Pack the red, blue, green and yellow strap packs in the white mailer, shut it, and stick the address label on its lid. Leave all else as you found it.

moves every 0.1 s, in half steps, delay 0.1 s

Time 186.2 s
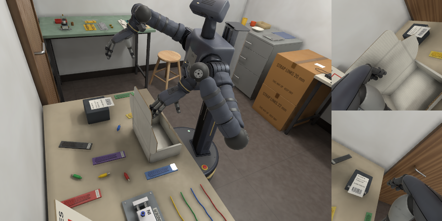C539 R457615490500600500403500477096t515488623i521606624m504606625r487607622l472604602e471585575 L515639422500600500597500523096t515512623i521394624m504394625r487393622l472396602e588647398

hold
L507494496501506507500
L519486488504514516500e514544523
L523482481509522527500e528562537
L522482479515528538500e540572550
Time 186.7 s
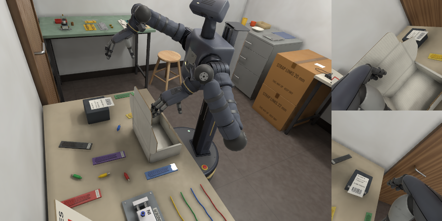C539 R457615490500600500403500477096t515488623i521606624m504606625r487607622l472604602e471585575 L517637420492600502598507516096t515512623i521394624m504394625r487393622l472396602e589651400

L517482480518528547500e530582563
L514482480519526548500e505586565
L512484483520524550500e480584566
L510486485520524553500
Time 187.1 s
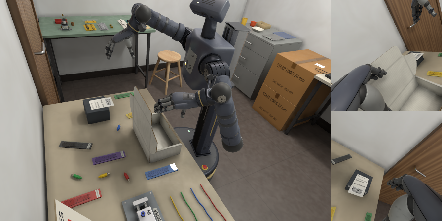C539 R457615490500600500403500477096t515488623i521606624m504606625r487607622l472604602e471585575 L519633417461590520592539500096t515512623i521394624m504394625r487393622l472396602e594668413

L513484487520522553500
L516482490519520554500
L524474493516518554500
L534464498515514555500
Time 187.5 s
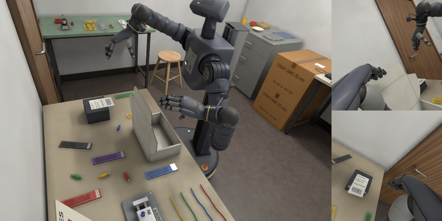C539 R457615490500600500403500477096t515488623i521606624m504606625r487607622l472604602e471585575 L521628415434564539568573495096t515512623i521394624m504394625r487393622l472396602e586683426

L546444511506512547500
L558424525497508531500
L553410538483506505500
L536408546471502481500
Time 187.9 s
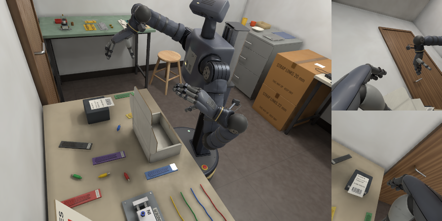C539 R457615490500600500403500477096t515488623i521606624m504606625r487607622l472604602e471585575 L531614418422543545544589492096t515512623i521394624m504394625r487393622l472396602e578686430

L513418548465498464500
L496436545464492457500
L487452538464488454500
L482460534464486454500
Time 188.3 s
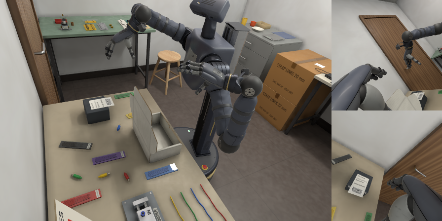C539 R457615490500600500403500477096t515488623i521606624m504606625r487607622l472604602e471585575 L534599427436572528566570473096t515512623i521394624m504394625r487393622l472396602e587664408

L480466531465484453500
L477468531464482454500
L471470531465482456500
L465470533467484457500
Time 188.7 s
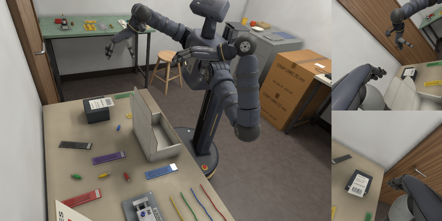C539 R457615490500600500403500477096t515488623i521606624m504606625r487607622l472604602e471585575 L531593432464593500589534469096t515512623i521394624m504394625r487393622l472396602e592630394

L463474530471486464500
L461478523479490476500
L471486514489496488500
L487494504496500496500
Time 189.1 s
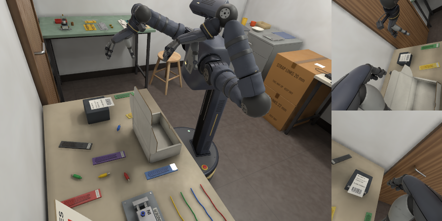C539 R457615491500600500403500477096t515488623i521606624m504606625r487607622l472604602e471585575 L524588437488597480596507473096t515512623i521394624m504394625r487393622l472396602e589599394

L497498500500500500500
L501500499
L501500501
B500500497
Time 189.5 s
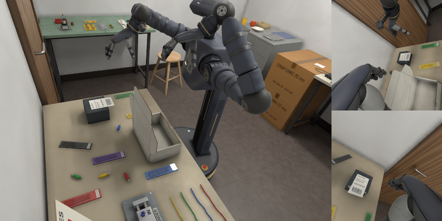C539 R457615490500600500403500477096t515488623i521606624m504606625r487607622l472604602e471585575 L523588437489597480596506473096t515512623i521394624m504394625r487393622l472396602e588596395

B501500490
B502500480
B504500470
R499500504 L497500503 B505500461
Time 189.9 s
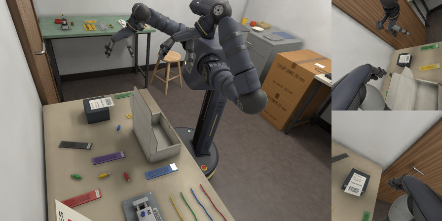C539 R455615495500600500402500481096t515488623i521606624m504606625r487607622l472604602e472585577 L519588439487597480595506470096t515512623i521394624m504394625r487393622l472396602e584596394

B505500452
R499500504 L497500503 B506500444
B507500437
B508499431
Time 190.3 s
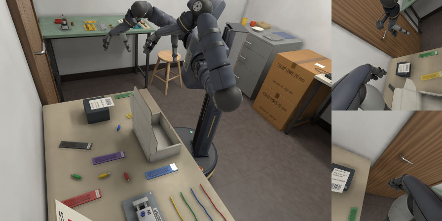C539 R449615513500600500400500496096t515488623i521606624m504606625r487607622l472604602e477585591 L503588449485597482590506456096t515512623i521394624m504394625r487393622l472396602e563596394

B508499426
B509499423
B509499420
B509499418
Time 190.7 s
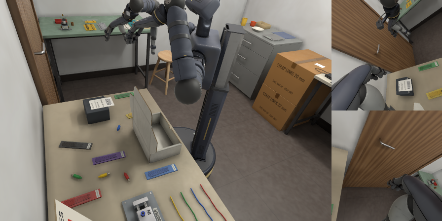C539 R444615542500600500402500518096t515488623i521606624m504606625r487607622l472604602e489585611 L483588467481597486578506437096t515512623i521394624m504394625r487393622l472396602e530596400

B509499417
B510499418
B509499420
B509499424
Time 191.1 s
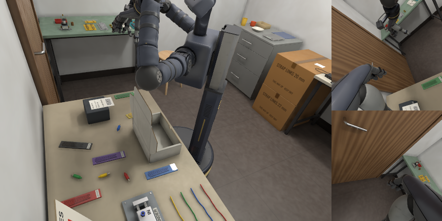C539 R446615574500600500409500541096t515488623i521606624m504606625r487607622l472604602e506585630 L466588492479597491560506420096t515512623i521394624m504394625r487393622l472396602e495596416

B508499429
B508499434
B506499440
B506500447
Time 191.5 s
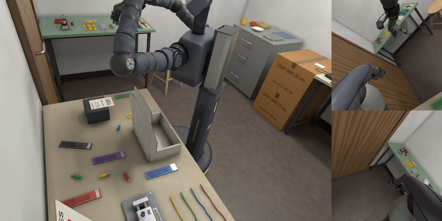C539 R454615600500600500419500559096t515488623i521606624m504606625r487607622l472604602e526585643 L456588515477597496542506409096t515512623i521394624m504394625r487393622l472396602e468596436

B505500456
B504500465
B503500474
R500498497 B502500483
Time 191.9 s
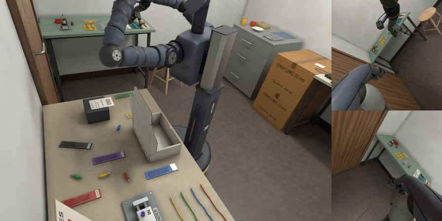C539 R462615614500600500427500569096t515488623i521606624m504606625r487607622l472604602e539585648 L453588530477597498531506405096t515512623i521394624m504394625r487393622l472396602e454596451

R499500496 L501500496
B493500499
B482500501
B470500500
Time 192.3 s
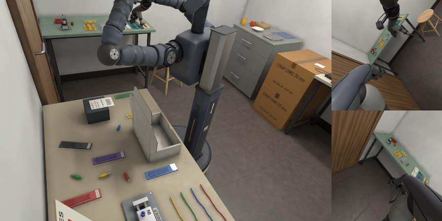C539 R463616615500600499429501570096t515488623i521606624m504606625r487607622l472604602e542585648 L453588532477597499529506404096t515512623i521394624m504394625r487393622l472396602e452596454

B459500499
B450500499
L503498497 B442500499
R501498499 B437500499
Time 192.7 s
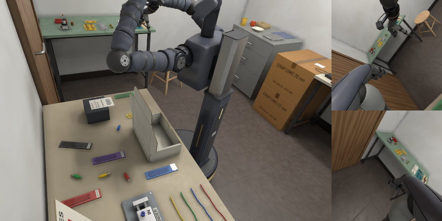C539 R477615602500600500429500570096t515488623i521606624m504606625r487607622l472604602e554585637 L467588518477597499529506404096t515512623i521394624m504394625r487393622l472396602e464596442

B434500500
B434500500
B436500500
B441500500
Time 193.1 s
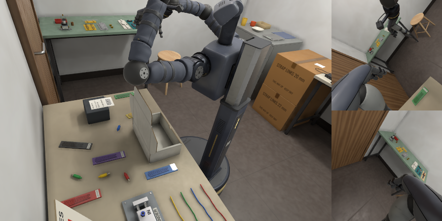C539 R497615582500600500429500570096t515488623i521606624m504606625r487607622l472604602e573585618 L487588498477597499529506404096t515512623i521394624m504394625r487393622l472396602e483596423

B448500500
B457500500
B467500500
B479500500
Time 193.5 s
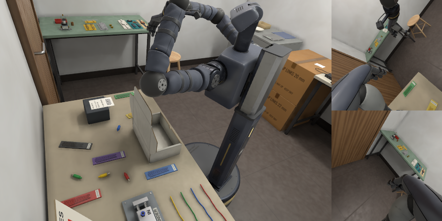C539 R512615567500600500429500570096t515488623i521606624m504606625r487607622l472604602e590585602 L503588483477597499529506404096t515512623i521394624m504394625r487393622l472396602e499596407

B491500501
B500500507
B504500519
B506500534
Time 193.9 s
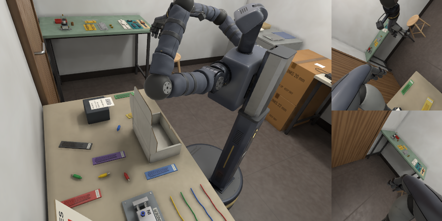C539 R514615564500600500428500569096t515488623i521606624m504606625r487607622l472604602e593585598 L505588480477597499530506405096t515512623i521394624m504394625r487393622l472396602e504596403

R500498494 B508500546
R499498493 L502500493 B509500556
L500500497 B511501565
B512501572
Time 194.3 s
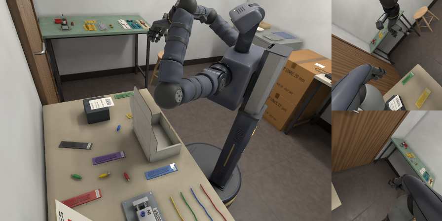C539 R501615551500600500419500559096t515488623i521606624m504606625r487607622l472604602e577585596 L504588467477597496543506410096t515512623i521394624m504394625r487393622l472396602e512596392

B513501575
B513501576
B513501577
L501500499 B512501575
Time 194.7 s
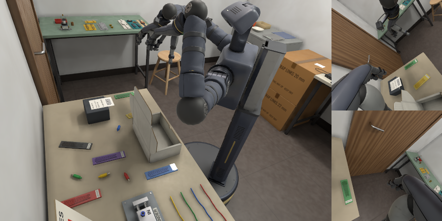C539 R485615528500600500408500539096t515488623i521606624m504606625r487607622l472604602e549585589 L507588446479597491562506421096t515512623i521394624m504394625r487393622l472396602e531597375

B512501569
B511501561
B509500552
L500498503 B507500541
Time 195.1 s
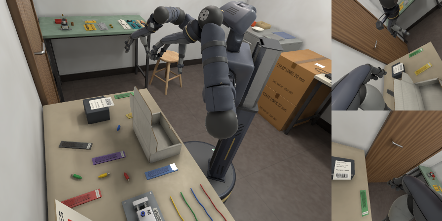C539 R475615504500600500402500520096t515488623i521606624m504606625r487607622l472604602e526585576 L513588429481597487576506435096t515512623i521394624m504394625r487393622l472396602e552597364

B505500529
R503498503 B502500516
R501500504 L499500504
hold
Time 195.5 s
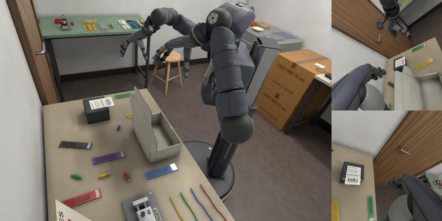C539 R473615495500600500401500513096t515488623i521606624m504606625r487607622l472604602e516585569 L516588422482597485581506441096t515512623i521394624m504394625r487393622l472396602e562597360

hold
hold
hold
hold
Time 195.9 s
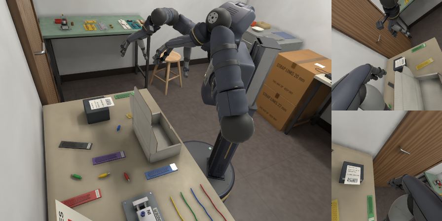C539 R473615496500600500401500513096t515488623i521606624m504606625r487607622l472604602e516585570 L516588423482597485581506441096t515512623i521394624m504394625r487393622l472396602e562596360

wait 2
Li499500500m500507500r500502500
Li497500500m500533494r500520501l501508504
Li495500500m501556473r501552487l503537506
Li495500500m502552456r502563458l507561486
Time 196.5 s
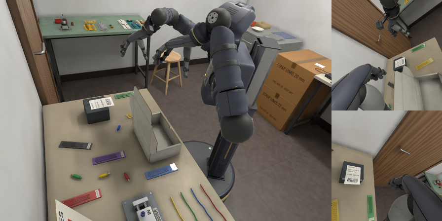C539 R473615496500600500401500513096t515488623i521606624m504606625r487607622l472604602e516585570 L516588423482597485580506441096t515512623i520394624m504404625r487398622l472397603e562596360

Lm502530460r502544447l507556457
Lm501509477r502516459l505529452
Lm501502492r501502485l501505470
Lm500501494r500500498l500499492
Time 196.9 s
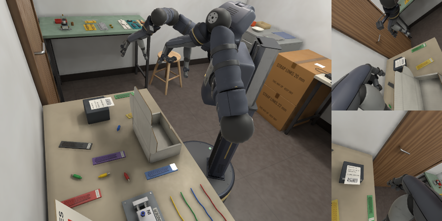C539 R473615496500600500401500513096t515488623i521606624m504606625r487607622l472604602e516585570 L516588423482597485580506441072t515512623i515395624m506456580r490460572l480463570e562596360

Lr500500498l500500498
Lm500500497r500499497l500500499
hold
Rm500497500 Lr500500498l500499499
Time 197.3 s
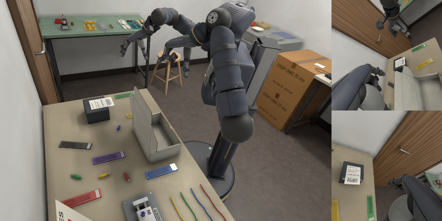C539 R473615496500600500401500513096t515488623i521606624m504606625r487607622l472604602e516585570 L516588423482597485580506441072t515512623i515395624m506457575r490460568l479462561e562596360

Ri498500500m500480498r500487501l500497502
Ri496500500m500453483r500460494l502476507
Ri495500500m502443459r502439468l506444494
Ri496500500m502459454r503448450l507438465
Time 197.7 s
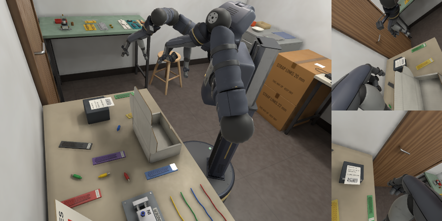C539 R473615496500600500401500513086t515488623i518605624m504572617r487580620l473590608e516585570 L516588423482597485580506441072t515512623i515395624m506457574r490460566l478461560e562596360

Rm502483466r502474452l505460454
Rr501494473l502489463
Rm500499495l500500487
Rl501500497
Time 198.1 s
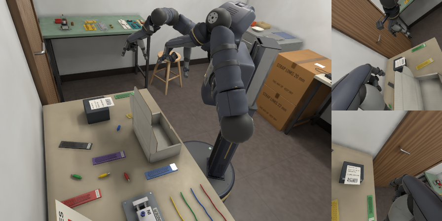C539 R473615496500600500401500513072t515488623i515605624m506544576r490540568l479538563e516585570 L516588423482597485580506441072t515512623i515395624m506457574r490460566l478461560e562596360

Rm500500499r500500499l501500498
hold
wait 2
R504512507489498488500t500503501i500492502l500501499e507500521 L489502480513506499500t500497501i500508502
R510526516476496476500t500511501i500484500e508514545 L475506457527512496500t500489502i500517500
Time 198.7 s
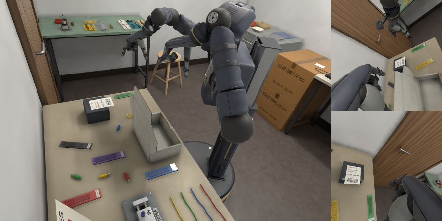C539 R473615496501600499401501513072t515488623i515605624m506544574r490540566l479539561e516585570 L516588423482597486580506441072t515512623i515395624m506457574r490460566l478461560e562596360

R515536524464494463500t500511501i500484498 L459520429543516495500t500489501i500516497
R518544530453492454500t500512500i500488493 L445534409552518497500t500488500i500512492
R522546537437494447500t500509497i500489485 L435552396555518502500t500491497i500510485
R523542541425498442500t500511490i500496492 L431568394552516508500t500490492i500504493
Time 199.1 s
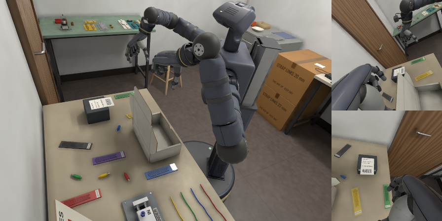C539 R478623500530591471405532503049t515501624i516586621m506544574r490540566l479539560e517594582 L506593408485597521573525436048t515499624i515414620m506457574r490460566l478461560e564616357

R518532541416506442500t500512484i500497492 L428580403545510509500t500488484i500504492
R511524537413514445500t501509493i500500501r500500499 L426588415537508512500t501491493i500501501e520566512
R495520530415526446500t500504502i501493496m500500498r500500498l500500498 L421594429528506515500t500496501i501507496m500500498r500500498l500500498e513544510
R483518522417536446500t500500499i500499497m501500500r500501500l500499500 L415598441520502517500t499501500i500501498m500499500r500500499l501500500e501526507
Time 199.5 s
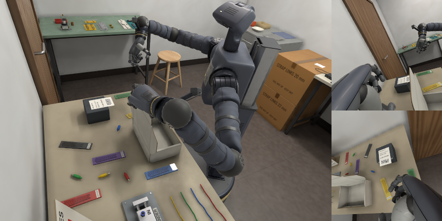C539 R482628506554540426425562478033t516514612i516581612m506544574r490540566l479539560e525621600 L491610389481583552565550443033t516486613i515420612m506457574r490460566l478461560e568636359

R470518515425542445500t499500497i499500500m501500500r500500501 L410598450510500519500t499500497i500499500m499500500e490510504
R463522511429546441500t500504495i500499502m500500499r500500499l500500499 L409596457498496518500t500496495i500500502m500500499r500500499l501500500e480494500
R456524506430546437500t499499498i500500499m499500501r500500501l500501500 L412592457484494521500t500500497i500499500m500500501r500500501l500500501e475478497
R452526502433544434500t500501501i501496497m499500499r500500499l500501499 L416592453471492522500t500499501i500504497m500500499r500500499l500500499
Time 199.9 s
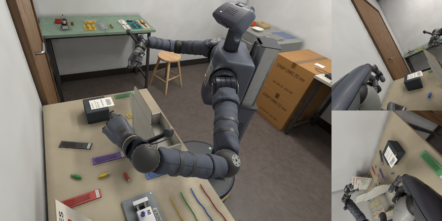C539 R474629508529474408444573461030t516516611i515578612m507544573r490540565l478539559e537644607 L471631378471578556558561446030t515485612i516422611m506456573r490460565l479461559e566639360

R451526498436542431500t500504501i501494496m500500497r500500497l501501498 L425594445459494521500t500496501i501506496m500500497r500500497l500500498
R453526495436538428500t500499499i500502500m500500501r500500501l501500501 L436598437447496517500t500501499i500499500m500500501r500500501l500500501
R455526494435534427500t500498497r500500501 L450600431438500513500t501497496i500501500m501500500r500500501l501500500
R456524492435532427500l500500502 L462602434431506506500t500503497i499495501m500500502r500500502l500500502
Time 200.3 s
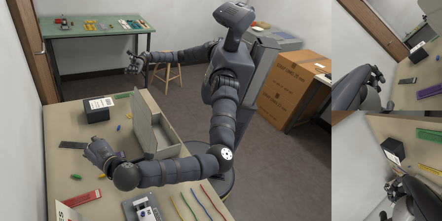C539 R462633509478431431468572439027t515517611i516575609m506543573r490540565l479540558e545660604 L456653365458586529553549430028t515483611i516424609m506456573r490460565l479461559e559633360

R459520489433526425500l500500501 L471594442431510500500t500502498m500500501r500500501
R465516484433522425500 L477582453436514498500
R469512477435518424500 L482558464451514495500
R472508468436514420500 L489536477465510495500
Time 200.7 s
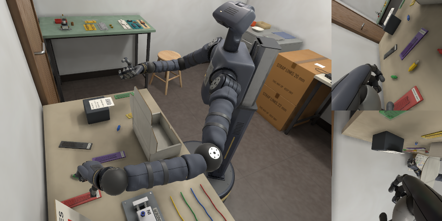C539 R452637508429434474489547412032t515514609i516579609m506543575r490540566l479539560e547670596 L450673352459591491545511412031t515485609i516421609m506456574r490460566l479461560e551636363

R474504459443512416500e445474472 L496516487482506498500
R477506453455510410500e428448475
R478516463475512405500e415408487
R476528484499514401500e412376496
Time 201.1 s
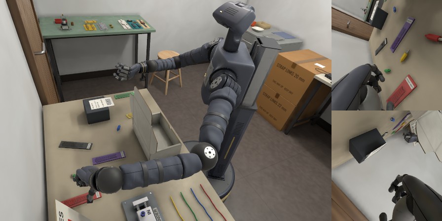C539 R445641500401485499499513401032t515514609i516579609m506543575r490540566l479539560e536665589 L449676349460590482542500409032t516485609i516421609m506456574r490460566l479461560e547637364

R478540521519516401500
R484548549530516404500
R495556564531512403500
R510564562527504401500
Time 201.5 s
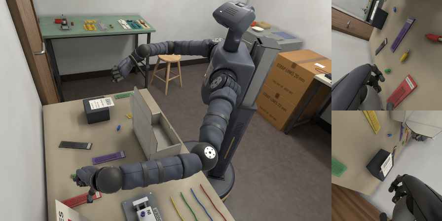C539 R441652506415551514501528404032t515514609i516579609m506543575r490540566l479539560e520639588 L449676349460590482542500409032t516485609i516421609m506456574r490460566l479461560e547637364

R529570547514492400500
R545574526500482402500
R552566508487478415500
R552554497480478430500
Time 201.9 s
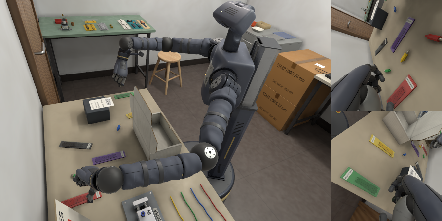C539 R450669515467593515530526408032t515514609i516579609m506543575r490540566l479539560e514630580 L449676349460590482542500409032t516485609i516421609m506456574r490460566l479461560e547637364

R544538494481482449500
R533524493484488466500
R518512496490494481500
hold
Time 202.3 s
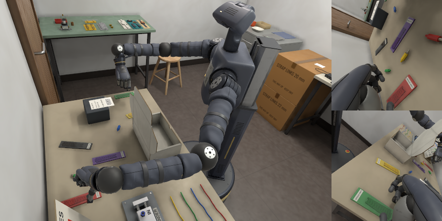C539 R459676513499600500545501411032t515514609i516579609m506543575r490540566l479539560e513636572 L449676349460590482542500409032t516485609i516421609m506456574r490460566l479461560e547637364

hold
hold
R497522503500496500500 L499520501499498499500
R493540504501494499500e500504486 L496540501
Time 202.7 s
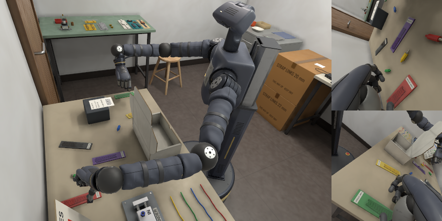C539 R460677513500600500546500411032t515514609i516579609m506543575r490540566l479539560e513636571 L449676349460590482542500409032t516485609i516421609m506456574r490460566l479461560e547637364

R493544504501496499500 L496544501
R494534503501496501500 L497536500
R499532501 L500530500
R501528501500500500500 L500526500
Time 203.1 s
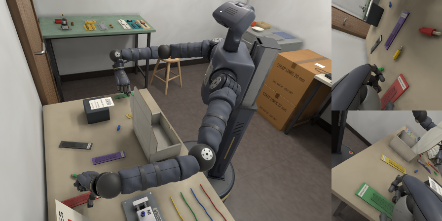C539 R458685514500600501549500413032t515514609i516579609m506543575r490540566l479539560e512638568 L448685350461590481543500410032t516485609i516421609m506456574r490460566l479461560e546640365

R501528501 L500526500
R500526500 L500526500
R500516500 L500516500
hold
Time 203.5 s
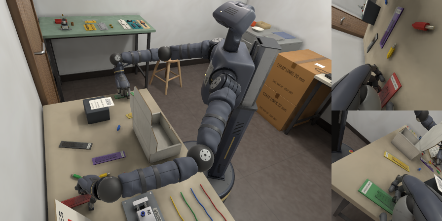C539 R458690514500600500549500413032t515514608i516579609m506543575r490540566l479539560e513640567 L448690350460590481543500410032t515485608i516421609m506456574r490460566l479461560e546642367

hold
Rt501504498i500496499 Lt501497498i501504499
Rt501505498 L497504500t501496498i501505499
Ri501495499 Lt501496498
R499504501t501505499i501495500 Lt501494500i501505500
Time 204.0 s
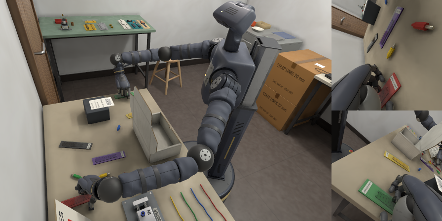C539 R459691514500600500549500413028t516517607i516577608m506543575r490540566l479539560e513641567 L448690350460590481543500410028t516483607i516423608m506456574r490460566l479461560e545643367

Lt501495500i501505500
Ri500495500 Li501505500
Rt500502500i500496500 Li500505500
Ri500496501 Lt500502500i500501500
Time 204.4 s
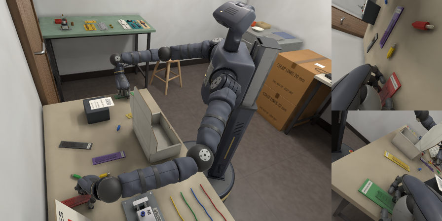C539 R459691514500600500549500413021t517522606i517572607m506543575r490540566l479539560e513641566 L448690350460590481543500410020t517478607i517428608m506456574r490460566l479461560e545643367

Rt499498500i500499500 Lt499500499i500502499m500500499r500500499l500500499
Rt500501499i500497499m500500498r500500498l500500498 Lt500497498i501505498m500500497r500500497l500500497
Rt501505499i501495498m500500497r500500497 Lt500494498i501507497l501500497
R499500501t501507498i501494498l501500497 L499498501i501506498m500500497r500500497
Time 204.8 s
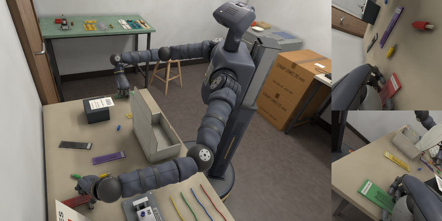C539 R459691514500600500549500413021t516521606i517570607m506543574r490540566l479539560e513641566 L448690349461590481543500410020t516478606i517430607m506456573r490460565l478461559e545643367

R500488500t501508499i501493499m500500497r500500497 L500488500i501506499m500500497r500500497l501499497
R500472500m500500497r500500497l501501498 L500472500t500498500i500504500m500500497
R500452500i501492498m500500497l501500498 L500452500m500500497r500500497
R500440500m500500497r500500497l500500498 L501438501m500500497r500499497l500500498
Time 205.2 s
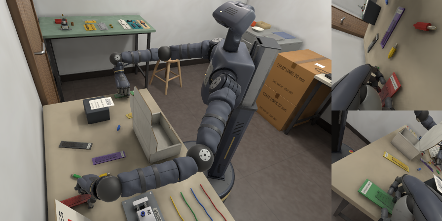C539 R458688514500600501549500413019t517523606i517569607m506544570r490540562l479540556e513640567 L448688349461590481543500410019t517477606i517430607m506456569r490460561l479460555e546642366

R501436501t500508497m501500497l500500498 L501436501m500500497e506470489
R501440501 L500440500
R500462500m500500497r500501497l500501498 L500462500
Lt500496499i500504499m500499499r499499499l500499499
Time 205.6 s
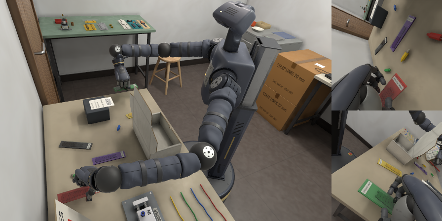C539 R458676514500600500549500413019t517523607i517569608m507544567r490540559l479540554e512635568 L448675350461590481543500410017t517476606i517433607m506456566r490459559l479460553e546636364

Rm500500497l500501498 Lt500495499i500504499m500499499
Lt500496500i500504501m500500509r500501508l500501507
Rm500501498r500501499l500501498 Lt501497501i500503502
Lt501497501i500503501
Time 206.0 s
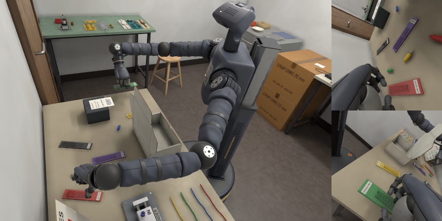C539 R458674514500600500549500413019t517523607i517569608m507544564r490541557l478541552e511634568 L448673350461590481543500410010t517472605i518438606m506456566r490459559l478460554e546636364

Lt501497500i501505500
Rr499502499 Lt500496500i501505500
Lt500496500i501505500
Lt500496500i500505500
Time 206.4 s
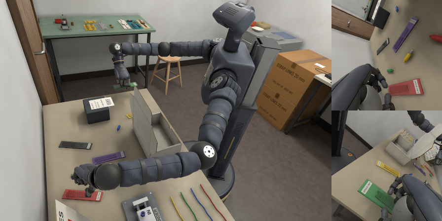C539 R458674514500600500549500413019t517523607i517569608m506545563r490542556l478542551e511634568 L448673350461590481543500410004t518468606i519442608m506456574r490460566l478461560e546636364

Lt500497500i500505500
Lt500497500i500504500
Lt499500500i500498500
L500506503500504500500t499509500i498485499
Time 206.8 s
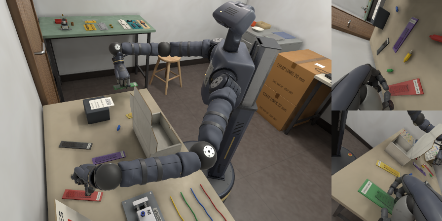C539 R458674514500600500549500413019t517523607i517569608m506545563r490543556l478542550e511634568 L448673350461590481543500410000t518464606i519447608m506456574r490460566l478461560e546636364

L499514504500512500500t499517501i498481499
L497520503500518497500t498519502i497477501
L497520503500522497500
L497524506500522497500t499507501
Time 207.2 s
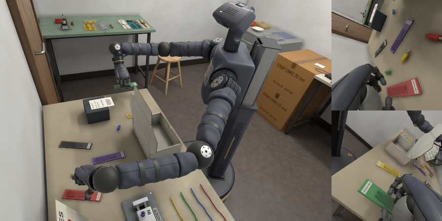C539 R458674514500600500549500413019t517523607i517569608m506545563r490543556l478542550e511634568 L448676350460590484536500407021t516478607i517429608m506456574r490460566l478461560e543637366

L498528507500520500500t500503500
L500532506500516500500
L501532501
L500530500
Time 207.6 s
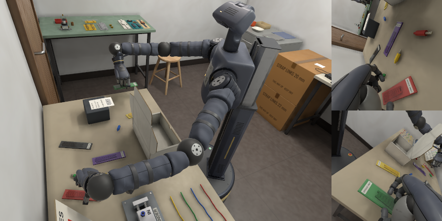C539 R458674514500600500549500413019t517523607i517569608m506545563r490543556l478542550e511634568 L447682352459590490522500402032t516485608i516421609m506456574r490460566l478461560e536639370

L500528500
L500526500
L500524500
L500516500
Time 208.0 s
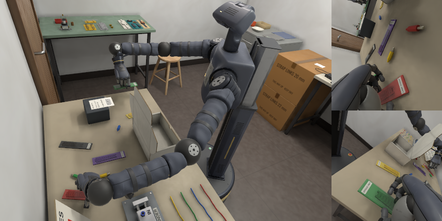C539 R458674514500600500549500413019t517523607i517569608m506545563r490543556l478542550e511634568 L447688352459591491521500402032t516485608i516421609m506456574r490460566l478461560e535641371

L500508500
hold
hold
R504480507500514500500e507494530 Lt500498499i500502499
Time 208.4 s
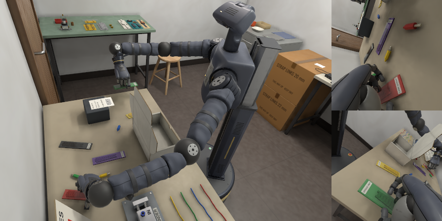C539 R458674514500600500549500413019t517523607i517569608m506545563r490543556l478542550e511634568 L447690352458590491521500402032t516485608i516421609m506456574r490460566l478461560e534642372

R510458513500530500500e513490557 Lt501495498i501505499
R515434521500544503500
R518420527500552503500 Lt501496499i501505500
R521410530499558501500 L501502499t501496500i501505500
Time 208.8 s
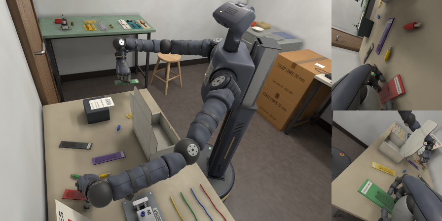C539 R460666516500600501531501405019t517523607i517569608m506545563r490543556l478542550e514632578 L447690352458590491521500402027t516482606i516424607m506456574r490460566l478461560e534642372

R522408529500560500500 Li500505500
R521408530499560499500 Lt500497500i500505500
R521408530499560499500e532454559 Li501505501
R521412530499560499500 Lt499500500i500502500m500500499r500500499l500500499
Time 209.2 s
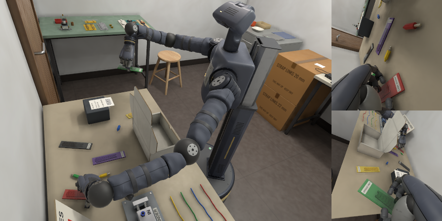C539 R465647523499600501488501401019t517523607i517569608m506545563r490543556l478542550e521627594 L447690352458591491521500402021t517478606i517428607m506456574r490460566l478461560e534642372

R518416527499556499500 Lt500497499i501504498m500500497r500500497l500500497
R514434520499546499500 Lt500494498i501506497l501500497
R510452516500532497500 L499500499t501495498i501505498m500500497r500500497
R506474509500516497500 L500488500t501496499i501505499m500500497r500500497l501499497
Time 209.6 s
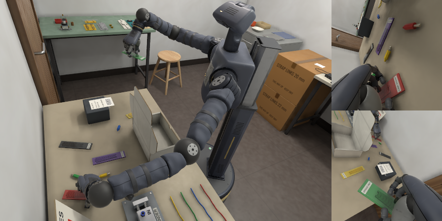C539 R468630529499600500451500413019t517523607i517569608m506545563r490543556l478542550e526617602 L447690351459591491521500402020t516478606i517429607m506456572r490460564l478461558e534641372

L500474500500502500500t500498500i500504500m500500497r500500497
L500454500m500500497r500500497
R500500500500500500500 L500440500m500500497r500499497l500500498
L500434500i501504498m500500497
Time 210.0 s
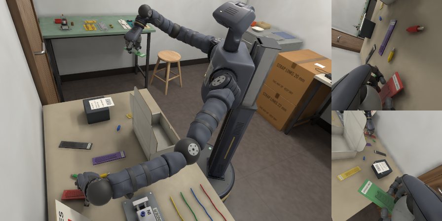C539 R469626530500600500444501417019t517523607i517569608m506545563r490543556l478542550e526615603 L447685351459591491520500402020t517477606i517430608m506456569r490460561l479460555e535640371

L500440500
L500462500
L500486500r499499499l500499499
hold
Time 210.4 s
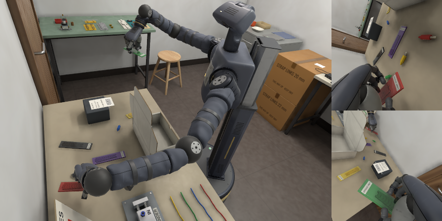C539 R469626530500600500444500417019t517523607i517569608m506545563r490543556l478542550e526615603 L447673351458591491521500402020t517478606i517430608m506456566r491459559l479460553e535636370

hold
L498484516501494499500
R501500501 L498466532506488497500
L498444552510482496500e534492481
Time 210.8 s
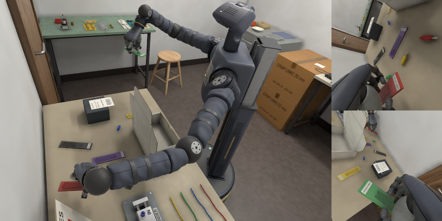C539 R469626529500600500444501417019t517523607i517569608m506545563r490543556l478542550e526615603 L447672352459591491522500402020t517478606i517430608m506456566r490458558l478459553e536636369

R501500501 L499430565513478496500
L497422575516476496500
L496418579517476495500
L493416582516474490500
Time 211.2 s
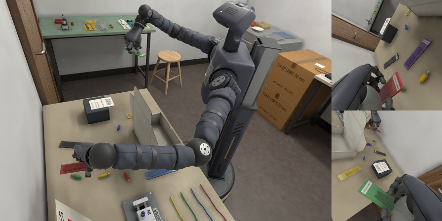C539 R469626530500600500444500417019t517523607i517569608m506545563r490543556l478542550e526615603 L446659365463593492537507407020t517478606i517430608m506456566r490458558l478459553e542634365

L492414583513472490500
L491418586509470489500
L491422589506470489500t500498499
L489430586502470490500
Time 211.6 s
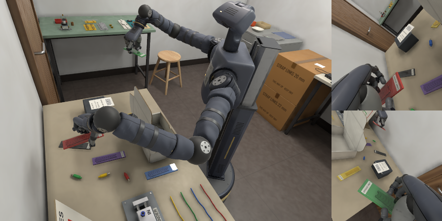C539 R469626530500600500444501417019t517523607i517569608m506545563r490543556l478542550e526615603 L445641383471596494555511417020t517478606i517430608m506456566r490458558l478459553e540631366

L487442579497472491500
L489456563499476493500
L492470544501484496500
L497486523501492499500
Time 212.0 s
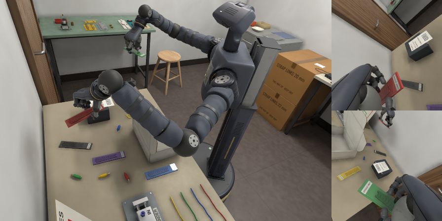C539 R469626530500600500444501417019t517523607i517569608m506545563r490543556l478542550e526615603 L443629400479597489571507430019t517477606i517430608m506456566r490458558l478459553e530628371

hold
hold
hold
B500500501
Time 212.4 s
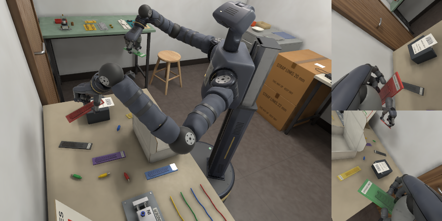C539 R469626530500600500444500417019t517523607i517569608m506545563r490543556l478542550e526615603 L442627403480597488574507433019t517477606i517430608m506456566r490458558l478459553e528628373

B497500507
B491500520
R503498497 L504498496 B483499535
R506496494 L507496493 B477499548
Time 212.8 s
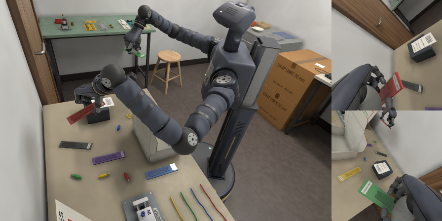C539 R469627527501600500446500416019t517523607i517569608m506545563r490543556l478542550e526615601 L445627399481597488575506434019t517477606i517430608m506456566r490458558l478459553e532628371

B472499558
R503498497 L504498499 B469498566
B466498573
L504498499 B464498575
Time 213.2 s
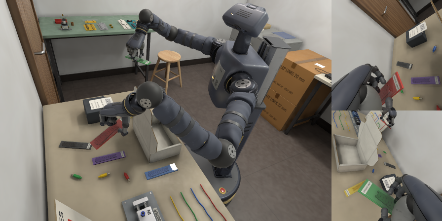C539 R477627503500600500461500408019t517523607i517569608m506545563r490543556l478542550e520615587 L475627373483597485585507448019t517477606i517430608m506456566r490458558l478459553e565628361

B464498574
B466498572
B469498565
L494500503 B474498556
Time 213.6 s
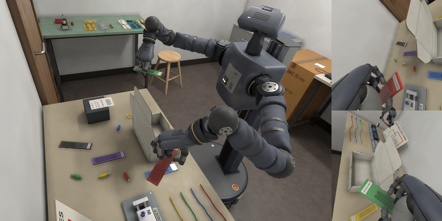C539 R493626476500600501482501402019t517523607i517569608m506545563r490543556l478542550e516615566 L520627348486597482594507468019t517477606i517430608m506456566r490458558l478459553e610628356

B479499544
B485499531
L494500503 B491499517
R496500504 L494500503
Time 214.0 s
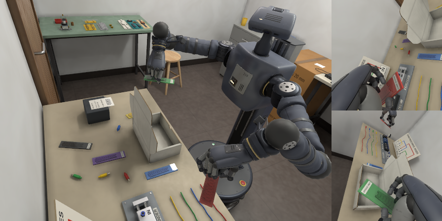C539 R506626460500600501496501400019t517523607i517569608m506545563r490543556l478542550e516615553 L550627338489597480598507481019t517477606i517430608m506456566r490458558l478459553e638628358

L494502503
hold
hold
hold
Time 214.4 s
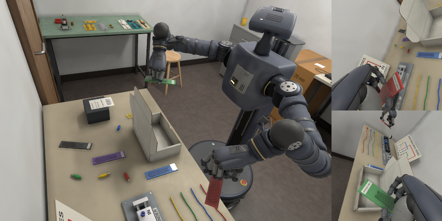C539 R506627460500600501497501400019t517523607i517569608m506545563r490543556l478542550e516615552 L551627338490597480598507482019t517477606i517430608m506456566r490458558l478459553e640628358

R501500501
hold
hold
hold
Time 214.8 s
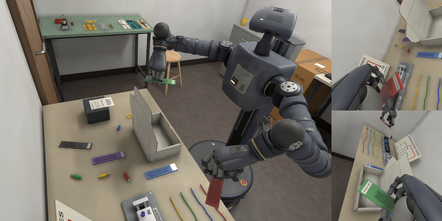C539 R507626460500600500497500400019t517523607i517569608m506545563r490543556l478542550e516615553 L552627338490597480598507482019t517477606i517430608m506456566r490458558l478459553e640628358

hold
R506510489496512504500 B500500500
R513524476491526508500
R519538465481536515500
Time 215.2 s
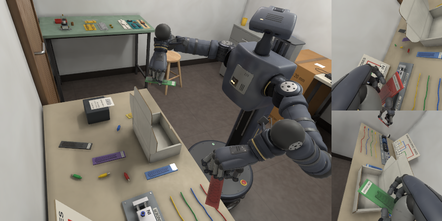C539 R507628458498600499491498400019t517523607i517569608m506545563r490543556l478542550e516616553 L552627338490597480598507482019t517477606i517430608m506456566r490458558l478459553e640628358

R522546459473542521500
R525550454471548519500
R523550449476554512500
R518546444482558501500
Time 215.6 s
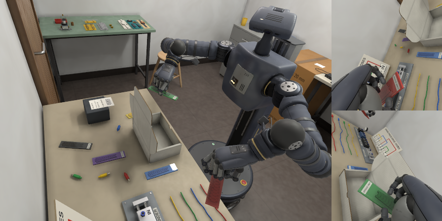C539 R511638449483597485461479410019t517523607i517569608m506545563r490543556l478542550e517621554 L552627338490597480598507482019t517477606i517430608m506456566r490458558l478459553e640628358

R512544441487560493500
R501544441497558486500
R490548440506556477500
R476556440515550472500
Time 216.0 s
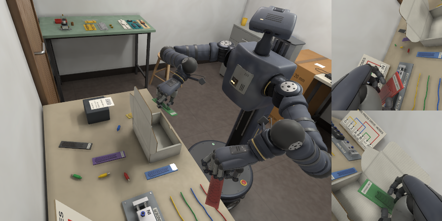C539 R513648436483598487426478436019t517523607i517569608m506545563r490543556l478542550e516627537 L552627338490597480598507482019t517477606i517430608m506456566r490458558l478459553e640628358

R467568446519542471500
R472584463513526479500e519524440
R485598481506512489500e513536479
R494602497501504496500
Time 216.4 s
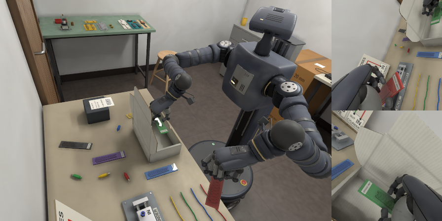C539 R508664427499600500410499456019t517523607i517569608m506545563r490543556l478542550e521631518 L552627337490597480598507482019t517477606i517430608m506456566r490458558l478459553e640628358

R499594501
R499580501
R500564500
R501548501
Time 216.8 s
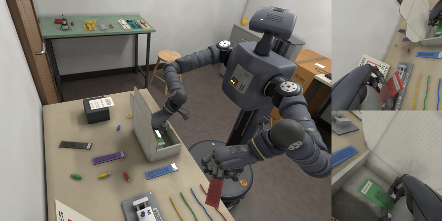C539 R508683427500600500410500457019t517523607i517569608m506545563r490543556l478542550e523640518 L552627338490597480598507482019t517477606i517430608m506456566r490458558l478459553e640628358

R501534501
R499518501
R500506500
hold
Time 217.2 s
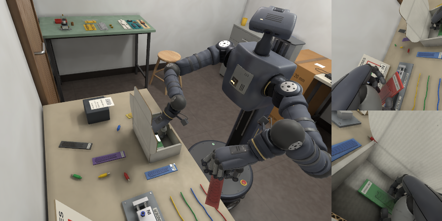C539 R508689427500600500410500457019t517523607i517569608m506545563r490543556l478542550e524644519 L552627338490597480598507482019t517477606i517430608m506456566r490458558l478459553e640628358

hold
Rt501506498i501494498
R500496500t500502499i500498499 L499500504
Rt500499500i500501500 L491506522503500500500
Rt500497500i500502500 L484512546507500502500
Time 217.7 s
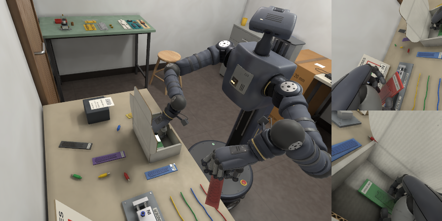C539 R508689427500600500410500457019t517523607i517570608m506545563r490543556l478542550e524644519 L552627338490597480598507482019t517477606i517430608m506456566r490458558l478459553e640628358

Rt499496501i499503500 L473516573518504505500
R499496501t499495500i500504500 L467520593530510508500
R499478501t498490506i498512507m500499505r500498504l500498504e494484500 L464526604541514508500
R500456500t499488511i499513512m500498507l500499503e490470498 L461528607547516505500
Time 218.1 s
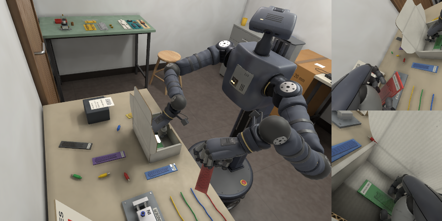C539 R508689427500600500410500457025t517519607i516573608m506545563r490543556l478542550e524644518 L546630353486599493597512480019t517477606i517430608m506456566r490458558l478459553e638632359

R500428500t499491510m500498508r500498507l501498506 L459526610544514499500i501505498m500500499r500499500
R501406501t499495506i500504505m500500506r500500504l501499502 L456524610538510494500t500498500
R501388507500496500500t498499502m500501505r500500503l501498503 L453524612533504488500
R504386516500488500500t500500501r500500502l501499503 L451524614529500484500i500504498
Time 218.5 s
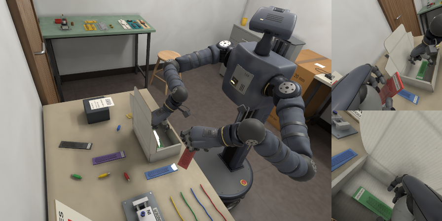C539 R508675427500600500410500457042t515508618i515586620m506542571r490541562l478540556e522637518 L538636377487596525595519476019t517477606i517430608m506456565r490458558l478459553e631640362

R506412538501470499500r500500502 L450522612519496479500
R507446562501450499500r500500502e477476583 L447520612510492476500
R499474574501440499500r500500502l500500501 L444518612496482476500
R489490572499438499500 L443516611485472476500
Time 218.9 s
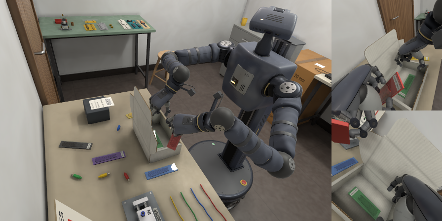C539 R509656434500600500421500439042t515508619i515586620m506544574r490541564l479539558e518629527 L527641401500592539598508481020t517478607i517430607m506456565r490458558l478459553e616643367

R483500566500438497500r500499501 L447512595475462480500t500497499i501505498
R475504563500438497500l500501501 L453510576465456484500t500496499i501506498m500499499r500500499l500500499
R469506560499438499500 L461508557461454488500t500495499i501507498
R466510560500438500500 L464508546458454491500i501507497r500499498l500499499
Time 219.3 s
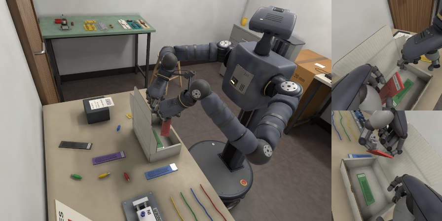C539 R506655448501600501456501410042t515508619i515586620m506544574r490540566l479539559e517630547 L516644421507597524599491507020t518478607i517430607m506456565r490458558l478459552e597637376

R462512559500436500500 L468512536458454494500t500494498i501508497m500500499
R459514556500436500500 L470518529459456495500t500493498
R457516553499438501500 L473542524462460498500t500492498i502509496e448470559
R455520552499438501500 L478566518469466499500e462478547
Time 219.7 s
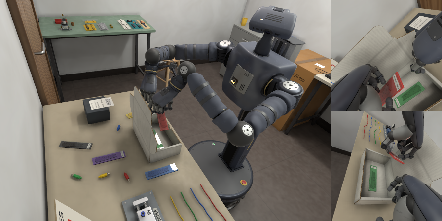C539 R498657461501600501501501400042t515508619i515586620m506544574r490540566l478539560e518633556 L509647428510599496591493542020t518477606i517430607m506455563r490457556l478458551e581629389

R451528547500436500500 L487584507482480501500t499494499i501508497e483490522
R450536540500436500500 L496594501493492501500i501507497e500512503
R453554532500442503500 L501598496t500494499i501508497e507538499
R457568525500452503500 L501596499e510546499
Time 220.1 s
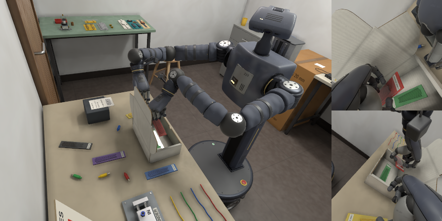C539 R487663471501600500545499411042t515508619i515586620m506544574r490540566l478539560e518634552 L506664430512598482582500557020t517477607i517430607m506455563r490457556l478458551e577627395

R471568516501470501500 L500584500t500497499i501505498
R486554508501486501500 L500566500m500500501r500500501l501501500
R494530503 L501548501r500501501l501501501
R500510500 L503536500
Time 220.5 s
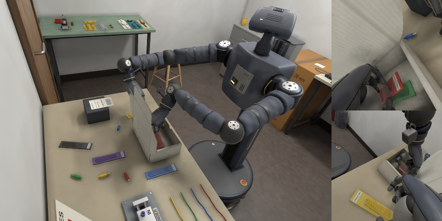C539 R481676475501600500565500424042t515508619i515586620m506544574r490540566l478539560e518636544 L506682430512598483582500557020t517477607i517430608m506455563r490457556l478458551e579636395

L501520501
hold
hold
hold
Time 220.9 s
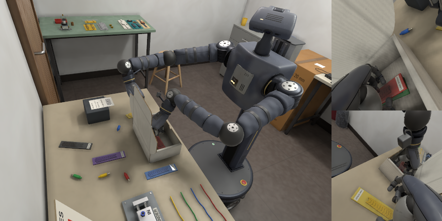C539 R481678475500600500565500424042t515508619i515586620m506544574r490540566l478539560e518637544 L506687430511598483582500557020t517477607i517430607m506455564r490458557l479459552e579638395

R499526501499500501500t500504493i500495493 L500498500t500499500i500503499
R497554500t500505492 L500496500t501500500i500501500
R499564501t500504492i500496492 Lt500502500i500498500
R500554500t501504493i501496493 L500498500t499503500i500497500
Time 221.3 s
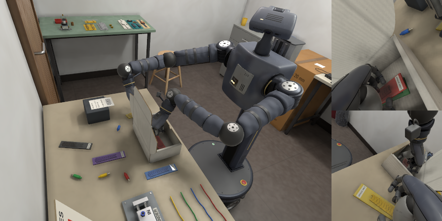C539 R480685475500600500565500424035t515512612i515581613m506544574r490540566l478539560e519639544 L506686430511598483582500557020t518478607i517430608m506455564r490458557l479459552e579638395

R500532500t501504495i501496495 Lt498504500i500496500
R500512500t501504497i501496497 L501494499t499507502i499492502m500501503r500500502l500500502
Rt500505499i500496499 L501480499t498511510i498487512m500501505l500501502
Rt500505499i500495500 L500458500t499510510m500500506r500502506l500502505
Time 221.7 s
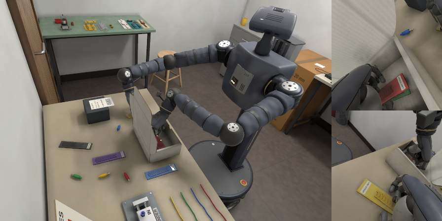C539 R480691475500600500565500424029t516517607i516577607m506544574r490540566l478539560e520642543 L506685430511598483582500557029t516484608i516423609m506456565r490458558l478459553e579638395

Rt500505500 L499430501m500500506e493464496
Ri501495501 L500408500501502499500t498502503m500500505r500500504l500501504e490450496
Rt501502500i501496500 L509394497504510499500t499501501r500500502e499446484
Rt501502500i501495501 L517396492509520497500t500501501m500500502r500500502l501500502e515448466
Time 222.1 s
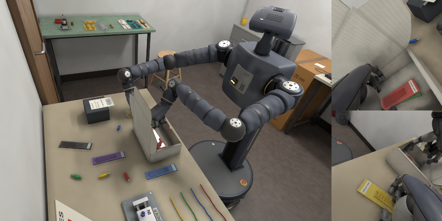C539 R480691475500600500565500424021t516522607i517572607m506544574r490540566l478539560e520642543 L506670430512598483583500556042t514492618i515414620m506456573r490459564l478461558e578631394

Rt500497500i500499500 L530424482513536496500e538468444
Rt500501499i500498499m500500499r500500499l500500499 L539456474516550496500r500500502
Rt500504498i501495498m500500497r500500497l501500497 L542480465517558497500
Rt500507498i501494498 L540490461514560497500
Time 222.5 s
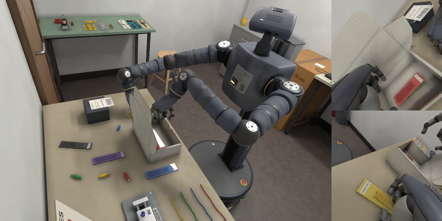C539 R480691475500600500565500424021t516521606i517570607m506544574r490540565l478539559e520643543 L513655426509599489596494529043t515493618i515414620m506456574r490460566l479461559e585624384

Rm500500497r500500497 L538496455510560499500
R500498500t501507498i501492498m500500497r500500497l501500498 L533500448506560500500
R500486500m500500497l501500498 L531504440501562501500
R500472500t500507498m500500497r500500497l500500498 L527508435499562504500
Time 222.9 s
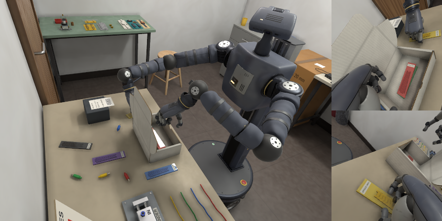C539 R480691475500600500565500424019t517523606i517570607m506544570r490540562l479539556e520643543 L521655416506600492598493484043t515493618i515414620m506456574r490459566l479461559e601627371

R500454500m500500497r500500497l500500498e493474507 L522510431496560507500
R500442500 L522512428491560508500
R500434500m500500497r500501497l500501498 L518514424487560510500
R503440500 L513522421483560508500
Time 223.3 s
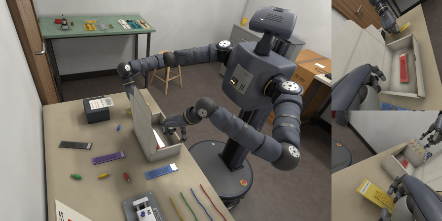C539 R480680475499600500565500424019t517523606i517570608m506544566r490540559l479539554e519638544 L525657401496599487582496443043t515493618i515414620m506456574r490459566l479461559e615629364

R500462500 L504530418479556510500
Ri501491497m500501498r500501499l500501498 L496540415473552509500
L489556422473544507500
L484570435474532505500
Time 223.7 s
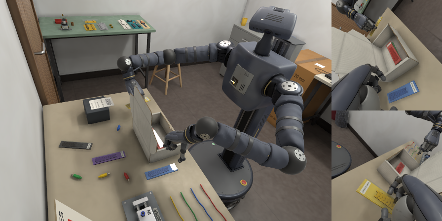C539 R480674475499600500565500424019t517523606i517570608m506544564r490541557l478541552e518635545 L525664383482595475555489417043t515493618i515414620m506456574r490459566l479461559e620632362

Rr500502499l500501499 L489566460483518503500
L495552483490508501500e500512503
L499528496e500502500
L500510500
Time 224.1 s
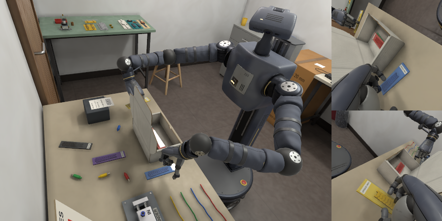C539 R480674475500600500565500424019t517523607i517570608m506545563r490543556l478542551e518635544 L523677375477592468545481413043t515493618i515414620m506456574r490459566l479461559e619635364

hold
hold
R516492493500514500500 L501518501
R530484485499530501500 L503536500
R541478477496544504500 L503538500
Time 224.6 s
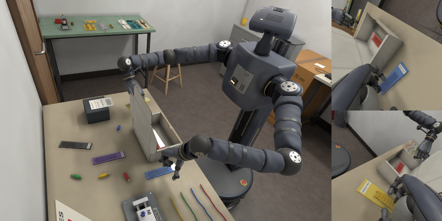C539 R481673474500600500562500422019t517523607i517570608m506545563r490543556l478542551e518636546 L523678375477592468545481413043t515493618i515414620m506456574r490459566l479461559e620636364

R550474468494554506500 L503526500
R553470460491560506500e510502557 L511514497
R549470453490560507500 L520508492
R546470447490560504500 L526506489i501499500
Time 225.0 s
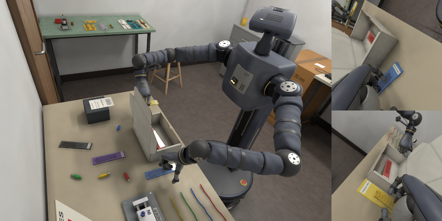C539 R491668468495600497529499404019t517523607i517570608m506545563r490543556l478542551e520638558 L524684375477592468545481413043t515493618i514415619m506456574r490459566l479461559e621638364

R545472446490562501500 L528506489
R542474446490562501500 L528506489i502499501
R541474444492562500500 L526504492i502499501
R536474440492562497500 L514490497503500497500
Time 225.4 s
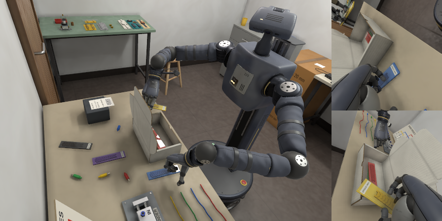C539 R500662457490599494485492401019t517523607i517570608m506545563r490543556l478542551e520637559 L529684373476592468545481413043t515493618i514414619m506456574r490459566l479461559e626638362

R532476438493564496500 L500476503507500496500
R527478438496564493500 L484472515516504496500
R522482437497562491500 L477476528524508496500i499500500
R511488434500562489500 L475482532527508496500
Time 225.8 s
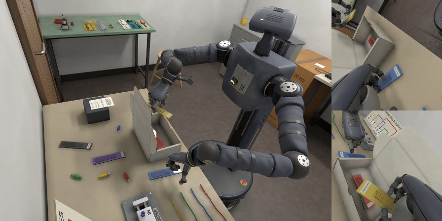C539 R507657444490599494443489419019t517523607i517570608m506545563r490543556l478542550e518636544 L529680374478594474544486411043t515493618i516413620m506456574r490459566l479461559e626637362

R503500431502560487500 L478486527524506496500i499501500
R494532439504550487500 L487492515516504499500
R488568453504536490500 L497498506
R491590476503520494500e517534472
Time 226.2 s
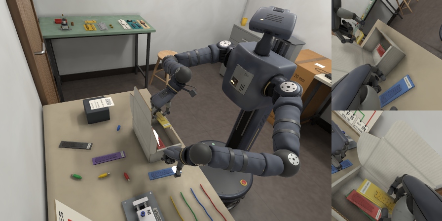C539 R509658430497600498414497449019t517523607i517570608m506545563r490543556l478542550e521635521 L525677380479597491539500408043t515493618i515414620m506456574r490459566l479461559e619638364

R497592491e511538500
R499580501
R500562503
R500546500
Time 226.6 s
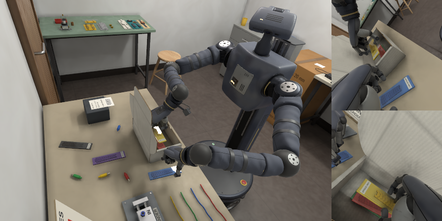C539 R507677427500600500410500457019t517523607i517570608m506545563r490543556l478542550e524642517 L525677381479597491539500408043t515493618i515414620m506456574r490459566l479461559e619638364

R500536500
R500522500
hold
hold
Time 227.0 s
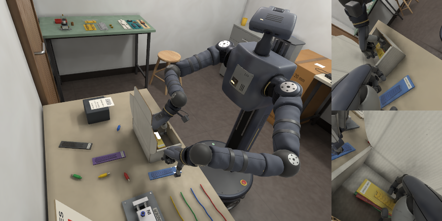C539 R507685427500600500410500457019t517523607i517570608m506545563r490543556l478542550e525646518 L525677381479597491539500408043t515493618i515414620m506456574r490459566l479461559e619638364

hold
hold
R501496501t499505499i501493498 L490526507500508500500t500497497i500504494
Rt500502499i501498499 L480552511499514501500t500494492i500505492
Rt500499500i500501500 L484564510499512501500e483520514
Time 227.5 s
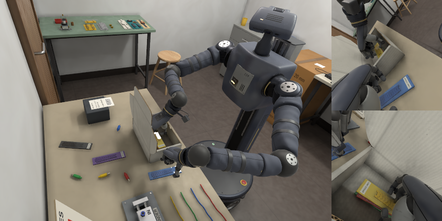C539 R508684427499600500410499457019t516523607i517570608m506545563r490543556l478542550e525646518 L524681381478597492536500407040t515491617i515417617m506456574r490459566l479461559e618639365

R497500500t500497500i499502500 L494556503t501496493i501504493
R500498500t500496501i499503500 L501534499t501496495i501504495
R503494500t499495500i499504500 Lt501496496i501504496
R500480500t498490506i498512507m500499505r500498504l501498504 Lt501495498i501504499
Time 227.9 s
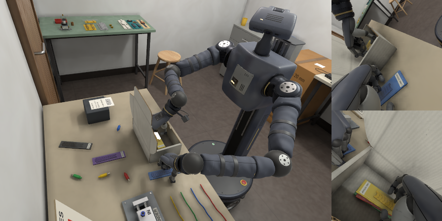C539 R507684427499600500410499457024t516520607i517572608m506545563r490543556l478542550e525646518 L523690382477597492532500405031t515485608i516422608m506456574r490459566l479461559e616643367

R499460501t499488511i499513511m500498507r500499504l500499503 Lt501496499i501505500
R500432500m500498508r500498507l501498506e489464494 L500500500t501495499i501505500
R501412501t499495506i500504505m500500506l500499502e487454493 Li500505500
R506394509497500497500t498499502m500501504r499500504l501498503e486450497 L500500500t500497500i500505500
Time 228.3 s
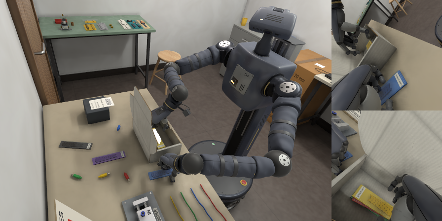C539 R507673427499600499410499457042t515508617i515586618m506543570r490541561l478540555e524642518 L523690382477597492532500405023t517480606i517428607m506456574r490459566l479461559e616643367

R508390523492502491500t500500501m500501503r500500502l501499503e484454512 Lt500498500i500505500
R508396551482504484500t501500500r500500502l500500504 Lt499502500i500501500
R503408575471506475500l500500502 Lt500499499i501503499m500500499r500500498l500500499
R479424590462510472500r500500502l500500501 Lt500495499i501505498m500500497r500500497l500500497
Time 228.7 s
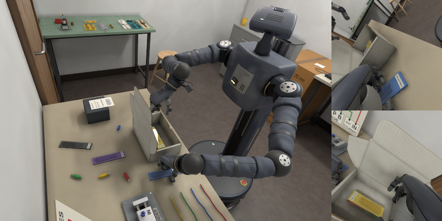C539 R509651434507599490409502459043t515507619i515586620m506544574r490541565l479539559e520634521 L523690382477597492532500405021t516480606i517431608m506456574r490459566l479461559e616643367

R453434593457512472500 Lt501493499i501506498l501500497
R431446587451514475500 Lt501493499i501508498m500500497r500500497
R415460579449516479500 L500498500t501495499i501506499m500500497r500500497l501499497
R403482572447516485500 L500486500t500497499i500504499m500500497
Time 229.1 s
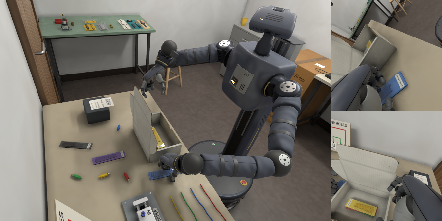C539 R499637451522587456406507466043t515507618i515586620m506544574r490541566l479539559e519639544 L523690382477597492532500405019t517478606i517431608m506456571r490460563l479461556e616643367

R397502560445518492500 L500472500m500500497r500500497
R400526546448520495500e541562566 L500454500m500500497r500500497l500499498
R412540532453518498500 L500442500m500500497r500499498
R433542520465514498500 L500436500
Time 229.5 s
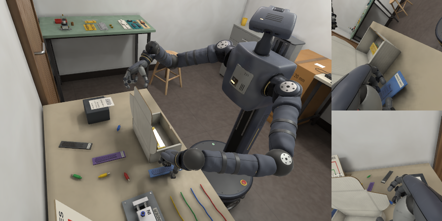C539 R478638462520563425403502476043t515507618i515586620m506544574r490541566l479539559e526651561 L523683382477597492532500405019t517477607i517431608m506456567r490460559l479460553e616641367

R455534511475510497500 L501440499
R476518504 L501462499
R493506501494502500500
hold
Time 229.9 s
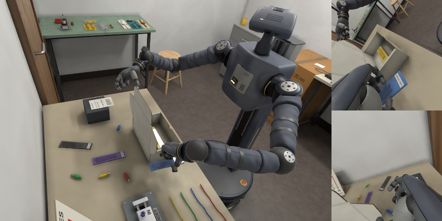C539 R469643464516550415402500481043t515507618i515586620m506544574r490541566l479539559e531658564 L523673382477597492533500405019t517477607i517431608m506456565r491459559l479459553e615637365

hold
hold
Rt500498501i501503502m500500504r500499501
Rt501493504i502509505m499503521r500496511l501499504
Rt500486505i504512505m498525542r498511540l501501526
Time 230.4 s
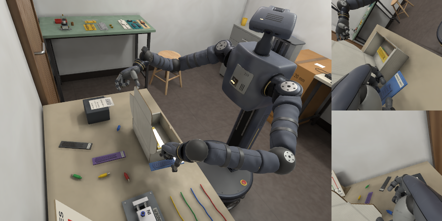C539 R469643464516549414402500482044t515506619i515588621m506543576r490540567l479539559e531659564 L523673382477597492532500405019t517477607i517431608m506456565r491459559l479459553e615637365

Rt500484504i505515503m498548545r495544554l497524546
Rt498488501m499558530r496569541l492558541
Rt500494499r499557517l491561520
Ri501502500m500521501r502526501l496539500
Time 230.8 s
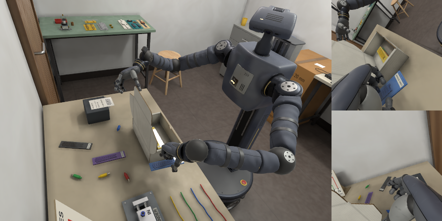C539 R469643464516549414402500482095t515489623i520605624m504594626r486589624l474575610e531659564 L523673382477597492532500405019t517477607i517431608m506456565r491459559l479459553e615637365

Rm500507499r501509498l500517493
Rt500499500l501508496
hold
hold
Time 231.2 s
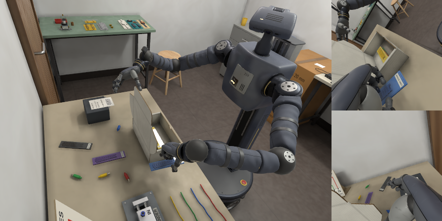C539 R469643464516549414402500482096t515487623i521605625m504606625r487606621l472603603e531659564 L523673382477597492532500405019t517477607i517431608m506456565r491459559l479459553e615637365

L501498501500498500500
L504492504501486501500
L508484509503474500500
L512478519503458500500
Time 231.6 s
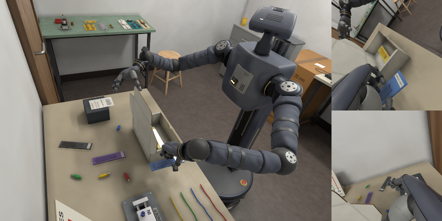C539 R469643464516549414402500482096t515488623i521604625m504606625r487607621l472603603e531659564 L523673383478597491539501408019t517477607i517431608m506456565r491459559l479459553e617637365

L515474527504448501500
L512472536506442503500i501505498r499499499e540482484
L509470541507442502500t500497499i501506498m500499499l500499499
L503468550507442502500t500496498i501507497r499499498
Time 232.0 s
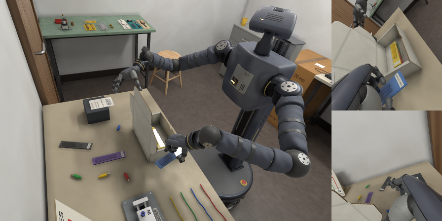C539 R469643463516549414402500482096t515488623i521604625m504606625r487607621l472603603e531659564 L526667388481597486570503429019t517477607i517431608m506456565r490458558l479459553e625635362

L498466558508440500500t500495498m500499498
L489464566508440500500t500494498i502508497r500499498l500500499
L483464572508440500500t500493498i502509497
L475464580508440500500
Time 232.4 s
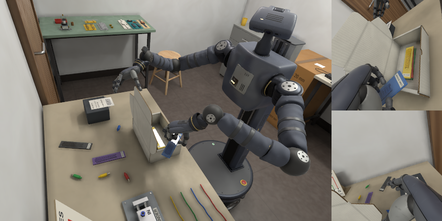C539 R469643463516549414402500482096t515488623i521604625m504606625r487607621l472603603e531659564 L525660401487598485593507465019t517477607i517431608m506455563r490457557l478458551e623632362

L467464584510440499500
L459468584510440496500
L449474580509440494500
R500500500 L439488570504440493500e384478587
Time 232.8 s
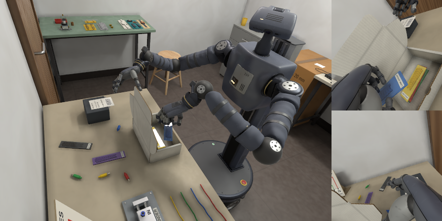C539 R469643463516549414402500482096t515488623i521604625m504606625r487607621l472603603e531659564 L518653419495599488599506509019t517477607i518431608m506455563r490457556l478458551e603631370

L438510557502444493500t500494498i501507497e402480586
L454548536500462494500i501508497
L476582515500480497500t500493497
L492596500
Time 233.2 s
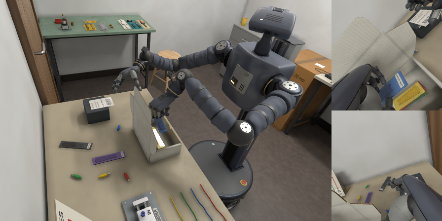C539 R469643464516549414402500482096t515488623i521604625m504606625r487607621l472603603e531659564 L507659429504599489591501541019t517477607i518431608m506455563r490457556l478458551e583629387

L499592499t500496498i500506498
L500576500t500498499i500504499
L501558501m500500501r500500501l500500501
L500544500500500500500
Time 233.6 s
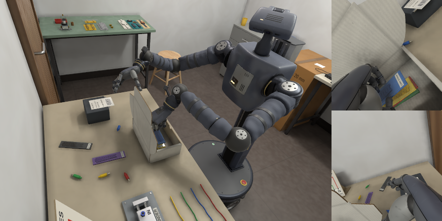C539 R469643463516549414402500482096t515488623i521604625m504606625r487607621l472603603e531659564 L506677429505599489590501543019t517477607i517431608m506455563r490457556l478458551e584639389

L501534499e504512501
L500518500e501500499
Le500498500
hold
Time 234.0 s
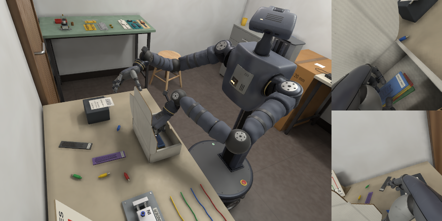C539 R469643463516549414402500482096t515488623i521604625m504606625r487607621l472603603e531659564 L506683429505599489590500543019t517477607i517430608m506455564r490457557l478458552e585641389

Lm500501501r500500501l501501501
hold
Lt500499500i500501500m500500501r500501500l501500500
L501498501t500501500i500499500m500499499r500500499l500499499
Lt500503500i500498500
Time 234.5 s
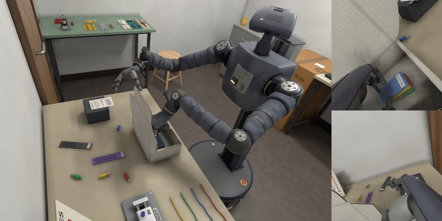C539 R469643463516549414402500482096t515488623i521604625m504606625r487607621l472603603e531659564 L506682429505599489590500543019t517477607i517430609m506455565r490458558l479459553e585641389

L500498500t500504500i500497499
Lt499505500i500496499
L500494500t498510506i498488506m500501505r500501504l500502503
L500478500t498511511i498487511m500500506l500501503
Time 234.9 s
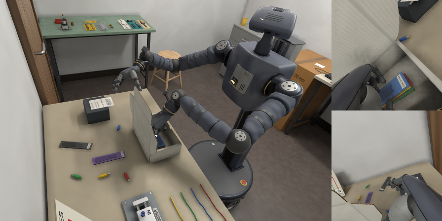C539 R469643463516549414402500482096t515488623i521604625m504606625r487607621l472603603e531659564 L506682429505599489590500543027t517482607i517426608m506455564r490458557l478458552e585641389

L500458500m500500506l501502505
L500430500t499504506i500496505m500501505r500500502l500500503
L506408500501502499500t498501502m500501504r500500502l500500503
L530402493507512499500t499501501m500501503r500500502l500500502
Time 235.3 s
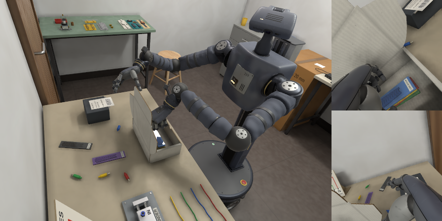C539 R469643463516549414402500482096t515488623i521604625m504606625r487607621l472603603e531659564 L506671429505599489590500543042t515492618i515414619m506456571r490459562l478460557e584638389

L554412481513522502500t500501500m500500502r500500502e543466441
L564444452514534512500r500500502
L559474426511542520500r500500502l501500501
L545494429505536523500
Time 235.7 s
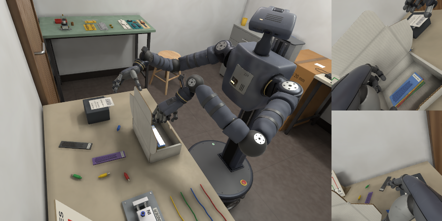C539 R469643464516549414402500482096t515488623i521604625m504606625r487607621l472603603e531659564 L517656423498600497597503525043t515493618i515414619m506456574r490459564l478460558e593631378

L529500447501526518500r500501501
L512502475500514511500r500501501l500501501
hold
L500500500
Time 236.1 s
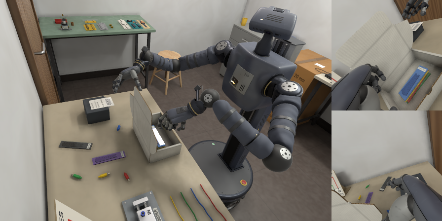C539 R469643463516549414402500482096t515488623i521604625m504606625r487607621l472603603e531659564 L521655414486599499599514509043t515493618i515414619m506456574r490459566l479461559e611635366

hold
hold
Lt500502501i500497502m500500504r500500501
Lt502507504i502491505m499497521r500503512l501501504
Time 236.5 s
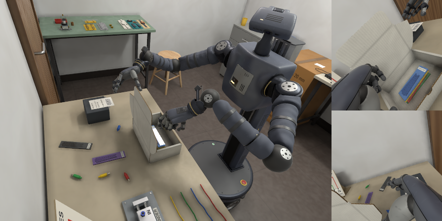C539 R469643463516549414402500482096t515488623i521604625m504606625r487607621l472603603e531659564 L521655414486599499599514509043t515493618i515414619m506456574r490460566l478461560e612635366

Lt501514506i504488506m498476543r498488541l501500525
Lt499516504i505485503m498452545r497461554l497476546
Lm499442530r496435542l492442540
Lt499506499i502494499r499450519l492437518
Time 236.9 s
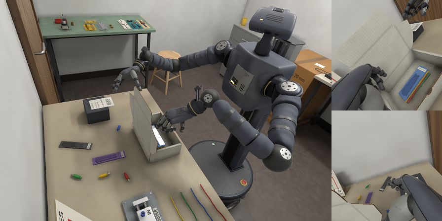C539 R469643463516549414402500482096t515488623i521604625m504606625r487607621l472603603e531659564 L521655414486599499599514509082t515509624i519397625m504425622r488440615l478454597e612635366

Lm500479500r501472501l496460499
Lm500493499r501487498l499482494
Rt500504501i500496501m500496500r500495500l500497502 L501500499501498501500t500496501i501504501m500503499r500498498l501513504
Rt500512502i500488501m500488500r500487500l500491505 L512496486510494502500t500489501i500512501m500512500r500509499l501525505
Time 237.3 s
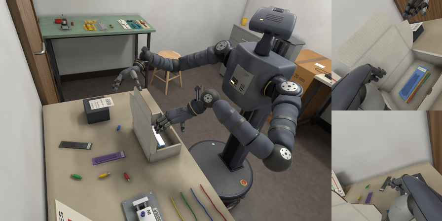C539 R469643463516549414402500482096t515488623i521604625m504606625r487606621l472603603e531659564 L521655414486599499599514509096t515512623i521394624m504394625r488397622l472398604e612635366

Rt500511501m500488500r500487500 L523492469521490505500t500488501i500513501m500512500r500510499l501507503
Rt500513500i500493499m500488500r500487500l500491504 L533488448534484509500t500487500i500512500m500513500r500511500l500503500
Rt500510500i500493499m500488500r500487500l500492503 L538486433542478512500t500488500i500511500m500512500r500512500l500504499
Rt500512500i500490500m500488500r500487500l500490502 L532486424548476512500t500487500i500512500m500512500r500512500l500512500
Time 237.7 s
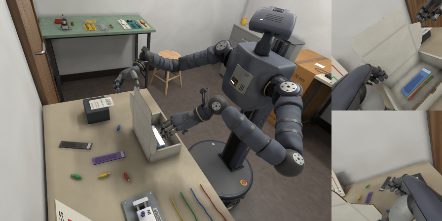C539 R469643464516549414402500482075t515502624i521592626m504592625r487591621l472593608e531659564 L526653406480597516596516521073t515498624i521409625m504409625r488409622l472413609e621636363

Rt500513500i500489500m500488500r500488500l500486501 L524486421548476512500t500487500i500512500m500512500r500512500l500510500e599490482
Rt500511500i500489500m500488500r500488500l500489500 L513484418549476514500t500489500i500512500m500512500r500512500
Rt500510500i500489500m500489500r500495500l500491499 L501482421549476514500t500490500i500505500m500506500r500505500l500502500
Rt500503500i500495500m500495500r500495500l500496500 L480484425549476514500t500497500i500505500m500505500r500505500
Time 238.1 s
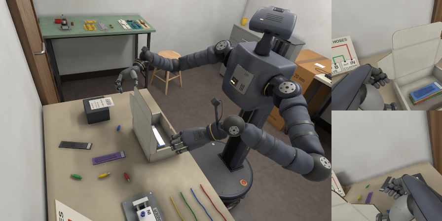C539 R469643464516549414402500482047t515516625i521579626m504577625r487575621l472578609e531659564 L530649390466583544589513543044t515483624i521424626m504424625r488424622l472425610e642635359

Rt500502500i500495500m500497500l500497500 L460484430548476515500t500497500i500503500m500503500
Ri500499500m499500500l500499500 L442486440545480515500t500499500i500502500m500501500
Rt500504499i500496499m500498499 L433488451538482513500t501494499i500504499m500502500
Rt500503500i500499500m500499500 L441490468530486510500t500498500i500502500m500501500
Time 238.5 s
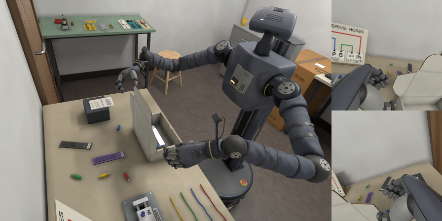C539 R469643463516549414402500482039t515519625i521573626m504573625r487572621l472574609e531659564 L520645377450560562580504560037t515480624i521427625m504427625r488427622l472426609e643638360

Rt500505499i500497499m500499500 L458492479520490506500t500494499i500504500m500502500
Rt500501500i500501500 L479494490510494504500t500502500i500499500m499500500
hold
L500500500m500499500
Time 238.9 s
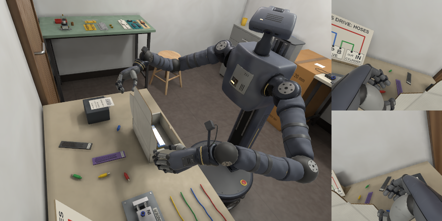C539 R469643463516549414402500482033t515523624i521571625m504572625r487572621l472574609e531659564 L512643373444550566576500565032t515476624i521430625m504429625r488427622l472426609e636642362

hold
R500500497t500503500i500497500m500496500r500496500l500495500 L500500503t500497500i500503500m500504500r500504500l500504500
R506500489503500500500t500504500i500496500 L493500513m500505500r500505500l500505500
R512502478i500496500m500495500r500495500l500495500 L488500522499500499500t500496500i500504500m500505500r500505500
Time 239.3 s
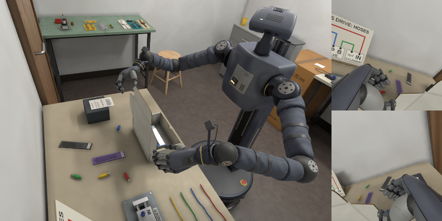C539 R469643463516549414402500482032t515523624i521571625m504570625r487570621l472572609e531659564 L512643373443550566576500565032t515477624i521430625m504430625r488429622l472428609e636642362

R513502471t500503500i500496500m500495500r500495500l500495500 L485500531t500497500i500504500m500505500r500505500l500505500
R515500469500502500500t500503500i500496500m500495500r500495500l500495500 L484500532t500497500m500505500r500505500l500505500
R516500468t500503500i500496500m500495500r500495500l500495500 L484500532i500504500m500505500r500505500l500505500
R515500469t500503500i500496500m500495500r500495500l501495500 L485500531t500497500i500504500m500505500r500505500l500506500
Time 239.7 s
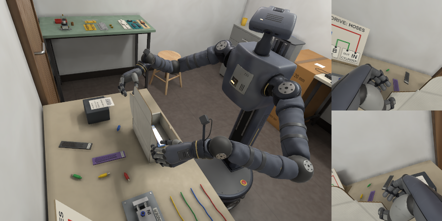C539 R472643457515550415402500482022t515527624i521566625m504564625r487564621l472566609e530659560 L509644380444551565576500565023t515473624i521434625m504436625r488435622l472434609e632642362

R513498473t500503500i500496500m500495500r500495500l501495500 L487500529t500497500m500505500r500505500l500506500
R512498478t500504500i500496500m500495500r500495500l500495500 L488498525i500504500m500505500r500505500l500506500
R507500485i500496500m500495500r500495500l500495500 L494498517t499497500i500504500m500505500r500505500l500506500
Rt500504500i500496500m500495500r500495500l500495500 Lt499497500i500504500m500505500r500505500l500506500
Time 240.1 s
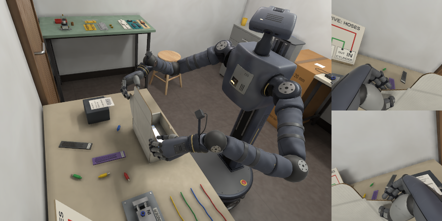C539 R475643451515550415402500483013t515531624i521561625m504558625r487559622l472560609e530660556 L506643385444551565576500565015t516470624i521439625m504442625r488441622l472441609e629644363

Rt499504500i500496500m500495500r500495500l500495500 Lt500496500i500504500m500505500r500505500l501505500
Rt499504500i500495500m500495500r500495500l500495500 Lt500496500i500504500m500505500r500506500
Rt500502500i500495500r501500500l500497500 L500500500t500496500i500504500m500504500
Rt500499500i500495500 Lt500498500i500504500r500500499
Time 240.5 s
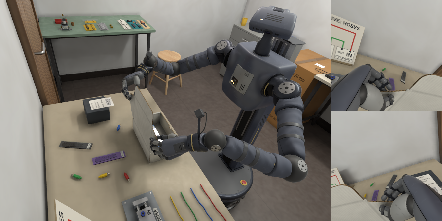C539 R475643451515550415402500483005t515534625i521556625m504552625r487554622l472554609e530661555 L506643386444551565576500565006t515467624i521444625m504448626r488446622l473447609e629644363

Rt500502500r500498499l500499500 Lt500501500i500505500
R503502500501502499500t500507498i500498499m500498499r500499499l500497500 L501502501t500499500r500501499l500501500
R513502504501514499500t501513496i500497498m501496498r500498499 L510502507500488500500t501493499i500501499m500502499r500501500l500504500
R524502507500526500500t501516495i500496498m501495498r500498499 L520502514500472500500t501487497i500502498m500504498
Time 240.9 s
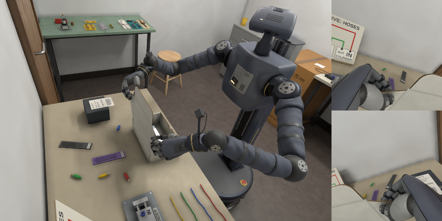C539 R475644451514551415401500484002t515535624i521551625m504552626r487555622l472551609e530661555 L506644386443551565575500566003t515467624i521448625m504449626r487446622l473447609e629644363

R532502508500536500500t501514495 L528502520500462500500t501485495i500504497m501505497r500502499e518512502
R534502506500540500500t501513496i500496498m500494497l500499500 L528502523500460500500m501506497r501504498
R534504503500542500500r501496498 L525504526500458500500i500504499m501508497r501505498
R537506501500542500500e515528461 L522506526500458500500
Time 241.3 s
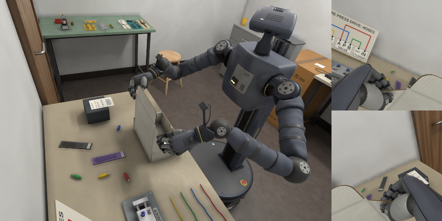C539 R481644453491551414401499511000t515537624i521550624m504552626r487556622l472550609e533666554 L511644389428551547555501584000t515463624i521450623m504448626r487445622l473451609e632646364

R538506496500542500500e514524451 L519506531501458499500t501488496
R536508491499542499500e515522438 L515506536501458499500
R536508485499542499500e515518430 L512508538501458501500
R537510481501540499500r500499500 L509510538500460500500
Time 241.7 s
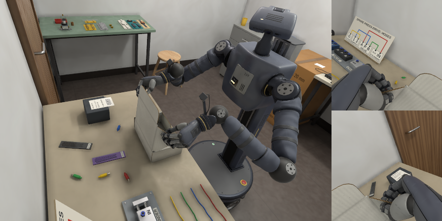C539 R487645453464550421409499541000t516538624i521551624m504552626r488554621l472549609e537671545 L515645394417551522526501596000t515463624i521450624m504449626r488448621l473451609e626654368

R536510479501534499500 L506510541501466499500
R533512477501528499500 L504512541501472499500
R534518481501520499500t499510497i499493498m501493497 L506518538501482499500i499506497r500499500
R536524488501510499500i499494498m501494497 L512524536500490497500e478512521
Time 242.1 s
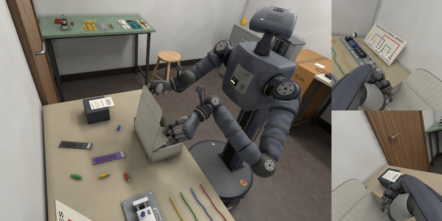C539 R493646451446550432421499562000t517538624i521553625m504551625r488553621l472549609e540674531 L517646400413549502502501600000t516463624i521448625m504450626r488450620l473451609e614660377

R535532496 L521532530500496497500e498512510
R534538503 L524538524
R531544506501498499500 L525544520
R527546508e518520527 L524548516
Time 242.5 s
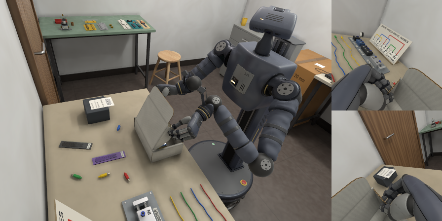C539 R500651452443549434424499565001t517538624i521555625m504552626r488553621l472549609e544677530 L523651404413549498498501600000t516463624i521446625m504449626r488449621l473451609e613663379

R520546509 L520548512
R514544509 L514544506t499489496
R508530503t499511496i499490496 L507532504
hold
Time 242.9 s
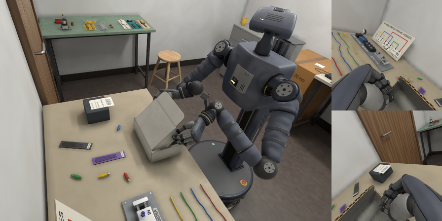C539 R505660455443550434424499565000t516538624i521554625m505551625r488553621l472549609e548681535 L528659406413549498498501600000t516463624i521447624m504450626r488449621l473451609e619667379

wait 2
Lt500494498i500504499m500503498
L497506503t500499500i500501500m500500501
Lt500501500i500498500m500498500r500498500l500498500
L499504504t500503500i500497500m500497500r500497500l500497500
Lt500504500i500496500m500496500r500495500l500495500
L503502503t500508500i500492500m500491500r500491500l500488500
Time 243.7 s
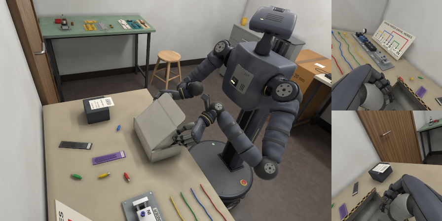C539 R505660455443550434424499565000t515537624i520554625m504551625r488553621l472549609e548682536 L528660406413550499499500600004t516465624i521445625m504448627r488447621l473449609e620667380

Rm500495498 L520500512t499507500i500489500m501486499r500491500l500484500
L539496515500504497500t499504500i500489500m501486499r500490501e514496492
L548484487499516490500t499502500i500493500m500492498e549470458
L549472453499530484500i500499500m500499499r499496501l500497500e589438431
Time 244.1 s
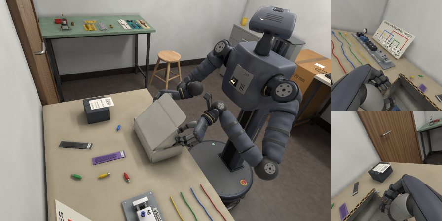C539 R505660455444550434424499565000t515537624i520553625m504551625r488553621l472549609e548682536 L532660409414551500500500600023t515472624i521434625m504434626r488437621l473434609e622667379

L533460448497538491500i500502500e607422427
L511456459497542506500e606424445
L468464464495546518500e590454472
L430476459490552527500e564474488
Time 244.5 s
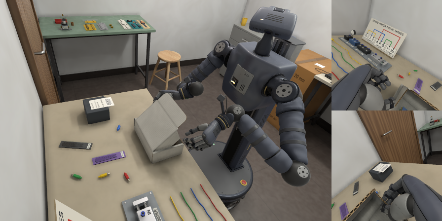C539 R505660455444550434424499564000t515537624i520553625m504551625r488553621l472549609e548682536 L539652400419555520525502597025t515473624i521433625m504433625r487433622l473432609e642653366

L416482456485552531500e531480492
L421478462480550531500e502478490
L434468480471550525500
L449458499464548518500
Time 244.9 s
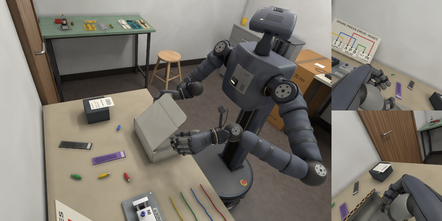C539 R505660455444550434423499564000t515537624i520553624m504551625r488553621l472549609e548682536 L524647394422542546557519580025t515473624i521433625m504433625r487433622l473432609e649648363

L469450519463542505500e466424477
L482448536462536492500e464416480
L496448557462534481500e458416485
L507450577461534471500
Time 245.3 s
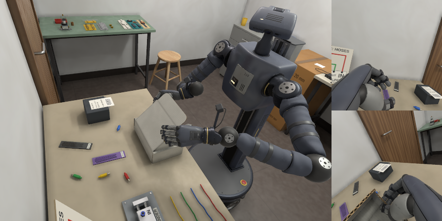C539 R505660455444550434423499564000t515537624i520553624m504550625r488553621l472549609e548682536 L517637397436552557577539550025t515473624i521433625m504433625r487433622l473431609e642633359

L520454598461530463500
L529462611463522456500
L536472615464514454500
L538478617467508454500
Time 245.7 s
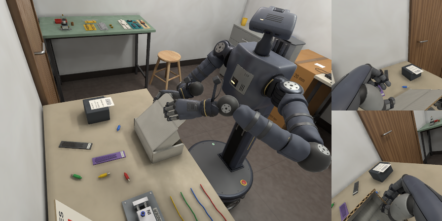C539 R505660455444550434423499564000t515537624i520553624m504550625r488553621l472549609e548682536 L522629416465580549594527523025t515473624i521433625m504433625r487433622l473431609e629619359

L527494594472506466500
L509512564481510480500e440464527
L491530528490508493500
L483536503496504501500
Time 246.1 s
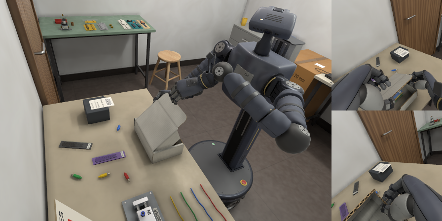C539 R505660455444550434423499564000t515537624i520552624m504550625r488553621l472549609e548682536 L528628436489594533599507513025t515473624i521433625m504433625r487433622l473431609e611608365

L486528494
L493514496
Rm500497498
hold
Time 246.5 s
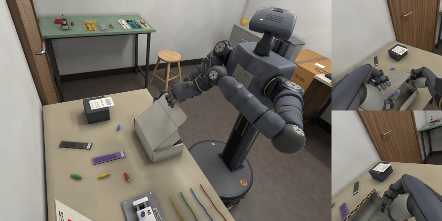C539 R505660455444550434423499564000t515537624i520552624m504550625r488553621l472549609e548682536 L526633436490594531599507511025t515473624i521433625m504433625r487433622l473431609e609610366

Rt500511496i500493497 Lt500499500r500502500l500502500
Rt500505499i500497499m500499500 L501500499t500496500i500504500m500504500r500505500l500505500
R500502500t500499500i500501500m500500501 L504504499500500503500l500505500
Rt500498500i500502500m500502500r500502500l500502500 L507506499499498504500t500496500r500505500l500506500
R500502500t500497500i500503500m500503500r500504500l500504500 L509506497499498504500t500497500i500504500m500504500r500505500l500506500
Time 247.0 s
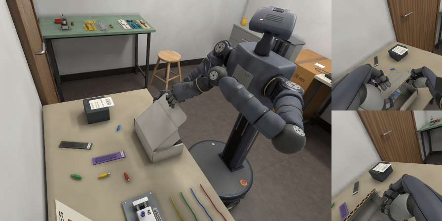C539 R505660455444550434423499564001t515536624i521553625m504551626r488553621l472549609e548682536 L526634436489594531599508511019t515470624i521436625m504436625r487437622l473435609e610610365

Rt500496500i500504500m500504500r500505500l499505500 L506506497499498504500t500497500i500504500m499504500r500505500l500506500
R503500500t500491500i500510501m500512500r500509500l500513500 L507506499499500504500t500497500m499499500r500505500l500506500
R517496506t500484500i500518501m500517500r500514500l500522500 Lt500496500i500504500m500498500r500505500l500506500
R535494516t500478500i500521501m500525500r500524501l500526501e507504507 L503504500499500501500i500502500r500506500
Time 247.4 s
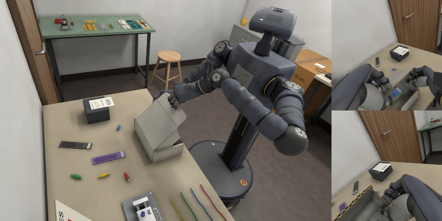C539 R505661455444550434423499564011t515531624i521558625m504556626r488558621l471555609e548682536 L527635435485594530599512512012t515467624i521440625m504439625r487443622l472442610e611611364

R529486536504488496500t500483500i500519500l500518501e497496537 Lt500496500i500499500r501500500
R503478558511472492500m500514500l501513499e482484573 Lt500496500
R471472567510466493500t500497500r500505500l501507499e476474599 L500500500t500496500
R441472565503468497500l501505499e480468609 Lt500496500
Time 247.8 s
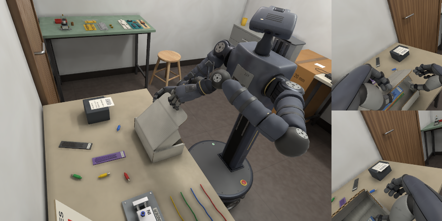C539 R510658462452555431418499557055t515511625i521581626m504581626r488581622l471581610e547681544 L528635435484594529598513512009t515463624i521441625m504437625r488444622l472447610e612611364

R422480534487468504500e494472606 Lt500496500
R414490494472462511500e510480591 Lt500499500l500495500
R421500465469454511500e507480565 Lt500495498i500503499m500501500l500494500
R432502449472450508500e488470539 Li500504499
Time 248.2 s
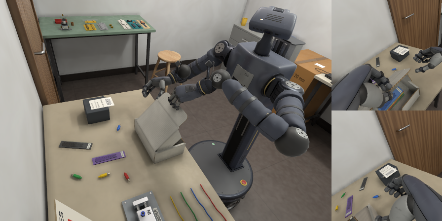C539 R495653468470548417406500534058t515510625i521583625m504583626r488583622l472586609e546676565 L528635435484594529598513512006t515460625i521439625m504437625r488444622l472446610e612611364

R446500438482446504500 Lt500495498i500505499m500502500r500501499l500499500
R459500429492442497500e431420503 Lt500495498r500502499
R467500429502446490500e418400487
R474500433512452486500e421398468 Lr500501500
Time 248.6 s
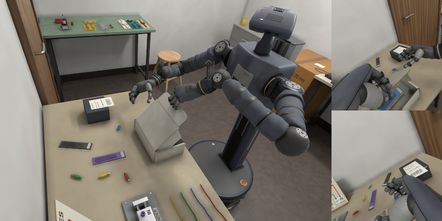C539 R485653455506535407400501494058t515510625i521583625m504584626r488583622l472586609e538665570 L528635435484594529598513512004t516458624i521441625m504438625r488444621l472442609e612611364

R481502432519458482500e432414441
R489504425526460475500
R499506415533462471500
R509508411536468465500
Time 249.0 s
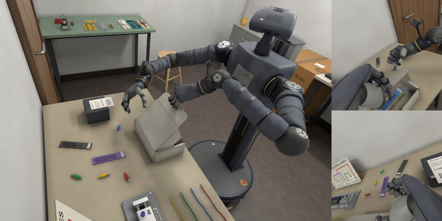C539 R482654441540542418408517464058t515510625i521583625m504584626r488583622l472586609e523647558 L528635435484594529598513512003t516458623i521441625m504439625r488444622l472442609e612611364

R518514413539476462500
R528522411539486465500
R533528416533492471500
R534530434522498482500
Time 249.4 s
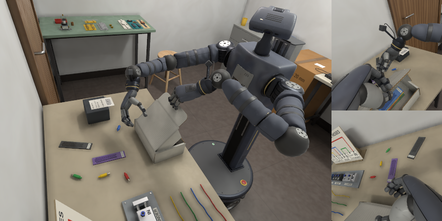C539 R486656423566546440425550457058t515510625i521583625m504584626r488583622l472586609e519636528 L528635435484594529598513512003t516458624i521441625m504439625r488444622l472442609e612611364

R530530459510500493500
R526530489
R521524505
R510514507
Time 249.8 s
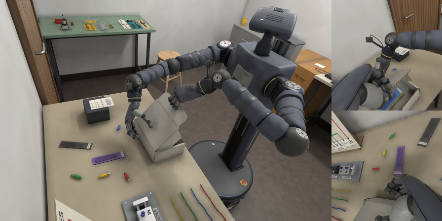C539 R494663414571546446431560461058t515510625i521583625m504584626r488583622l472586609e522635516 L528635435484594529598513512003t516458624i521441625m504439625r488444622l472442609e612611364

hold
hold
hold
R507494502499498499500 L501508501499496501500
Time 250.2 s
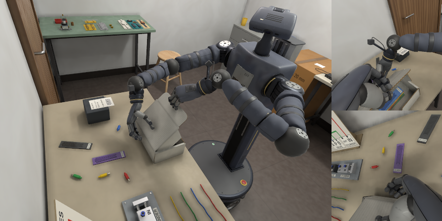C539 R495665414570547446430560461058t515510625i521583625m504584626r488583622l472586609e522637518 L528635435484594529598513512003t516458624i521441625m504439625r488444622l472442609e612611364

R514490503499494499500 L504514504496494507500
R511492503 L510522507490498515500
L511530509483502525500
L514534509478502529500
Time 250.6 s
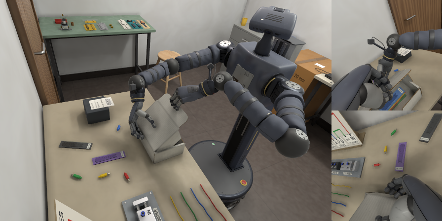C539 R497663415572546448432560459058t515510625i521583625m504584626r488583622l472586609e522637519 L529638436476594524597521513004t516459624i521442625m504439625r488445622l472442609e612612364

L514536509475502532500
R501500499 L511536509475502532500
L510536507475502532500t498492497i499503499m500501499
Rr499498499 L507538504475500532500t498490497i499504499e497542506
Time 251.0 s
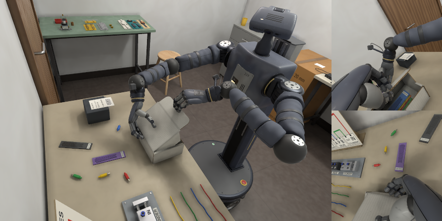C539 R497663415572546448431560459058t515510625i521583625m504584626r488585622l473587609e522637519 L532644438454589508589545505005t517460624i521442625m504439625r488445621l472442609e614619363

Rl500498501 L503540503474500534500e499546504
R501504499 L503540503474500534500t498488496i500505498m500501500e497550508
R501506499l499497501 L501540501475498532500
R503508500r500497500 L497540500474496531500t499488496i500507498m500501500
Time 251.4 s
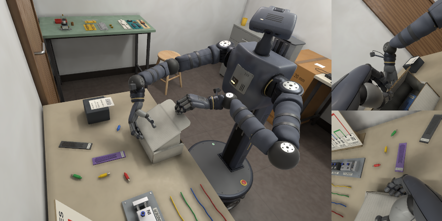C539 R497663415572546448431560459058t515510625i521583625m504584626r488585621l473588609e522637519 L533650438434575493575566495003t516459624i521441625m504440624r488445621l472442609e613628364

R503508500 L492540497471496531500
R503510500r499497501 L487538496471494531500
R503510500r499497501l498497500 L485538495474494531500
Rr499496501 L482538493474492531500t497491496e490538518
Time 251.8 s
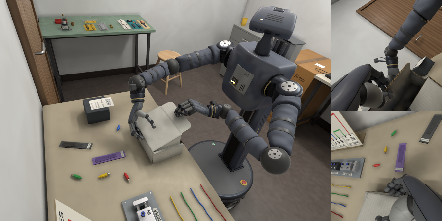C539 R497664415571546447431559459058t515510625i521583625m504584626r488585621l474587609e522638519 L531656438419555478558579483001t517457624i521440625m504441624r488445621l472442609e613640367

Rl497497500 L480536491474492531500
L478530491474492531500
Rl497497501 L476528490474490531500
Rl497496501 L475524488477490531500
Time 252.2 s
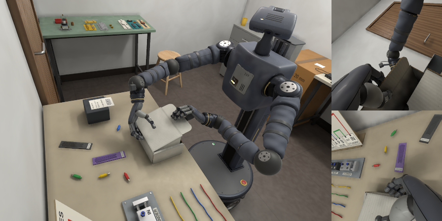C539 R497664415571546447431559458058t515510625i521583625m504584626r488584622l473586609e522638519 L528661436411530466540587471001t516456623i521439626m504441624r488445621l472442609e611648371

L479520490483492522500t497494498i500510497e483518520
Rr498497500l497497501 L493500493497492503500e490502507
L504476496513490482500e497492497
L513460499525490471500i499512496e497486494
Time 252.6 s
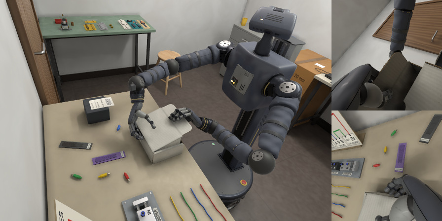C539 R496664415571546448431559458058t515510625i521583625m504584626r487583622l473584609e522638519 L526662435411519459534588467001t516456623i521439626m504441624r488445621l472442609e608652375

Rl497499500 L518456502527490468500e492484497
R500500500r501500500l500501500 L520458506529488467500t498492497m500501500r500501499e479486507
Rr501502500l502503499 L518458510529486467500t498494498i500509497
L517458514530484468500t498498499i500506498m500499500
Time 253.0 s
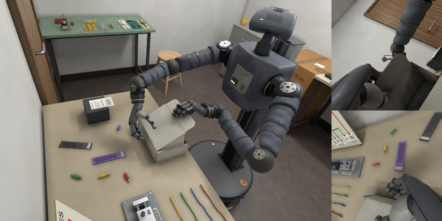C539 R497665415572546448432560459058t515510625i521583625m504584626r487581622l470584610e522638519 L530654435422548459556582489001t515457623i520441625m504441624r488446621l472442609e606649375

Rr501502500 L515458513530484468500r500499501
L513456510530484468500t499497499
L508452506529486469500i500504499e450482535
L504456504524488474500e453466526
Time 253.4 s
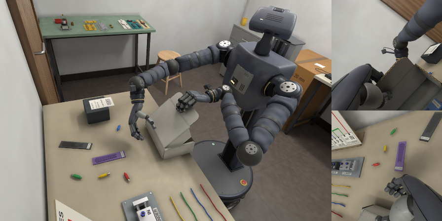C539 R497665415572546448432560459058t515510625i521583625m504584626r488583622l473586609e522638519 L533646438441573465573566514002t514458624i520442625m504440624r488445622l472442609e597648381

L500462503520490478500r500501500e459418501
L500478500512494486500e476420490
Lt501494498i500503499r500502499e493460493
Lt501492498m500501500
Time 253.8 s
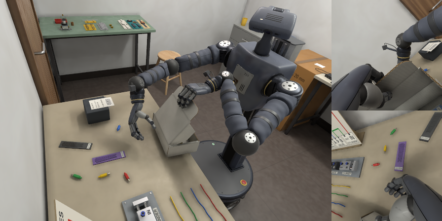C539 R497665415572546448432560459058t515510625i521583625m504584626r488583622l473586609e522638519 L534640438453584471580554526002t514458624i521443625m504440624r488444622l472442609e589636382

Li500504499
L500500500l500501500
Li500505498m500501500
L504504501500498503500t501493497e499494499
L513510504499498504500l500501500e499482493
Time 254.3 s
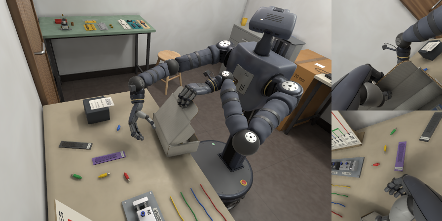C539 R497665415572546448432560459058t515510625i521583625m504584626r488583622l473586609e522638519 L534640438453584471580554526000t514457624i521443625m504441624r488444622l472443609e589635382

L518514507498500507500t502492497i500506498m500501500r500503499e499464493
L518516507497500508500t502493498i500505499e496442490
L513514504497500506500e494442494
hold
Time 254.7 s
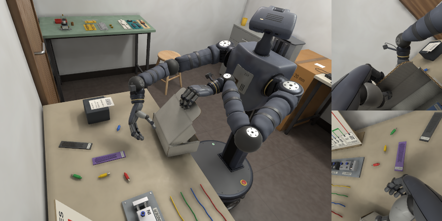C539 R497664415572546448432560459058t515510625i521583625m504584626r488583622l473586609e522638519 L537642439449581469577558525000t514457624i521443625m504442624r487444622l472444609e588627381

L501502499500500500500
hold
hold
L501502501
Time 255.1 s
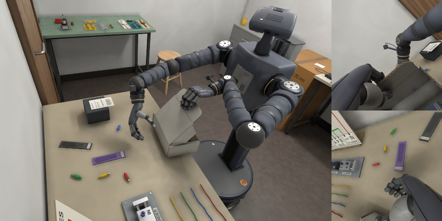C539 R497665415572546448432560459058t515510625i521583625m504584626r488583622l473586609e522638519 L538643439448580469577559525000t515457624i521443625m504442624r487444622l472444609e588624380

R500502500e499492501 Le500498500
Re500488503 Le501494499
Re501486501 Le503490500
Re504486499 Le503488500
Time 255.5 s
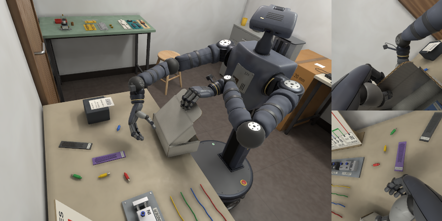C539 R497665415572546448432560459058t515510625i521583625m504584626r488583622l473586609e522636519 L538643440449580469577559525000t515457624i521443625m504442624r487444622l472444609e588623380

Re506484497 L500502500e504486499
Re507482499 Le506484500
Re507478499 Li499506498e506482500
Re507476496 Le506482500
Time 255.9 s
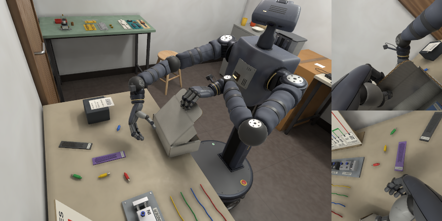C539 R497665415572546448432560459058t515510625i521583625m504584626r488583622l473586609e523633519 L538643440449580469577559525000t515457624i521443625m504442624r487445622l472444609e589620380

Re509478494 Le506482500
Re509478494 Le506480500
R500500500e509476494 L500500500e506480500
Re507478496 Le506482500
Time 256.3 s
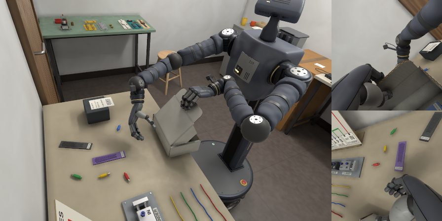C539 R497665415572546448432560459058t515510625i521583625m504584626r488583622l473586609e525628518 L538643440449580469577559525000t515457624i521443625m504442624r487445622l472444609e590616381

Re506482494 Le504486501
Re504486496 Le503488500
R500498500e504488496 Le503490500
Re503492497 L500498500
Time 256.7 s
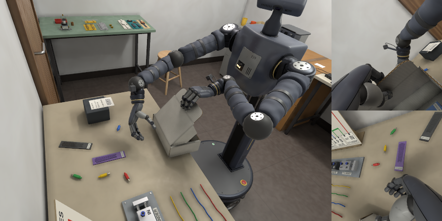C539 R497665415572546448432560459058t515510625i521583625m504584626r488583622l473586609e526624516 L538643440449580469577559525000t515457624i521443625m504442624r488445622l472444609e591612381

hold
hold
hold
L510510504497500508500
L518522507494500517500
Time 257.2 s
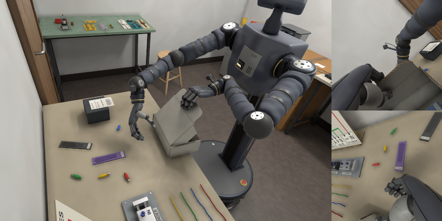C539 R497665415572546448432560459058t515510625i521583625m504584626r488583622l473586609e526623516 L538643440449580469577559525000t515457624i521443625m504442624r488445622l472444609e591612381

L524530510493500518500t501491497l500501500e500538514
L522532509493500518500t502490497i500507498m500501500r500502499e521568513
L520534509491500520500t502488496i500508497e532578510
L517534506493500518500e532566510
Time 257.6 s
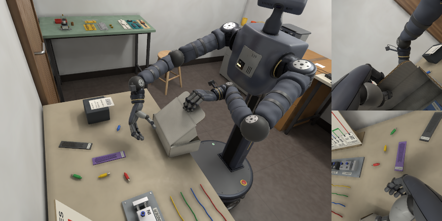C539 R497664415572546448432560459058t515510625i521583625m504584626r488583622l473586609e526623516 L541648441439571465569569522000t515457624i521443625m504442624r487445622l472444609e592620384

L504526501494500514500i499509496m500502499e524542505
L492516497i499509497e518524499
L490508496499500501500
hold
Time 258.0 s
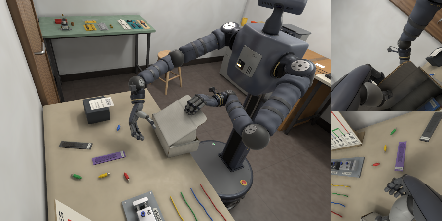C539 R497664415572546448432560459058t515510625i521583625m504584626r488583622l473586609e526623516 L543652442432563462561577519000t515457624i521443625m504443624r487445621l472445609e597630385

hold
R493498498500504500500 L483502491500500500500e514506492
R483494497500508500500 L468502484e524512488
R479494495500510500500 L464502480e527514488
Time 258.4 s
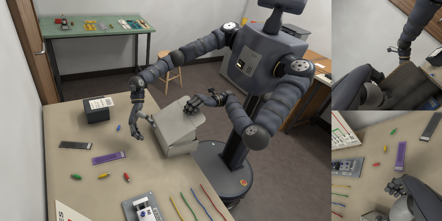C539 R497664415571546447431560460058t515510625i521583625m504584626r488583622l473586609e526623516 L541652441432563462561577518000t515457624i521443625m504443624r487445621l472445609e598631384

R479494495500510500500 L464502480e523510489
R480494494500510500500 L462502481500502500500e514500489
R482494495500510500500 L464502482
R487496498 L464500482
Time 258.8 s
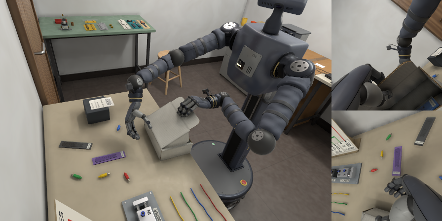C539 R492663414567546442428560465058t515510625i521583625m504584626r488583622l473586609e526621515 L533653437432563462561577518000t515457624i521443625m504443624r487445621l472445609e603633382

R494498500 L462500481499500501500
L464498482t501492497i499507497m500499500
L464494482
L465486484504502496500e492476491
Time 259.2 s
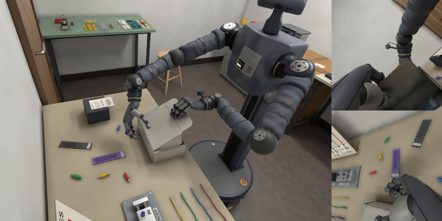C539 R490662413566546440428560467058t515510625i521583625m504584626r488583622l473586609e526621515 L526653433432562462561578517000t515457624i521443625m504443624r487445621l472445609e603631381

L468478487506502489500t502491497m500501500
L472474488506500483500
L478474491506500483500
L486482494504500490500
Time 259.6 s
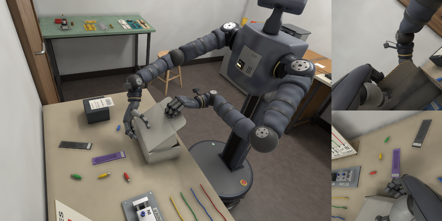C539 R490662413566546440428560467058t515510625i521583625m504584626r488583622l473586609e526621515 L519649430436568465566572520000t515457624i520443625m504443624r487445621l472445609e601626379

hold
hold
hold
R508508503 L500498500t501496499i500503499r500501500
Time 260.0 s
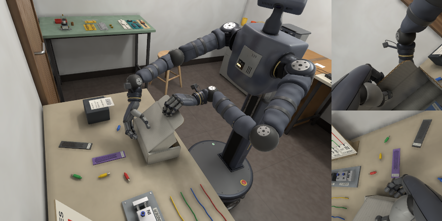C539 R490662413566546440428560467058t515510625i521583625m504584626r488583622l473586609e526621515 L517647430439572466569569521000t515457624i520443625m504443624r487445621l472445609e600624379

R515514505 Lt500499500i500501500r500501500
R513512504 L499496499t500501500i500498500m500498500r500498500l500498500
R504504501 L499496499t500502500i500497500m500497500r500497500l500497500
R500500500500498500500 L499496499t500504499i500496499m500495500r500496500l500495500
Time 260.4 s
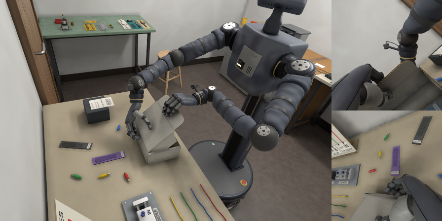C539 R492664414566546440428560467058t515510625i521583625m504584626r488583622l473586609e526623517 L517646429439571466569569521002t515459625i520442625m504442624r487444621l472444609e600624378

L500494500t500512499i500492500m500491500r500491500l500492500
L514480506t500516500i500488501m500487501r500488500l500487500
L531468512i500492501m500491501e497488497
L541460516m500497501r500493500l500491500e494486497
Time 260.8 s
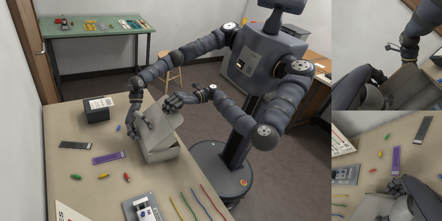C539 R492664414566546441428560466058t515510625i521583625m504584626r488583622l473586609e526623516 L519643430439571466569569521025t515471624i520432625m504431625r487434621l472433610e600623378

L544458519e493488498
L541458519m500501500
L535464516
L521480507
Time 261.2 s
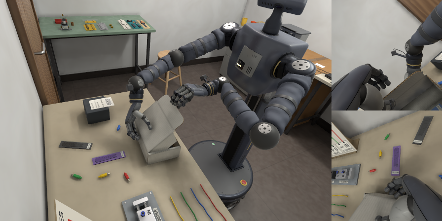C539 R492664414566546441428560466058t515510625i521583625m504584626r488583622l473586609e526623516 L528635434439571466569569521031t515476625i521430625m504430625r487429621l472427610e599620378

L507492502
hold
hold
L497498497509508489500t500495500i500505500m500504500r500504500l501504500
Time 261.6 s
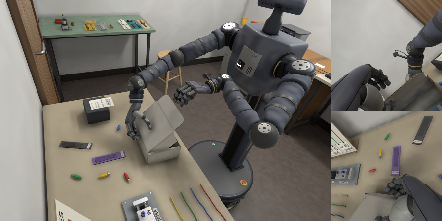C539 R492664414566546441428560466058t515510625i521583625m504584626r488583622l473586609e526623516 L529633434439572466569569521031t515476625i521430625m504430625r487429621l472427610e598620378

L494494494519514479500t500494500r500505500l501505500
L494492491523516475500i501505500m500505500l500505500
L494494491523518475500t500495500i501506500m500505500r500505500l500505500e532470469
L493494493523518475500t500496500i500505500m500505500r500505500l500505500e532470469
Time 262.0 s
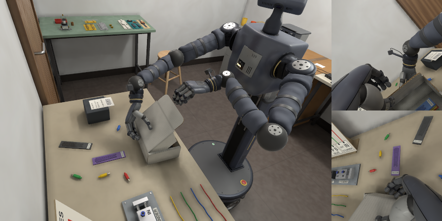C539 R492664414566546441428560466058t515510625i521583625m504584626r488583622l473586609e526623516 L529632434448583481580555522021t515471625i521435626m504435625r487434621l472432610e602617374

L492492491524518476500t500496500i500506500m500505500l500506500e533468471
L493492493526518475500t500495500i500506500m500505500r500505500l500506500e530474476
L493494493524518474500t500495500i500506500m500505500r500505500l500506500e526476481
L493496493523518475500t500495500i500506500m500505500r500505500l500506500
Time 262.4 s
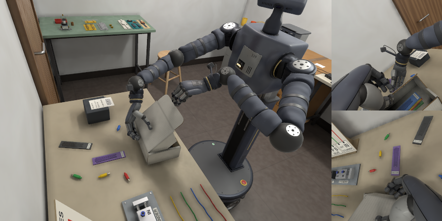C539 R492664414566546441428560466058t515510625i521583625m504584626r488583622l473586609e526623516 L527632433463593503592536518009t515466625i521443626m504441625r487440621l472439610e609611368

L492496491523516475500t500495500i500506500m500505500r500505500l500506500
L492496491523516475500t500495500m500505500r500505500l500506500
L492496494524516476500t500495500m500505500r500505500
L492500494520514481500t500496499i499504499m500501500
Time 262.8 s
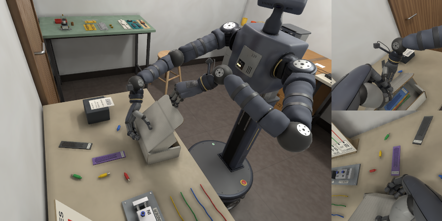C539 R492664414566546441428560466058t515510625i521583625m504584626r488583622l473586609e526623516 L526631432482596523598516511000t515460625i521448626m504447625r487446622l472446610e612607365

L492506494514512486500t501491497i499506498m500502499
L494512497509508494500t501488496i499507497m500502499
L496516499t501494498i500504498m500501499
L499512499499500501500t501496499i500503499
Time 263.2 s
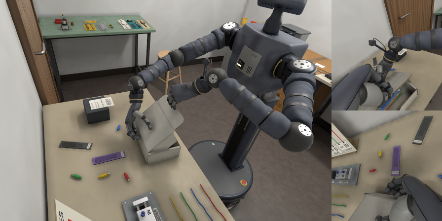C539 R492664414566546441428560466058t515510625i521583625m504584626r488583622l473586609e526623516 L525632432492594533600507505000t514457624i521449626m504449625r487449621l472448610e613607365

hold
Lm500501500
hold
L501502501
L506508503499500504500t501497499
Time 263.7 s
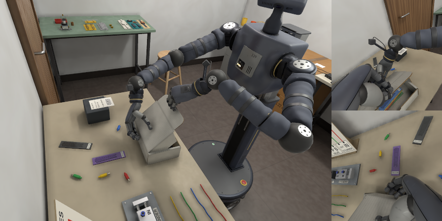C539 R492664414566546441428560466058t515510625i521583625m504584626r488583622l473586609e526623516 L525633431491594532600508505000t514458624i521448626m504449625r487449621l472448610e613608365

L513512504497500508500
L511514503496500510500
L506516503497500508500i500506498r500505500l500504500
L503518503496500510500
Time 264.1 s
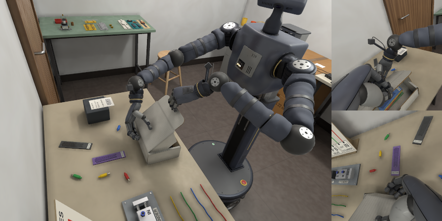C539 R492664414566546441428560466058t515510625i521583625m504584626r488583622l473586609e526623516 L526635432487594530599512505000t514458624i521448626m504449625r487449621l472448610e616609365

L504520501493500513500t501493497i499507497
L508524503487502521500
L514530506483502531500
L515534507481502535500i499506498
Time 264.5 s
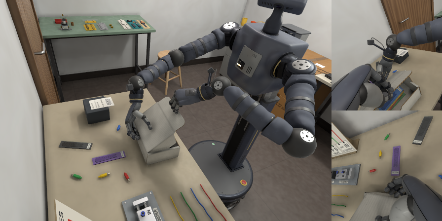C539 R492664414566546441428560466058t515510625i521583625m504584626r488584622l473586609e526622516 L527639432477594525597523503000t515459624i521450625m504449625r487453621l472451610e619613364

Rr499499500 L513536504478502535500e534542503
Rl499498501 L508536503478502535500e534546509
Rr499497500 L506538503478500535500e535554513
L504540501478500535500e535558519
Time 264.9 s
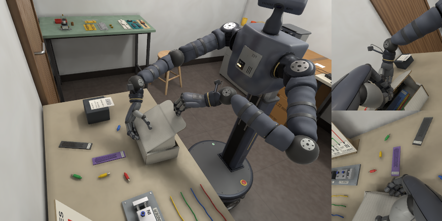C539 R492664414566546440427560466058t515510625i521583625m504584626r488587622l473588608e526622516 L530645434454588512588547496000t515459624i521450625m504449625r487454621l472452610e626622365

Rr499495500l499495502 L500540500477498536500t500491498e535558522
Rr499494500l499494502 L497538497480498534500e535556525
Rr499492500l498493502 L493534496481498529500e531548523
Rr499491499l498494502 L490526493487498518500
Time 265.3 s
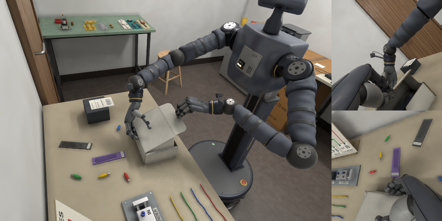C539 R491664414565546440427559465058t515510625i521583625m504584626r488589622l473590608e526622516 L532651435433574500574566487000t516460625i521450626m504449625r487454621l472452610e634633369

Rr499490499l497493502
Rm500499499r499489499
Rr499488500l497492502
Rr499487500l497491502
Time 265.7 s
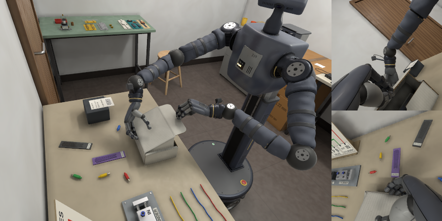C539 R491664414565547440427558465058t515510625i521583625m504584626r488589621l473590609e526622516 L532653435428569497568571484000t516459625i521450626m504449625r487454621l472452610e637637371

Rr499486500 L487508490
R510504499l497491501 L485508490
R510500499r498486499l497490501 L478510488
R510498499m500500501r498485499l497489501 L469514488496496504500
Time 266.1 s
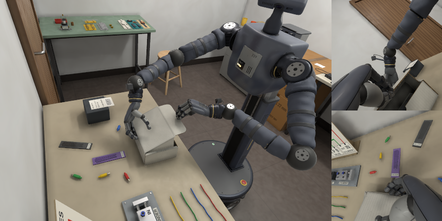C539 R491664414565547440427558465058t515510625i521583625m504583625r488587622l473589608e526622516 L532653435428569497568571484000t517459625i521450626m504449625r487454621l472452610e637637371

R511498500l497487502 L469520488490494515500
Rr500486498l497488501 L475528491484494524500
Rl498492501 L485532495478494529500t500490497m500501500l500498500
Rr501494499 L487532496477494534500t501489496i499507497l500500499
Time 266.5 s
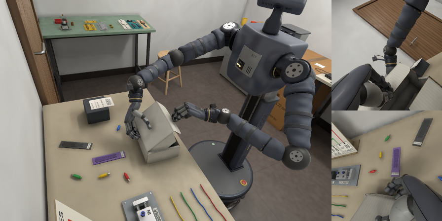C539 R492664414566546441427559465058t515510625i521583625m504583626r486577621l469580610e526622517 L527657433420559489560577480000t515459625i521450626m504450624r487454621l472452610e637642375

R504498499r501497500 L485532495478494535500t501488496i499508497m500501500e505540537
Rr501499500l501498500 L480532494478492535500t501487495e492534535
Rr501502500l502499500 L477530494478490535500t502487495i499509497e482530534
Rr501504501l502500500 L476528493478490535500t502489496i499506498r500495500l500497501
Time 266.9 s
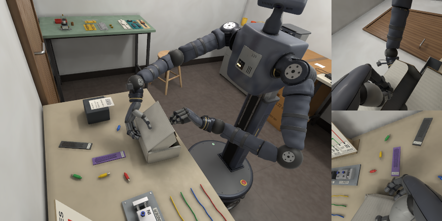C539 R492664414566546441428560466058t515510625i521583625m504583626r487575621l469578610e526622516 L524662432409535476541586469000t514457624i521450626m504450624r487454621l472452609e638650382

Rr501505501l502501500 L479522493482492534500i499506497l500496501
Rr500505501 L480518494484494529500t502488495i499506497r500496500
Rr500505500l502500500 L486510494491496517500i499507497
L492504497497498506500t502487495i499509497m500502499
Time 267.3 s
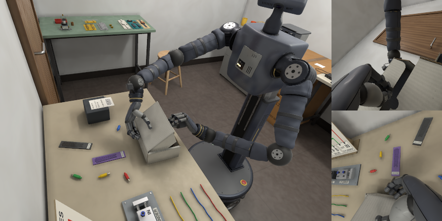C539 R492663414566546441428560466057t515510625i521583625m504583626r488581622l471581610e526622516 L520665431406510469523588459000t514456624i521449626m504449625r487449621l472448610e632655389

Rl502500500
Rl502500500
Rl502501500 Lt502496499i500504498m500501500
Rl501501500 Lt501498499i500502499m500499500
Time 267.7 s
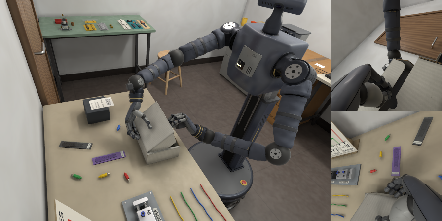C539 R492663414566546441428560466057t515510625i521583625m504583626r488584621l474584609e526622516 L520665431406509468522588459000t514456624i521449626m504450624r487449621l472448610e631655390

Rl500501500 Lt501498499
Rl499501500
L507490499506498492500
R499502499l498501500 L518474499513494479500
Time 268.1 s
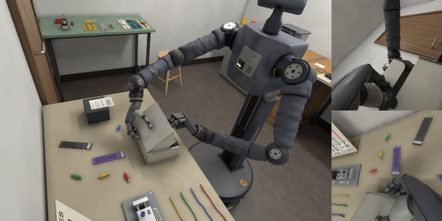C539 R492663414566546441428560466058t515510625i521583625m504583626r488584621l475586609e526622516 L519665431406510468523588459000t514458624i521449626m504449624r487449621l472448610e631655390

R497504500 L528462500520490469500
Rl498501500 L532456502525490465500
R500502500l499500500 L530456508526488464500e520500498
R499504499 L522460509527486465500e497502503
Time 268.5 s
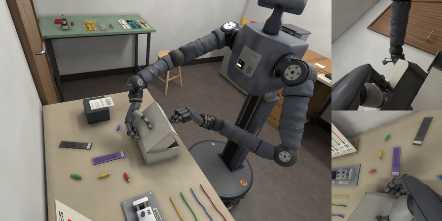C539 R492664414566546441428560466057t516510625i521583625m504583626r488584621l473587609e526622516 L526657431413536466545586475000t514458624i521449626m504449624r487449621l472448610e639656388

Rr499499501 L517462512529486464500e477506508
L515462510529486464500e464506512
Rt498500500 L514458509526484464500e449504516
Rr500500499 L510454507526484464500
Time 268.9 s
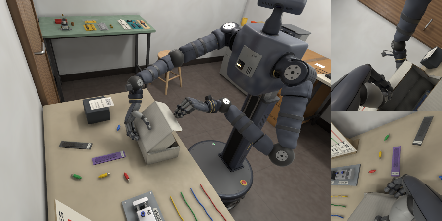C539 R492664414566546441428561466058t516510625i521583625m504583626r487584622l473586609e526622515 L530650433430564468567574498000t514458624i521449626m504449624r487449621l472448610e636656389

L506456506526486466500
Rt498500499r501500499 L503462503522490471500
L501474501513494482500
Rt498501499 L500488500506496492500
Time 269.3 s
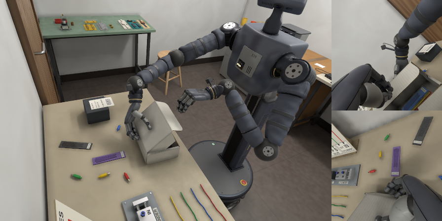C539 R492664414566546441428561466058t516510624i521583625m504583626r487584621l473586609e526622515 L532642434449582475582556516000t514458624i521449626m504448624r487449621l472448610e622656394

L500498500501498499500i500502499
hold
Rt498501500
L492500497504498496500t501502500i500498500m500496501r500496501l500496500
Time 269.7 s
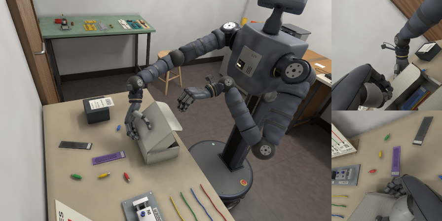C539 R492664414566546441428561466058t515510624i521583625m504583626r488584621l473586609e526622515 L532641434450583475582554517000t514457624i522448626m504448624r487449621l472448610e619656396

L480498491507496490500t500515501i501487502m500488502r500487501l499488501
Rt498500501 L472498488510494485500t500526501i501472502m500477502r500476501l499478501
L469498488512494483500t500526500i500472500m500482500r500475500l500479500
L468498487513494482500i499484498m500487499
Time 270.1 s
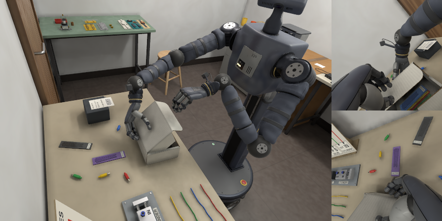C539 R492664414566546441428561466058t515510624i521583625m504583626r488584621l473586609e526622515 L528641432458588479586546523028t514474625i523430628m504433626r487432623l471432611e615655397

R501500501 L468496487513492482500m500491499l502491499
L468496487512492483500t501502500l501494499e459482509
L468498487512494483500
L471500487513494485500
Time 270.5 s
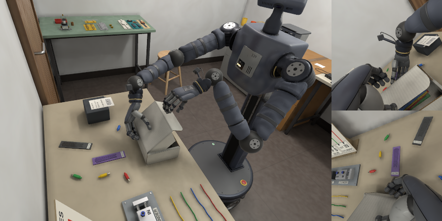C539 R492664414566546441428561466057t515511625i521583625m504583626r488584621l473586609e526622515 L522641430471595486589532531050t515486624i521420625m504421625r487420622l473419610e606652400

L473502487512494486500
Rt498500499 L480510491507496490500
L490516496503498494500
L492526497501498499500
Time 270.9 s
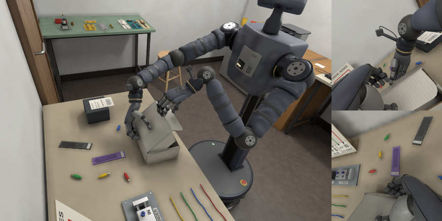C539 R492664414566546441428561466057t515510625i521583625m504583626r488584621l473586609e526622515 L517643428481598492591521536050t515486624i521420625m504420625r487420622l472418609e600649402

L486532494
L480536491501500496500
L479538493504500490500
L486542494
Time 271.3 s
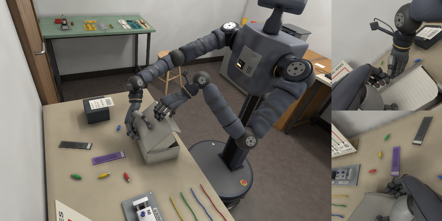C539 R492664414566546441428561466057t515511624i521583625m504583626r488584621l473586609e526622515 L514650426483598493591518537051t515487624i521420625m504420625r487420622l472418609e602651403

L496544499499500501500
Rt501499501 L506544500494500514500t500497500
Rr499500501 L513540504490500524500
L517538506488500528500t500496500
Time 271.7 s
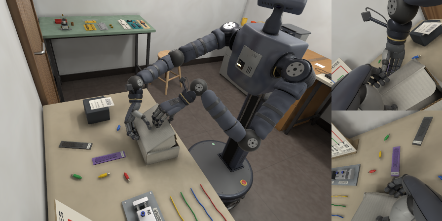C539 R492664414566546441428560466058t514510624i521583625m504583626r488584621l473586609e526622516 L513658426480598492590522537053t515488624i521420625m504420625r487420622l472418609e605654404

Rl500499500 L518538507490500527500t500495500
L517532506497500508500e537514495
L514524506506500486500t500497500e500498497
L508518503512500472500t500493500i499504500r500505499l500505500
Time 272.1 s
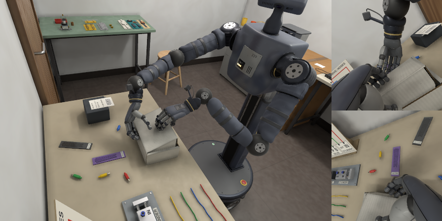C539 R492664414566546441428560466058t514510625i521583625m504583626r487584622l473586609e526622516 L516664428469594487587534536053t515487624i521419625m504418625r487420622l472418609e616659403

L504514501513500465500t501493500i499505500m500504500
L500508500513500465500t501493500i500505500r500499500l500499500
L500510500513500465500t501493499i500506499m500506499r500503500l500502500
L499512499513500468500t500495499r500504500l500503500
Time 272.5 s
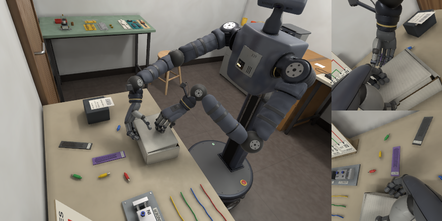C539 R492664414566546441428560466058t514510625i521583625m504583626r487584622l473586609e526622516 L518667428492600496592509538046t515481625i521421626m504419625r487422622l472421609e609657404

L496512499513500471500t500498500m500504500l500506500e463478499
L497510500507500479500t499506501i500500501m500500501r500497500l500497500e473480492
Lt499509501i500496501m500497501r500493500l500493500e489488494
L503488500e492488489
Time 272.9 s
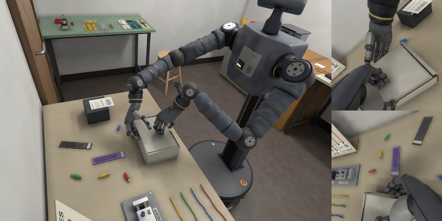C539 R492664414566546441428560466058t514510625i521583625m504583626r487584622l473586609e526622516 L518669428509600503592490538042t515480624i521424625m504423625r487425622l472423609e602652404

L501470499501500499500t500504500i500496500e486482486
L499454499e482480490
L499452501i500501500
L501466501i500501500
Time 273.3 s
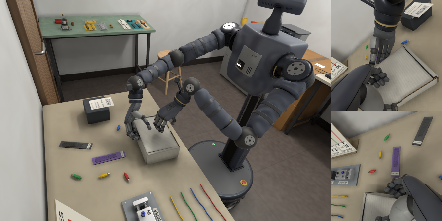C539 R492664414566546441428560466058t514510625i521583625m504583626r487584622l473586609e526622516 L518662428510599504592489538051t515486625i521419625m504420626r487420621l472418609e600649402

hold
hold
hold
R491496517503500514500t501504500i500495500m500495500r500495499l500494500 L499502476497510508500t500495500i500505500m500505500r500505500l500505500
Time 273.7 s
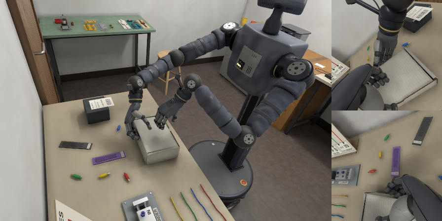C539 R492664414566546441428560466058t514510625i521583625m504583626r487584622l473586609e526622516 L518659428510599504592489538050t515486625i521421625m504420626r487420621l472418609e598648402

R481492538505500531500t501509500 L502504448495520518500
R471488559505498545500i500495500m500494500r500495500l500494500 L506504417494530523500t500495500i500505500m500505500r500505500
R469488569505496557500t500504500i500495500m500495500r500495500l500496500 L506504394493536521500t500495500i500505500m500505500r500505500l500505500
R468490579503496561500t500500499i500499500m500498499e483486606 L506500383494538508500t500495500i500505500m500505500r500505500l500505500
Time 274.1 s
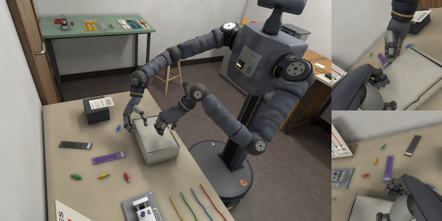C539 R487663423553563443415541467045t515517625i521578625m504578626r487579622l473579609e523622526 L518660415498600500598502522040t515481625i521426626m504426626r487425621l472423609e607648394

R470492584503496561500t500505499i500496500m500498499 L505498387499536496500i500505500m500506500r500505500l500505500
R472492589503498561500t500502500i500498500m500499500 L500494411503528494500t500495500i500506500m500506500r500505500l500505500
R476496590505500562500t500504500i500497500m500498500 L500498439503520494500t500495500i500506500m500506500r500505500l500505500
R477496589505504562500t500499500i501500500m500501500 L501498469t500495500i500506500m500506500r500505500l500505500
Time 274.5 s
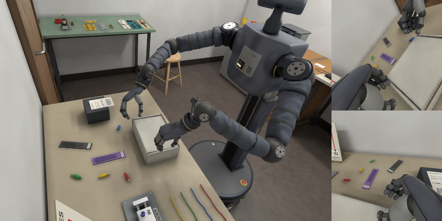C539 R479662441520582446406501466039t515520624i521574625m504575625r487576621l473577609e521620548 L519659394499600500600501498028t515476625i521432626m504433626r487431621l472429609e616642382

R477498589506506561500m500499500 Lt500494500i500506500m500506500r500505500l500505500
R477500589507508562500i500501500 Lt500494500i500506500m500506500r500505500l500505500
R476502587510510562500m500499500 L500500500500500500500t500495500i500506500m500506500r500505500l500506500
R472508583512512561500e544540554 L500500500t500494500i500506500m500506500r500505500l501506500
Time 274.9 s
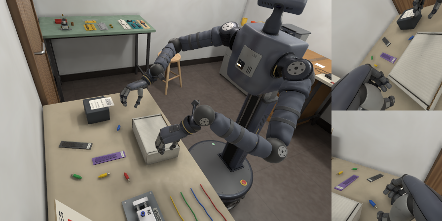C539 R473662460479584450414460469040t515519624i521574625m504574625r487575621l473577609e528626567 L519659391500600500600500496014t515469625i521440626m504440626r487437622l472435609e616641380

R465512576513514560500 Lt500494500i500506500m500506500r500505500l501506500
R449522560516516554500 Lt500494500i500506500m500506500r500505500l500506500
R436532543516518546500 Lt500494500i500506500m500505500r500505500l500505500
R437534516512512530500 Lt500494499r500505500l500505500
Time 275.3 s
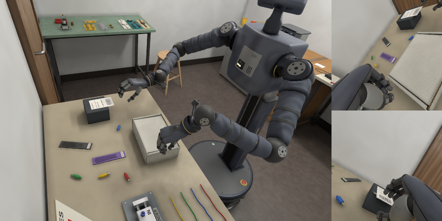C539 R462665475442572462433431471040t515519624i521574625m504574625r487575621l473577609e536635575 L519659391500600500600500496001t515463625i521446626m504447626r487443622l472443609e616641380

R451528495505506514500e496520462 Li500504499m500502499r500505500
R472514491 Lt500492497i500505498m500502498
R492504497 Lt501489496i500507497m500503498
Lt500495499i500503499m500501500
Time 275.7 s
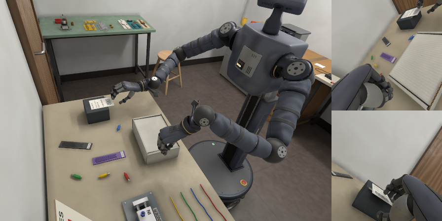C539 R453669476434567468439426471040t515519624i521574625m504574625r487575621l473577609e537640569 L519659391500600500600500496000t515459624i521449626m504450625r487449622l472447609e616641380

hold
hold
Lt501497499
hold
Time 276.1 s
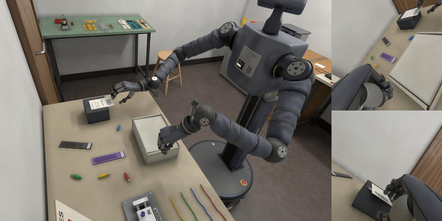C539 R454669476433567468439426471040t515519624i521574625m504574625r487575621l473577609e537640569 L519659391500600500600500496000t515458625i521448626m504450625r487449622l473447609e616641380

hold
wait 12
R489500494t500505500i500495500m500495500r500495500l500495500
R478500488
R473500487i500495500r500495500l500495500
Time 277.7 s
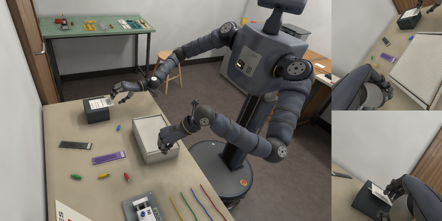C539 R452669475433567468439426471036t515521624i521572625m504572625r487573621l473575609e537640568 L519659391500600500600500496000t515459624i521448626m504450625r487449622l473447609e616641380

R475500488t500504500i500495500m500495500r500495500l500495500
R476500490t500503500i500495500m500495500r500495500l500495500
R479498490t500504500i500495500r500495500l500495500
R487498493t500504500i500495500m500495500r500495500l500495500
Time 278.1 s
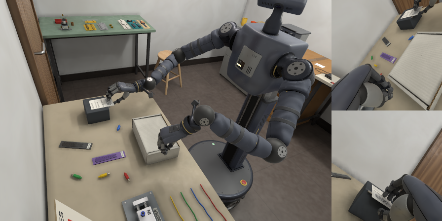C539 R446669473433567468439426471025t515526624i521566625m504566625r487567621l473569609e535640563 L519659391500600500600500496000t515459624i521448626m504450625r487449622l473447609e616641380

Rt500504500i500495500m500495500r500495500l500496500
Rt499504500i500495500m500495500r500495500l500496500
R501500501t499504500i500494500m500495500r500495500l500496500
Rt500504500i500494500m500495500r500495500l499496500
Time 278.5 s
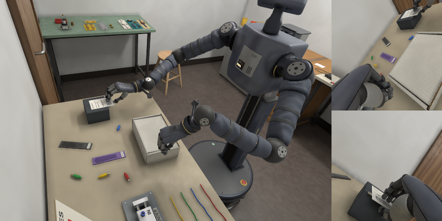C539 R445669472433567468439426471015t515530624i521560626m504560625r487561621l473564609e534640562 L519659391500600500600500496000t515459624i521448626m504450625r487449622l473447609e616641380

Rt500504500i500494500m500495500r500495500l499496500
Rt500505500i500494500m500495500r500495500l500496500
Rt500505500i500495500m500495500r500495500l500495500
Rt500506500i500499499m500500499r500495500l500495500
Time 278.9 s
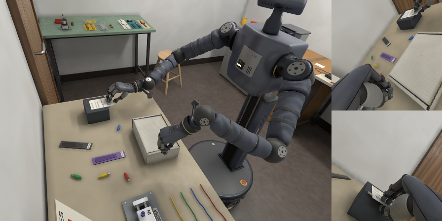C539 R446669472433567468439426471006t515534625i521554626m504555626r487555622l472559609e534640562 L519659391500600500600500496000t515459624i521448626m504450625r487449622l473447609e616641380

Rt500504499i500496499m500498499r500493500l500492500
Rt501508497i500493497m500497498l500493500
R497500500t501508497r501497499
R496490499t501512497i500494498m500497500r501498499
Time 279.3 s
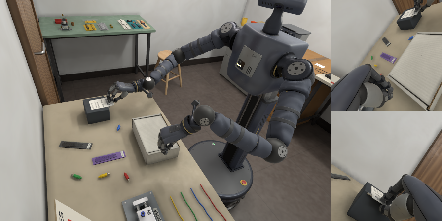C539 R446668472433567468440426471003t515534625i521551626m504553625r487550622l472550609e534640562 L519659391500600500600500496000t515459624i521448626m504450625r487449622l473447609e616641380

R494476497r501498499
R493466496t501511497m500498500r500499500
R493462496t501511497i499494498m500497499r500498499e484474507
R496456499t501512497i499493498m500497499
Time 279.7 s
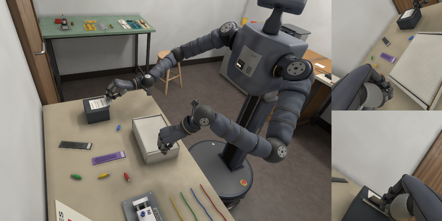C539 R444663471433567468439426471000t515538624i521549625m504551625r487548622l472549609e533638562 L519659391500600500600500496000t515459624i521448626m504450625r487449622l473447609e616641380

R497448500
R500438500t501513495i499492497m501496498
R503432500t501513495i499490496m501495497
R504436501
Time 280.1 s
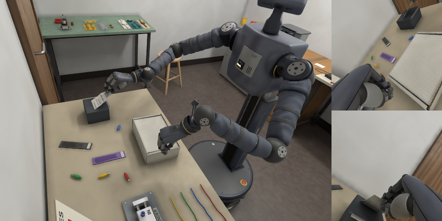C539 R444652471433567468439426471000t515540624i521550626m504551625r487547621l472549609e530632564 L519659391500600500600500496000t515459624i521449626m504450625r487449622l473447609e616641380

R503450503
R501470501e493480507
Re494488503
R500500500
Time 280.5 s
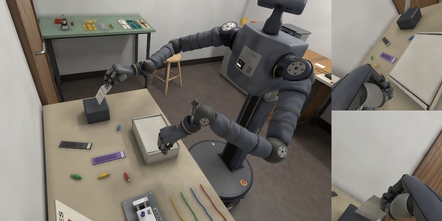C539 R444643471433567468439426471000t515540624i522550625m504551625r487547621l472549609e528627566 L519659391500600500600500496000t515459624i521448626m504450625r487449622l473447609e616641380

hold
hold
hold
hold
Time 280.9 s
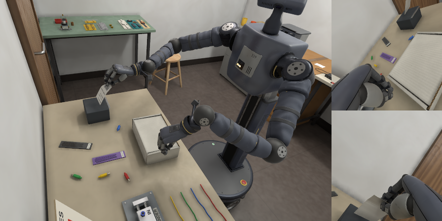C539 R444643472433567468439426471000t515540624i522550625m504551625r487547621l472549609e527626567 L519659391500600500600500496000t515459624i521448626m504450625r487449622l473447609e616641380

hold
hold
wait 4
Rt502513495m500494497
hold
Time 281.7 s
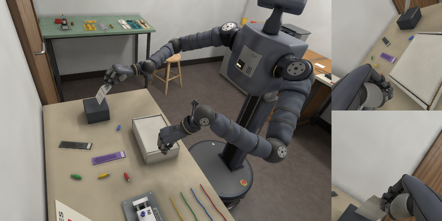C539 R444643472433567468439426471000t515540624i522550625m504551625r487547621l472549609e527626567 L519659391500600500600500496000t515459624i521449626m504450625r487449622l473447609e616641380

hold
hold
hold
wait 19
Rt503513495m501493496
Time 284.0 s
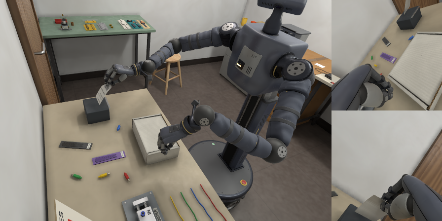C539 R444643472433567468439426471000t515539624i522549625m504551625r487547621l472549609e527626567 L519659391500600500600500496000t515459624i521448626m504450625r487449622l473447609e616641380

hold
hold
hold
hold
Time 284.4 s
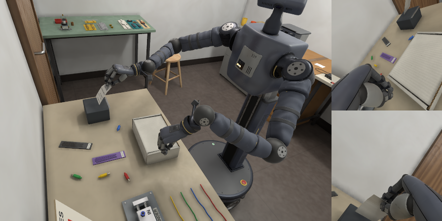C539 R444643472433567468439426471000t516539624i522549625m505550625r487547621l472549609e527626567 L519659391500600500600500496000t515459624i521448626m504450625r487449622l473447609e616641380

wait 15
R519490488503494500500
R537476472507486499500
R557462459516474493500
R570456446524462488500
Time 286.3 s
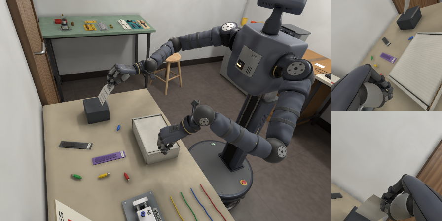C539 R450640468436569466441428464000t516539624i522549625m505550625r487547621l472549609e527624567 L519659391500600500600500496000t515459624i521449626m504450625r487449622l473447609e616641380

R577452442530454482500e467396501
R576454443529450481500e469380494
R569462447522452479500
R563470450514454480500
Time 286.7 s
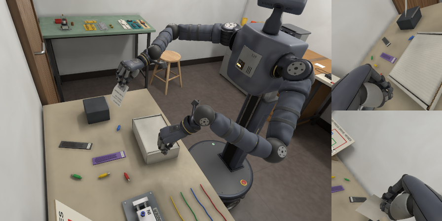C539 R466631455458583463450445433000t516539624i522549625m505550625r487547621l472549609e521605567 L519659391500600500600500496000t515459624i521448626m504450625r487449622l473447609e616641380

R554476456509458483500e489404474 Le500500500
R543482467503466486500
R534490472499472487500
R533494474497474489500e498472480
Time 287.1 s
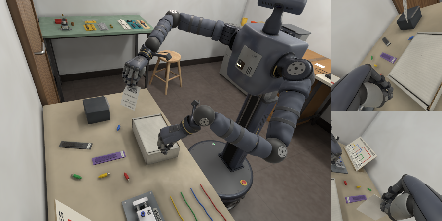C539 R478627447478588459466453418000t516539624i522549625m505550625r487547621l472549609e518586563 L519659391500600500600500496000t515459624i521449626m504450625r487449622l473447609e616641380

R534494469496474490500e495516483
R552502458489464488500
R566508445483456488500
R572520442473452492500
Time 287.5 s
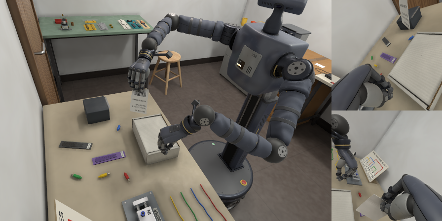C539 R488627439496587451482451415000t516539624i522549625m505550625r487547621l472549609e517589559 L519659391500600500600500496000t515459624i521449626m504450625r487449622l473447609e616641380

R572532442463454497500
R557546453458454499500
R543552464456454504500
R527566479462460504500
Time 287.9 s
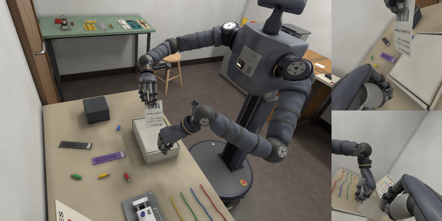C539 R502633427518572432508430429000t516539624i522549625m505550625r487547621l472549609e521619548 L519659391500600500600500496000t515459624i521449626m504450625r487449622l473447609e616641380

R517578489469470502500
R509574497480482502500
R503560503491492503500
R497544511
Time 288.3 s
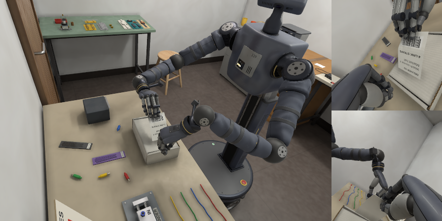C539 R506648424531558424521418446000t516539624i522549625m505550625r487547621l472549609e530637535 L519659391500600500600500496000t515459624i521448626m504450625r487449622l473447609e616641380

R494540520497498500500
R490538524 L493502518
R488536525496500499500 L482504542
R488534525 L472508569
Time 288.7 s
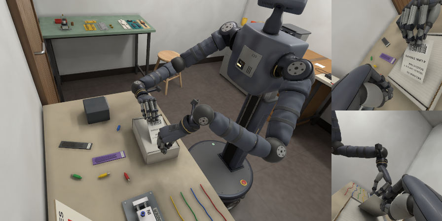C539 R504656428531556423522417448000t516539624i522549625m505550625r487547621l472549609e533640533 L518660394500600500600500496000t515459624i521449626m504450625r487449622l473447609e616641381

R491538525499500499500 L466510586
R493538518 L466516586
R494538514503500500500 L472524572
R497526508504500501500 L482530545
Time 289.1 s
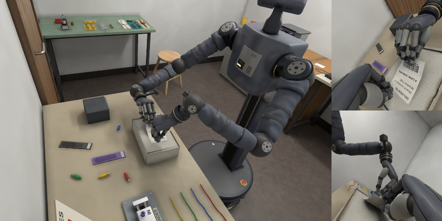C539 R502664433532555423521416450000t516539624i522549625m505550625r487547621l472549609e534643533 L511663411500600500600500496000t515459624i521449626m504450625r487449622l473447609e607643388

L493532521
L498528507
L499524501
L500516500
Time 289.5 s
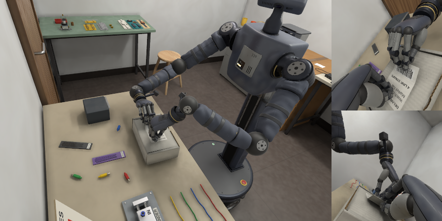C539 R502666434531556423521417448000t516539624i522549625m505550624r487548621l472549609e534643533 L509669415500600500600500496000t515459624i521449626m504450625r487449622l473447609e606646392

Lt501494498i499504498
Rr501498499 Lt501489496i499506497m500502498
Lt502487495i499507497
Lt502486495i499508497m500503499
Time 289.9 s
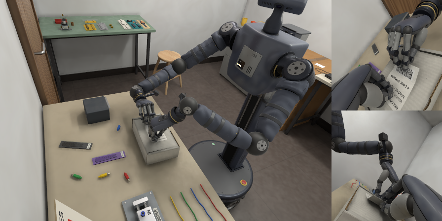C539 R502666434531556423522417448000t516539624i522549625m505550624r488548621l472549609e534643533 L509669415499600500600501496000t514458624i521449625m504451625r487449622l473447609e606646392

hold
R499502499503500500500t501509497i498494498m500496498r500499500 Lm501503499
R500500497510500504500t500502500i500499500m500499500r500499500 Lt502488496
R500498494518500507500t500499500i500501500m500501500r500501500l500501500 Lt502489496i500507497m501502499
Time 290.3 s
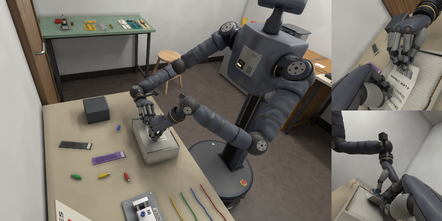C539 R502666434531557424522418447000t516539624i522549625m505550624r488548621l472549609e534643533 L509669415499600500600501496000t514457624i521449625m504451625r487449622l473447609e606647392

R502496493521500507500t500498500i501504501m500503500r500503500l500503500
R502498493521500507500t500497500i501505501m500504500r500503499l500504500
R502498493521500510500t500495499i501508500m500507500r500508500l500507500 Lt502488495i499508497
R502498493521500510500t500491500i500515500m500509501r500508500l500513500 Lt502487495
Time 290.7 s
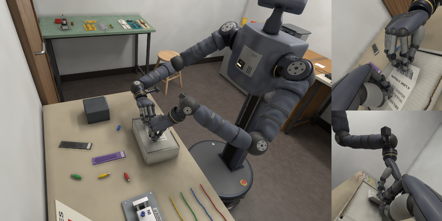C539 R502666433527570434527429435001t516536624i522550626m505553625r488550621l473552609e532640536 L509669415499600500600501496000t515457624i522449625m505451625r487449622l473447609e606646392

R502498493521500507500t499491500i499511500r500509501l500511500 Lm500503498
R502498493521500507500t499492500i499507500m499505501r500508501
R500498494520500509500t499495500m499502500l500503500 Lt502488495
R500498494518500507500
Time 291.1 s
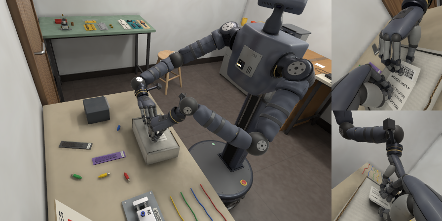C539 R503666432522581446531441425019t516528624i522562626m504562626r488561622l473564609e529635537 L509669415499600500600501496000t514457624i522449625m504451625r487449622l473447609e606646392

Lt502487495
R499500501t498498501
R496500507t498500500
R494500508 Lt501493497i499505498m500501499
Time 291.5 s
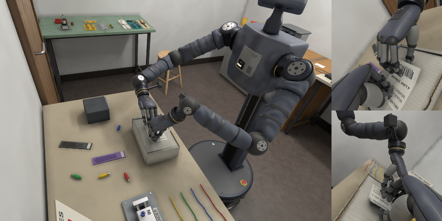C539 R503666432520585451532447422021t515526624i521562626m504562625r488563622l473565609e527632537 L509669415499600500600501496000t514457624i522449625m504451625r487449622l473447609e606647392

R494500511 Lt501498499i499502499m499500500
R491500514t499499501
R493500515t499500501 Lt501498499i500502499
R491500517t500504500 Lt501496499m501500500
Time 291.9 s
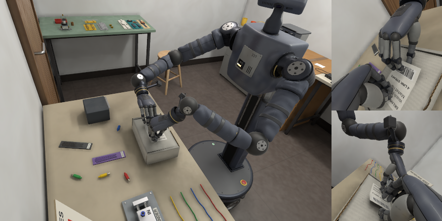C539 R502666434520585451532447422020t514527624i521562626m504562625r488563622l473565609e527633538 L509669415499600500600501496000t514458624i521449625m503450625r487449622l473447609e606647392

R490498524t501504500 Lt501491497i500505498m501502499
R488496528t501504500 Lt502486495i499508497m501503499
R493498518
hold
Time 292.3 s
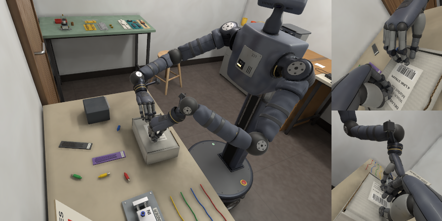C539 R500666440520585451532447422016t515531625i521562626m504562625r488563622l473565609e527632542 L509669415499600500600501496000t514457623i522449625m504451625r487449622l473447609e606647392

hold
hold
hold
R493486515t500495500i500505500m500505500r500505500l500505500e493488518 L501498499
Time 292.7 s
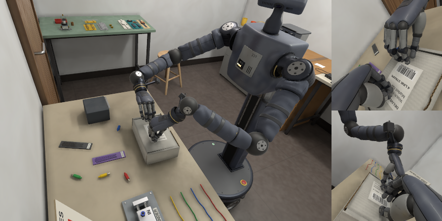C539 R500666440520585451532447422015t515532625i521562626m504562625r488563622l473565609e527632542 L509669415499600500600501496000t514456623i522449625m504451625r487449622l473447609e606647392

R487472535501502501500t500486500i500514500m500514500r500510500l500512500 L500488506
R482458559504512501500t500479500i500521500m500517500r500517500l499519501 L490484530t501496499i499503499m500501500
R486446575508522500500m500515500l500515500 L479488551t501499500i500502500m500500499
R491438589514532500500m500511500r500512500 L482504545t501499499m500500499
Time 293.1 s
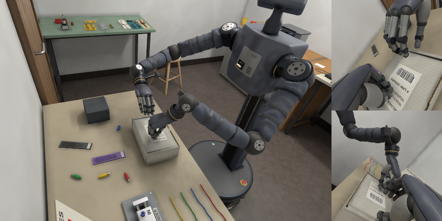C539 R497659448517586452528449419046t515516625i522578626m504576625r488575622l472580610e525630550 L508667419500600500600500496000t514457624i522449626m504450625r487449622l473447609e604646393

R496436593517540503500r500507500l500504499e511436626 L491518522
R498436590517544503500e516422621 L499518504m500501500
R501438585516542502500t500499500l500502500
R500448572514536500500 L503496500
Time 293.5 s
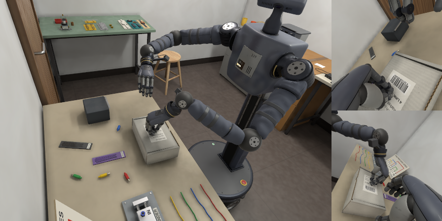C539 R495646468501592460503460409059t515510625i522584626m504584625r488585622l472586609e527617576 L505669423500600500600500496000t514458623i522449626m504450625r487449622l473447609e601647397

R498462555511528500500 L500488506i499502499
R498480530507514499500 L487484529
R500492508501504499500 L478492549
L482508542
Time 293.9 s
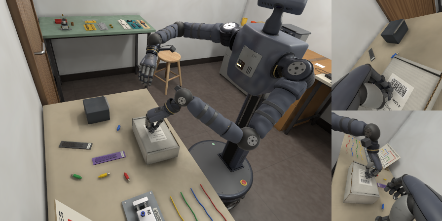C539 R494639478495594466488466407060t515509625i522584626m504584625r488585622l473587609e532607588 L504667428500600500600500496000t514458623i521449626m504450625r487449622l473447609e599646398

L490520521
L498518507
hold
hold
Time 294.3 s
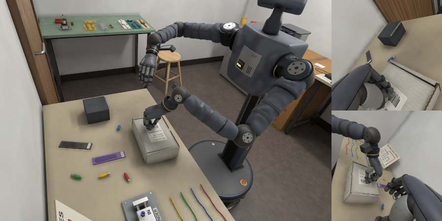C539 R495639478495594466488466407060t515509625i522584626m504584625r488585622l473587609e532607588 L502669432500600500600500496000t514459623i521449626m504450625r487449622l473447609e597647402

hold
hold
hold
R500500500 L501480499t500501500i500498501m500497501r500497501l499497501
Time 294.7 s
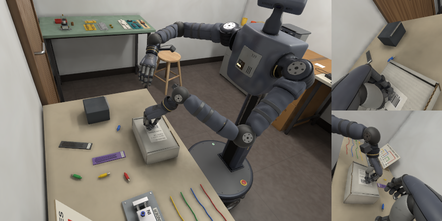C539 R494639478495594466488466407060t515509625i522584626m504584625r488585622l473587609e532607588 L502669432499600500600501496000t514459623i521449625m504450625r487449622l473447609e597647402

L504452496t500514502i501484503m500488502r500487502l498489502
L513424479499502501500t500529501i502472501m499471501r499476501l499474501
L529418458500504503500t500531500i500471499m500469500r500474500l501476500e506470455
L548430429501508504500i499483498m500478499r501482499l501481499
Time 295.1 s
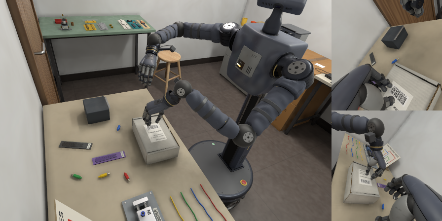C539 R494639478495594466488466407060t515509625i522584626m504584625r488585622l473587609e532607588 L504658429499600499600501495029t514476625i522431629m504432627r487433623l471430612e595644400

L562450409501510504500i499489498m501490499r501490499l501488498
L567462399501512504500r501493499
L567464399501512504500t501500501i500497499r500495499l501496499
L568464401501512504500m500499500
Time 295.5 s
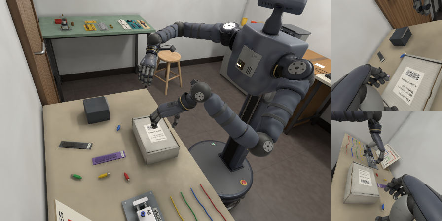C539 R494639478495594466488466407060t515509625i522584626m504584625r488585622l473587609e532607588 L517647410495600501599505487060t514492624i522416626m504416626r488417622l472414609e606640386

L565464404501512504500
L557470415501510504500
L546476433500506503500
L526488464500504500500
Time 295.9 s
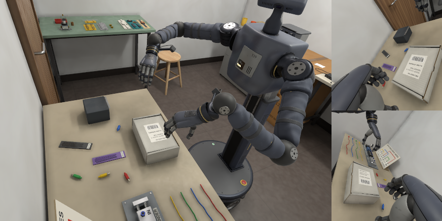C539 R494639478495594466488466407060t515509625i522584626m504584625r488585622l473587609e532607588 L530640391491600502598509480060t515491625i521416626m504416626r488415621l473413609e621637375

L507496487500502500500
hold
hold
hold
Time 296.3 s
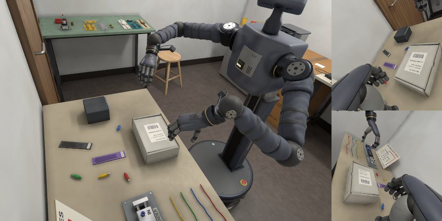C539 R494639478495594466488466407060t515509625i522584626m504584625r488585622l473587609e532607588 L532639388491600502597509478060t515491625i521416626m504416626r487415621l473413609e625635373

hold
hold
hold
hold
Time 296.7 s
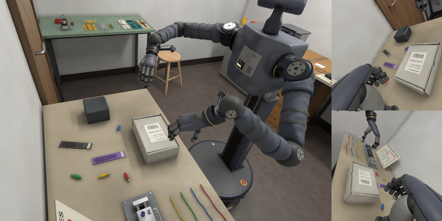C539 R494639478495594466488466407060t515509625i522584626m504584625r488585622l473587609e532607588 L532639388491600502597509478060t515491625i521416626m504416626r487415621l473413609e625635373

hold
hold
hold
hold
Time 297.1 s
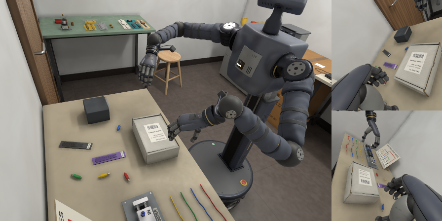C539 R494639478495594466488466407060t515509625i522584626m504584625r488585622l473587609e532607588 L532639388491600502597509478060t515491625i521416626m504416626r487415621l473413609e625635373

done
